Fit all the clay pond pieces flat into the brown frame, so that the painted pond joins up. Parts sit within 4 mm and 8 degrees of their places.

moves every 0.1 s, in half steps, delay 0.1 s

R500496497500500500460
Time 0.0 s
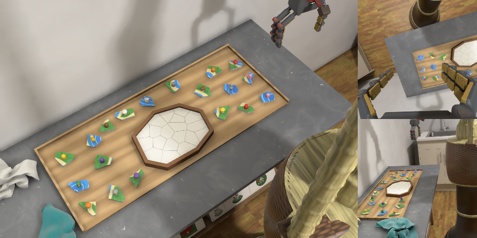C555 R587731493500600500407500462132e595586420

R496500496500500500460
R488504492500498500460
R465518482
R433534470500494500500
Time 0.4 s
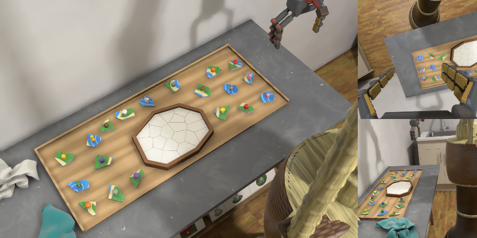C555 R584733491500600500408500461128e593587421

R410550459500492500460
R398556454501492501460
R394558450501490501460
R394558450501490501460
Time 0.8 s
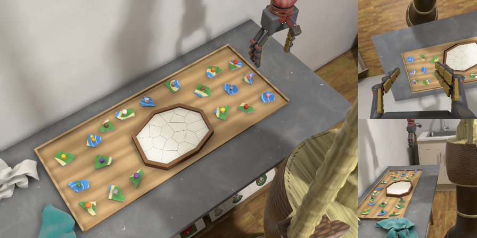C555 R563745482501600500410501456093e582591423

R394560450500490503460
R394560453500492503460
R394558453500492503460
R394558453500490503463
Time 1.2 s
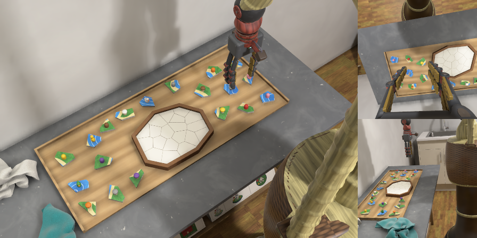C555 R539758472501600500413501450056e566599425

R395560452500490503500
R395560452500490503500
R395560452499490504500
R396558455499492504500
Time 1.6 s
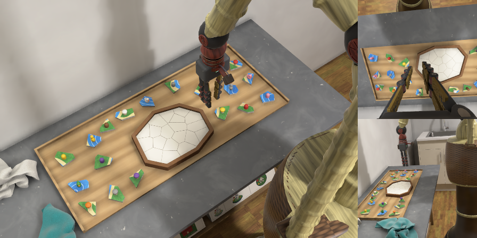C555 R516772462501600500417501444029e548610425

R401556457500492503500
R407550460500492503500
R430538467500494503500
R461520481
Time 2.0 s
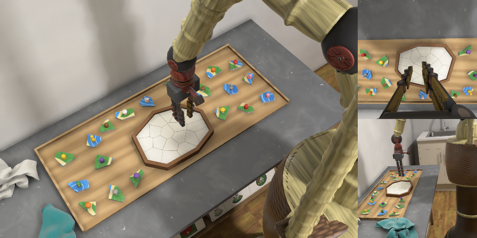C555 R497783454502600500420501440029e534621422

R484506494
hold
hold
R501496499
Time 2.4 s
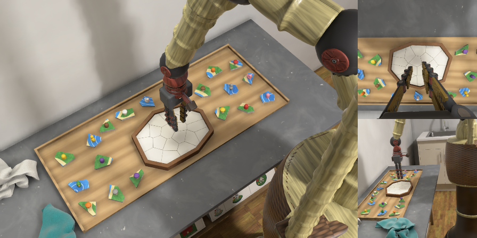C555 R495784453500600500420500440029e532622422

hold
hold
hold
R504494498
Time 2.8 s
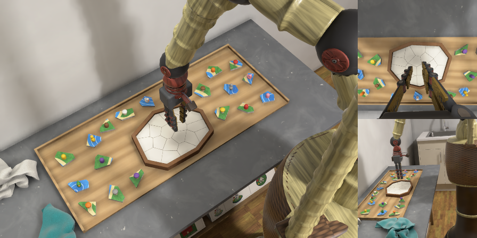C555 R494784453500600500420500440029e532623421

hold
R504494498
hold
hold
B500501500
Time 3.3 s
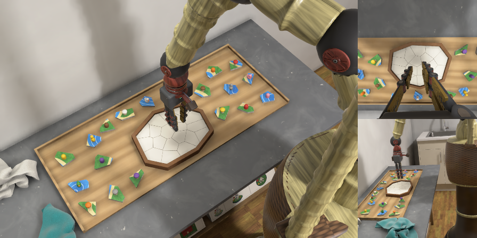C555 R495784453500600500420500440029e533622421

B498506500
B496516500
R500496497500498500500 B494527500
B491535500
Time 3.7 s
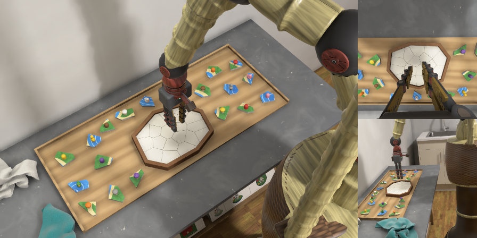C555 R492784450500600500420500439029e527622417

B489541500
B489544500
B490543500
B490539501
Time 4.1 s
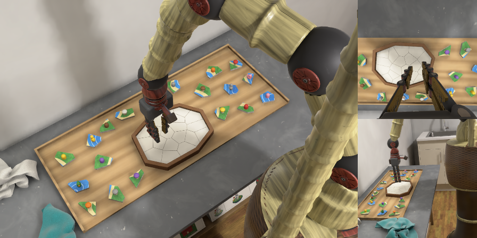C555 R476784439500600500421500439029e512622406

B491533501
B494524500
R506496500 B497514500
hold
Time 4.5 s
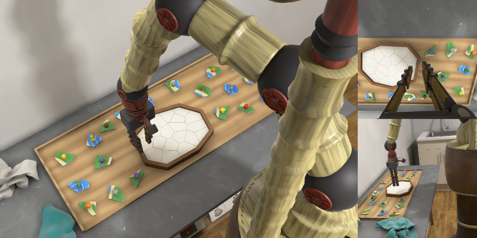C555 R466784431500600500421500439029e504622400

hold
hold
hold
hold
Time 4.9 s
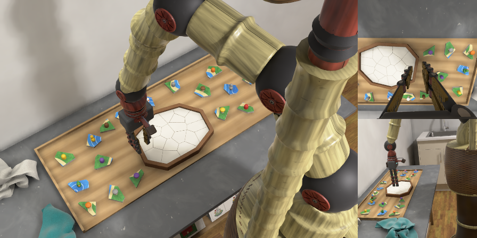C555 R466784431500600500421500439029e504622400

hold
hold
hold
R497498492500498500503
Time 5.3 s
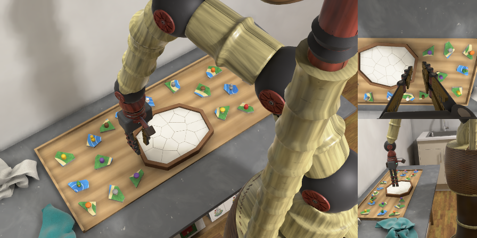C555 R465784431500600500421500439029e504622400

R483500480500494500500
R458504454500486500500
R433510431501480501500
R416514414501476501500
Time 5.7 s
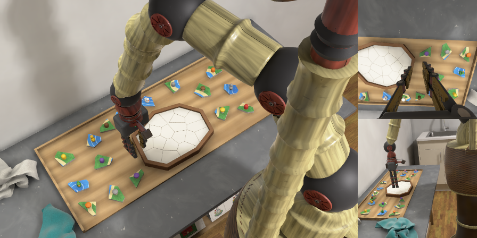C555 R459785424500600500425500433032e498624394

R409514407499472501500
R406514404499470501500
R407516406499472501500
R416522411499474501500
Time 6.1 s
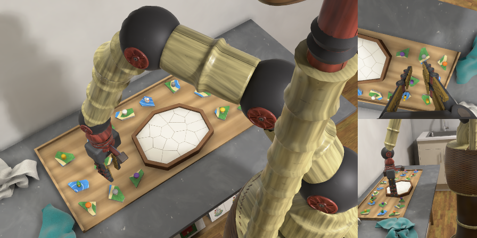C555 R439789404501600501441501419032e486630380

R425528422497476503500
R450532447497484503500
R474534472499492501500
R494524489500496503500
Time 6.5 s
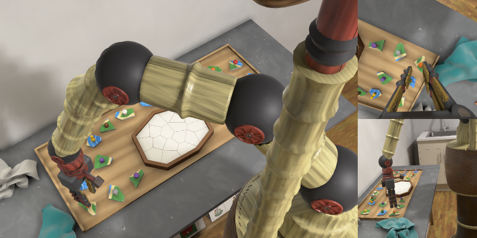C555 R425796390501600500453500412032e478639373

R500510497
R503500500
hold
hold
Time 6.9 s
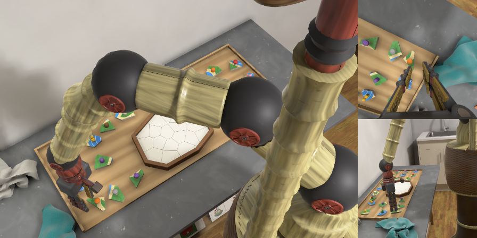C555 R424799389500600500454500411032e478641373

hold
R509498502500498500500
R516496506500496500500
R529496510500492500500
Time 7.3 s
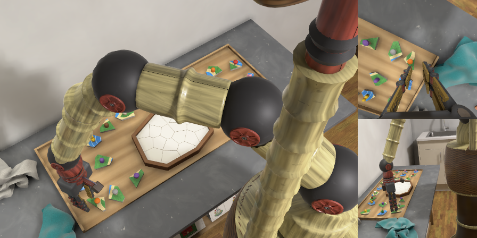C555 R425799390500600500455500411032e478640373

R535496512500488500500
R530498511500488500500
R519496509
R509496502500498500500
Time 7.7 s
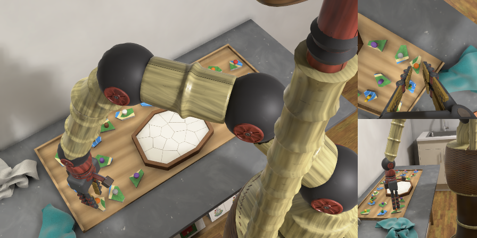C555 R431799393500600500462500408032e480639376

hold
hold
hold
R503506500
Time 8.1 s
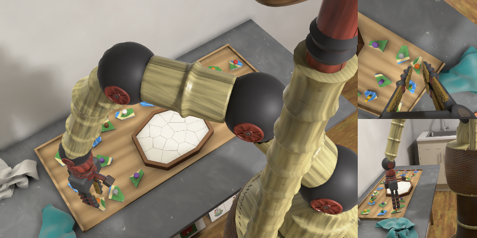C555 R431799393500600500462500407032e480639376

R503518500
R503524500
R500524500
R501518499
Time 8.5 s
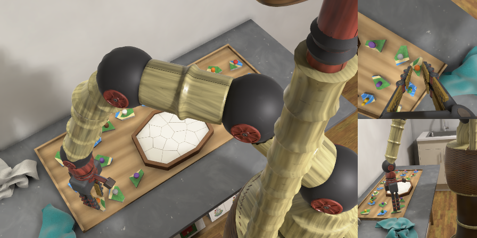C555 R431805393500600500462500408032e478643376

R503508497500498500475
R504500498
hold
hold
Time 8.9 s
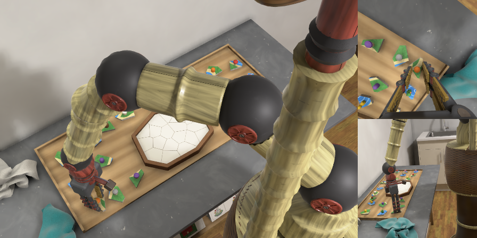C555 R431806393500600500463500407032e478644376

hold
hold
hold
hold
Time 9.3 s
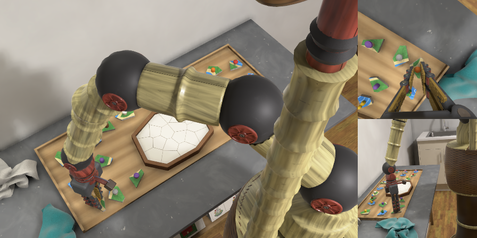C555 R431806393500600500463500407017e478645376

hold
hold
hold
hold
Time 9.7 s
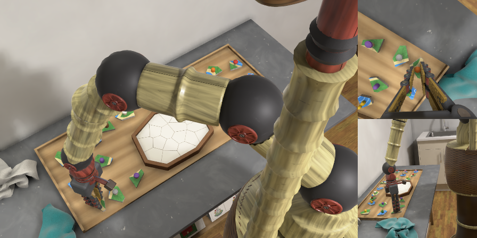C555 R431806393500600500463500407016e478645376

R501478499
R503456500500502500500
R506440508501508501500
R515438522500516500500
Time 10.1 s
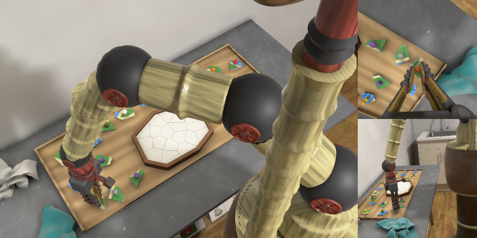C555 R431799393500600500460500408016e480638376

R530450554500536500500
R547468585500558500500
R560486607500574500500
R564494617500582500500
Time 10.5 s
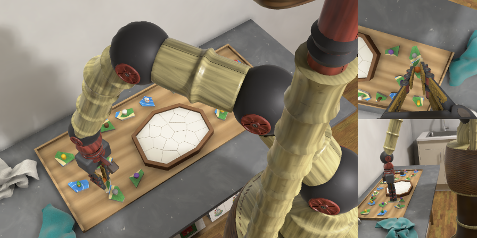C555 R440792410499600500428499430016e488632386

R566498618500584500500
R567496617501584499500
R567496617501584499500
R564496617501584499500
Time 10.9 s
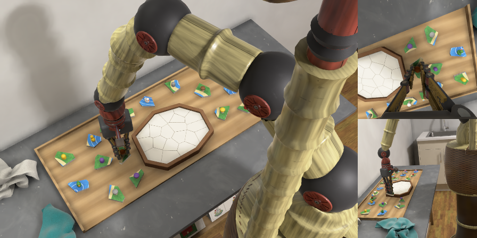C555 R453792436499600499401499486016e497633403

R561496611503578500500
R555496598504568498500
R537502566501546499500
R519510533501524499500
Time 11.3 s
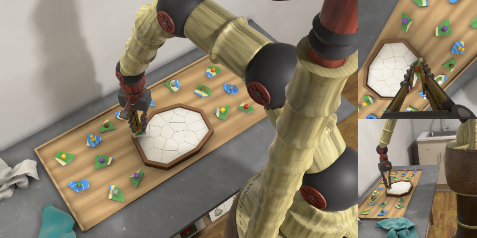C555 R464793457499600499406500534016e505636414

R508516510503510500500
R503520500
R501514499
R503508500
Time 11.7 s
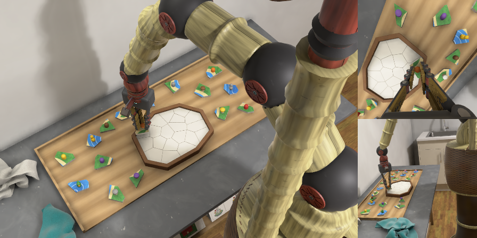C555 R465797458500600500408500538016e505640416

hold
hold
hold
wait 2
R503504500500502500500
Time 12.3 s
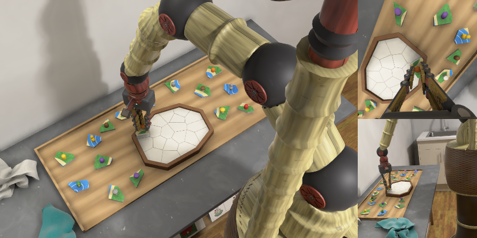C555 R465797458500600500408500538016e505640416

R504510501
R506514500
R503512500
R501508499
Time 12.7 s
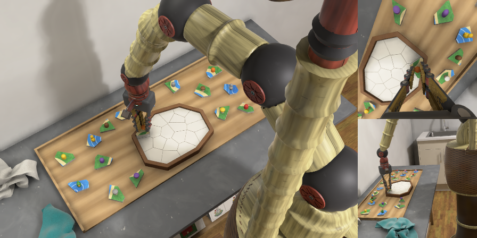C555 R465800458500600500408500539016e504643417

R499504499
R499502499
R501502499500500500511
R501500499
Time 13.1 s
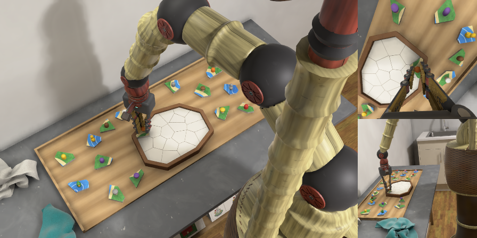C555 R465802458500600500408500539016e503644417

hold
hold
hold
hold
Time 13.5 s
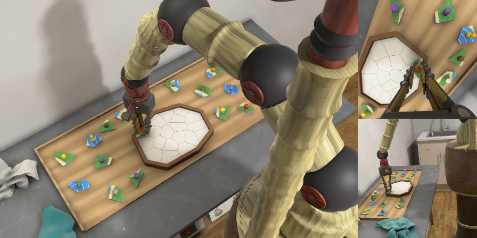C555 R465803458500600500408500539023e503645417

hold
hold
hold
R503482500
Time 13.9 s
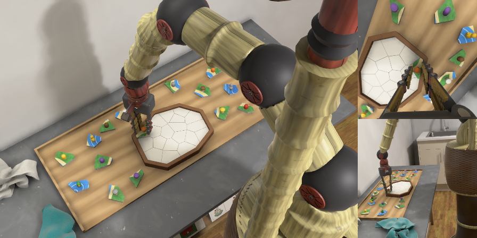C555 R465803458500600500408500539027e503645417

R503466500
R511454502500502500500
R526454504500504500500
R557462514500510500500
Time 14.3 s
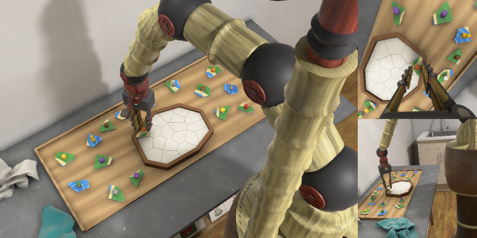C555 R466796459500600500408500540027e506638416

R588476525500516500500
R611488532500518500500
R619494535500520500500
R624496533499520499500
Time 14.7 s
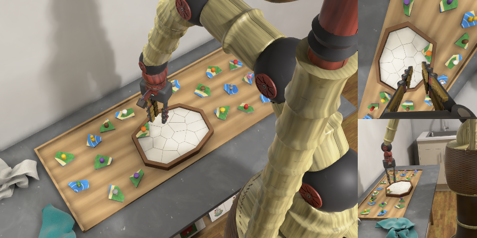C555 R485792465499600501413499550027e519632422

R624496533499520499500
R621496536501520499500
R622498535501520499500
R624498533501520499500
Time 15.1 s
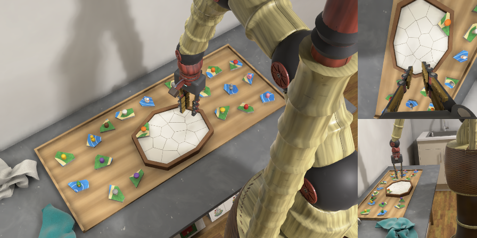C555 R511792473499600500422499563027e535630428

R624496536501522499500
R624496536500522497500
R621498536500520497500
R612506534501518499500
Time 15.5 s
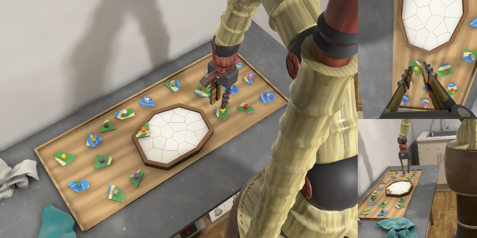C555 R538792481499600500433500574027e552630434

R599514527501516499500
R569522519500512497500
R536526511
R510522504501502499500
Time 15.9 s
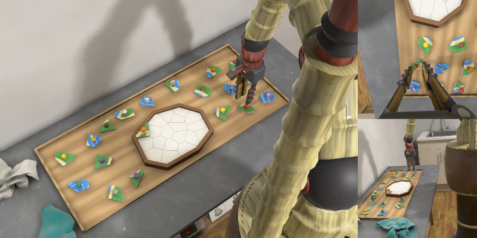C555 R556796486499600500441500581027e562635438

R500510497
R498502496
hold
hold
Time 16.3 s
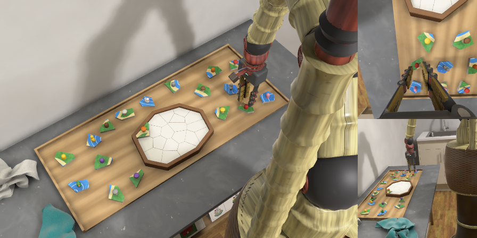C555 R557799486500600500442500581027e562637439

R500496500
hold
R497496500
hold
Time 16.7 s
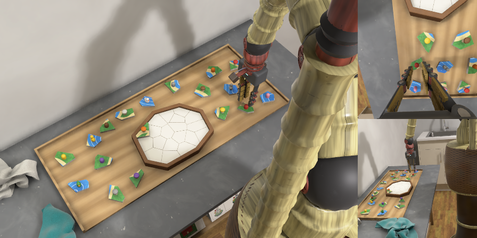C555 R557799487500600500442500581027e562637439

hold
R500496497
hold
R500498497
R503508494
R505520494
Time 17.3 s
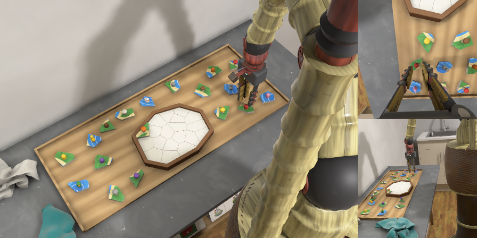C555 R556799487500600500441500581027e562637439

R504528496
R503530497
R501522496
R500512497500500500479
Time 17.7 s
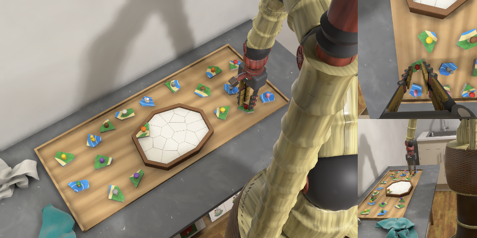C555 R557806486500600500441500581027e562642441

R500502497
hold
hold
hold
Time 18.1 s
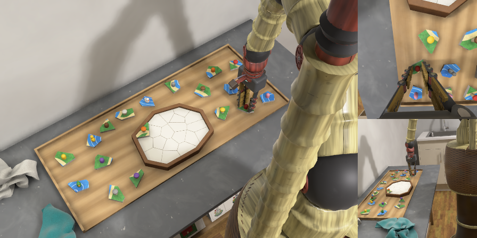C555 R557807486500600500441500581022e562643441

hold
hold
hold
hold
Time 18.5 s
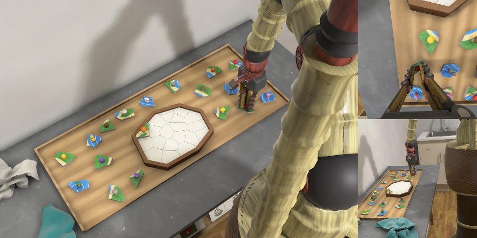C555 R557807486500600500441500581014e562643441

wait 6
R500498497
hold
hold
R500476497
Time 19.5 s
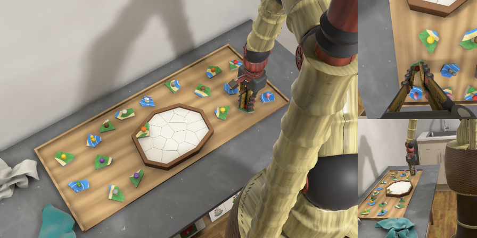C555 R557807486500600500441500581014e562643441

R500456497
R496438499501492499500
R488436495500482500500
R471446496500458500500
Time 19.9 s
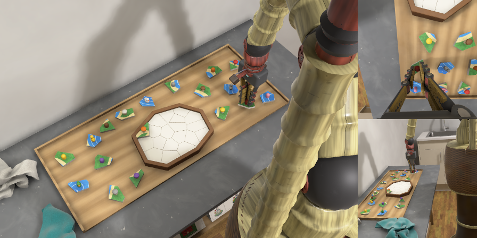C555 R556796486500600501436499577014e562634437

R456468492497432500500
R444486493499414499500
R439494493500408500500
R439496493500404500500
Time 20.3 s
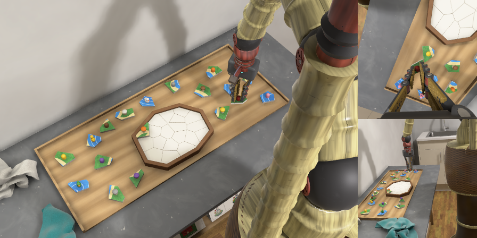C555 R545792485500600500404500529014e554631435

R440496492499404501500
R440496492500404503500
R440496492500404503500
R440496492500404500500
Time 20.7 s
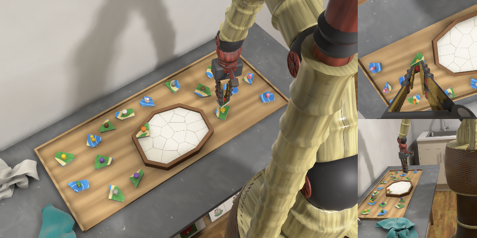C555 R532792483500600500409500459014e546631433

R440496492500402500500
R441498490499402501500
R441498490499404501500
R442496493500404503500
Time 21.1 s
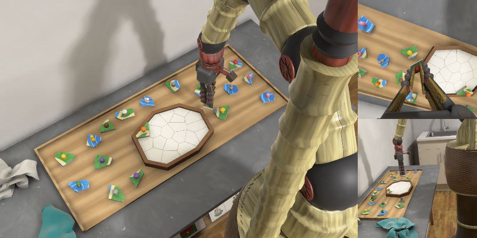C555 R519792482500600500459500409014e538633432

R439496493500404503500
R440496492500404500500
R442498493500404500500
R446496494500410503500
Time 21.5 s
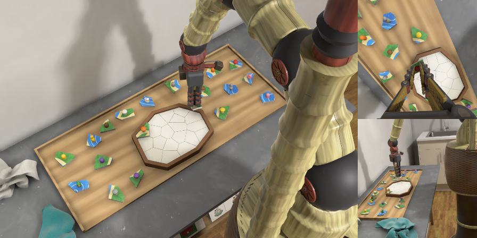C555 R505792480501600500529499404014e530635429

R454498494500422503500
R470502495501446501500
R486510495500470500500
R497518497499488501500
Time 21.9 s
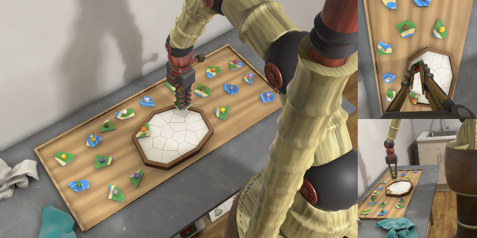C555 R497793479500600500566500425014e525637428

R501522499
R503518500
R503510500
hold
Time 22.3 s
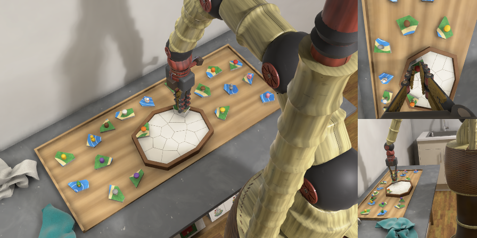C555 R497798479500600499567500426014e525640430

hold
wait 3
R504496498
R506496500
hold
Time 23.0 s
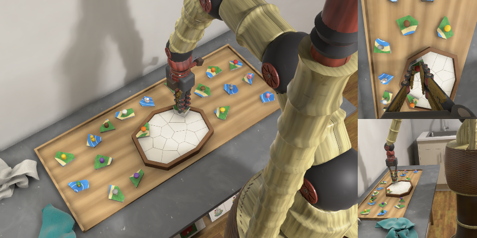C555 R497798479500600499567500426014e525640430

hold
hold
R500504500
R499512501
R501514501
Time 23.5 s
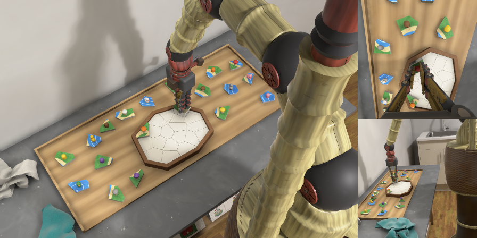C555 R497799480500600499567500426014e525642430

R503512500
R503508500
R501506501
R501502501
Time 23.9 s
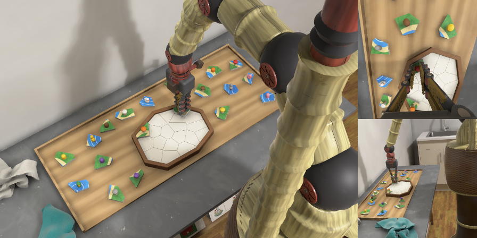C555 R497802480500600499567500426014e524644431

R501502499500500500510
hold
hold
hold
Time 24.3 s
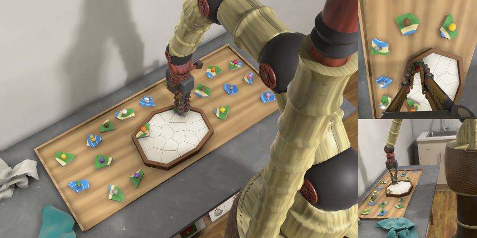C555 R497803480500600499567500426016e524645431

R503498500
hold
hold
hold
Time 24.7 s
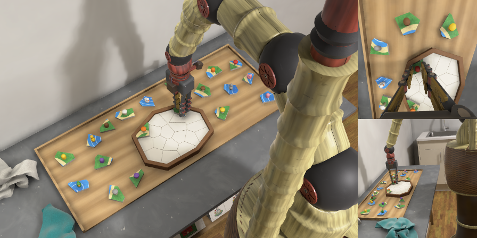C555 R497803480500600499567499426024e524645431

R501480499
R503466500500500500504
R509454508
R518452519
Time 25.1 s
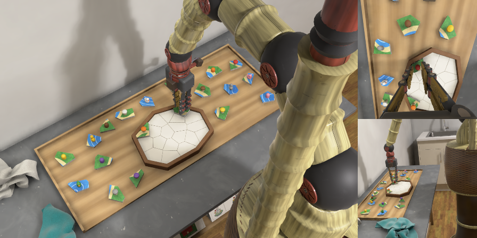C555 R498798481500600499567500426024e525641430

R534460552
R554474584500498500500
R569488605
R575496614
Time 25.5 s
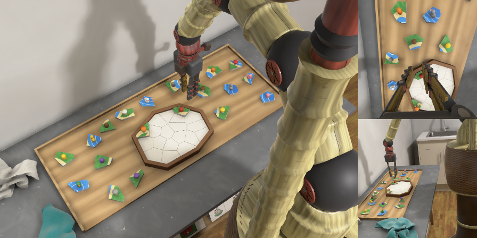C555 R508792497500600499568499427028e534642436

R577498615
R575498611
R571504604
R563512592503498500500
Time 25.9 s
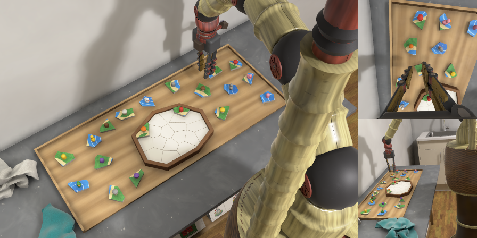C555 R523793522500600498568499427028e544654446

R543524563
R523528531
R506522508
R500510500
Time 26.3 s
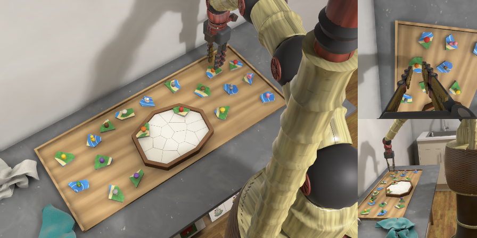C555 R530798531499600499569499427028e548665450

hold
hold
hold
hold
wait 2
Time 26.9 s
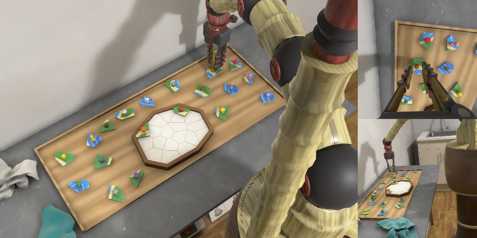C555 R529799531500600500568500427028e548665450

R498496496
R497496495
hold
hold
hold
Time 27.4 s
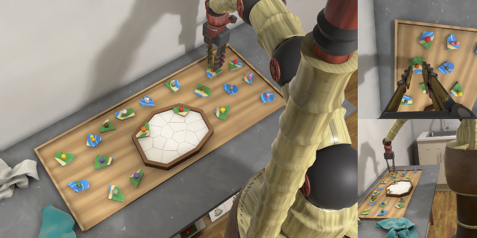C555 R529799531500600500568500427028e548665450

R499506499
R497518497
R497528495
R498526496
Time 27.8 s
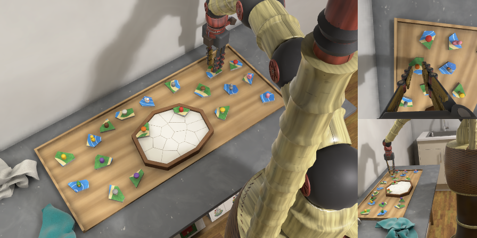C555 R528803531500600499568500427028e547668450

R501518499
R501510499500500500479
hold
hold
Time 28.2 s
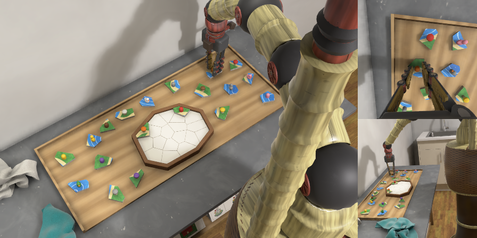C555 R528807531500600499568499427028e547672450

hold
hold
hold
hold
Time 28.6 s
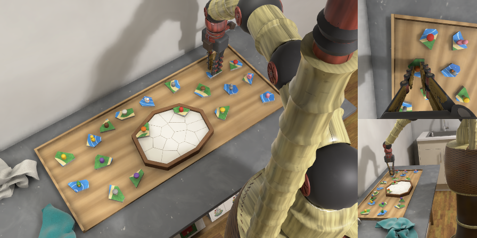C555 R528806531500600499568499427015e547672450

hold
hold
hold
hold
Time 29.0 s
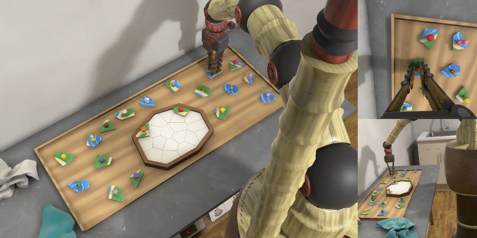C555 R528806531500600499568499427014e547672450

hold
R500476497
R500456494
R497438489501502499500
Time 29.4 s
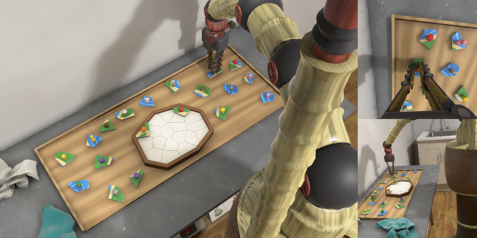C555 R528802531500600500568500427014e547667450

R491438471500504500500
R478448437500508500500
R465466404499512499500
R455484379499516499500
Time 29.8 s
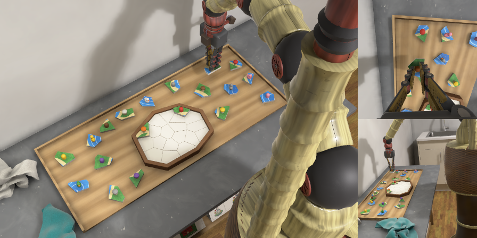C555 R524793519500600501564500423014e544650444

R451490370497518500500
R452496365497518500500
R453496369497518500500
R457498378497516500500
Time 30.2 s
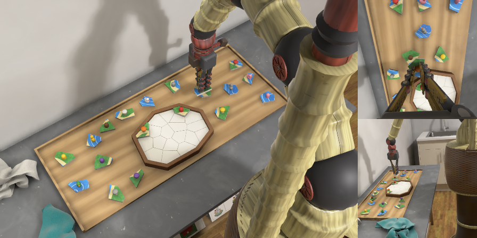C555 R513792491500600501553500415014e536637434

R463498391499514501500
R475504423499510501500
R488512460497506500500
R498520485
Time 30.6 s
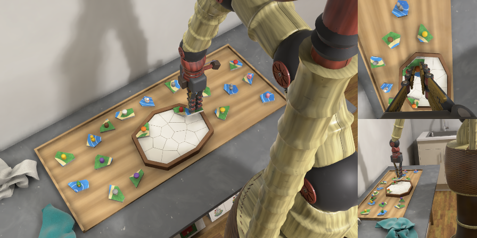C555 R507793474500600500546500411014e530633427

R503526497
R503518500
R501508499501500501500
hold
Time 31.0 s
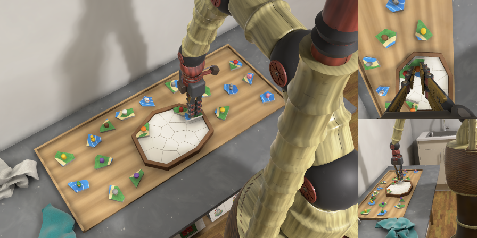C555 R507798474500600499546499411014e530637429

hold
R503496500
hold
hold
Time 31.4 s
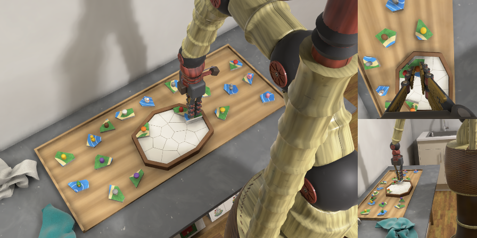C555 R507798473500600500546500411014e530637429

hold
R503496500
R506496500
hold
hold
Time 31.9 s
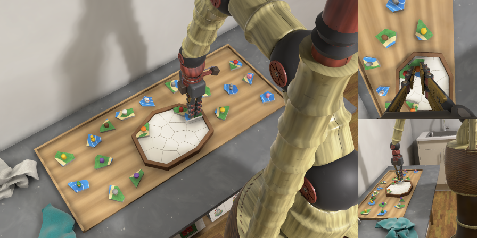C555 R508798474500600500546500411014e530637429

hold
R501504499
R501512499
R501514499
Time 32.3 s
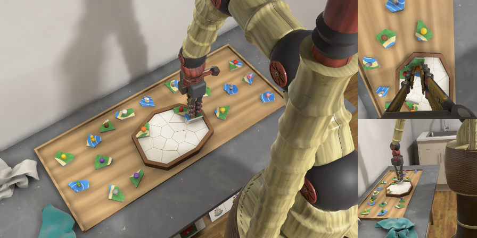C555 R508800474500600500546500411014e530638429

R503510500
R504508501
R503506503
R503504503
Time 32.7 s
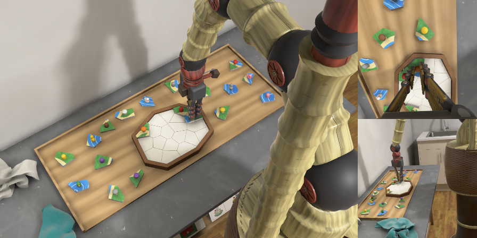C555 R508802474500600500546500411014e529640430

R501502501500500500510
R503500500
hold
hold
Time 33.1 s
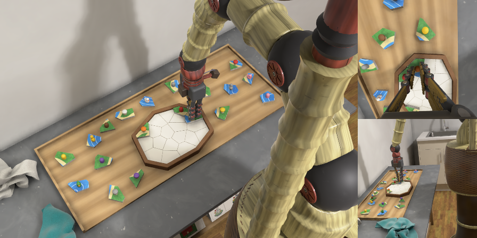C555 R508803475500600499546499411019e529641431

hold
hold
hold
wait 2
R501482499
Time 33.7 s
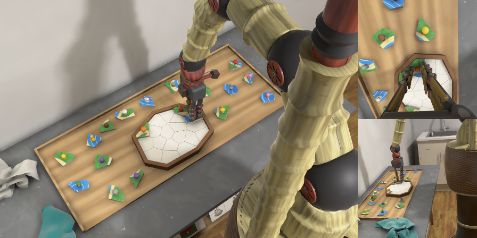C555 R508803475500600500546500411024e529641431

R503466500500500500503
R510452507500506500500
R522452514500512500500
R547460540500528500500
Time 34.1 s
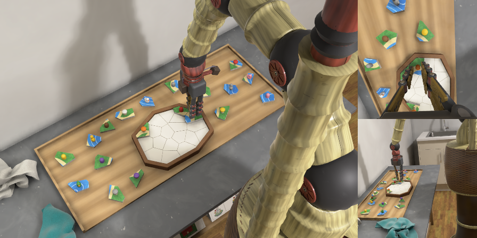C555 R509796475500600500544500410024e532635429

R574474561500546500500
R593488579499558501500
R601494585500564500500
R604498585501566499500
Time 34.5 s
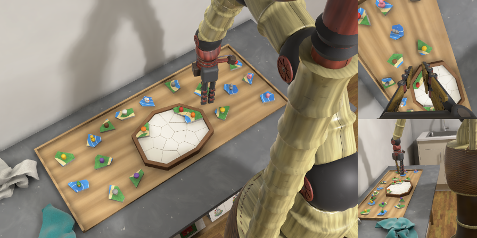C555 R525792490499600499510499400027e545636436

R602496584501566499500
R604498582501566499500
R602498584501564499500
R595504580501560499500
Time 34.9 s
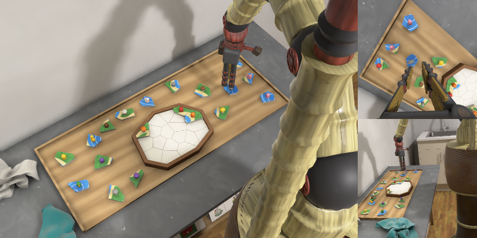C555 R547792508499600499461499408027e559643443

R583514569501552499500
R556524545501536499500
R528528523501520499500
R509520505
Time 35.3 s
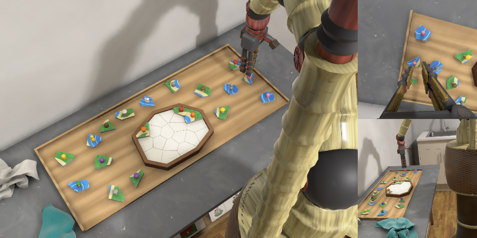C555 R562796522499600499433498426027e567653448

R499508499
R497500497
Re495506509
hold
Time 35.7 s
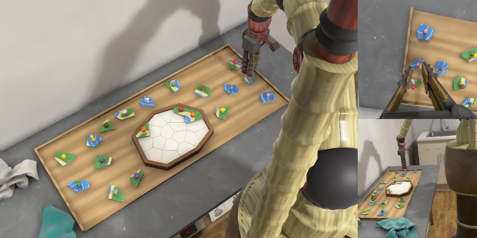C555 R563799522499600499432499427027e567654449

hold
R498508493501502499500
R498520493
R498530493
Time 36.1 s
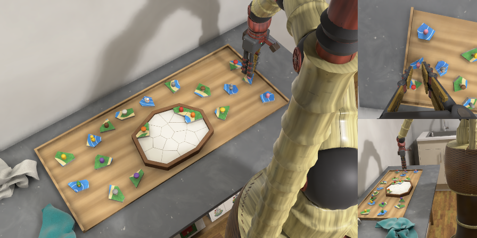C555 R563800522500600500432500427027e566656449

R498530496
R498520496
R500510497501500501480
R499500499
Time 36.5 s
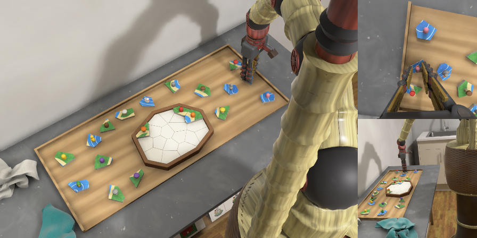C555 R562807522500600500431500427027e566660450

hold
hold
R500496497
hold
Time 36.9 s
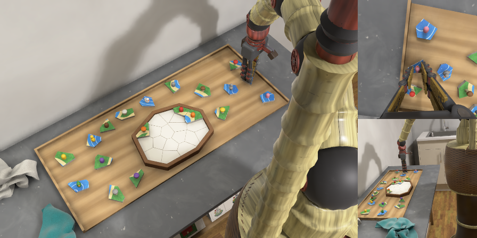C555 R562807522499600500431500427016e566660450

hold
hold
hold
hold
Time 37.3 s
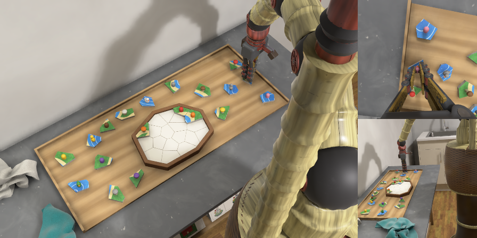C555 R563807522499600500431500427012e567660450

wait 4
R497496495
hold
hold
hold
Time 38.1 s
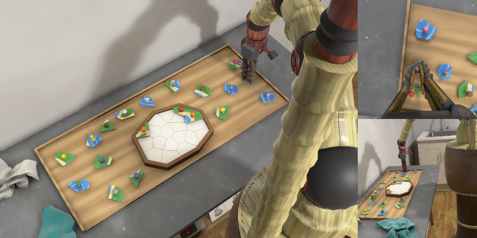C555 R562807521499600500431500427012e566660450

R499476499
R497454497500502500500
R490436493500506500500
R479434481499510499500
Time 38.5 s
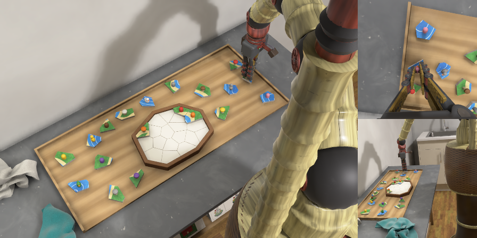C555 R562801521499600500431500428012e566653448

R451446464499524499500
R425466446500540500500
R404486430500552500500
R395492425499556501500
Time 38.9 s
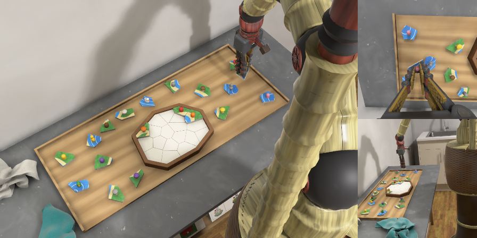C555 R550792513500600501416501445012e557642443

R392496422499558501500
R394496423499558501500
R394496423499558501500
R395496425499560501500
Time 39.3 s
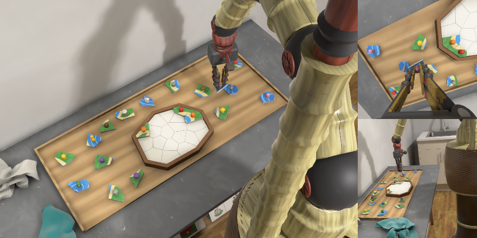C555 R527792496500600501401500485012e542637436

R394498423499560501500
R395496425499558501500
R404496427499554501500
R417498439500548503500
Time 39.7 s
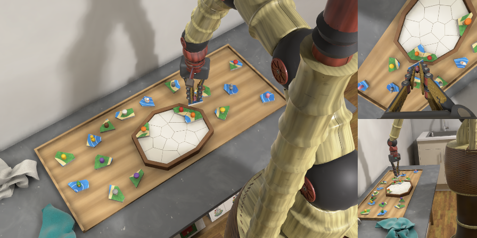C555 R504792480501600500404501528012e528634428

R444504460500532503500
R472512477499518501500
R491520492
R501524499
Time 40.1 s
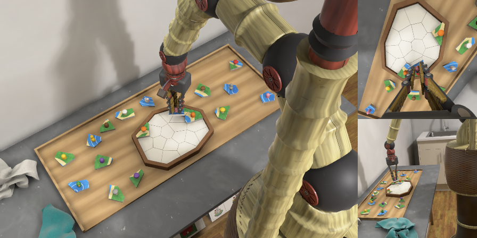C555 R493794472500600500412500548012e522636426

R503518500
R501508499
hold
hold
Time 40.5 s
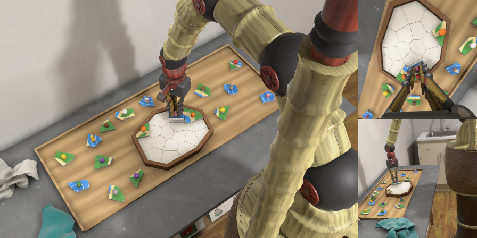C555 R493798472500600500412500548012e521639426

hold
R503498500
hold
hold
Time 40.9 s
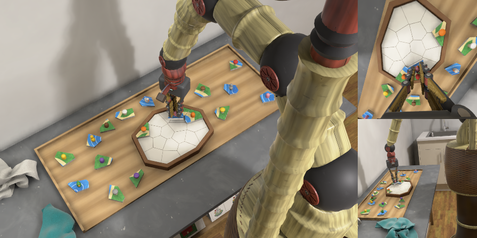C555 R493798472500600500412500548012e521639426

R506496500
hold
hold
R503496500
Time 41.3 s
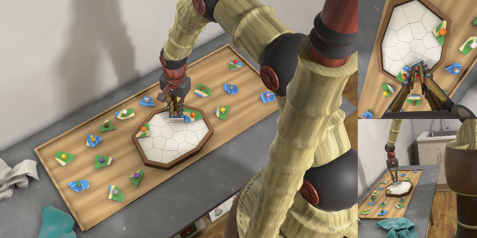C555 R493798472500600500412500548012e522639426

hold
hold
R503504500
R501512499
R503514497
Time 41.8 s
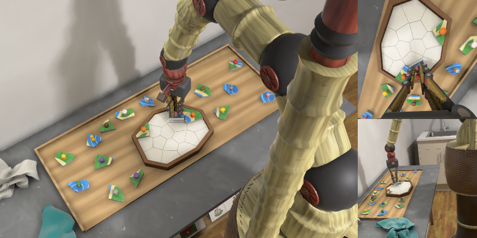C555 R493800473500600500412500548012e521640427

R503512497
R506508500
R507506501
R506504500
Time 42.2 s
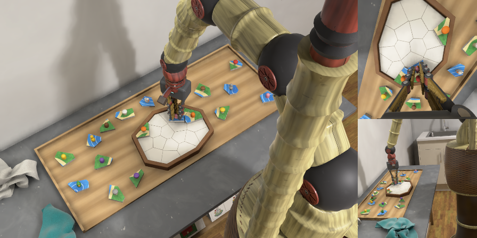C555 R494802473500600500412500548012e521642428

R504502498500500500510
hold
R503498500
hold
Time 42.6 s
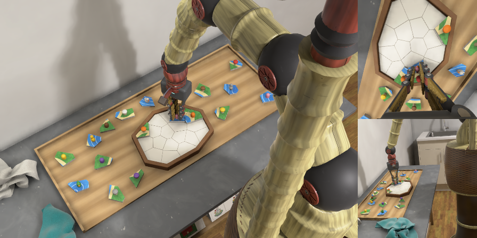C555 R494803473500600500412500547017e521643428

hold
hold
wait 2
R501482499
R501466499500500500506
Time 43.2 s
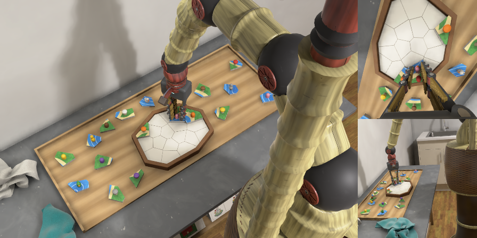C555 R494803473500600500412500548022e521642428

R496452499501494501500
R487450496500484500500
R464460495500462500500
R440474495500438500500
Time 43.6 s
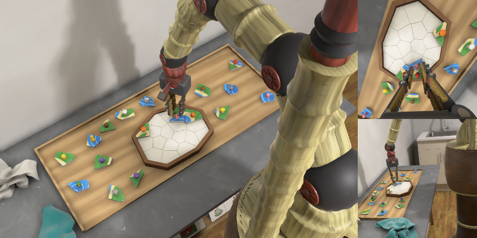C555 R492794473500600501408500540022e520635424

R426488493500422500500
R420494493500414500500
R420498490499412499500
R419494492499412501500
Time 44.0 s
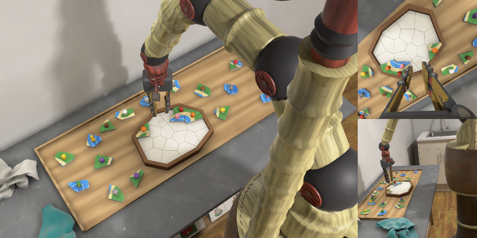C555 R475792471500600500402500482028e511638421

R420496490499412501500
R419496492500412503500
R417496490500412503500
R419496492499412501500
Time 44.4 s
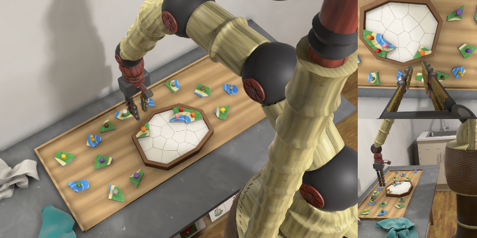C555 R457792469500600500433500425028e503644418

R419498492500412500500
R420498490501414501500
R426504490500418503500
R434512492500428503500
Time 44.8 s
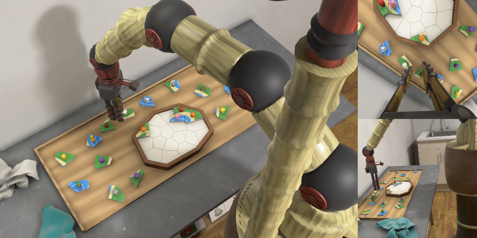C555 R439792467501600500492500400028e494652415

R457524494499450501500
R479528497500474503500
R496520499501490501500
R501508499501498501500
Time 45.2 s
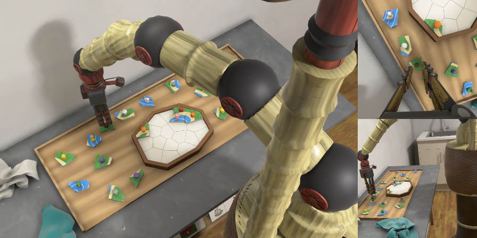C555 R430798466500600499524499403028e491660414

R503500497
hold
hold
hold
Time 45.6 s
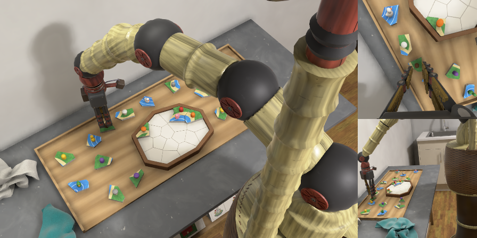C555 R430799466500600500524500403028e491660414

hold
R501506501
R500518503
R501528501
R503528497
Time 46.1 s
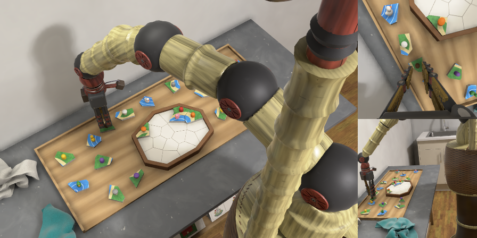C555 R430802467500600500524500403028e490665415

R503520497
R503510497501500501479
hold
R504498498
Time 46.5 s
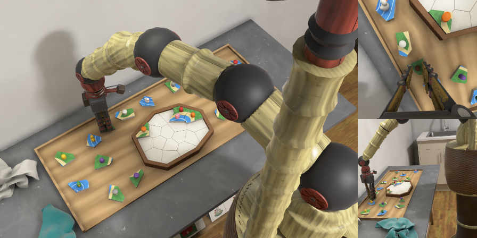C555 R430807467500600500524500403028e490667415

hold
hold
hold
hold
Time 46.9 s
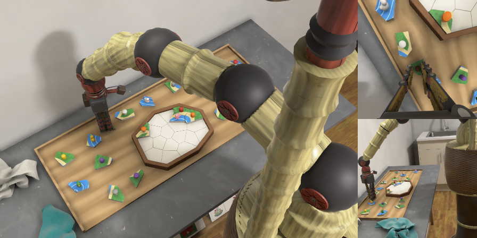C555 R430807467500600500524500403016e490667415

hold
hold
hold
hold
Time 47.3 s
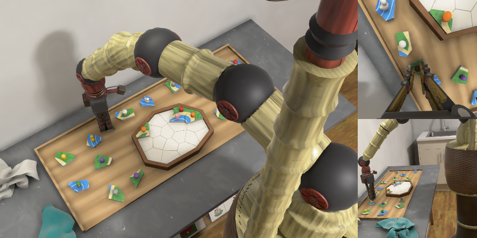C555 R430807467500600500524500403014e490667415

hold
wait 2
R503494497
hold
hold
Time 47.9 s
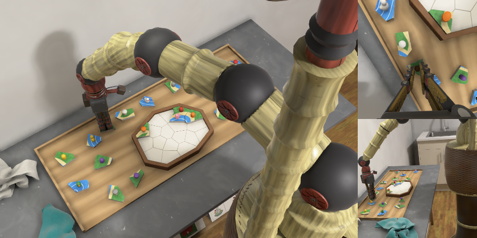C555 R430807466500600500524500403014e490667415

hold
R503474500
R503452500
R506434500500506500500
R515436498499518499500
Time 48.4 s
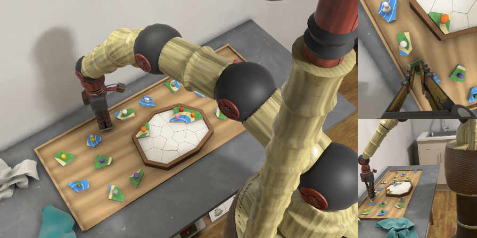C555 R430801467500600500524500403014e491660414

R529448504500540500500
R541466508499564499500
R553484507497580500500
R557492508500588500500
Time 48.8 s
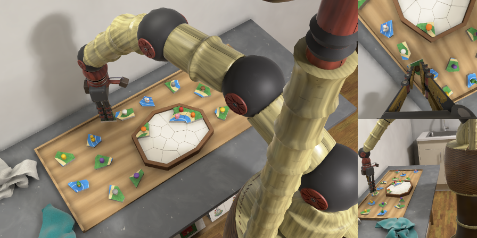C555 R436792468500600500488500401014e495651415

R560496508500590500500
R560496508500592500500
R558496507501592499500
R558494507500592497500
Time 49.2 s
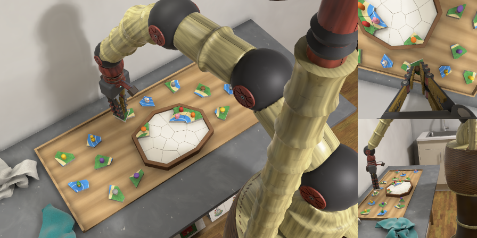C555 R449792470499600500428499430014e501646417

R557496508500592500500
R559496510500592500500
R560496508500590500500
R560494508500590500500
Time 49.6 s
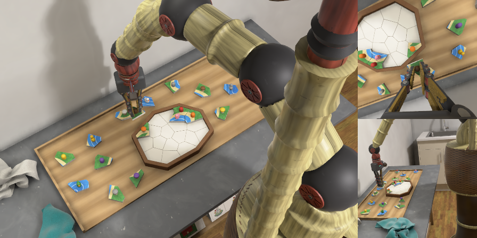C555 R461792472500600500400500492014e507642420

R558496507501592499500
R558496507501592499500
R558496507500592500500
R559494510500590500500
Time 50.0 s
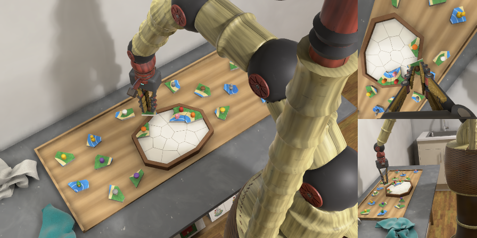C555 R473792474500600501417500556014e513639422

R556498507500584500500
R547498507501574499500
R531502504501552499500
R518510500500528500500
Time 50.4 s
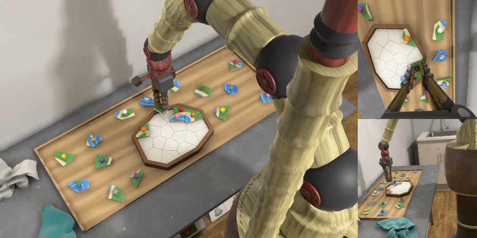C555 R483792476500600500462500593014e518638425

R510520498500512500500
R504524498
R501518499
R501508499
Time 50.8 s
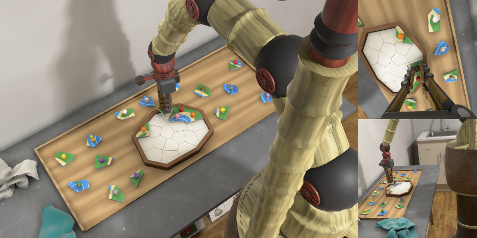C555 R485797476501600500471500596014e518642426

hold
hold
hold
hold
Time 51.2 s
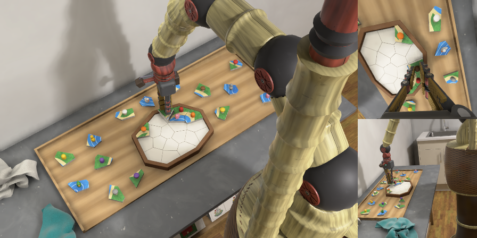C555 R485798476500600500470500596014e518642426

hold
hold
R503504500
R503512500
R504514498
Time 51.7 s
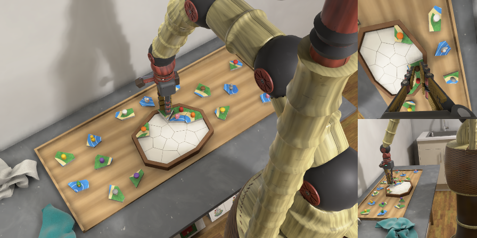C555 R485800476501600500470500595014e517644427

R503512500
R504508498
R506506500
R506502503
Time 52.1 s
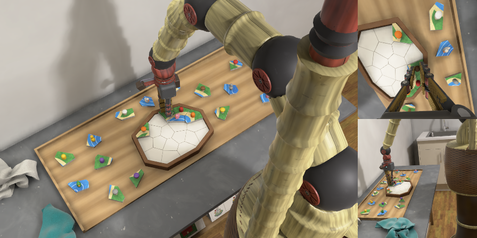C555 R485802477500600500470500595014e517646427

R504502501500500500510
hold
hold
hold
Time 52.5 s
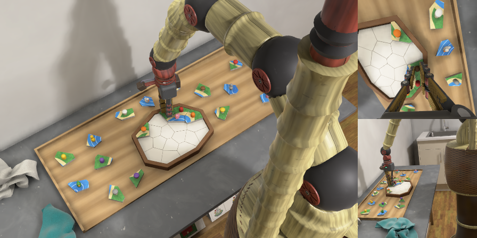C555 R485803477501600500470500595014e517646428

hold
hold
hold
hold
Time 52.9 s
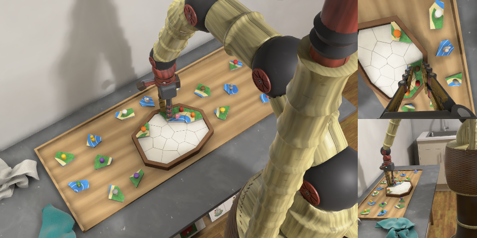C555 R485803477501600500470500595024e517646428

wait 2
R503482497
R503466497500500500504
R495452493500496500500
R483450482500486500500
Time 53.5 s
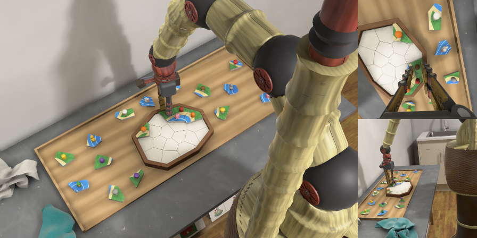C555 R485797476501600500469500595024e518642426

R454460461500468500500
R429474439500450500500
R409488421500438500500
R401494419499432501500
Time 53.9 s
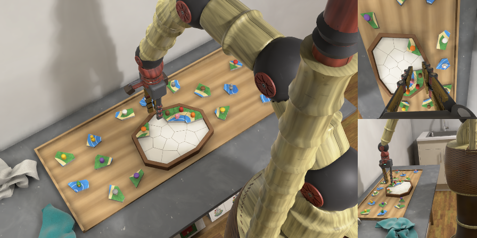C555 R471792464500600501440499580028e510637417

R399498415497430500500
R399496415497430500500
R399494415499428501500
R402498415499430501500
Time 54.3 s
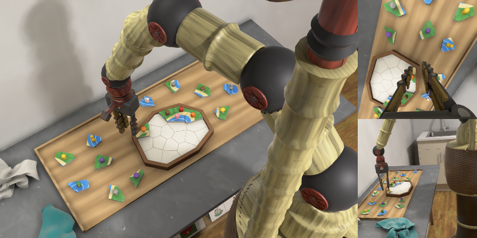C555 R448792446501600501408500538028e497638405

R408506420499434501500
R420514431499442501500
R445524453499460501500
R472528475499480501500
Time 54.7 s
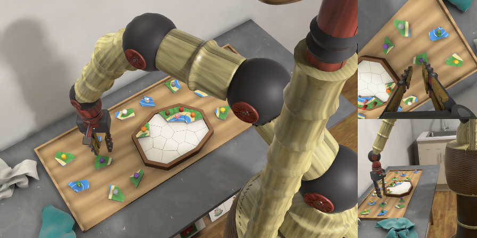C555 R431795431501600501400501498028e487644396

R492520490497492503500
R501510499
Re489508506
hold
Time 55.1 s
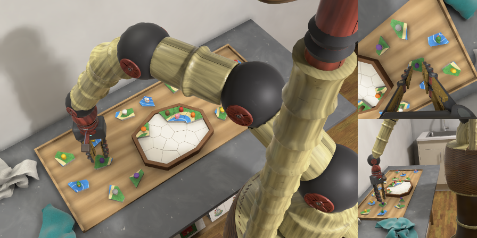C555 R430799430500600500400500494028e485647397

hold
R503498497
hold
hold
R506508500
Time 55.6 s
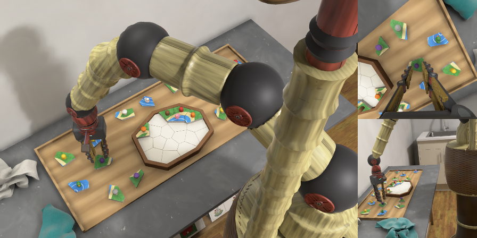C555 R430799430500600500400500494028e485647397

R507520501
R506528500
R503526500
R501520499
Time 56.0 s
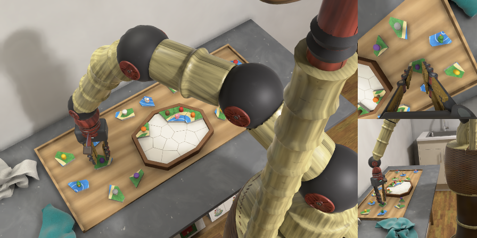C555 R430804431500600500400500494028e484651398

R503512497501500501478
hold
R504498498
hold
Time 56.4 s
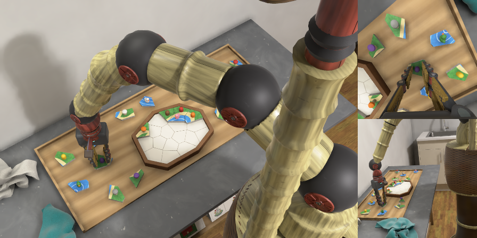C555 R430807430500600500400500494028e484653398

R503496500
hold
hold
hold
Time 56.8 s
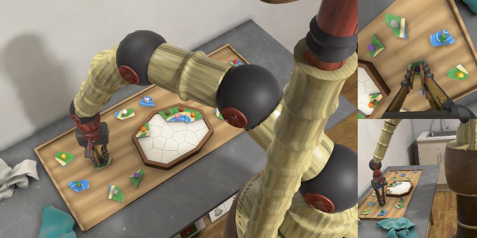C555 R430807431500600500400500494014e484653398

hold
hold
hold
hold
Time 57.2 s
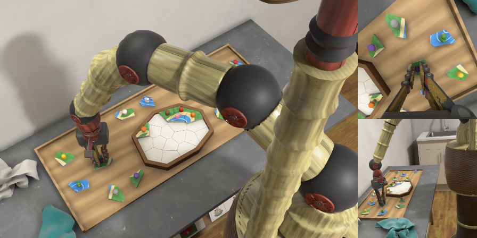C555 R430807431500600500400500494014e484653398

R503476500
R503454500
R510436507500504500500
R523434516499508499500
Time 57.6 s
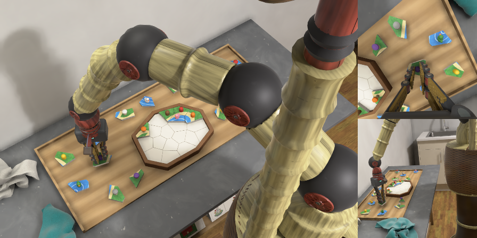C555 R431799431499600500400499495014e486646397

R550446540500518500500
R578466562500528500500
R599484578499536499500
R607492588499538499500
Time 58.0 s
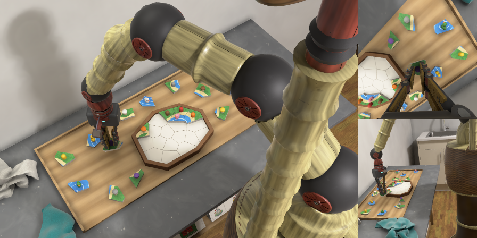C555 R445792443499600500401499514014e495638405

R611496589501540499500
R608496586501540499500
R601496580501536499500
R590498570501532499500
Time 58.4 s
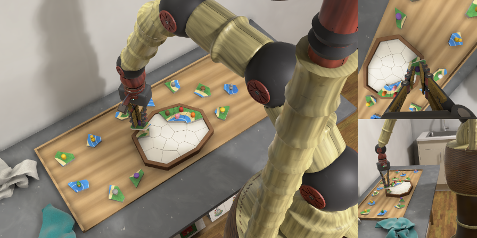C555 R468792463499600499409499542014e508637417

R562504548501522499500
R534510525501512499500
R513520509
R504522501
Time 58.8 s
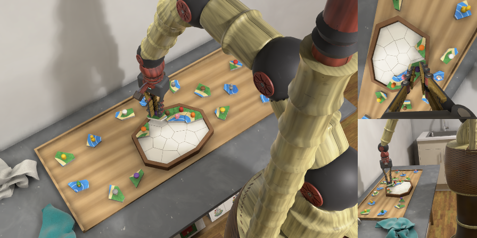C555 R477795470500600500414500552014e513639422

R501518499
R501508499
hold
hold
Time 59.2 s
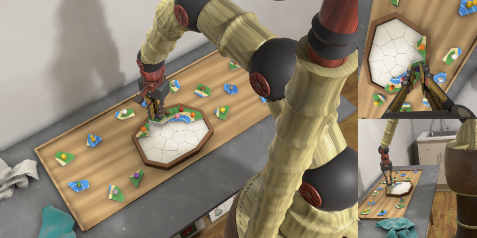C555 R476798470500600500414500551014e512642423

hold
hold
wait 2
R501504499
R501512499
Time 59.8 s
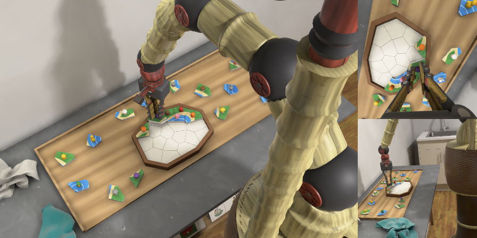C555 R476798470500600500414500551014e512642423

R501514499
R503512500
R503508500
R501506501
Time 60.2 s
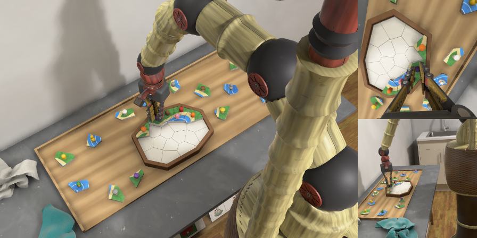C555 R476802470500600500414500551014e512645424

R501502501
R503502500500500500510
hold
hold
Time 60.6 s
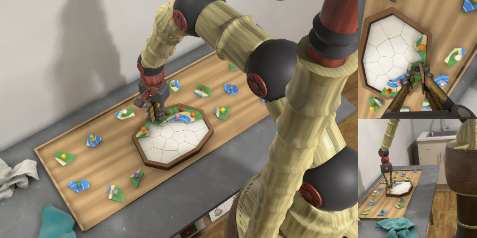C555 R476803470500600500414500551014e511646424

hold
hold
hold
hold
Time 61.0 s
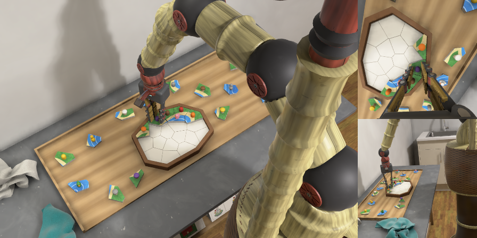C555 R476803470500600500414500551024e511646424

hold
R501482499
R500464497
R494452492501498501503
R485450481500492500500
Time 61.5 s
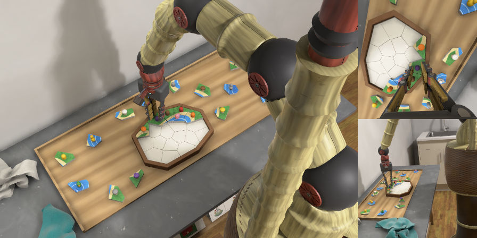C555 R475797470500600500414499551024e512641422

R459460455500480500500
R433474434500470500500
R416488414499462499500
R407494406500458500500
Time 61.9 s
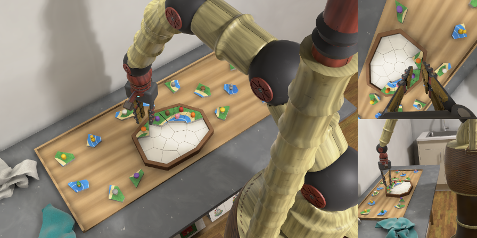C555 R462792457500600500405500533027e504637413

R404496403500458500500
R407496403499458501500
R407496406499458501500
R407496403499456501500
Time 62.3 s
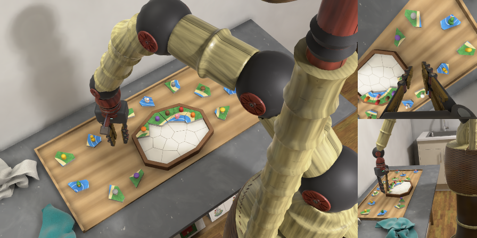C555 R442792436500600501400500502027e492637400

R404496403499456501500
R406498404499458501500
R413506411499462501500
R425514422499466501500
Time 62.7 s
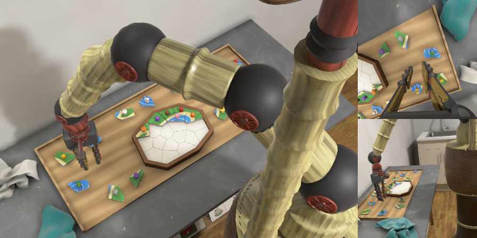C555 R421792415500600501404501471027e482642386

R450524447499476501500
R473528473499486501500
R494520489
R503510497
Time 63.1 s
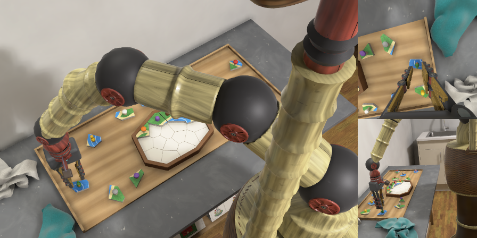C555 R413798407501600500409501459027e477649382

hold
hold
hold
hold
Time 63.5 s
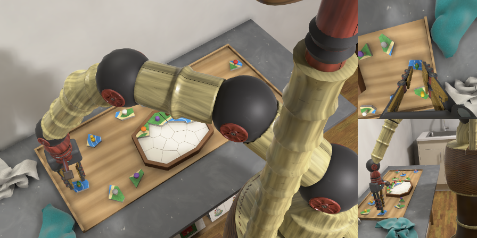C555 R413799407500600500409500459027e477649382

hold
hold
R503508503
R503520503
R503530503
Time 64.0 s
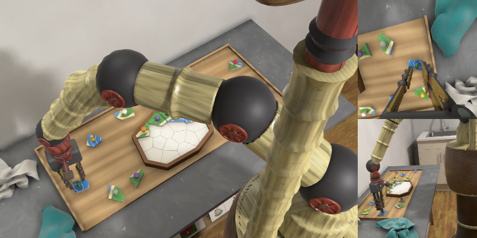C555 R414802408500600500409500459027e476651382

R501528501
R503520500
R504510498500502503480
R504502498
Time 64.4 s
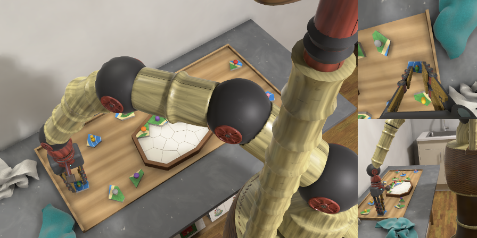C555 R413807408500600500408500460027e475656383

R504498498500500500500
hold
hold
hold
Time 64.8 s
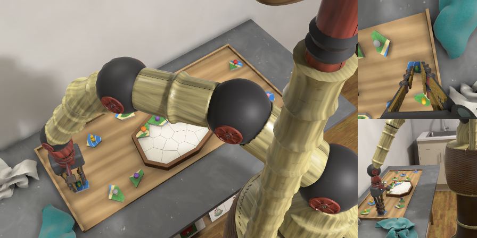C555 R413807408500600500408500460013e475656383

hold
hold
hold
hold
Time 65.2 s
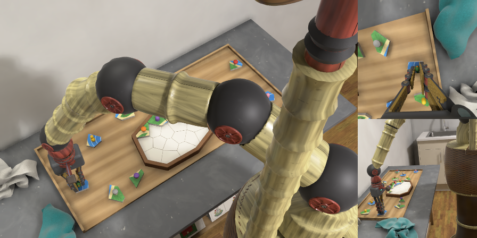C555 R413807408500600500408500460012e475656383

hold
hold
R504476498
R504454498
R509434505
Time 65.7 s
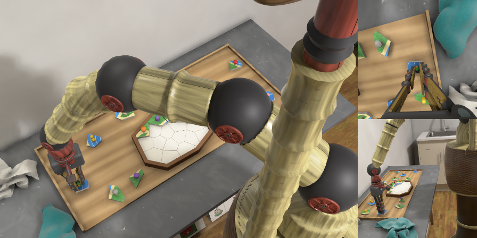C555 R414803408500600500408500460012e476652383

R523432513500502500500
R550446531500504500500
R578466551499506499500
R600484566499508499500
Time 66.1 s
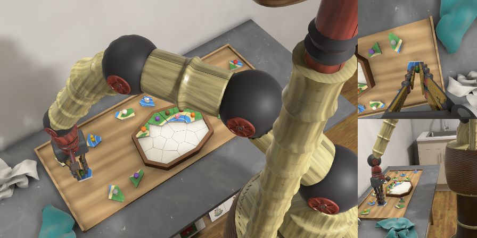C555 R423792415499600500407499462012e483640387

R606492571500508500500
R610496572501508499500
R609496571501508499500
R610496569501508499500
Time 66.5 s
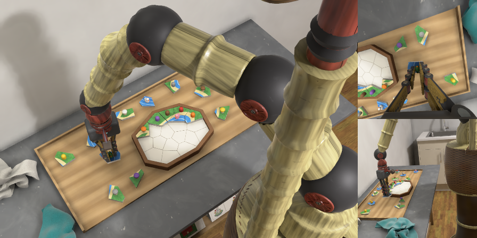C555 R446792431499600500405499468012e494635398

R609496571501508499500
R610496572500508497500
R609496574501508499500
R610496572501508499500
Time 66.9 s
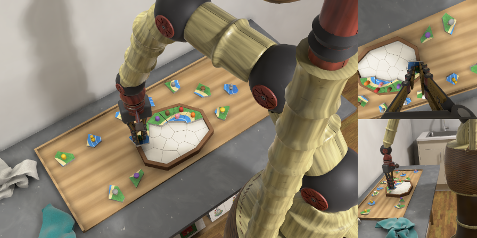C555 R469792447499600500404499474012e507632410

R609496571501508499500
R603496565501506499500
R589498556501506499500
R560504541
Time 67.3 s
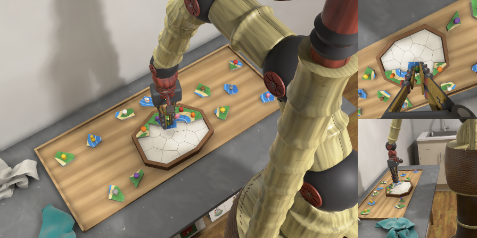C555 R491792461499600500402499479012e520631420

R531512522501502499500
R512520508
R503524500
R501518499
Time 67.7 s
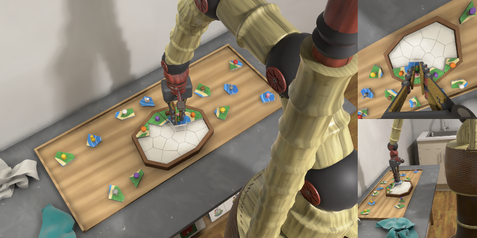C555 R494796464500600500402500480012e521635423

R503508500
R503500500
hold
hold
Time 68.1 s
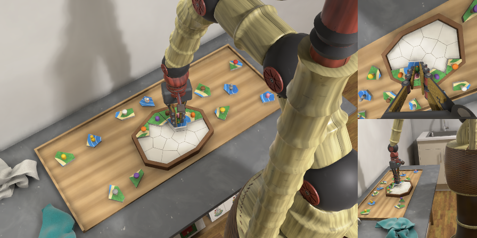C555 R495798464500600500402500480012e521636423

hold
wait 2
Re489506512
hold
hold
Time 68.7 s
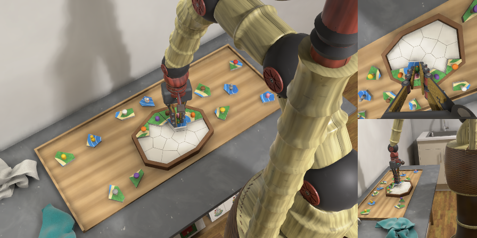C555 R494798464500600500402500480012e521636424

R501498499
hold
R503498500
R504504498
R504510498500502500500
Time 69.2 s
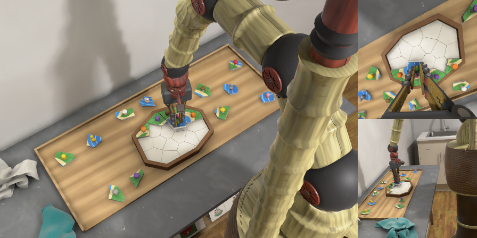C555 R494798465500600500402500480012e521636424

R503514500
R501512501
R501508501
R501506501
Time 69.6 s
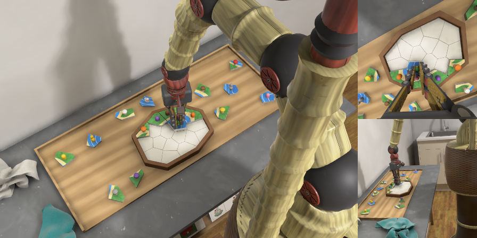C555 R494802465500600500402500480012e520639425

R503504500
R501502499500500500511
hold
hold
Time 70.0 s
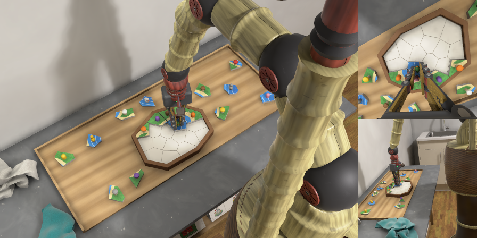C555 R494803465500600500402500481012e520640425

hold
hold
hold
hold
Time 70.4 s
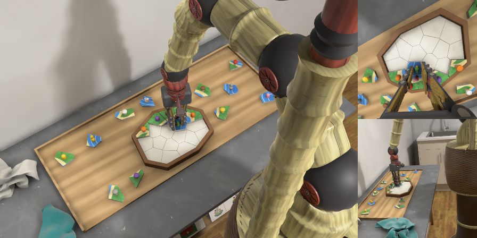C555 R494803465500600500402500480023e520640425

hold
R503482500
R503464500500502500505
R500452508500506500500
R501452520500516500500
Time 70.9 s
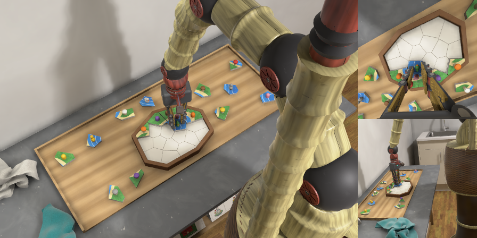C555 R494799465500600500402500482023e521636424

R497460551500540500500
R496474580500562500500
R494490599500578500500
R492496608500586500500
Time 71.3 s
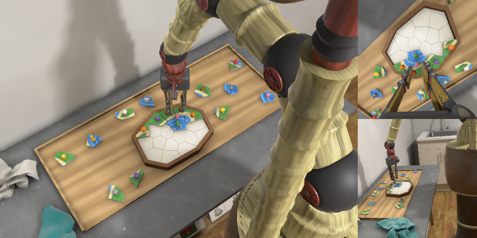C555 R493792478500600500401500516028e523637428

R493498609500590500500
R492496608503590500500
R494504599503584500500
R495512587503572500500
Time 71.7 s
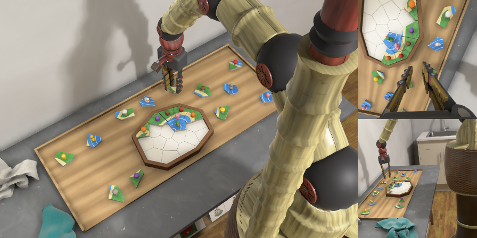C555 R490792502500600499432501573028e524650437

R498524560503550500500
R500528533504526501500
R502522510504510501500
R503510500
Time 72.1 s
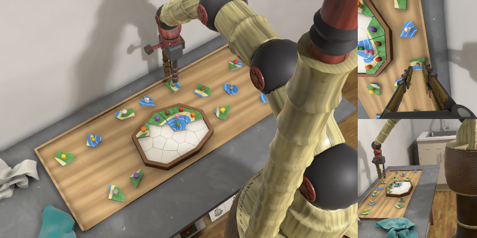C555 R490798513501600499458501591028e525661441

hold
hold
hold
R503508497
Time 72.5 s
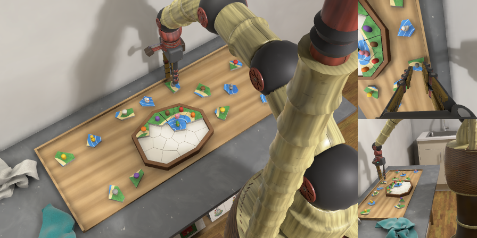C555 R490799513500600501459500591028e525661441

R501520496
R503528494
R503528497
R504520498
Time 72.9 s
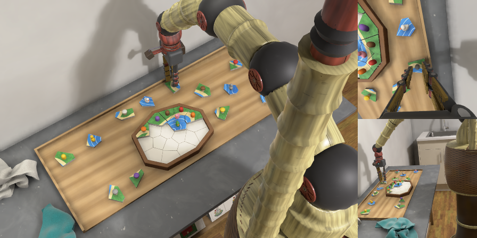C555 R490804513501600500459500591028e524666441

R504510498500500500479
R503500500
hold
hold
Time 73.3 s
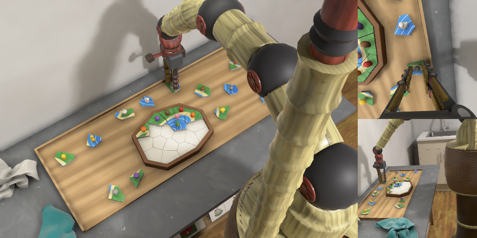C555 R490807513501600500459500591028e524668441

hold
hold
hold
hold
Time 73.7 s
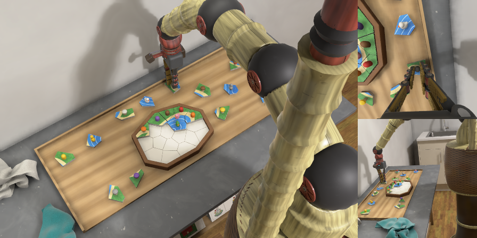C555 R490807513501600500459500591015e524668441

hold
hold
hold
hold
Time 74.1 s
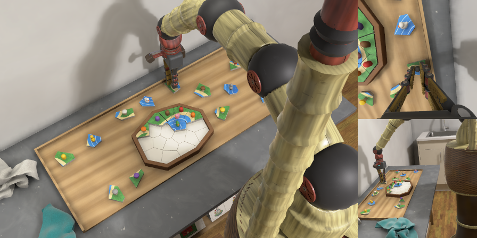C555 R490807513501600500459500591014e524668441

R501476499
R501454496
R498436490
R496434475499502501500
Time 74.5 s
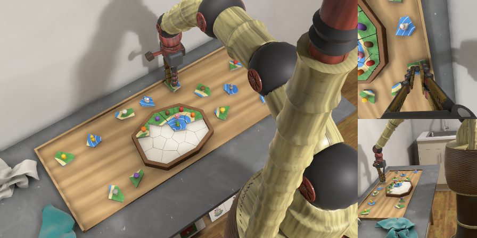C555 R490801513500600501459499591014e524660440

R483448444499506501500
R473466414499508499500
R466484389499510499500
R460490380500512500500
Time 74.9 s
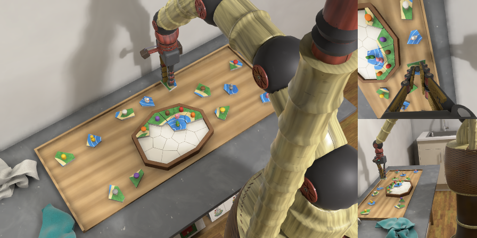C555 R485792499500600501463499593014e520646432

R458496376497512500500
R461496376497512500500
R462496377497512500500
R464496379499510501500
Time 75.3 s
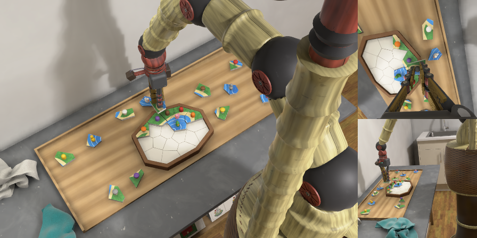C555 R476792472501600501471499596014e512637420

R464496387499510501500
R468498401499510501500
R478504432
R490512464497504500500
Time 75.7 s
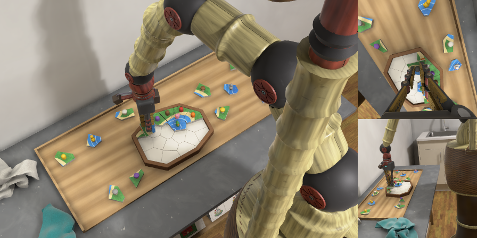C555 R468792449500600501478499598014e506633410

R498520487
R503524497
R503518500
R501506499
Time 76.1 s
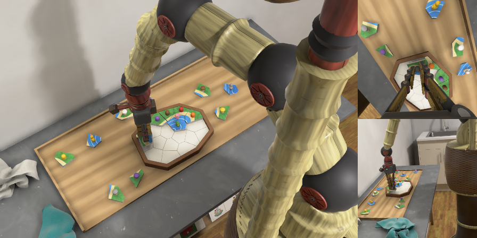C555 R467797447501600500479500598014e504637411

R501498499
hold
hold
hold
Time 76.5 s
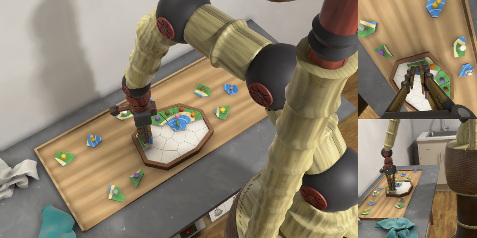C555 R467798447500600500479500598014e504637411

R503504500
R503510500500498500500
R503514497
R503512497
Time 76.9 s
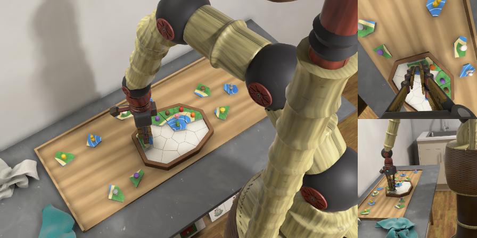C555 R467800447501600500479500598014e503639411

R501510499501500501500
R499504501
R499502501
R500502500500500500510
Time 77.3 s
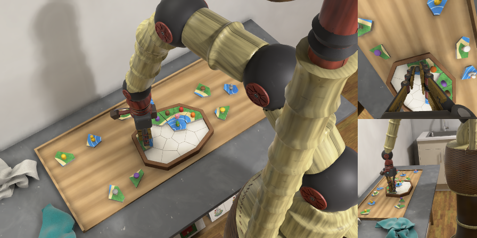C555 R467803447500600500478500598014e503641412

hold
hold
hold
hold
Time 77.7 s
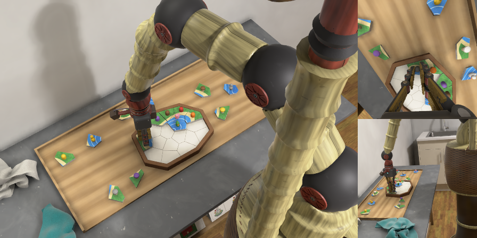C555 R467803447500600500478500598016e502642412

hold
hold
hold
R503482500
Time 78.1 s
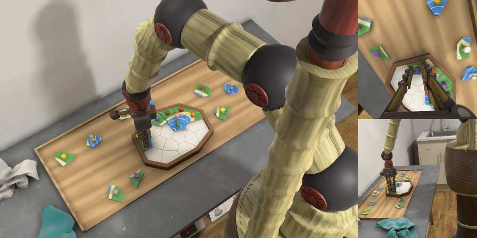C555 R467803447500600500478500598024e502642412

R503466500500500500507
R507452507
R519448517500504500500
R542460543500508500500
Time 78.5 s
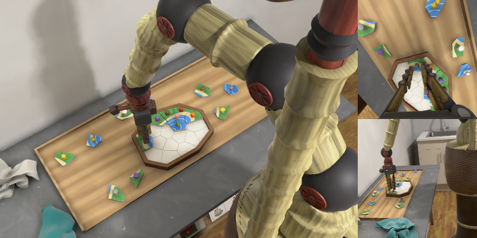C555 R468795449500600501479500598024e505635411

R563474567500512500500
R578488584500514500500
R586494593500516500500
R588498593500516500500
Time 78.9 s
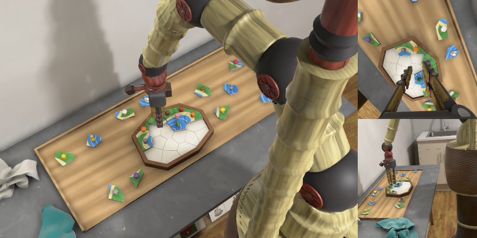C555 R483792466500600500489500599031e517634420

R590496592500518500500
R590496592501518499500
R588496593501516499500
R588498593501516499500
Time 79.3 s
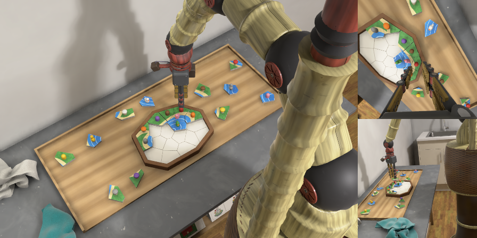C555 R502792486500600499502501600031e529638431

R587498595501516499500
R588498593501516499500
R588498593501518499500
R588496593503518500500
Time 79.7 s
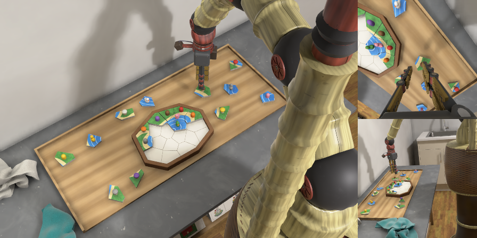C555 R521792507500600499515501599031e542644441

R588496593503516500500
R588496593501516499500
R586498593501516499500
R581506586501516499500
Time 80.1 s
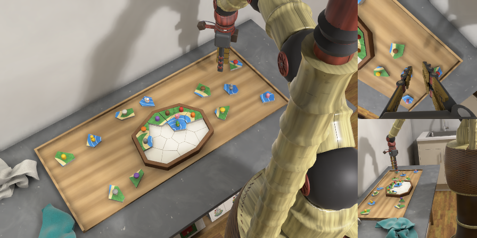C555 R540792528500600499527501596031e554655449

R571514574503514500500
R548524548503510500500
R524526524
R506520505
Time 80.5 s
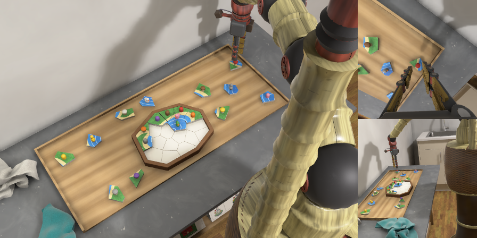C555 R551797540499600499534501594031e560669453

R497508500
R496502496
R497500495501500499500
hold
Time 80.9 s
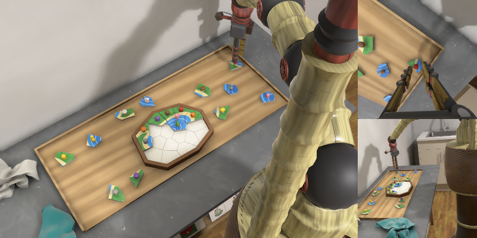C555 R551799540500600500534500594031e560671453

R500496497
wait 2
R497496495
hold
R497494495
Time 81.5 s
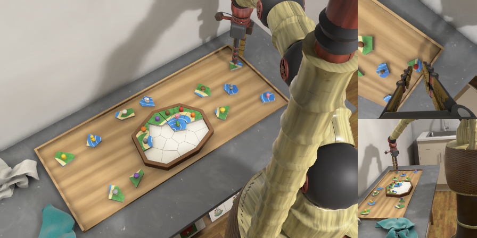C555 R551799540500600500534500594031e560670453

hold
hold
hold
R503506494
R502516491
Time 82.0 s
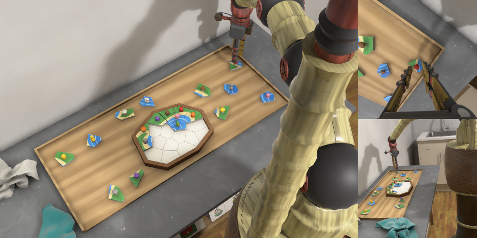C555 R550799540500600500534500594031e560671453

R502524491
R501522496
R500516497
R500508497500500500476
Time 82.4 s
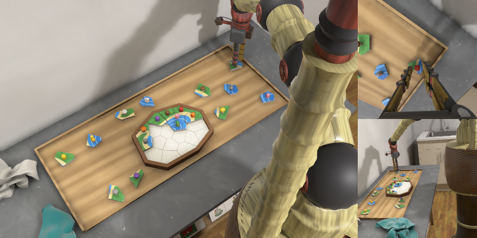C555 R551805539500600500534500594031e560675453

R498500496
hold
R498496496
hold
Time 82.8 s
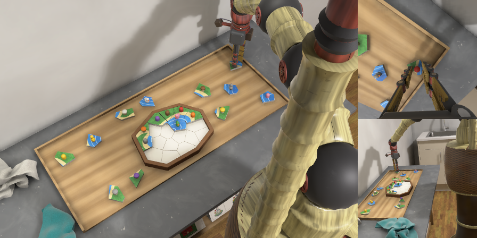C555 R551806539500600500534500594024e560676453

hold
hold
hold
hold
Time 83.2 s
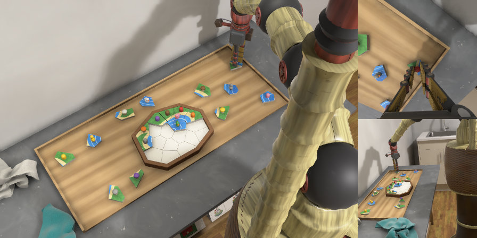C555 R551806539500600500534500594017e560676453

hold
hold
hold
R500476497
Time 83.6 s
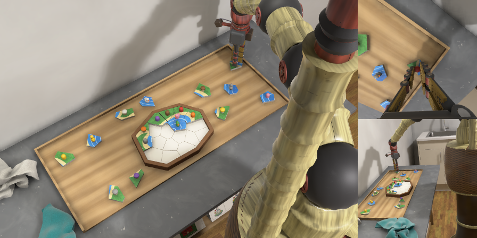C555 R551806539500600500534500594016e560676453

R498456496
R495440493503494500500
R488440484500482500500
R471450469500456500500
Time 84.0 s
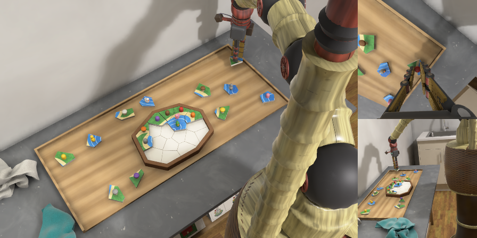C555 R550796538500600501528499596016e560665452

R457468456499432499500
R447484442499414499500
R440492438497406500500
R440496435497402500500
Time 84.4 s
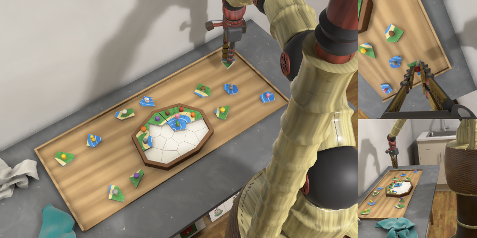C555 R539792527500600501469499595016e553654448

R440496435499402501500
R441494437499402501500
R441494437497402500500
R441496437497402500500
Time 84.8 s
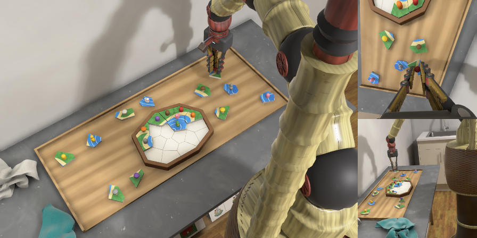C555 R526792514500600501413500550016e545647443

R441498437499402501500
R441496437500402500500
R441496437500402500500
R441496437499402501500
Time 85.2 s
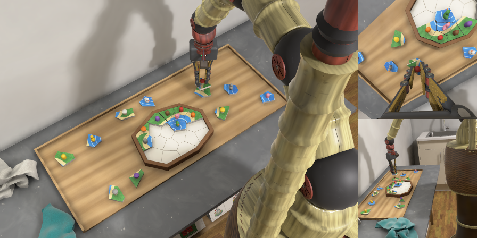C555 R513792500500600501402500479016e537641437

R443496438499402501500
R443496438499402501500
R443498438497402500500
R443496438499402501500
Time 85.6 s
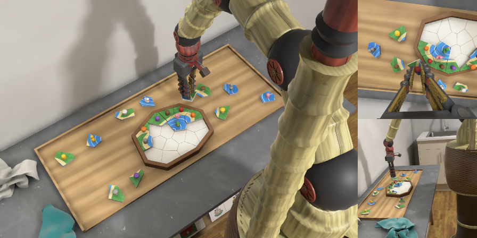C555 R501792487500600500441500419016e529638431

R443494438499402501500
R444496436500402500500
R443496438500402500500
R443498438499402501500
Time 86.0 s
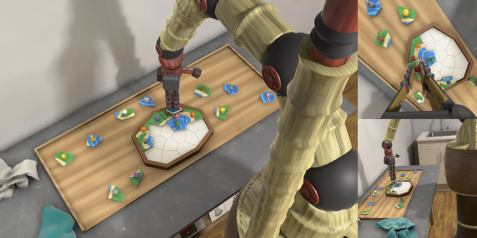C555 R488792474500600500510500401016e520636424

R444496439499404501500
R449496443499410501500
R455498449499420501500
R470504465499444501500
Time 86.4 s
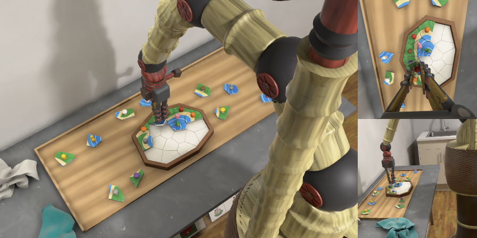C555 R476792461500600500570500428016e512635417

R485508481500470500500
R498516493
R501520499499498501500
R503514500
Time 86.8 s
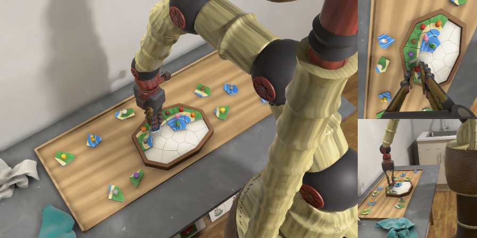C555 R474796459500600499579499439016e510638417

R501506499
hold
hold
hold
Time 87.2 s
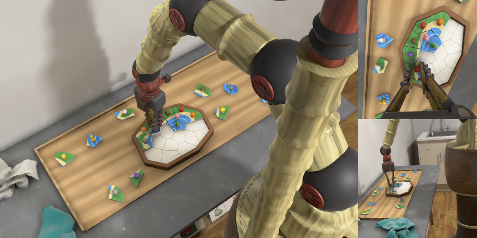C555 R474797459500600499579500438016e510639417

R503496500
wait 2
R503496500
R504496501
hold
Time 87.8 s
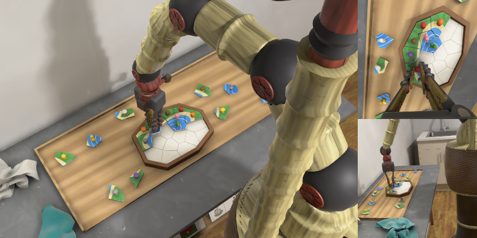C555 R474797459500600499579500438016e510639417

hold
R503496500
hold
R504500498
R504506498
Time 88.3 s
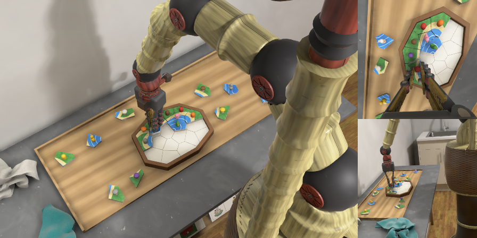C555 R474797460500600499579500438016e510639418

R503510497
R501512499
R501512499
R500508500
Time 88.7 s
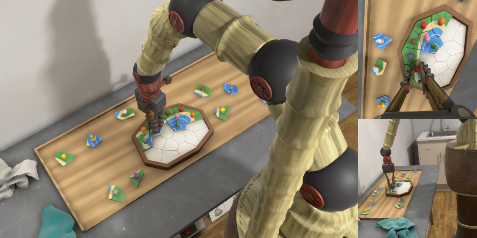C555 R474801459500600499579499438016e509642418

R499504501
R499502501
R500502500500500500511
hold
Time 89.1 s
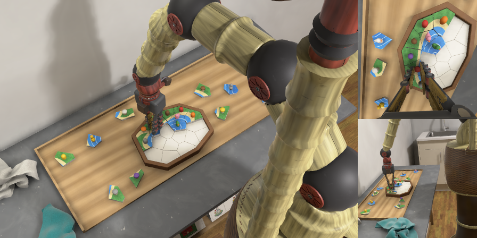C555 R473802460500600499579499438016e509643419

Re489504509
hold
hold
hold
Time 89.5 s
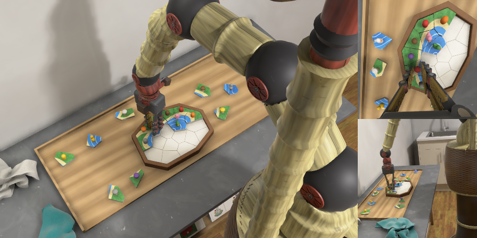C555 R473803460500600499579499438028e508643419

hold
hold
hold
hold
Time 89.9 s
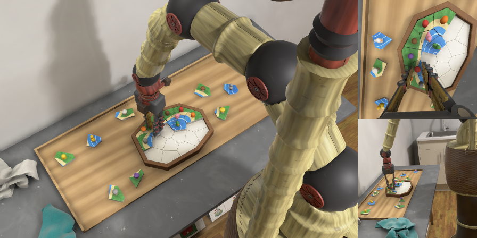C555 R473802460500600499579499438027e508643419

R501482499
R504466498
R512454505
R523454513500496500500
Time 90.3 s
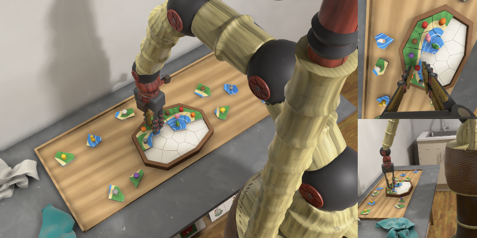C555 R474797460500600499579500438027e510638418

R551464533500492500500
R579476552500486500500
R601488564500482500500
R609494571500482500500
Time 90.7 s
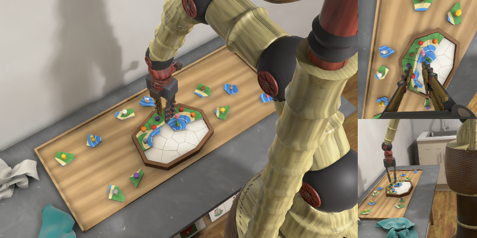C555 R489792470500600500584500446027e520634423

R613498572500482500500
R613496572501480499500
R611496571501480499500
R611496571501480499500
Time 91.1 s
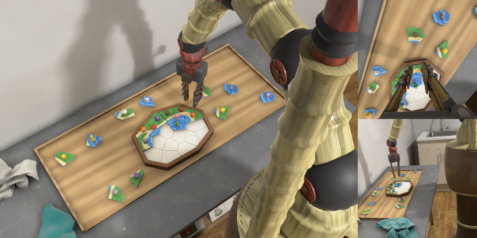C555 R512792487499600499591500459027e535635433

R613498572501480499500
R612498573501480499500
R603506568501482499500
R591514557501484499500
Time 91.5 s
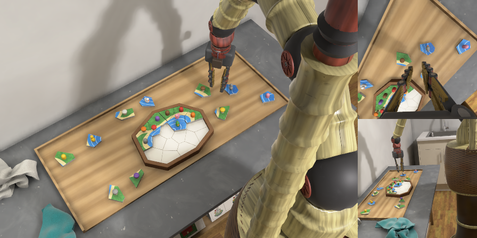C555 R536792502500600499596500472027e550640440

R562524539501490499500
R532528521501494499500
R510522504
R501510499
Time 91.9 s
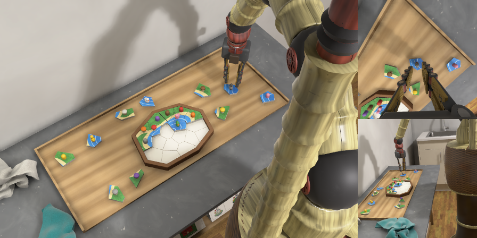C555 R545798508500600499598500478027e555647444

hold
hold
R500498497
hold
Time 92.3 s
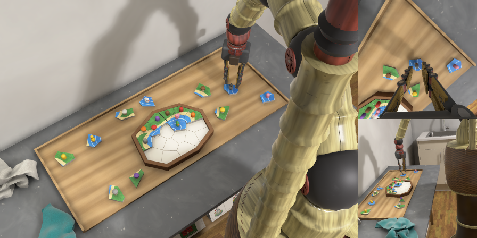C555 R545799508500600500597500478027e555647444

hold
hold
R497496497
hold
R498496496
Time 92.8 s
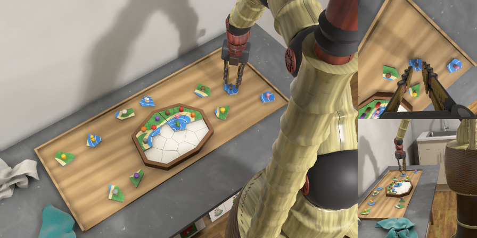C555 R544799508500600500597500478027e555647444

hold
hold
hold
R500508500
R500520500
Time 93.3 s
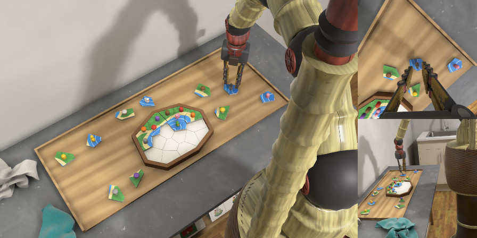C555 R544799508500600500597500478027e555648444

R501530499
R501528499
R500520497
R499510499501500501479
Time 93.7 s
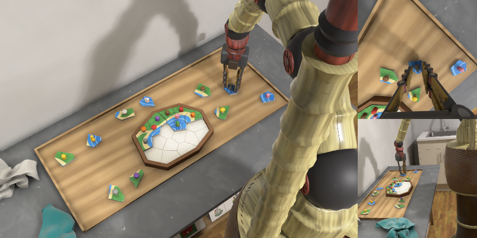C555 R544806508500600499597499478027e555653446

hold
hold
hold
hold
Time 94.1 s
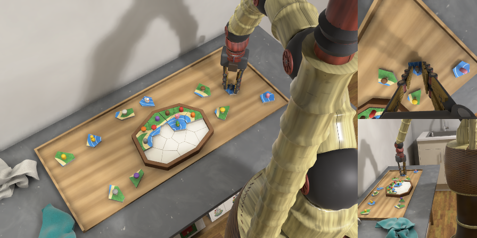C555 R544807508500600500597500478027e555654446

hold
hold
hold
hold
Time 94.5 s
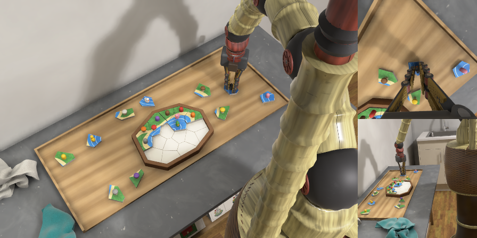C555 R544807508500600500597500478013e555654446

hold
hold
hold
R501476499
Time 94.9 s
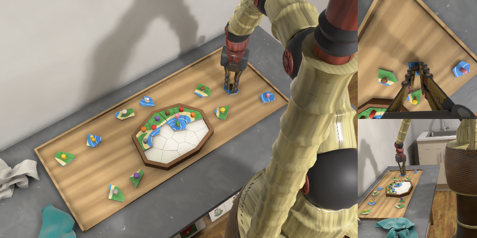C555 R544807508500600500597500478012e555654446

R500454497
R493436493500504500500
R482434481499508499500
R459448465499514499500
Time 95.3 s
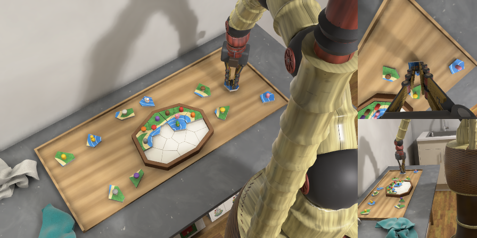C555 R543798507500600500597500476012e554644443

R433466445500522500500
R416484429500530500500
R408492423500534500500
R407498421499534499500
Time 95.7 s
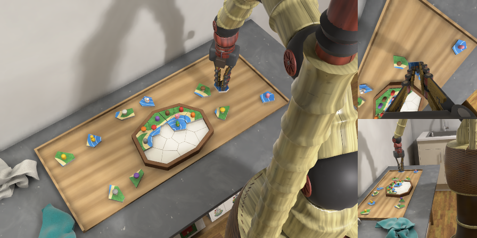C555 R529792495500600500591500459012e543636436

R408496423499534501500
R409496421499534501500
R409496421499534501500
R409496421499534501500
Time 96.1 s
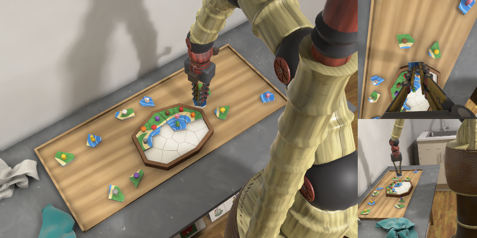C555 R508792479501600500578499437012e530633428

R410496424500532503500
R416496429499530501500
R427498437499528501500
R451504459499520501500
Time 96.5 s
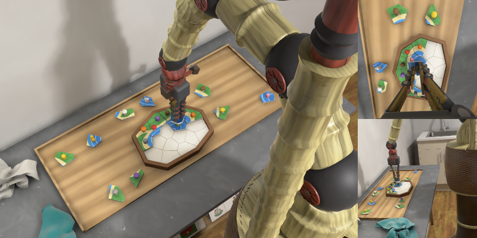C555 R489792463501600500561500420012e518632419

R478512477499510501500
R494520492
R501524499
R503518500
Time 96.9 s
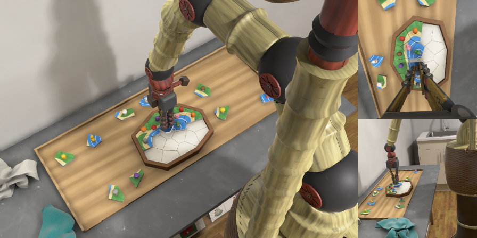C555 R484796458501600499555499416012e514635419

R501508499
hold
R503498497
hold
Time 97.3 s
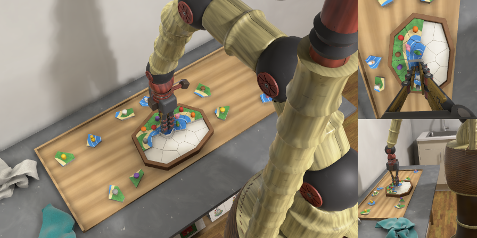C555 R484798458500600499555499416012e514636419

hold
hold
hold
R504496501
R506496500
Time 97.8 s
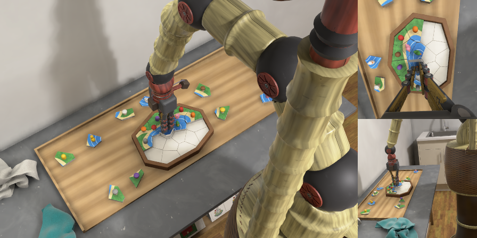C555 R484798458500600499555499417012e514637419

hold
hold
hold
R503504500
R503510500
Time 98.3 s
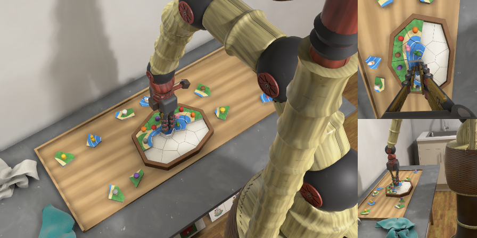C555 R484799458500600499555499417012e514637419

R501514499
R501512499
R503508500
R503506503
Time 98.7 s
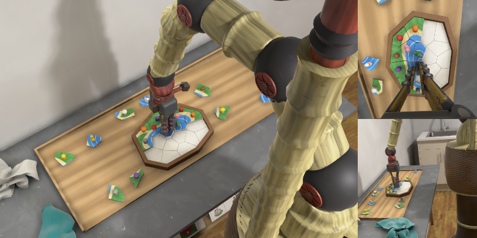C555 R484802458500600499555499417012e514640420

R503504503
R503502503501500501511
R501498501
R501498499500500500500
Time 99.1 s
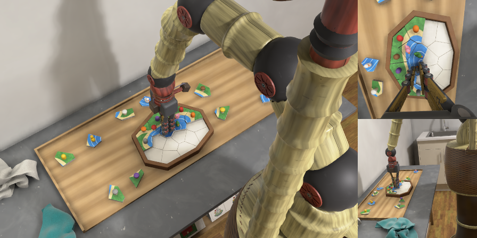C555 R484803459500600500555500417012e514641421

R501498499
hold
hold
hold
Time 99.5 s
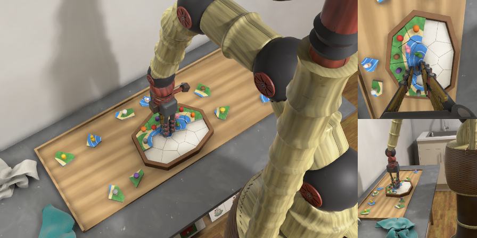C555 R484803459500600500555500417023e513641421

hold
R503480500
R504464498500502500505
R511452502500506500500
R526452507500514500500
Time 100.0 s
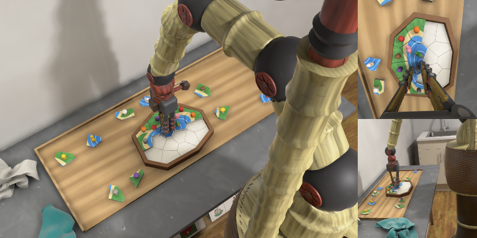C555 R485799459500600500554500416023e515636419

R557460524500536500500
R590474535500556500500
R613488545500570500500
R622494550500578500500
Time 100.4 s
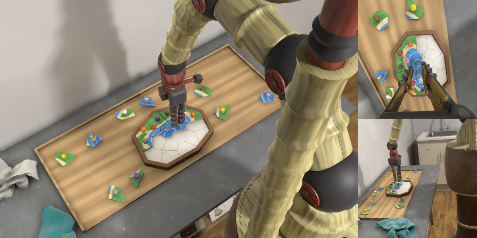C555 R499792465500600500526500403028e527630423

R627496550500580500500
R626496549500580500500
R626496549500580497500
R626498549500580497500
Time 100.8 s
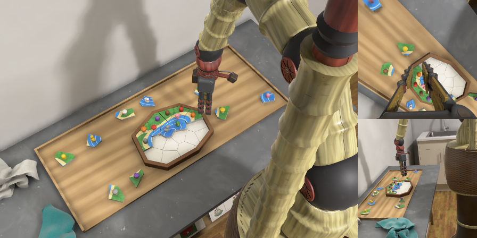C555 R525792476499600500467499406028e544630431

R624498550501580499500
R626498551501582499500
R626496551500582497500
R623498549500580497500
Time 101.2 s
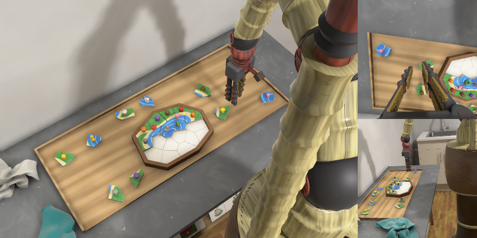C555 R552792488499600500419499441028e562632436

R614506546501574499500
R601516540501564499500
R568524529500544497500
R535528512500524497500
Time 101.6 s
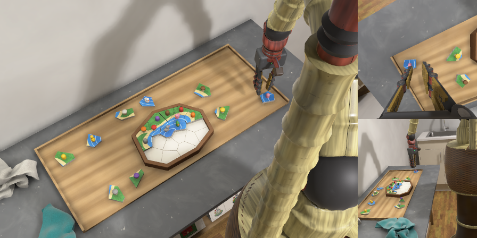C555 R576794498498600500401498488028e575639441

R510520504503510497500
R500510500
hold
hold
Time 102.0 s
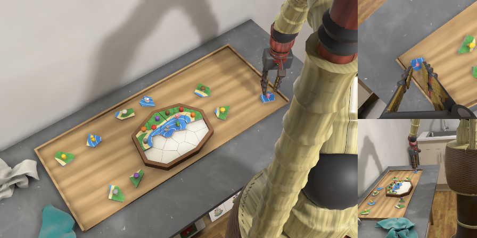C555 R578799499499600500400499496028e576642442

hold
hold
hold
hold
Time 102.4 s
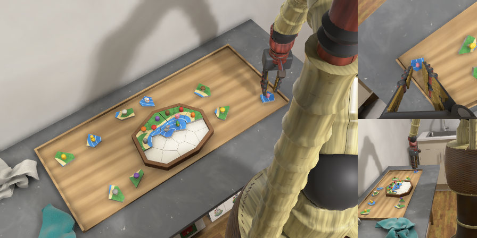C555 R578799499500600500400500495028e576642442

R496496496
hold
hold
hold
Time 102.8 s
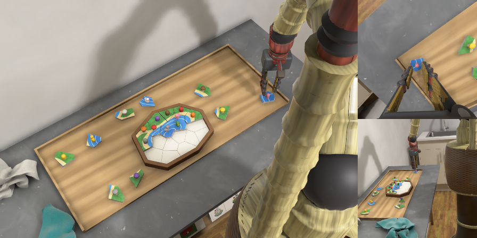C555 R578799499500600500400500495028e576642442

R498508496
R498520496
R498528496
R500526497
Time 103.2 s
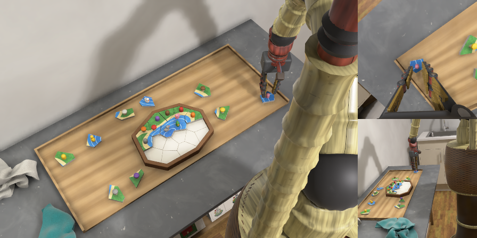C555 R578803499500600500400500495028e576645443

R500518497
R498510496500500500479
R498502496
hold
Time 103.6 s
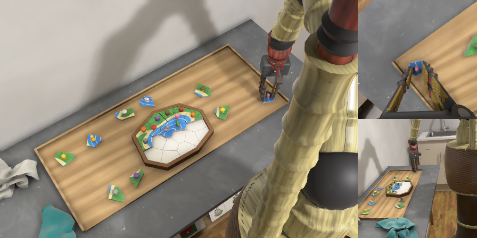C555 R578807498500600500400500495028e576648444

hold
hold
hold
hold
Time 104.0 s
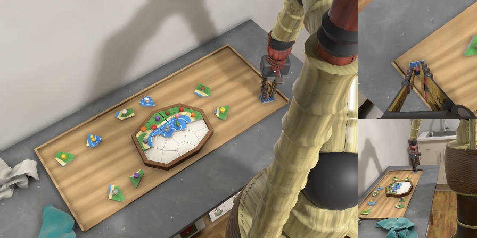C555 R578806499500600500400500495012e576648444

hold
hold
hold
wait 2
R500478497
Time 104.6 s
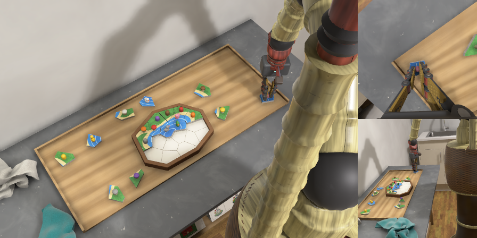C555 R578806499500600500400500495012e576648444

R497456497
R491438495500498500500
R478436486500492500500
R448448472500484500500
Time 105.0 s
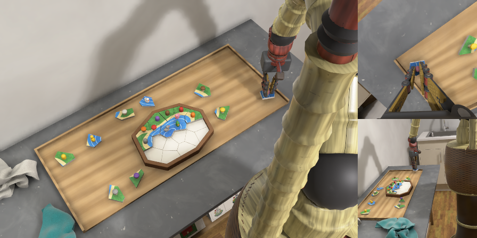C555 R576798498500600501400500494012e574638440

R417466458499476499500
R395484446499468499500
R387492444499464501500
R385498440499464501500
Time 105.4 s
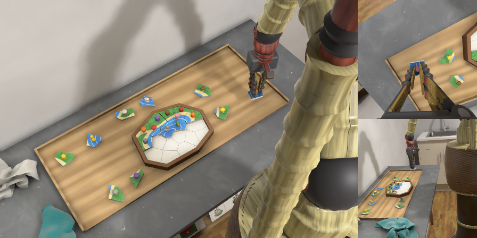C555 R558792489501600501403501475012e561631435

R385496440499464501500
R386496438499464501500
R386496441500464503500
R386498441500464503500
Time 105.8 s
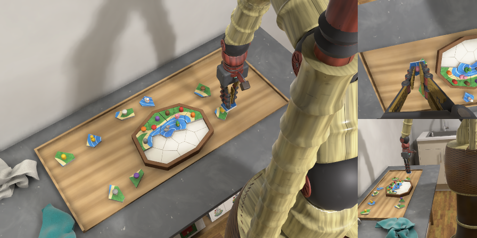C555 R533792476501600500413501450012e544629429

R385496442499466501500
R384498441499464501500
R386498441499464501500
R386498441499464501500
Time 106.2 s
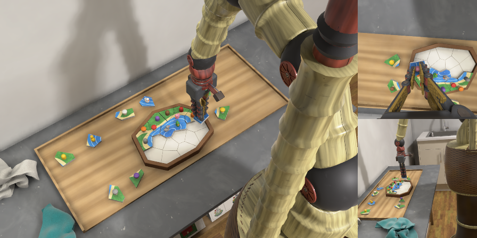C555 R508792463501600501430501429012e527629421

R388496442497466503500
R395498446497468503500
R408498452500470503500
R439502469500480503500
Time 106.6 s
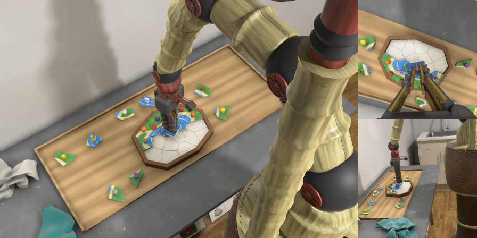C555 R485792451501600500449500414012e513630413

R468510485500490503500
R491520495497496503500
R499522499
R500516500
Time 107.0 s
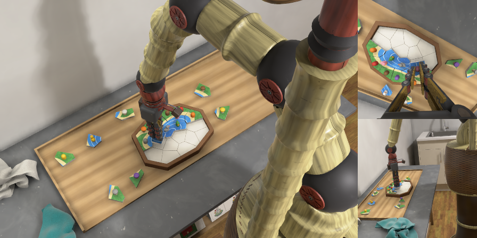C555 R478795448500600499456499410012e510634413

R501508499
hold
hold
R503496500
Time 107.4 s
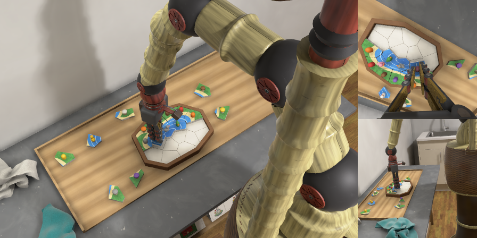C555 R478798448500600499456499410012e510635413

hold
hold
hold
R504496498
R506496500
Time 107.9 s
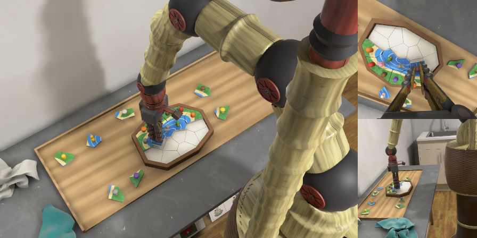C555 R478798448500600499456499410012e510635413

R506496500
hold
hold
R503504500
R503512500
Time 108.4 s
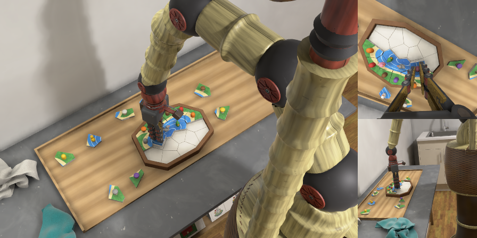C555 R478798448500600499456499410012e510635413

R504514498
R503512500
R501508501
R501506501
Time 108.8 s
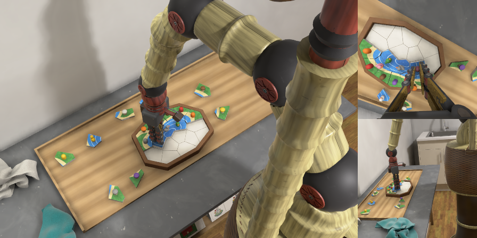C555 R478801448500600499456499410012e509638414

R501502501
R503502500501500501510
hold
hold
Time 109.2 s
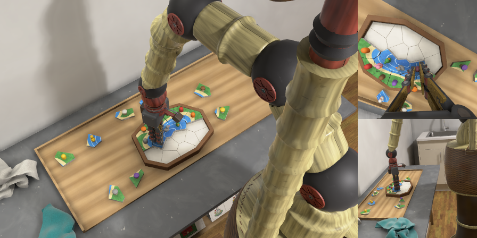C555 R478803449499600500456500410012e509639415

hold
hold
hold
hold
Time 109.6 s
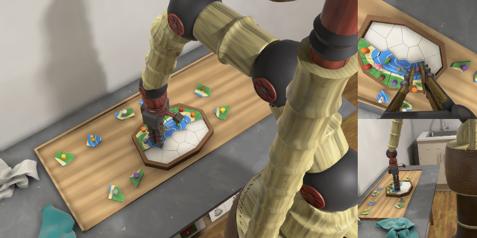C555 R478803449499600500456500410022e509639415

hold
Re486506512
hold
hold
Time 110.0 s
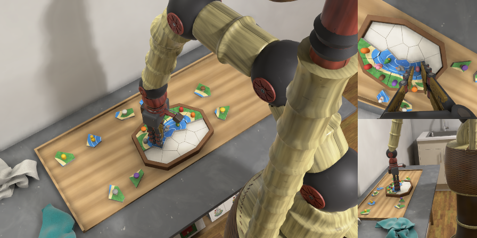C555 R478803449499600500456500410022e508639415

hold
hold
R503482500
R501466501500500500510
R506452508500496500500
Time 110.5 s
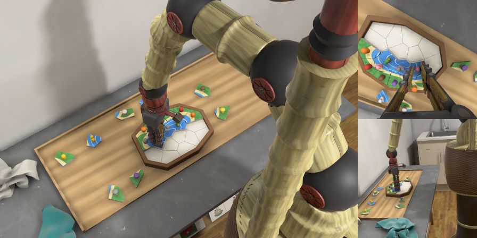C555 R478801449499600500456500410022e509636414

R517452518500492500500
R536462546500482500500
R555476574499470499500
R569488594499464499500
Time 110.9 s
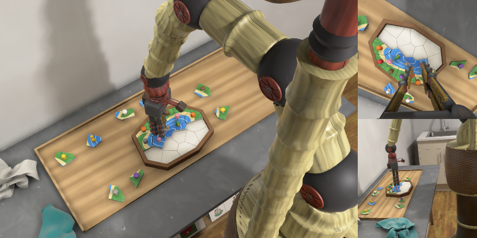C555 R483793456499600500466500406031e516632418

R573494604500460500500
R576498604500458500500
R576496604501458499500
R576496604503458500500
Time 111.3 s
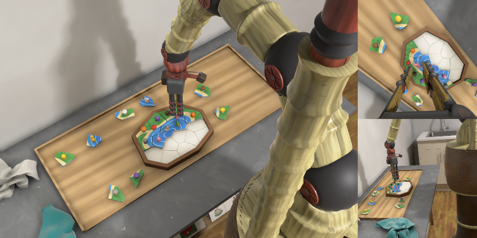C555 R498792478499600499495499400032e528636429

R575498602503458500500
R569506597503462500500
R561514585501466499500
R543524557501476499500
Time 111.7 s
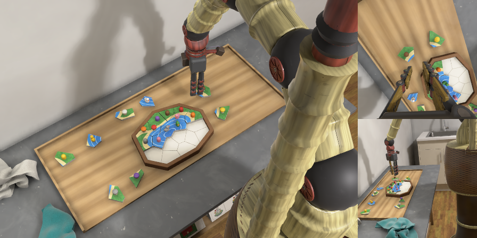C555 R513793500499600499524499403032e538644439

R524528530503488500500
R509522508503496500500
R501510499
R498502496
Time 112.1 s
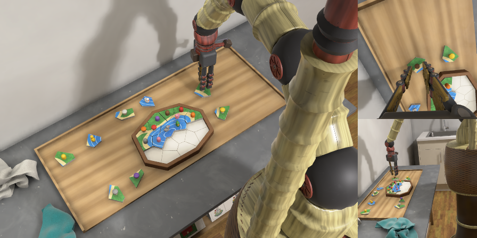C555 R518798507500600499533499406032e540649442

hold
hold
hold
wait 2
R501496496
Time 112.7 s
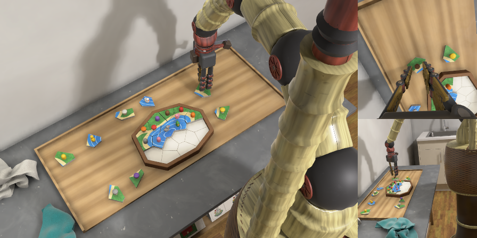C555 R518799507500600500532500405032e539650442

hold
hold
R501498499
hold
R501498499
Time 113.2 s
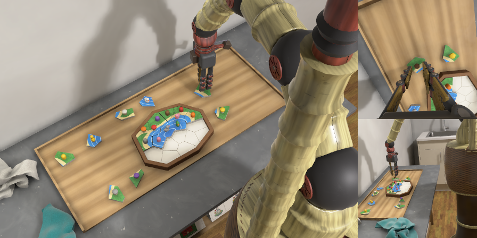C555 R518799506500600500532500405032e539650442

R500506500
R501516501
R503524500
R501524501
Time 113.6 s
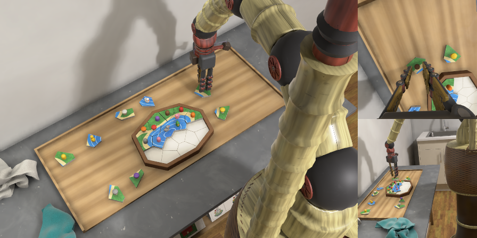C555 R518802507500600499532500405032e539653442

R501518499
R501510499500498500475
hold
hold
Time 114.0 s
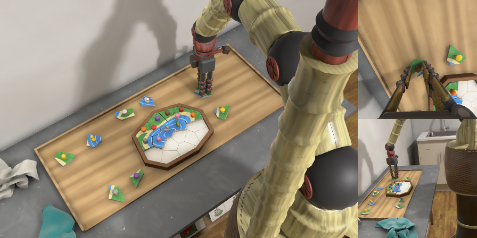C555 R518806507500600499533499406032e539656443

hold
hold
hold
hold
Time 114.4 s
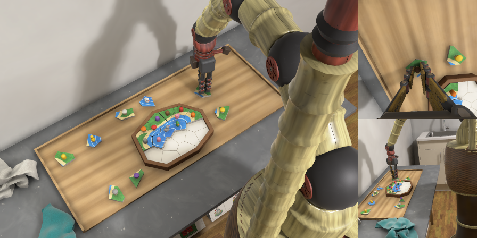C555 R518806507500600499533499406017e539656443

hold
hold
hold
R501478499
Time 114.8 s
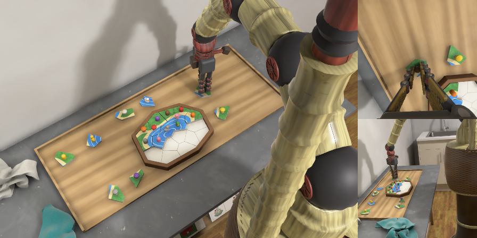C555 R518806507500600499533499406016e539656443

R500456497501502501500
R497440492500508500500
R493438481500518500500
R480450463500542500500
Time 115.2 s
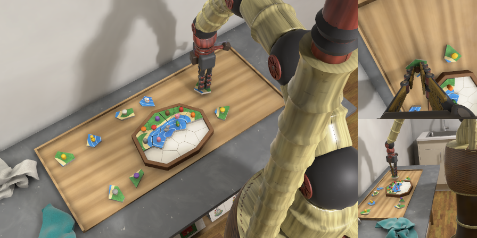C555 R517797506500600500529500404016e539646440

R464468441499566499500
R455486425499582499500
R452494419500590500500
R450496418499594501500
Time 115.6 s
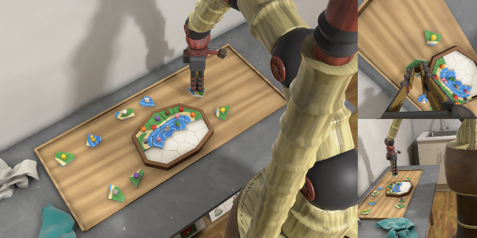C555 R509792493500600500479501402016e533638433

R453496418499596501500
R453496418499596501500
R454496416499594501500
R452494419500594500500
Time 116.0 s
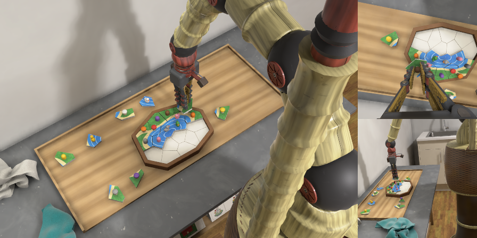C555 R498792475500600501421500439016e525633425

R452496416500596500500
R452496416499596501500
R453496418499596501500
R453496418499594501500
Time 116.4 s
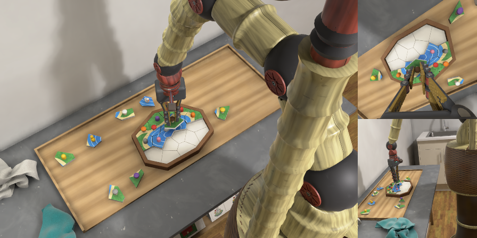C555 R487792457500600501400500505016e516630416

R453496418499594501500
R456498423500588503500
R464498433499578501500
R475502456499554501500
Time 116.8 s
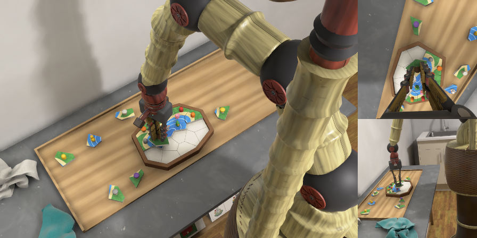C555 R477792440500600501425500566016e508628407

R489508477500530500500
R498518490500512500500
R501520499
R503516500499500501500
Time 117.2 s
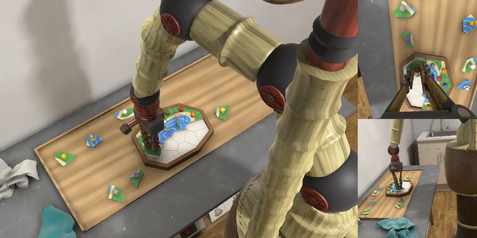C555 R474795435501600500440500580016e506631406

R503508497
hold
hold
hold
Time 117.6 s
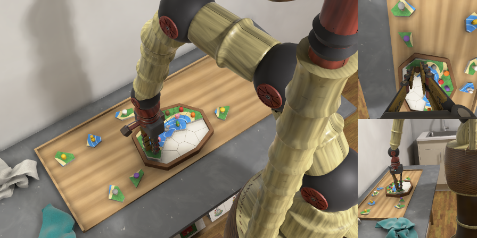C555 R474797435500600500440500580016e505632406

R503496500
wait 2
R503496500
R504496501
hold
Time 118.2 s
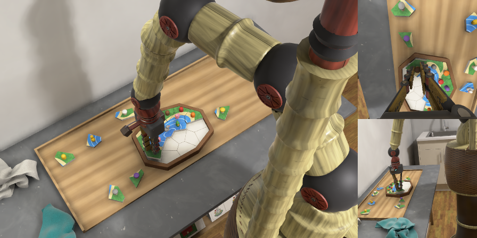C555 R474797436500600500440500580016e505632406

hold
hold
R503504497
R503510497500502500500
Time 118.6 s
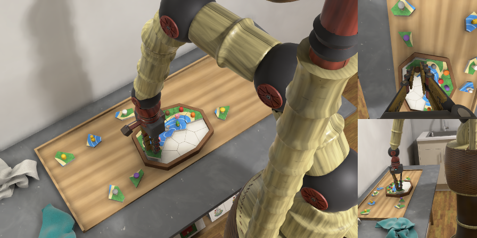C555 R475798436500600500440500580016e505633407

R503514497
R503512500
R501510499501500501500
R500504500
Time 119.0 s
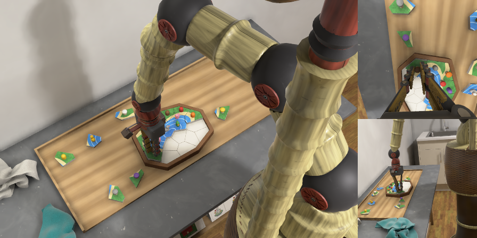C555 R475801436500600500440500580016e504636407

R499502499
R501502499500500500511
hold
hold
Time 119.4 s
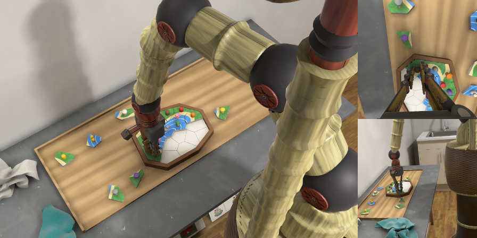C555 R474802436500600500440500580016e504637407

hold
hold
hold
hold
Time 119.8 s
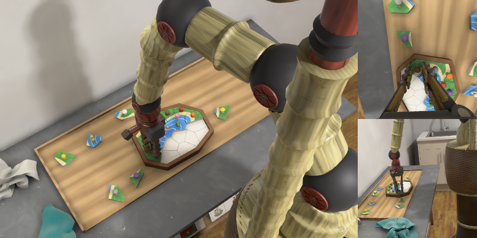C555 R474802436500600500440500580027e504637407

hold
R501482499
R500468500500498500504
R496456507500494500500
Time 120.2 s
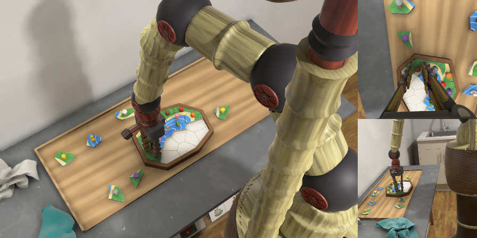C555 R474799436500600500440500580027e505634407

R491454519500488500500
R474462547500472500500
R456476573500454500500
R443490594500442500500
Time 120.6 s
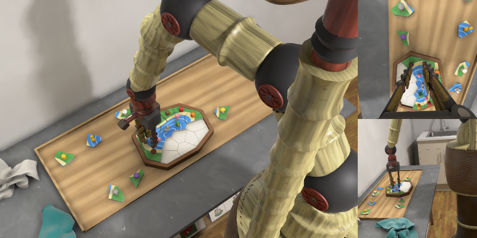C555 R468792445500600501425500566031e506632408

R437496600500438500500
R436496601500436500500
R440496599501434501500
R444504592501438501500
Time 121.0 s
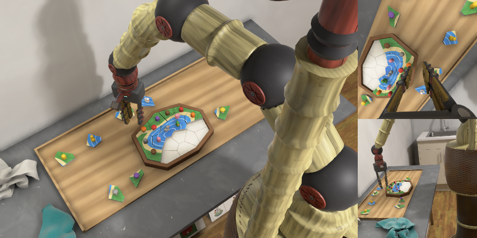C555 R454792467500600500403501524031e502644417

R451512582501446501500
R466522556501464501500
R485528529501482501500
R496522507503492503500
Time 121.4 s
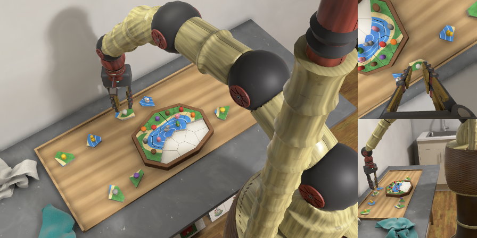C555 R446797480501600499400501495031e499658422

R500510500
hold
R504498498
hold
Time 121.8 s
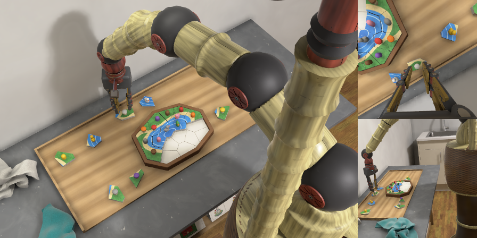C555 R446799480500600500400500494031e499659422

hold
R503506500
R504516498
R504524498
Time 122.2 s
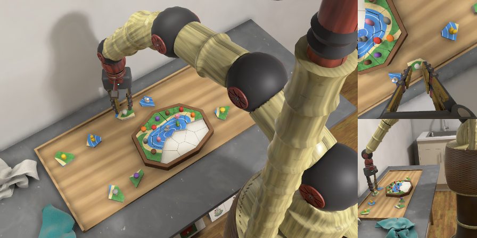C555 R446801480500600500400500494031e499661422

R504524498
R503516500
R504508498500500500475
hold
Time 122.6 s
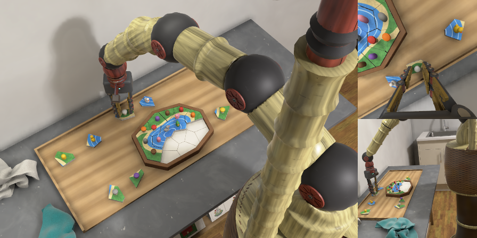C555 R446806480500600500400500494031e499665423

hold
hold
R501496499
hold
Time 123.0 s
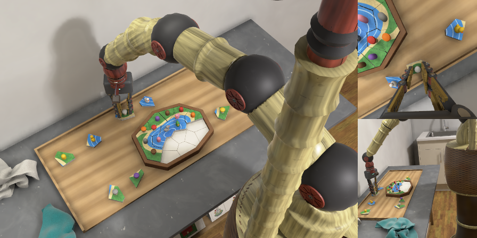C555 R446806480500600500400500494018e499665423

hold
hold
hold
hold
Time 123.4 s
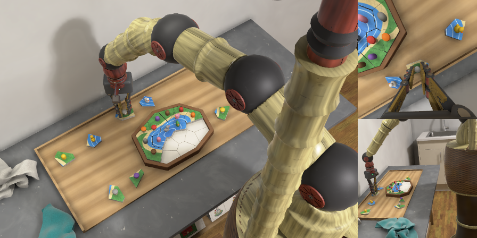C555 R446806480500600500400500494016e499665423

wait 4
R503496497
hold
hold
hold
R504476498
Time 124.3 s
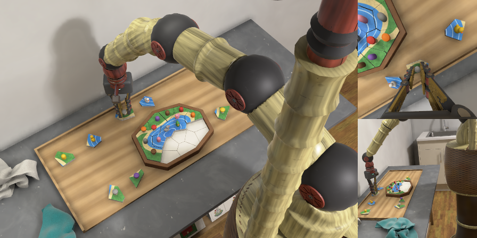C555 R446806480500600500400500494016e499665423

R504456498
R510440498
R525438493
R556450486
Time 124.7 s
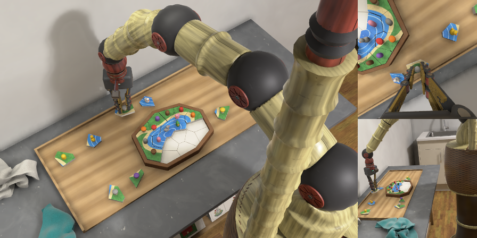C555 R448796479500600501400500494016e501654422

R587466478500498500500
R610484473499496499500
R619490472499496499500
R622498469499496499500
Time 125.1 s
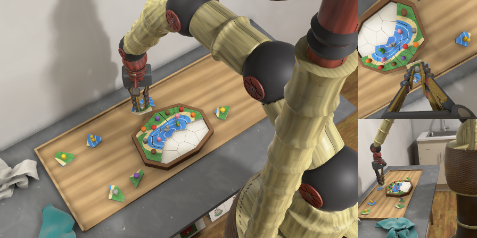C555 R470792475499600501400499492016e511641422

R622498469
R622496469499496499500
R620496471
R613496473499496499500
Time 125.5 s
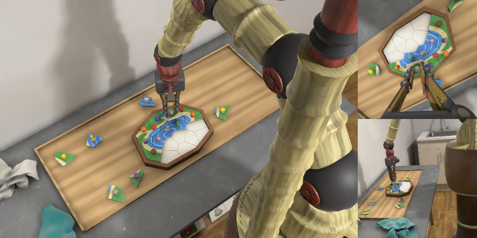C555 R495792469499600501401499490016e524632423

R599496473
R567502482
R536510490
R514518496
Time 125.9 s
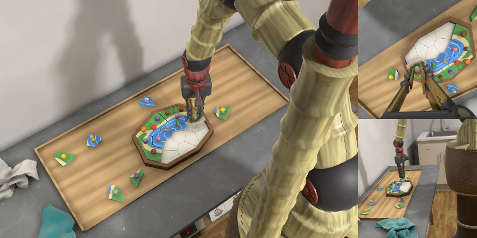C555 R511793465499600500401499488016e531630424

R504522498
R503516500
R503506500
hold
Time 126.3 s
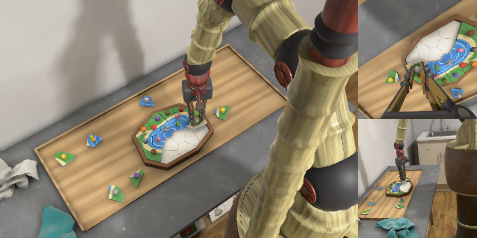C555 R511797465500600500401500488016e531633426

hold
hold
hold
R501498499
hold
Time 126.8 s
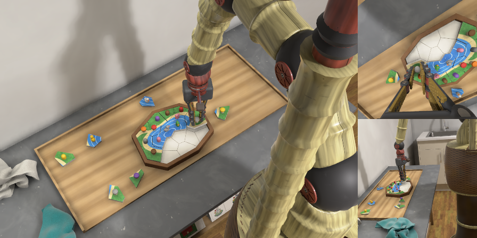C555 R511797465500600500401500488016e531633426

hold
R501498499
hold
hold
hold
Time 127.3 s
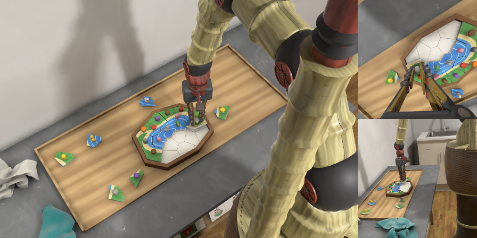C555 R511797465500600500401500488016e531633426

R504504498
R504510498
R504514498
R503512500
R501510501
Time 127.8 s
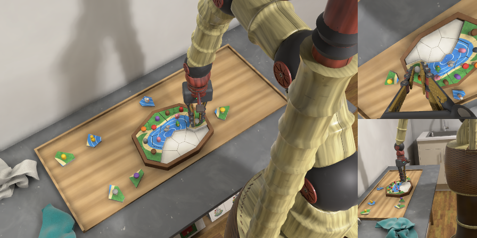C555 R511800465500600500401500488016e530636427

R503506503
R503504503
R503502500500500500511
R503500500
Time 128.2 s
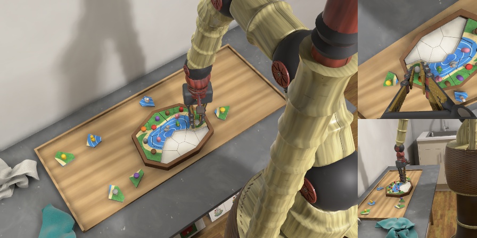C555 R511802466500600500401500489016e530637428

hold
hold
hold
hold
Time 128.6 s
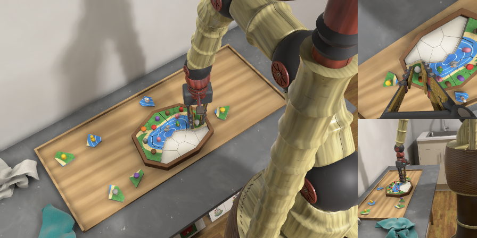C555 R511803466500600500401500488027e530638428

hold
hold
hold
R501482499
R501468499501500501504
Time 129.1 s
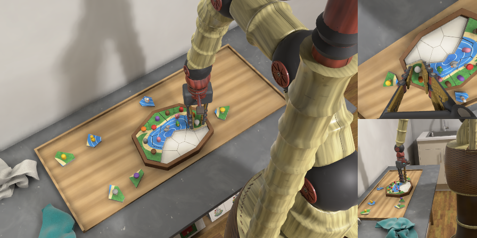C555 R511802466500600500401500488027e530637427

R495456493501496501500
R485454481500492500500
R460462458500482500500
R436476434500472500500
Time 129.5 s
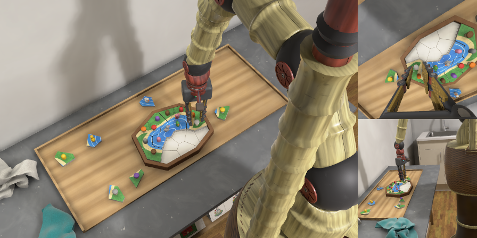C555 R508794463499600501401500484031e528629422

R418488415499464499500
R409494410499460499500
R406496407499460501500
R409498407499460501500
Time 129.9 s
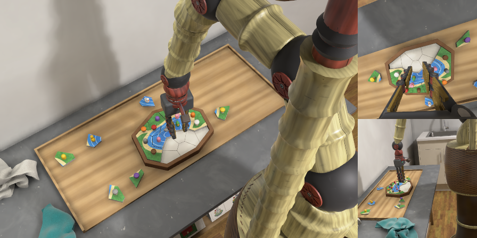C555 R490792445501600501409501458031e515627410

R409498407499460501500
R410500408499460501500
R415506412499462501500
R427514423497466503500
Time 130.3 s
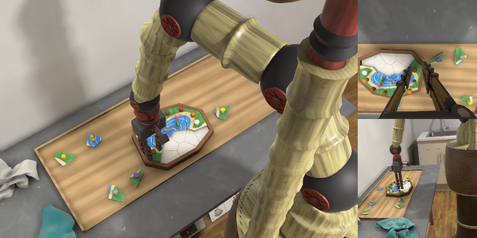C555 R470792425501600501425501434031e501628397

R449524449497476503500
R473528473499488501500
R492524490499496501500
R500512497
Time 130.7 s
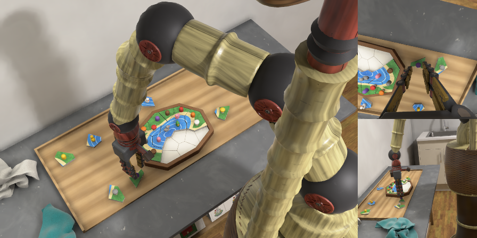C555 R460798415501600500436501423031e495633393

hold
hold
hold
hold
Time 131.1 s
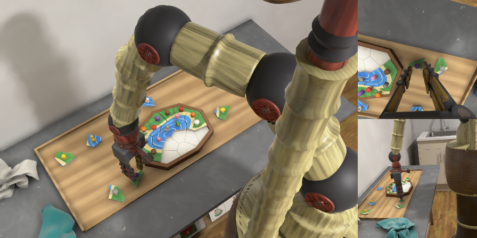C555 R460799415500600500436500423031e495634393

hold
hold
R503496500
R504496501
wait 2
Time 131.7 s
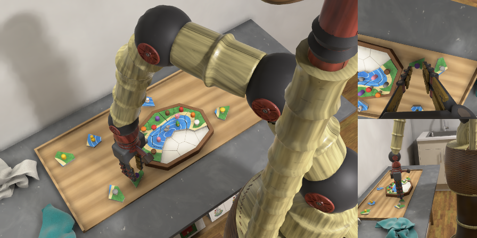C555 R460799416500600500436500423031e495634393

hold
R501506499
R503516497
R503524497
R504524498
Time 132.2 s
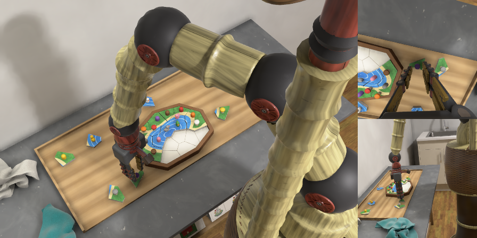C555 R460802415500600500436500423031e494637394

R504518498
R503508500501500501476
R501502499
hold
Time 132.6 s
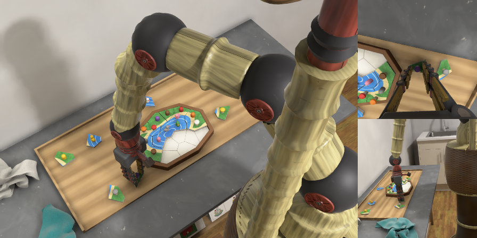C555 R460806415500600500436500423031e493639394

hold
hold
R503496500
hold
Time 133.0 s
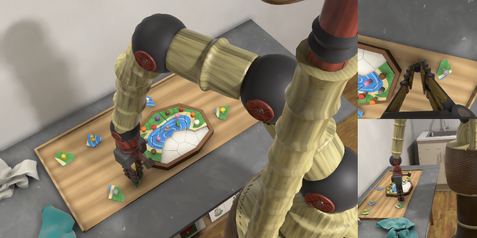C555 R460806415500600500436500423017e493640394

hold
hold
hold
R501478499
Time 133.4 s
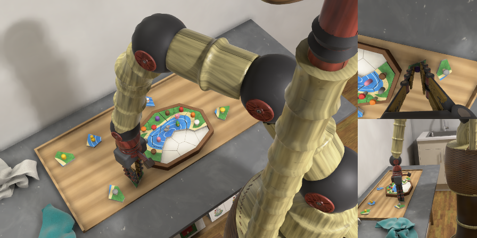C555 R460806415500600500436500423016e493640394

R503456500
R509440505
R523438513499502499500
R548450533499506499500
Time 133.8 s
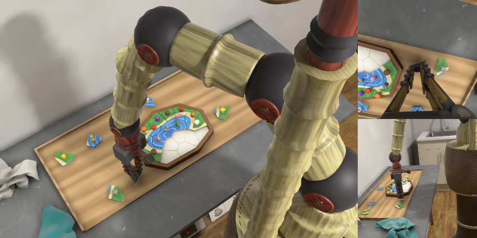C555 R461797416499600501436500423016e498630393

R574470553500508500500
R593486567500510500500
R600494574500512500500
R602496575501512499500
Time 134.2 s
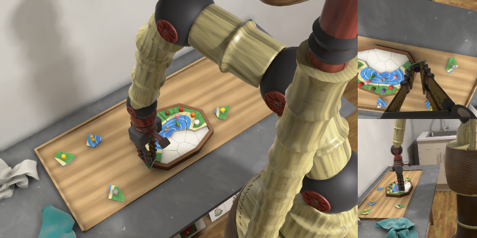C555 R477792428499600500431499428016e510626404

R603496574501512499500
R602496572501512499500
R602498572501512499500
R597498568501512499500
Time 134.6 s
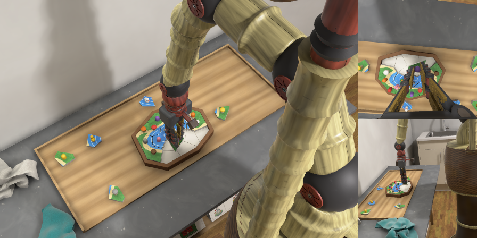C555 R499792445499600499425499434016e524625415

R585498561501510499500
R557502541501508499500
R531510522
R512518508
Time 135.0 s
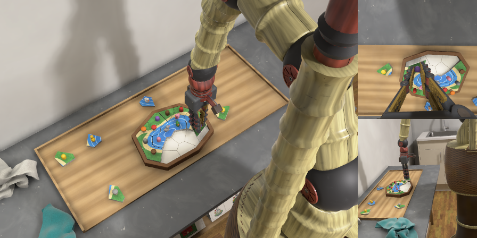C555 R514793456499600499420498440016e533627422

R503520500501500499500
R501516499
R501508499
hold
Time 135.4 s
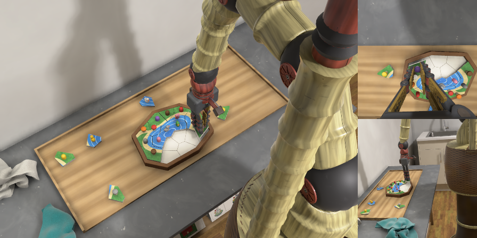C555 R515797457500600500420500440016e532630423

hold
hold
R503504500
R503512500
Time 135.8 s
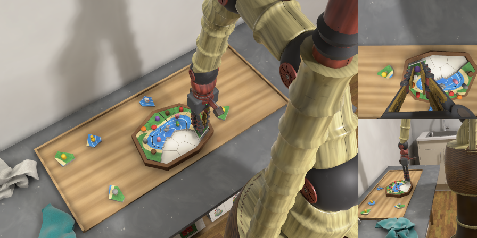C555 R515797457500600500420500440016e532631423

R501514499
R503512497
R506510500
R507506501
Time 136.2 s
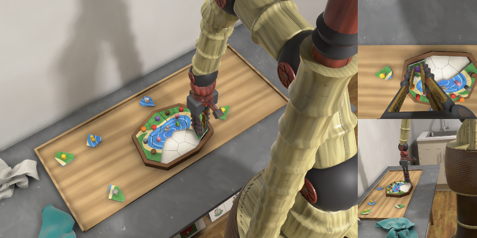C555 R515801457500600500420500440016e531634425

R506504503
R503502500500500500511
hold
hold
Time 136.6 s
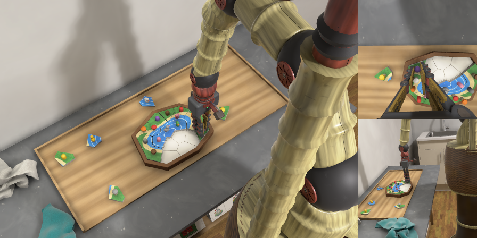C555 R515802457500600500420500440016e532635425

R503498500
hold
hold
hold
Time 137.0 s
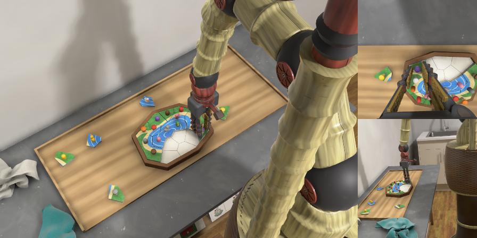C555 R515802457500600500420500440027e532635425

hold
R501482499
R500468497
R493456499
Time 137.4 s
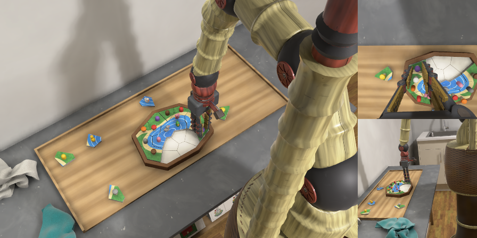C555 R515799457500600500420500440027e532632424

R479454497
R446464497500502500500
R412476496
R391490493500504500500
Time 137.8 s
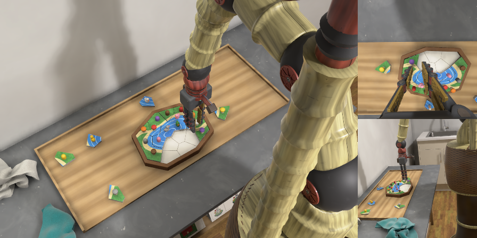C555 R504792457500600500420500440027e526628419

R379496494
R375498492500502500500
R378496492499504501500
R378496492500504503500
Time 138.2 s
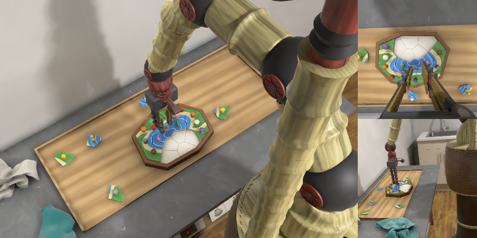C555 R477792455501600500418501443027e512633414

R378496492
R378496492500502503500
R376496494500504503500
R376496494500504503500
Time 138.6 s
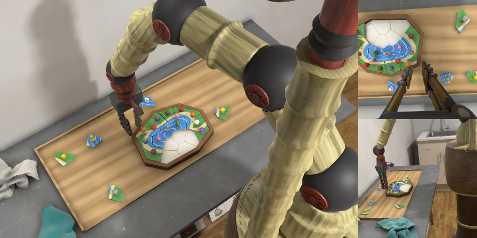C555 R450792453501600500417501444027e499641409

R378498492500504503500
R386506492
R402514492500502503500
R435522495
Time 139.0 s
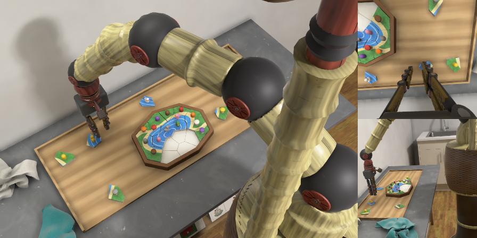C555 R425794452501600500416500446027e487653406

R467526497
R491522498
R501510499
R503500500
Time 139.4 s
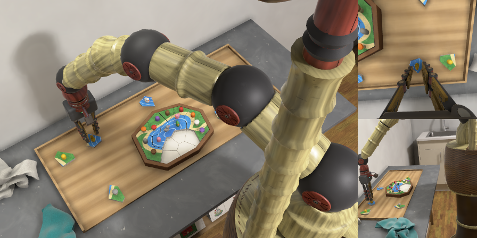C555 R420799451500600500416500446027e485660405

R503496500501502501500
hold
hold
R503508500500498500500
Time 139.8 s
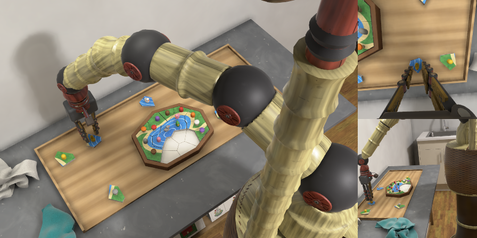C555 R420799451500600500415500447027e485660405

R504520501500496500500
R506530500
R503528500
R503518500
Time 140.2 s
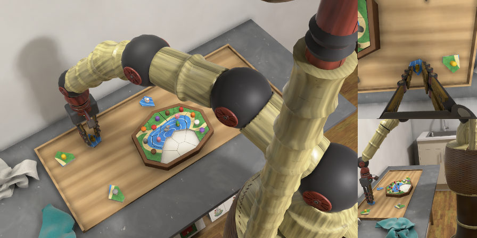C555 R420805452500600500416500446027e484665406

R504510498500500500479
hold
hold
hold
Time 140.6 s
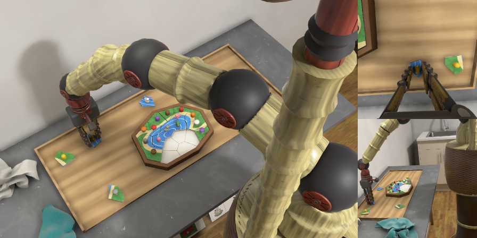C555 R420807452500600500416500446027e484667406

hold
hold
hold
hold
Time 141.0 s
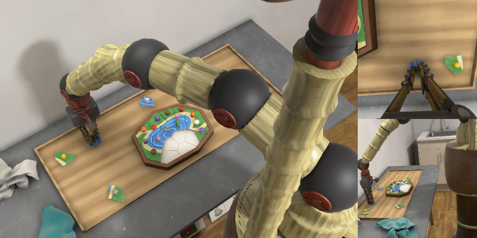C555 R420807452500600500416500446013e484667406

hold
hold
hold
hold
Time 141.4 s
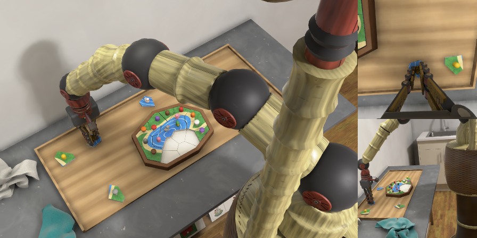C555 R420807452500600500416500446012e484667406

hold
hold
R503496497
Re493508505
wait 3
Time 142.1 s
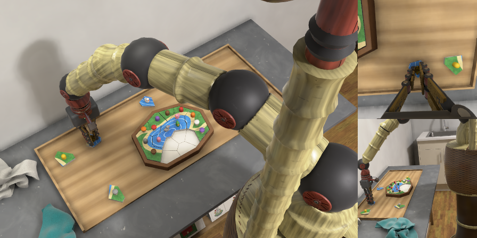C555 R420807452500600500416500446012e484666406

R503476497
R504454498501498501500
R511434499501494501500
R527432497500484500500
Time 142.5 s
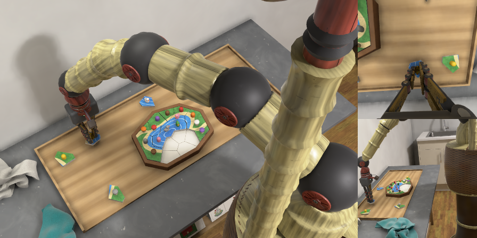C555 R421799452499600501417500444012e485658406

R559446494499462499500
R593464489499440499500
R617482487499426499500
R625490486499420499500
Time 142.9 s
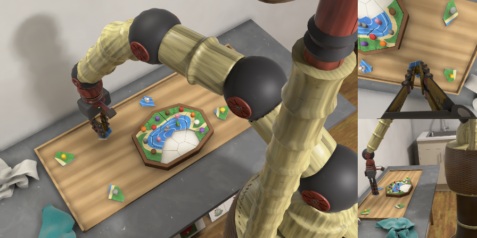C555 R438792450499600501446500416012e493643406

R629496485499416499500
R628498486499414499500
R628496486500414497500
R627496485500416497500
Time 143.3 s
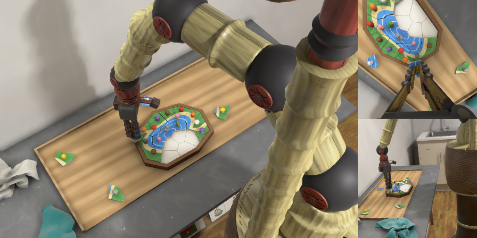C555 R465792447499600500505500400012e505633409

R618496485500422497500
R606498487500430497500
R572504492501452499500
R539512495500474500500
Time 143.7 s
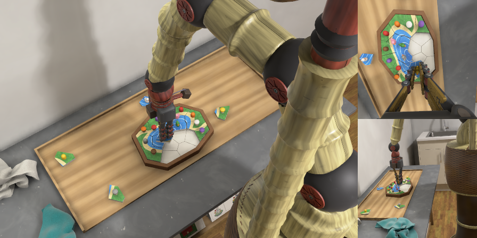C555 R487792445499600500552500414012e515628412

R515522498499488499500
R506526500
R503520500
R501508499
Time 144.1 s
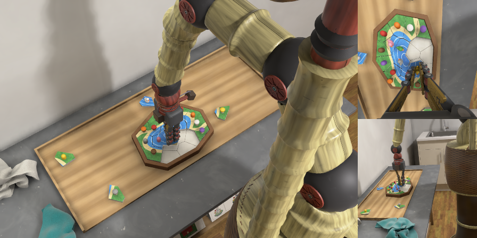C555 R489798445500600499556499417012e514632414

R503500497
hold
R503496500
hold
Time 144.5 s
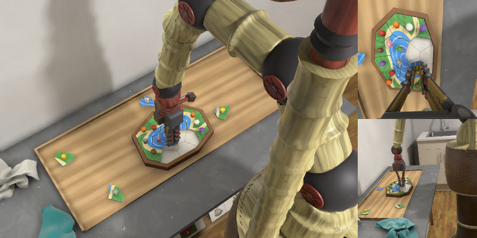C555 R489798445500600499556499417012e514632414

hold
hold
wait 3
R503504500500498500500
R503512500500496500500
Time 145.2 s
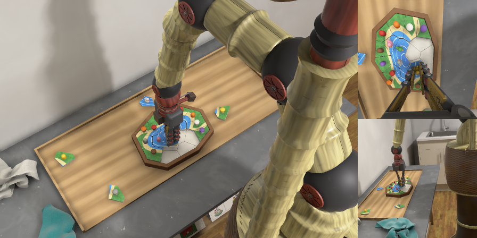C555 R489798445500600499556499417012e514633415

R501516499
R500512500
R500508500
R500506500501500501500
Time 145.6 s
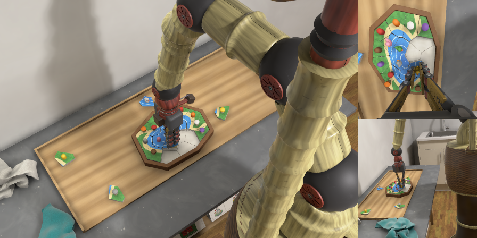C555 R488802445500600499558499418012e513636416

R500504500
R500502500500500500511
hold
hold
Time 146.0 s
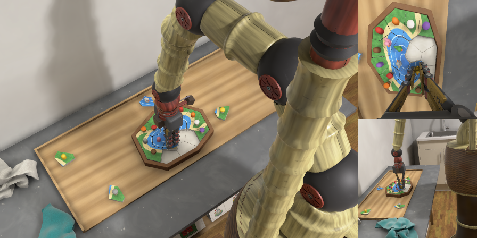C555 R488803446500600499558499418012e513637416

hold
hold
hold
hold
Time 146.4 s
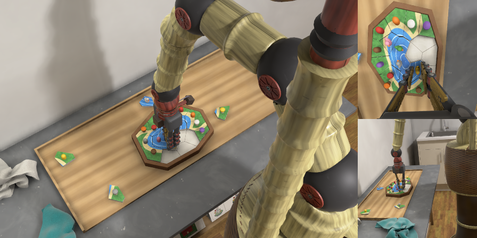C555 R488803446500600499558499418023e513637416

hold
R503482500
R501464501501500501503
R498450509501506501500
R494450519500516500500
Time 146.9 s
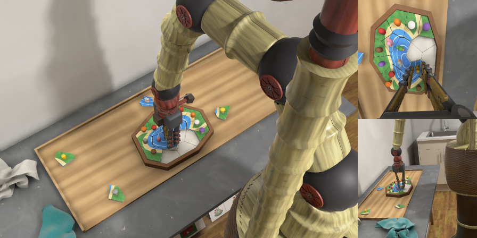C555 R488799446500600500557500418023e514632414

R480460549499538499500
R465476578499560499500
R456490600500574500500
R452496607500582500500
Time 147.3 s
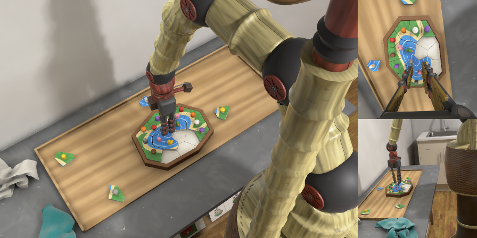C555 R482792458500600499527499404026e514634418

R452496610500584500500
R453496609503584500500
R456504600503578500500
R461512588503568500500
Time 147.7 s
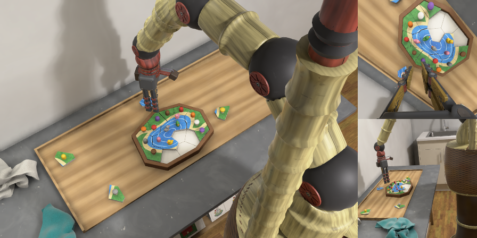C555 R471792482501600499466499406026e512647427

R475522561503548503500
R489528530503526503500
R499522507503510503500
R500510500
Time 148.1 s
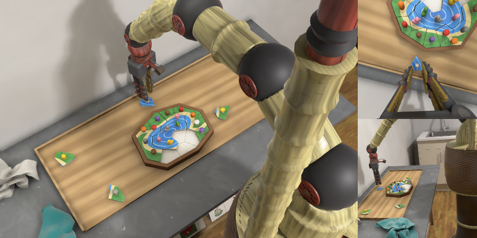C555 R466798494500600499439499421026e511657431

hold
hold
R501498499500500500500
hold
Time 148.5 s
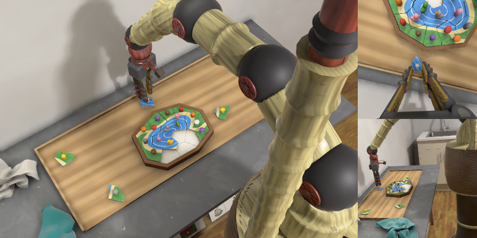C555 R465799494499600500439500421026e511658431

hold
R503506500500498500500
R503518500500496500500
R503530500
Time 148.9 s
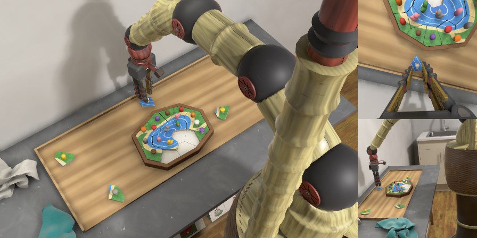C555 R465801494500600499440500420026e510660431

R501528499
R503522497
R501510499501500501481
hold
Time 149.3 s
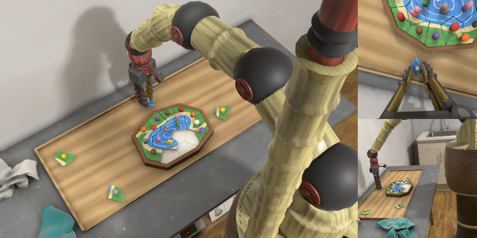C555 R465807494500600499440500420026e510665432

hold
hold
hold
hold
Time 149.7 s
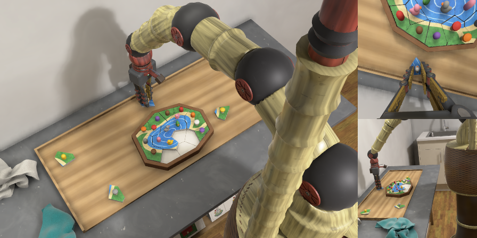C555 R465807494500600500440500420013e510665431

hold
hold
hold
hold
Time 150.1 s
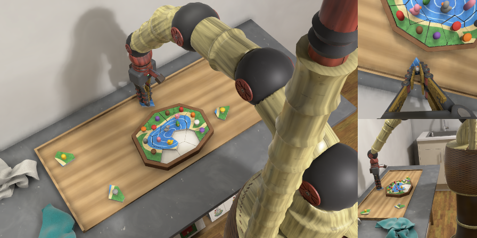C555 R465807494500600500440500420012e510665432

hold
hold
R504476498
R504454498500498500500
R507434493500492500500
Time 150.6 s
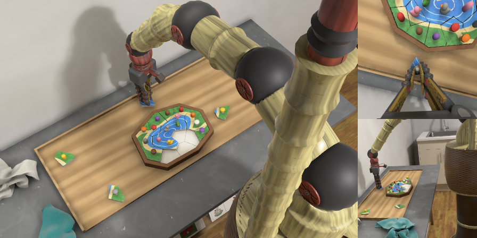C555 R465803494499600500441500419012e510661431

R516434479500482500500
R533446457500458500500
R553466432499436499500
R565484416499418499500
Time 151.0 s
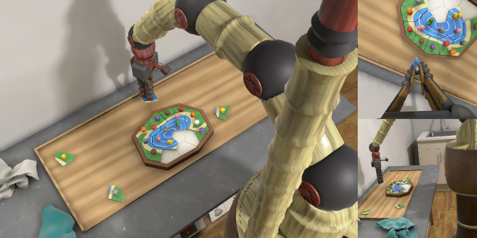C555 R472792485499600501467500406012e513645427

R572492408499410499500
R574496405499406499500
R573496407499406499500
R568496413499412499500
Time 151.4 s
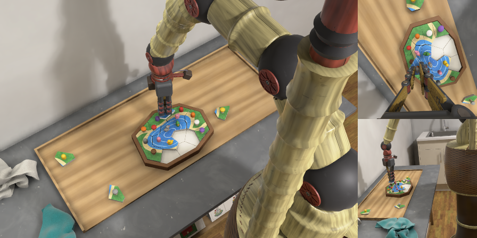C555 R487792466499600501534501406012e519633420

R558498423499424499500
R541504448499448499500
R523512472499472499500
R509520490499488499500
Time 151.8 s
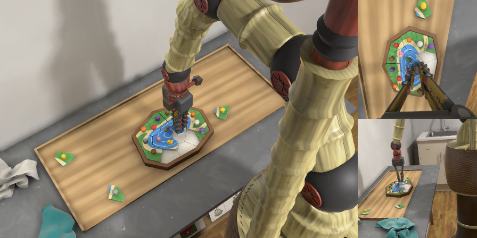C555 R496793454500600500568500427012e521629418

R504526496
R501518499
R503508497
hold
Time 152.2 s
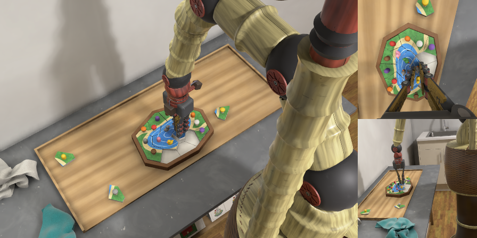C555 R496798454500600500570499428012e520633419

R504498498
hold
hold
R501502501
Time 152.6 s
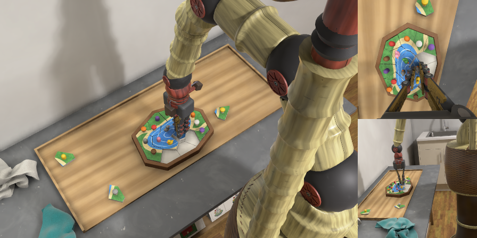C555 R496798454500600500570500428012e520633419

R501510499
R501514499
R501512499
R500508500
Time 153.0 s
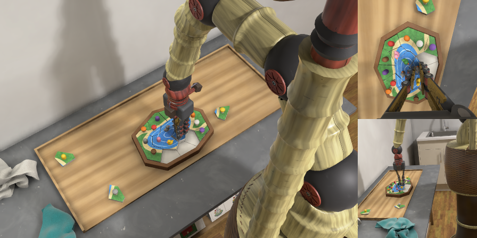C555 R496801454500600500570500428012e519636420

R497506500
R497504500
R500502500500500500510
hold
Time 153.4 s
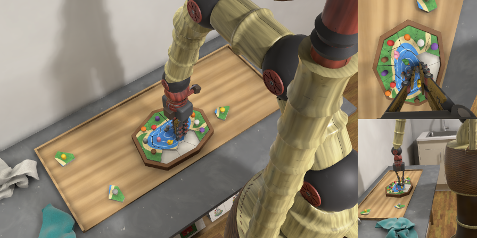C555 R495803454500600500570499428012e519638421

hold
hold
hold
hold
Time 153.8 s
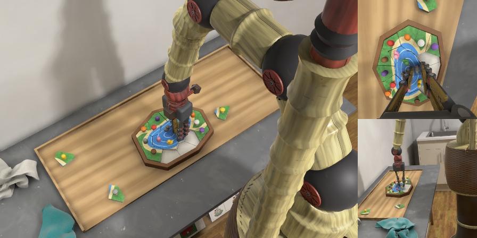C555 R495803454500600500570499428022e519638421

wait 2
R501482499
R501466499500500500509
R494452492500502500500
R485450478499506501500
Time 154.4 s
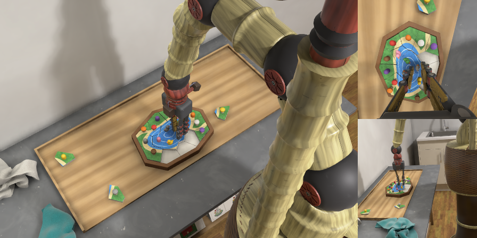C555 R495798454500600500569500428022e519633418

R461460454500514500500
R437474430500524500500
R416488411500530500500
R409494404500532500500
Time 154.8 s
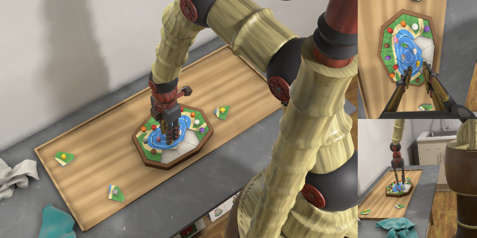C555 R482792440500600500557500418031e511627408

R408496401499534501500
R408496401499534501500
R408496401499534501500
R408498401499534501500
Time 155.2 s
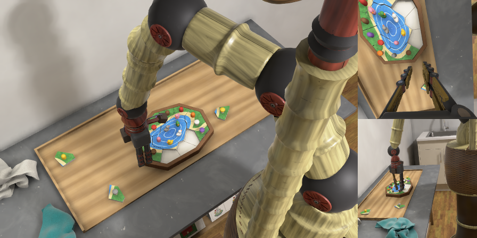C555 R461792419501600501535500406031e498628393

R414506407499532501500
R423516418499528501500
R449526443497518503500
R473530470497510503500
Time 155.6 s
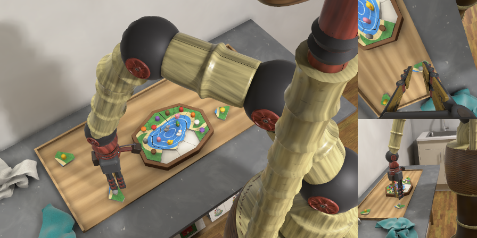C555 R445795402501600501516500401031e488633382

R492522490
R501510499
R503502500
hold
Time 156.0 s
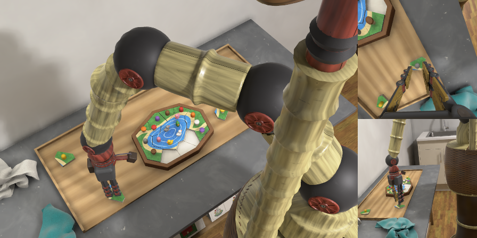C555 R444799401500600500514500401031e487636382

hold
hold
R503508500
R503518500
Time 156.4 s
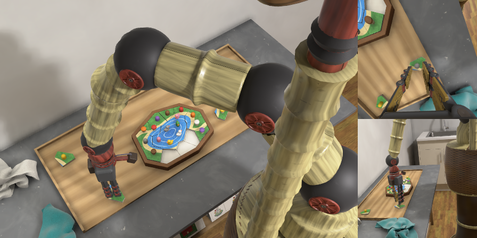C555 R444800400500600500514500401031e486637382

R504524498
R501522499
R504518498
R501510499501500501476
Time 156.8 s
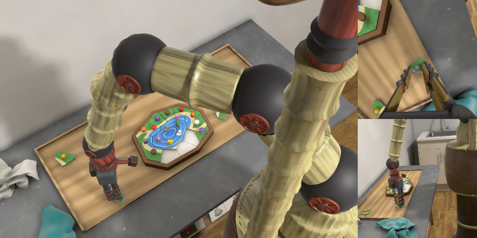C555 R444806400500600499514499401031e485641383

hold
R504498498
hold
hold
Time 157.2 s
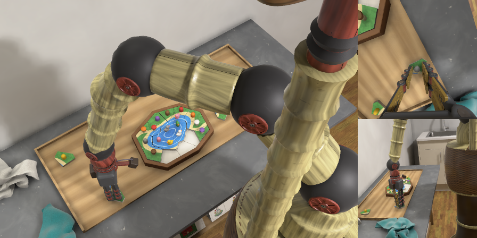C555 R444806400500600500514500401021e485642383

hold
hold
hold
hold
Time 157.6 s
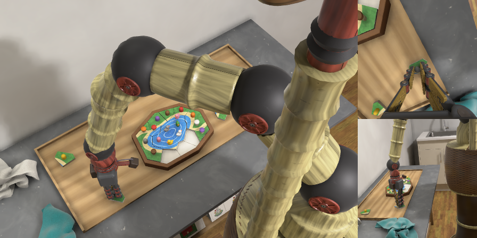C555 R444806400500600500514500401017e485642383

hold
hold
hold
R501476499
R503456500
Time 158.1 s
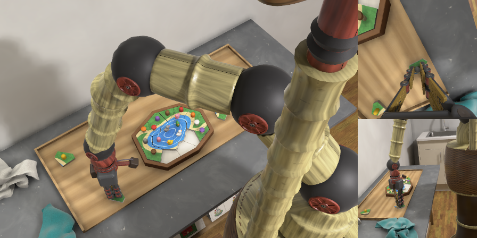C555 R444806400500600500514500401016e485641382

R509438505
R523438513499502499500
R543450536499504499500
R568468556499506499500
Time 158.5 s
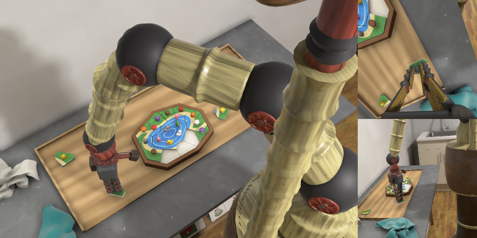C555 R447794403499600500513500401016e491630384

R587484570500508500500
R596492576500508500500
R598496577501508499500
R598496577501508499500
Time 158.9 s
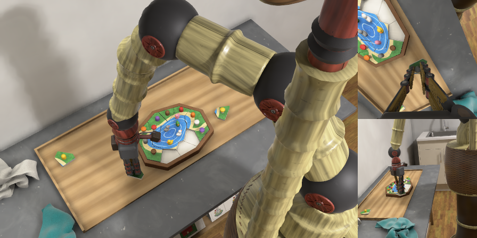C555 R465792418499600499508499400016e502627396

R598498577501510499500
R598498577501510499500
R598496577503508500500
R598496577503508500500
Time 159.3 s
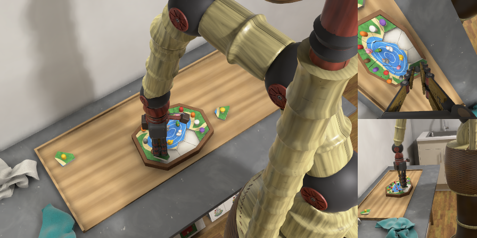C555 R486792435499600499501499400016e515626409

R590496573501508499500
R580498564503506497500
R555504544503504497500
R531510522
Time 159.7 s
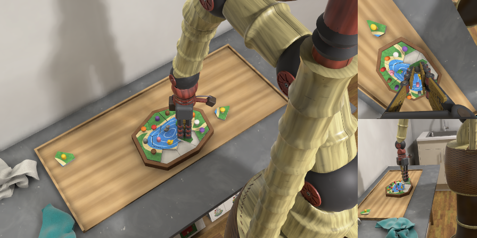C555 R504792450499600499496499400016e526626417

R512518508
R501520501
R501516499
R503508500
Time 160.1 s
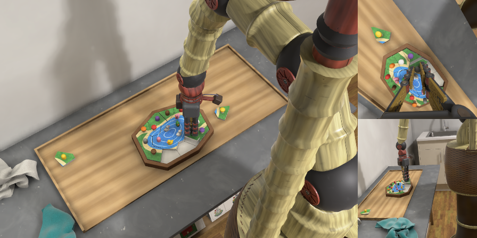C555 R506796452500600500496500400016e526630419

hold
hold
R501496499
hold
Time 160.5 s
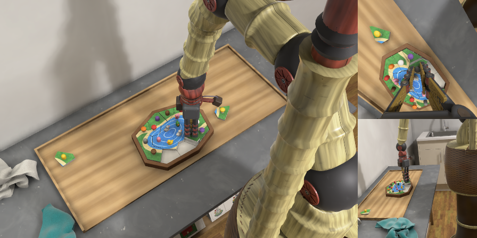C555 R506797452500600500495500400016e526631420

R501498499
R501504499
R503510500500502500500
R504514498
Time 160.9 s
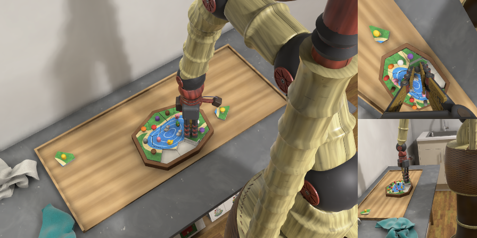C555 R506799452500600500495500400016e525632420

R504514498
R503510500
R504504501
R506502500
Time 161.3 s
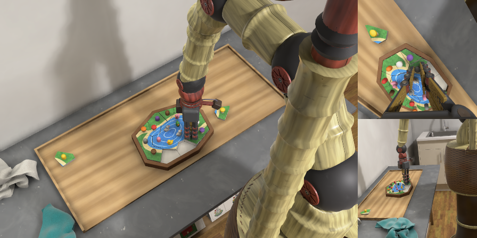C555 R506802453500600500495500400016e525634421

R504502498500500500511
hold
hold
hold
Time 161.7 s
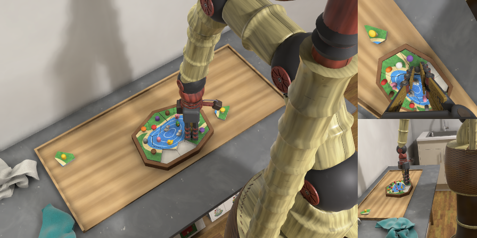C555 R506802453500600500495500400018e525635422

hold
hold
hold
hold
R501484499
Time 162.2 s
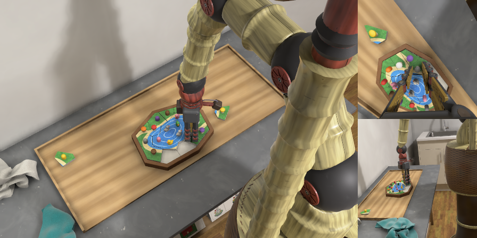C555 R506802453500600500495500400027e525635422

R503468500500500500504
R507456507501504501500
R521454516499512501500
R543462539499526501500
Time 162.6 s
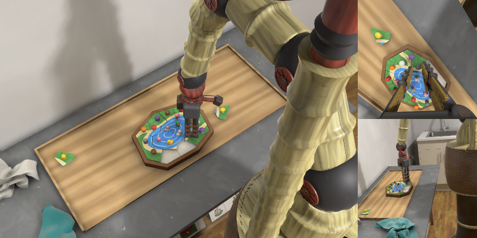C555 R508795454500600500491500400027e528629420

R564476563500540500500
R582490579500552500500
R587496586500558500500
R584506581499554499500
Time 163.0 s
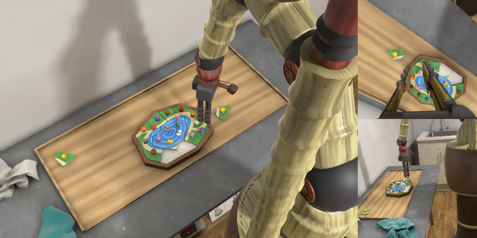C555 R524792470499600499456499410031e541629427

R573514571501548499500
R551524545501534499500
R527526524501518499500
R509522508
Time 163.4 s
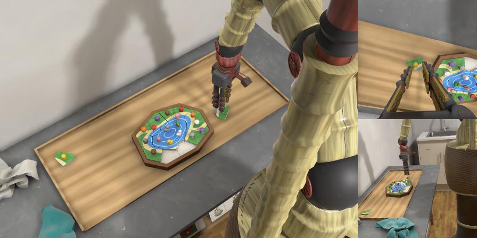C555 R535797482499600499435498424031e548635434

R500512500
R500502497
hold
R501496499
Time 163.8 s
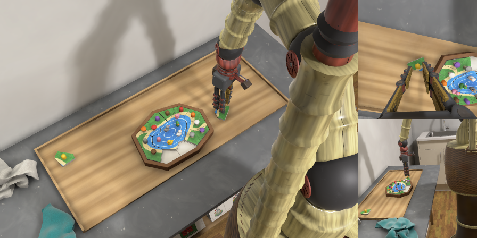C555 R535799482499600500435499424031e548637435

hold
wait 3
R500496497
hold
hold
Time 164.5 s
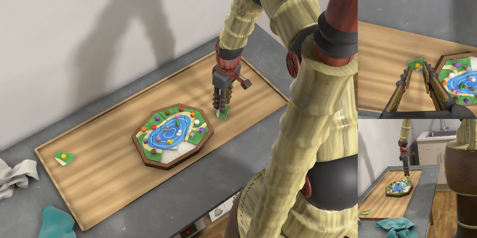C555 R535799482500600500435499424031e548637435

hold
R501508499
R501518499
R500526497
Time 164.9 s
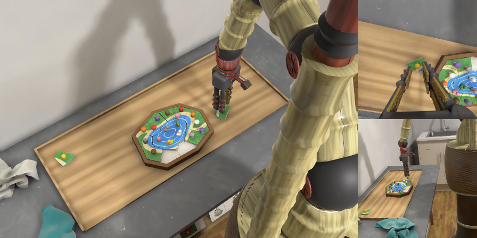C555 R535801482500600500435499424031e548639435

R500526497
R501520499
R501510499503502500475
R501502499
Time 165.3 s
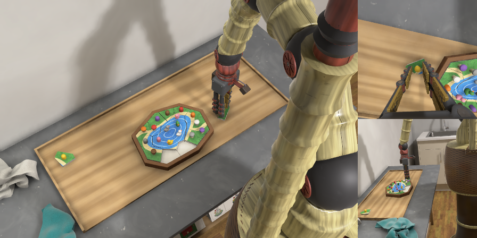C555 R535806482500600500434500425031e547643437

R501498496500500500500
R501496499
hold
hold
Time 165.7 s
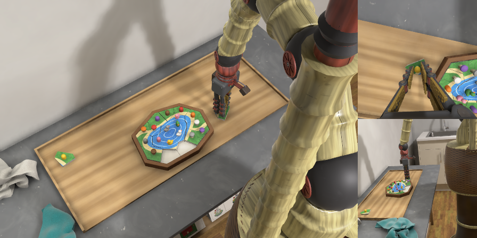C555 R535806482500600500434500425017e547643437

hold
hold
hold
hold
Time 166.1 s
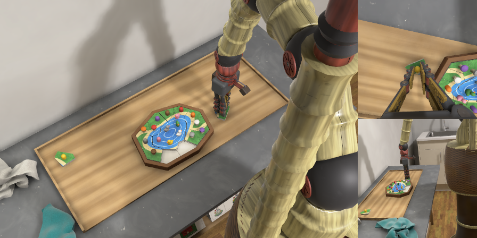C555 R535806482500600500434500425016e547643437

hold
hold
R501476499
R500456497
R494440492500504500500
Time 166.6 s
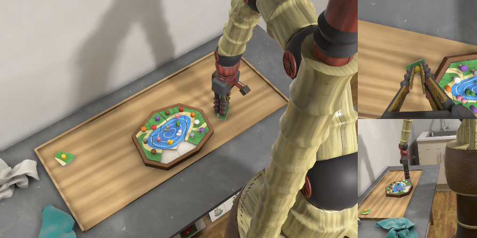C555 R535803482500600500434500425016e547639435

R486440479500508500500
R465450461500518500500
R444468436499530499500
R429486417499538499500
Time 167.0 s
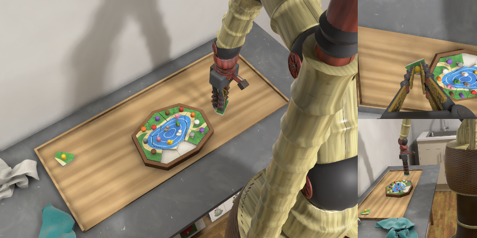C555 R529793476500600501427500432016e543629428

R423494409499540501500
R421498408499542501500
R423496409499544501500
R429496415500540503500
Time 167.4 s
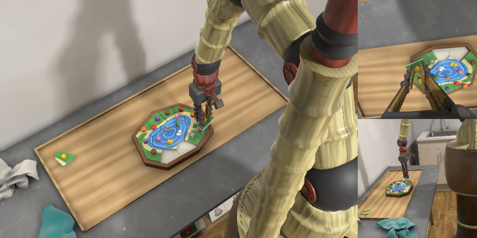C555 R513792456501600501410501457016e530626419

R438498425499534501500
R460504448499524501500
R480510474499514501500
R494518492
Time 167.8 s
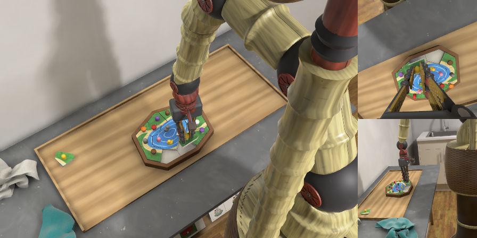C555 R501793443501600501403501477016e522626413

R500520500
R503516500
R503508497
hold
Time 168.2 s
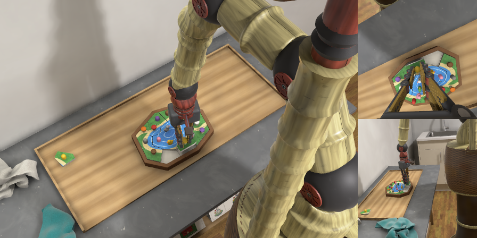C555 R500797442500600500402500479016e521629414

hold
hold
hold
hold
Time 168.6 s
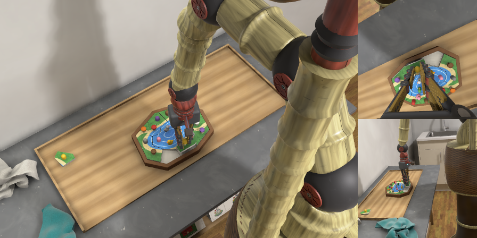C555 R500797442500600500402500479016e521629414

hold
R504496501
hold
hold
hold
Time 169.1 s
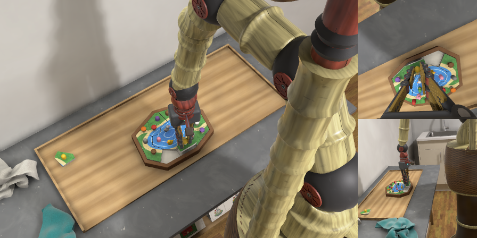C555 R501797443500600500402500479016e521629414

R503504497
R503512497
R503516497
R503512500
R506508500
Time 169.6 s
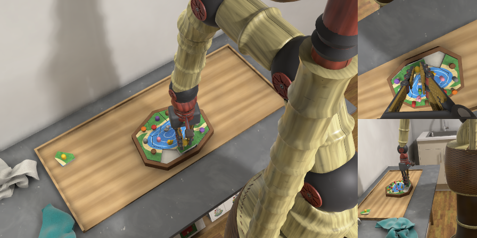C555 R501800442500600500402500479016e520632416

R506506500
R506504500
R504502498500502500511
hold
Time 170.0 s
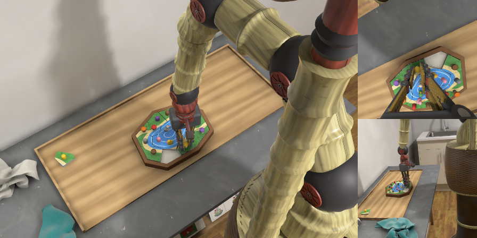C555 R501802443500600500402500479016e520634416

hold
R501498499
hold
hold
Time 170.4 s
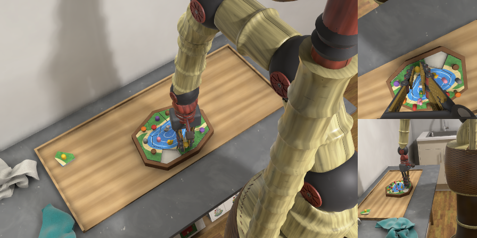C555 R501802442500600500402500480019e520634416

Re491502519
hold
hold
hold
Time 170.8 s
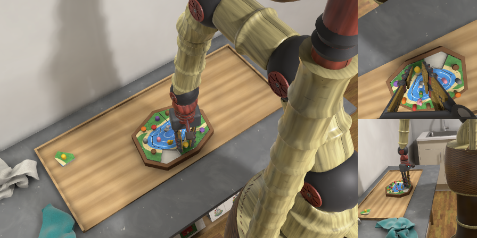C555 R501802443500600500402500480027e519634417

hold
R503482500
R501468499501498501500
R491456498501494501500
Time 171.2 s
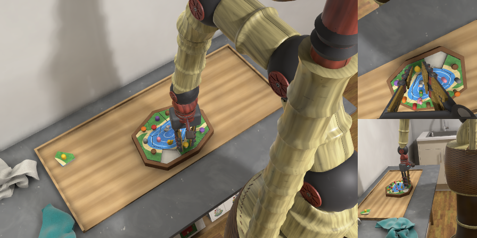C555 R501799443500600501402500479027e520631416

R477454496500484500500
R440462498500462500500
R405476492499440499500
R376490491499426499500
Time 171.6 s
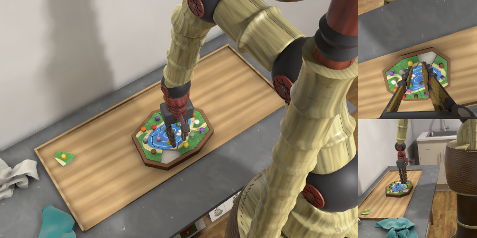C555 R489792441500600501411500454027e515627410

R366496490499420501500
R365498489499416501500
R366496490499416501500
R366496490500416503500
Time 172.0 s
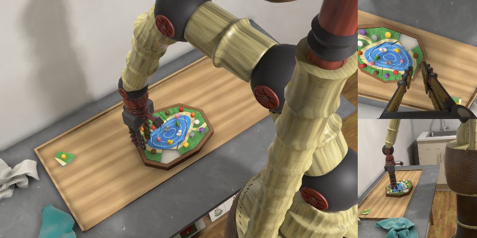C555 R459792439501600500454500411027e500633404

R365496489500416503500
R365496489499416501500
R365496489499416501500
R365498489499416504500
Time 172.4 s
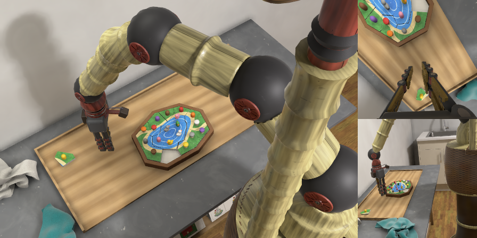C555 R429792437502600500515499401027e487644399

R366498490499416504500
R376504491500422503500
R392514492500432503500
R427524491500454503500
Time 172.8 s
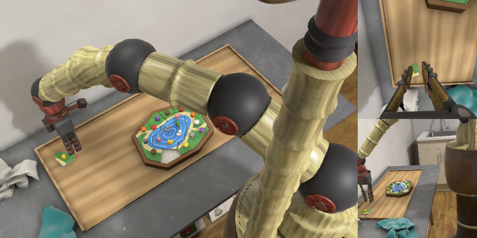C555 R402794434502600499567498426027e476662395

R463528496502476504500
R490520499502490504500
R501510501
hold
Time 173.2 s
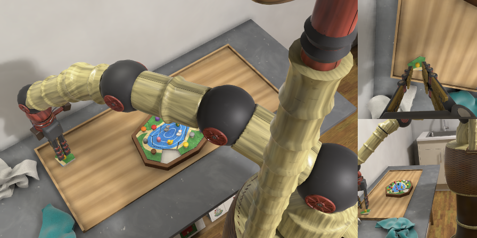C555 R396799434501600500575499434027e474670394

hold
hold
R504508498
R507520498
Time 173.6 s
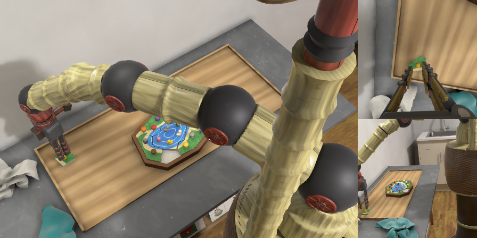C555 R396800434500600500575500434027e474671394

R507528498
R504526498
R504518498
R504510498500500500480
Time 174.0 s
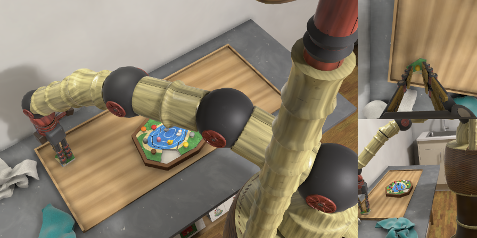C555 R397806434500600500575500434027e474676394

hold
R505498497
hold
hold
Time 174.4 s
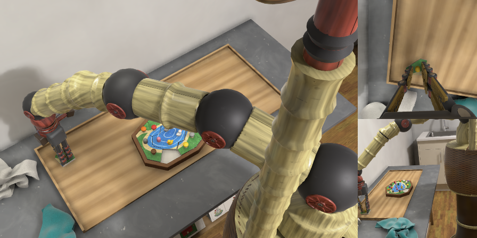C555 R397807434500600500575499434019e474677394

hold
hold
hold
hold
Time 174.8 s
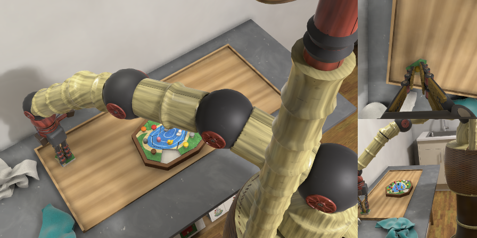C555 R397807434500600500575499434014e474677394

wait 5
R504494498
hold
hold
R504474498
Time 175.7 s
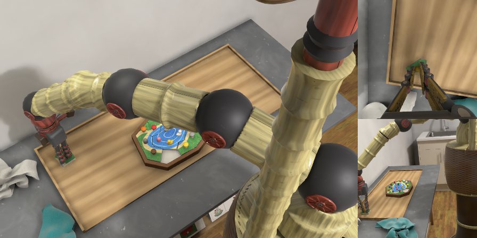C555 R397807434501600500575499434014e474677394

R505452497
R510432498500506500500
R527432497500518500500
R557446500500540500500
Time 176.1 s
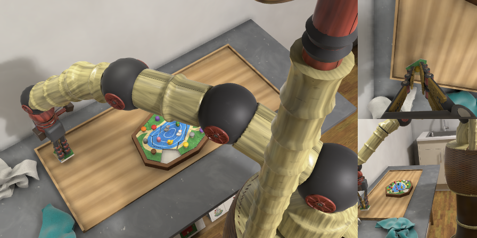C555 R399796434500600500571500429014e476664394

R586466500500562500500
R609482498499580499500
R619490497499588499500
R622494496499590499500
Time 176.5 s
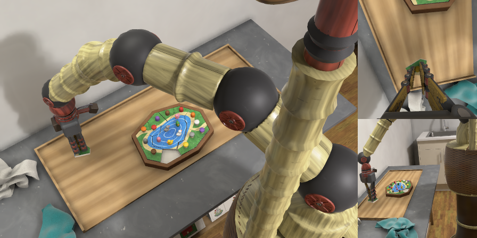C555 R421792434499600500523500403014e484646396

R623496498499590499500
R620496498499590499500
R623496498500590497500
R623496498500592497500
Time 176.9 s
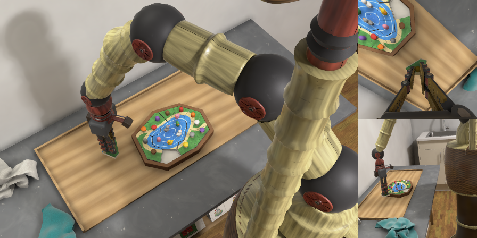C555 R447792434499600500457500410014e495635400

R622496496499592499500
R620496498499590499500
R620496498500588497500
R613496497500584497500
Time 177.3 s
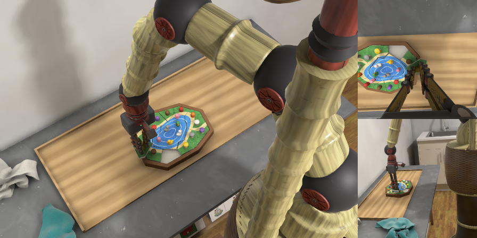C555 R472792434499600500410499456014e506628404

R599496498501574499500
R566502498501550499500
R537512498501528499500
R514522499
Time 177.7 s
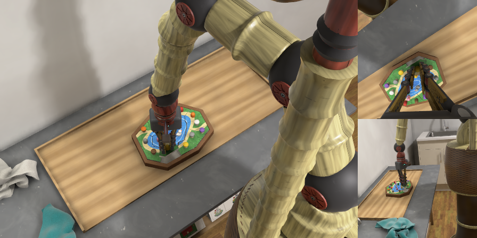C555 R488793434499600500400500495014e513626407

R503526500500502500500
R501520499
R504510498500500500500
hold
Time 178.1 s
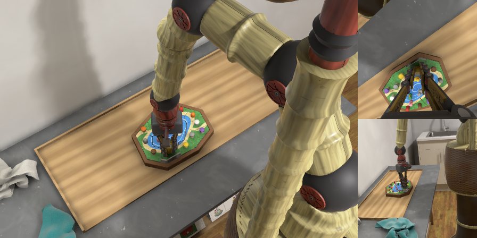C555 R488798434500600500400500496014e512630408

hold
hold
hold
hold
hold
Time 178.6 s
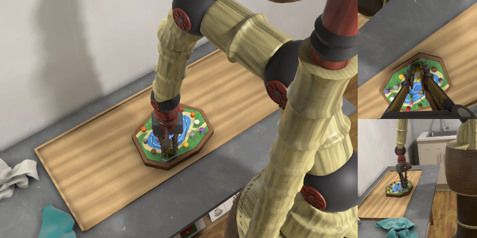C555 R488798434500600500400500496014e512630408

R500498500
hold
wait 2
R503504500
R503510500
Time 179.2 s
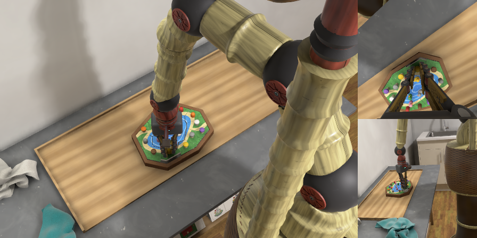C555 R487798434500600500400500496014e511631409

R504514498
R503512497
R503510497
R501506499
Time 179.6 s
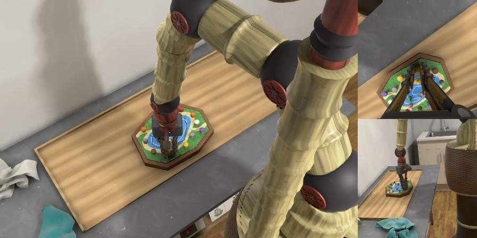C555 R488802434500600500400500496014e510634410

R503502500
R503502500500500500510
hold
R501498499
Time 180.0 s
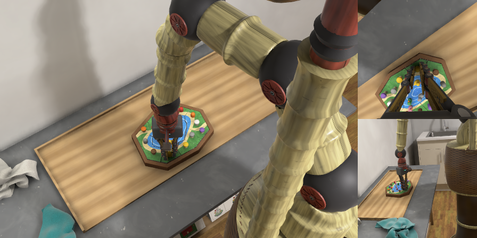C555 R488803434500600500400500496014e510635410

hold
hold
hold
hold
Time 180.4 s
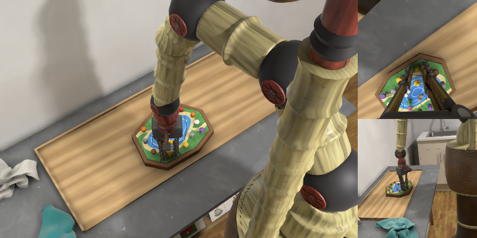C555 R487803434500600500400500496024e510635410

hold
R503474500
R503450497500500500536
R504434493
R509434484
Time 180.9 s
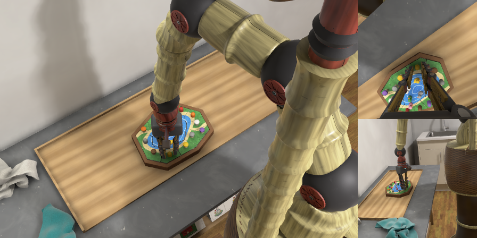C555 R488797434500600500400500496024e512628407

R511428472
R512428463
R511444467
R510464477
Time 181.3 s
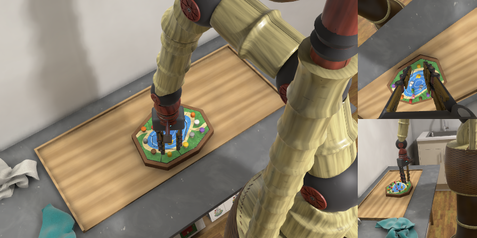C555 R490782428500600501400500496044e517615399

R507484490
R501494499499500501500
hold
hold
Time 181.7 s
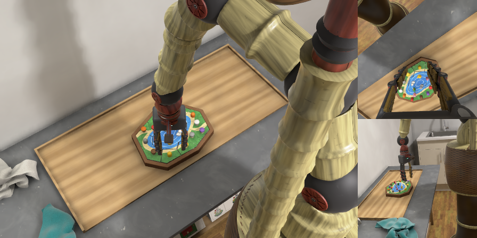C555 R490780426500600500400500496060e518614399

hold
hold
R504496498
R504496498
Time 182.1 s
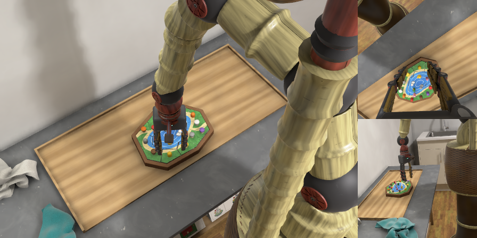C555 R490780426500600500400500496060e518613399

Re488498508
hold
hold
R501496499
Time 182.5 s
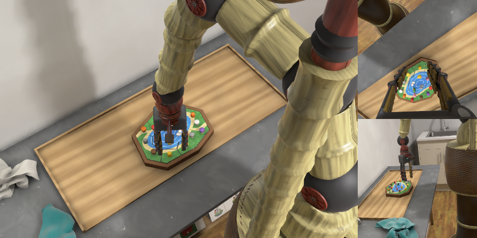C555 R490780426500600500400500496060e517613399

hold
hold
hold
hold
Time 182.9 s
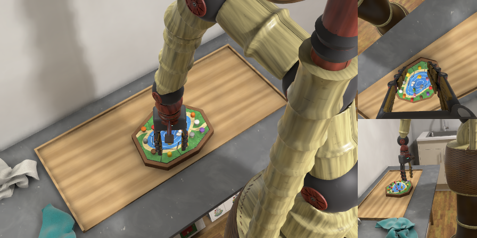C555 R490780426500600500400500496060e517613399

hold
hold
hold
hold
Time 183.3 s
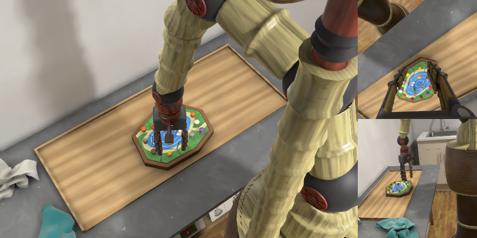C555 R490780426500600500400500496060e517613399

done
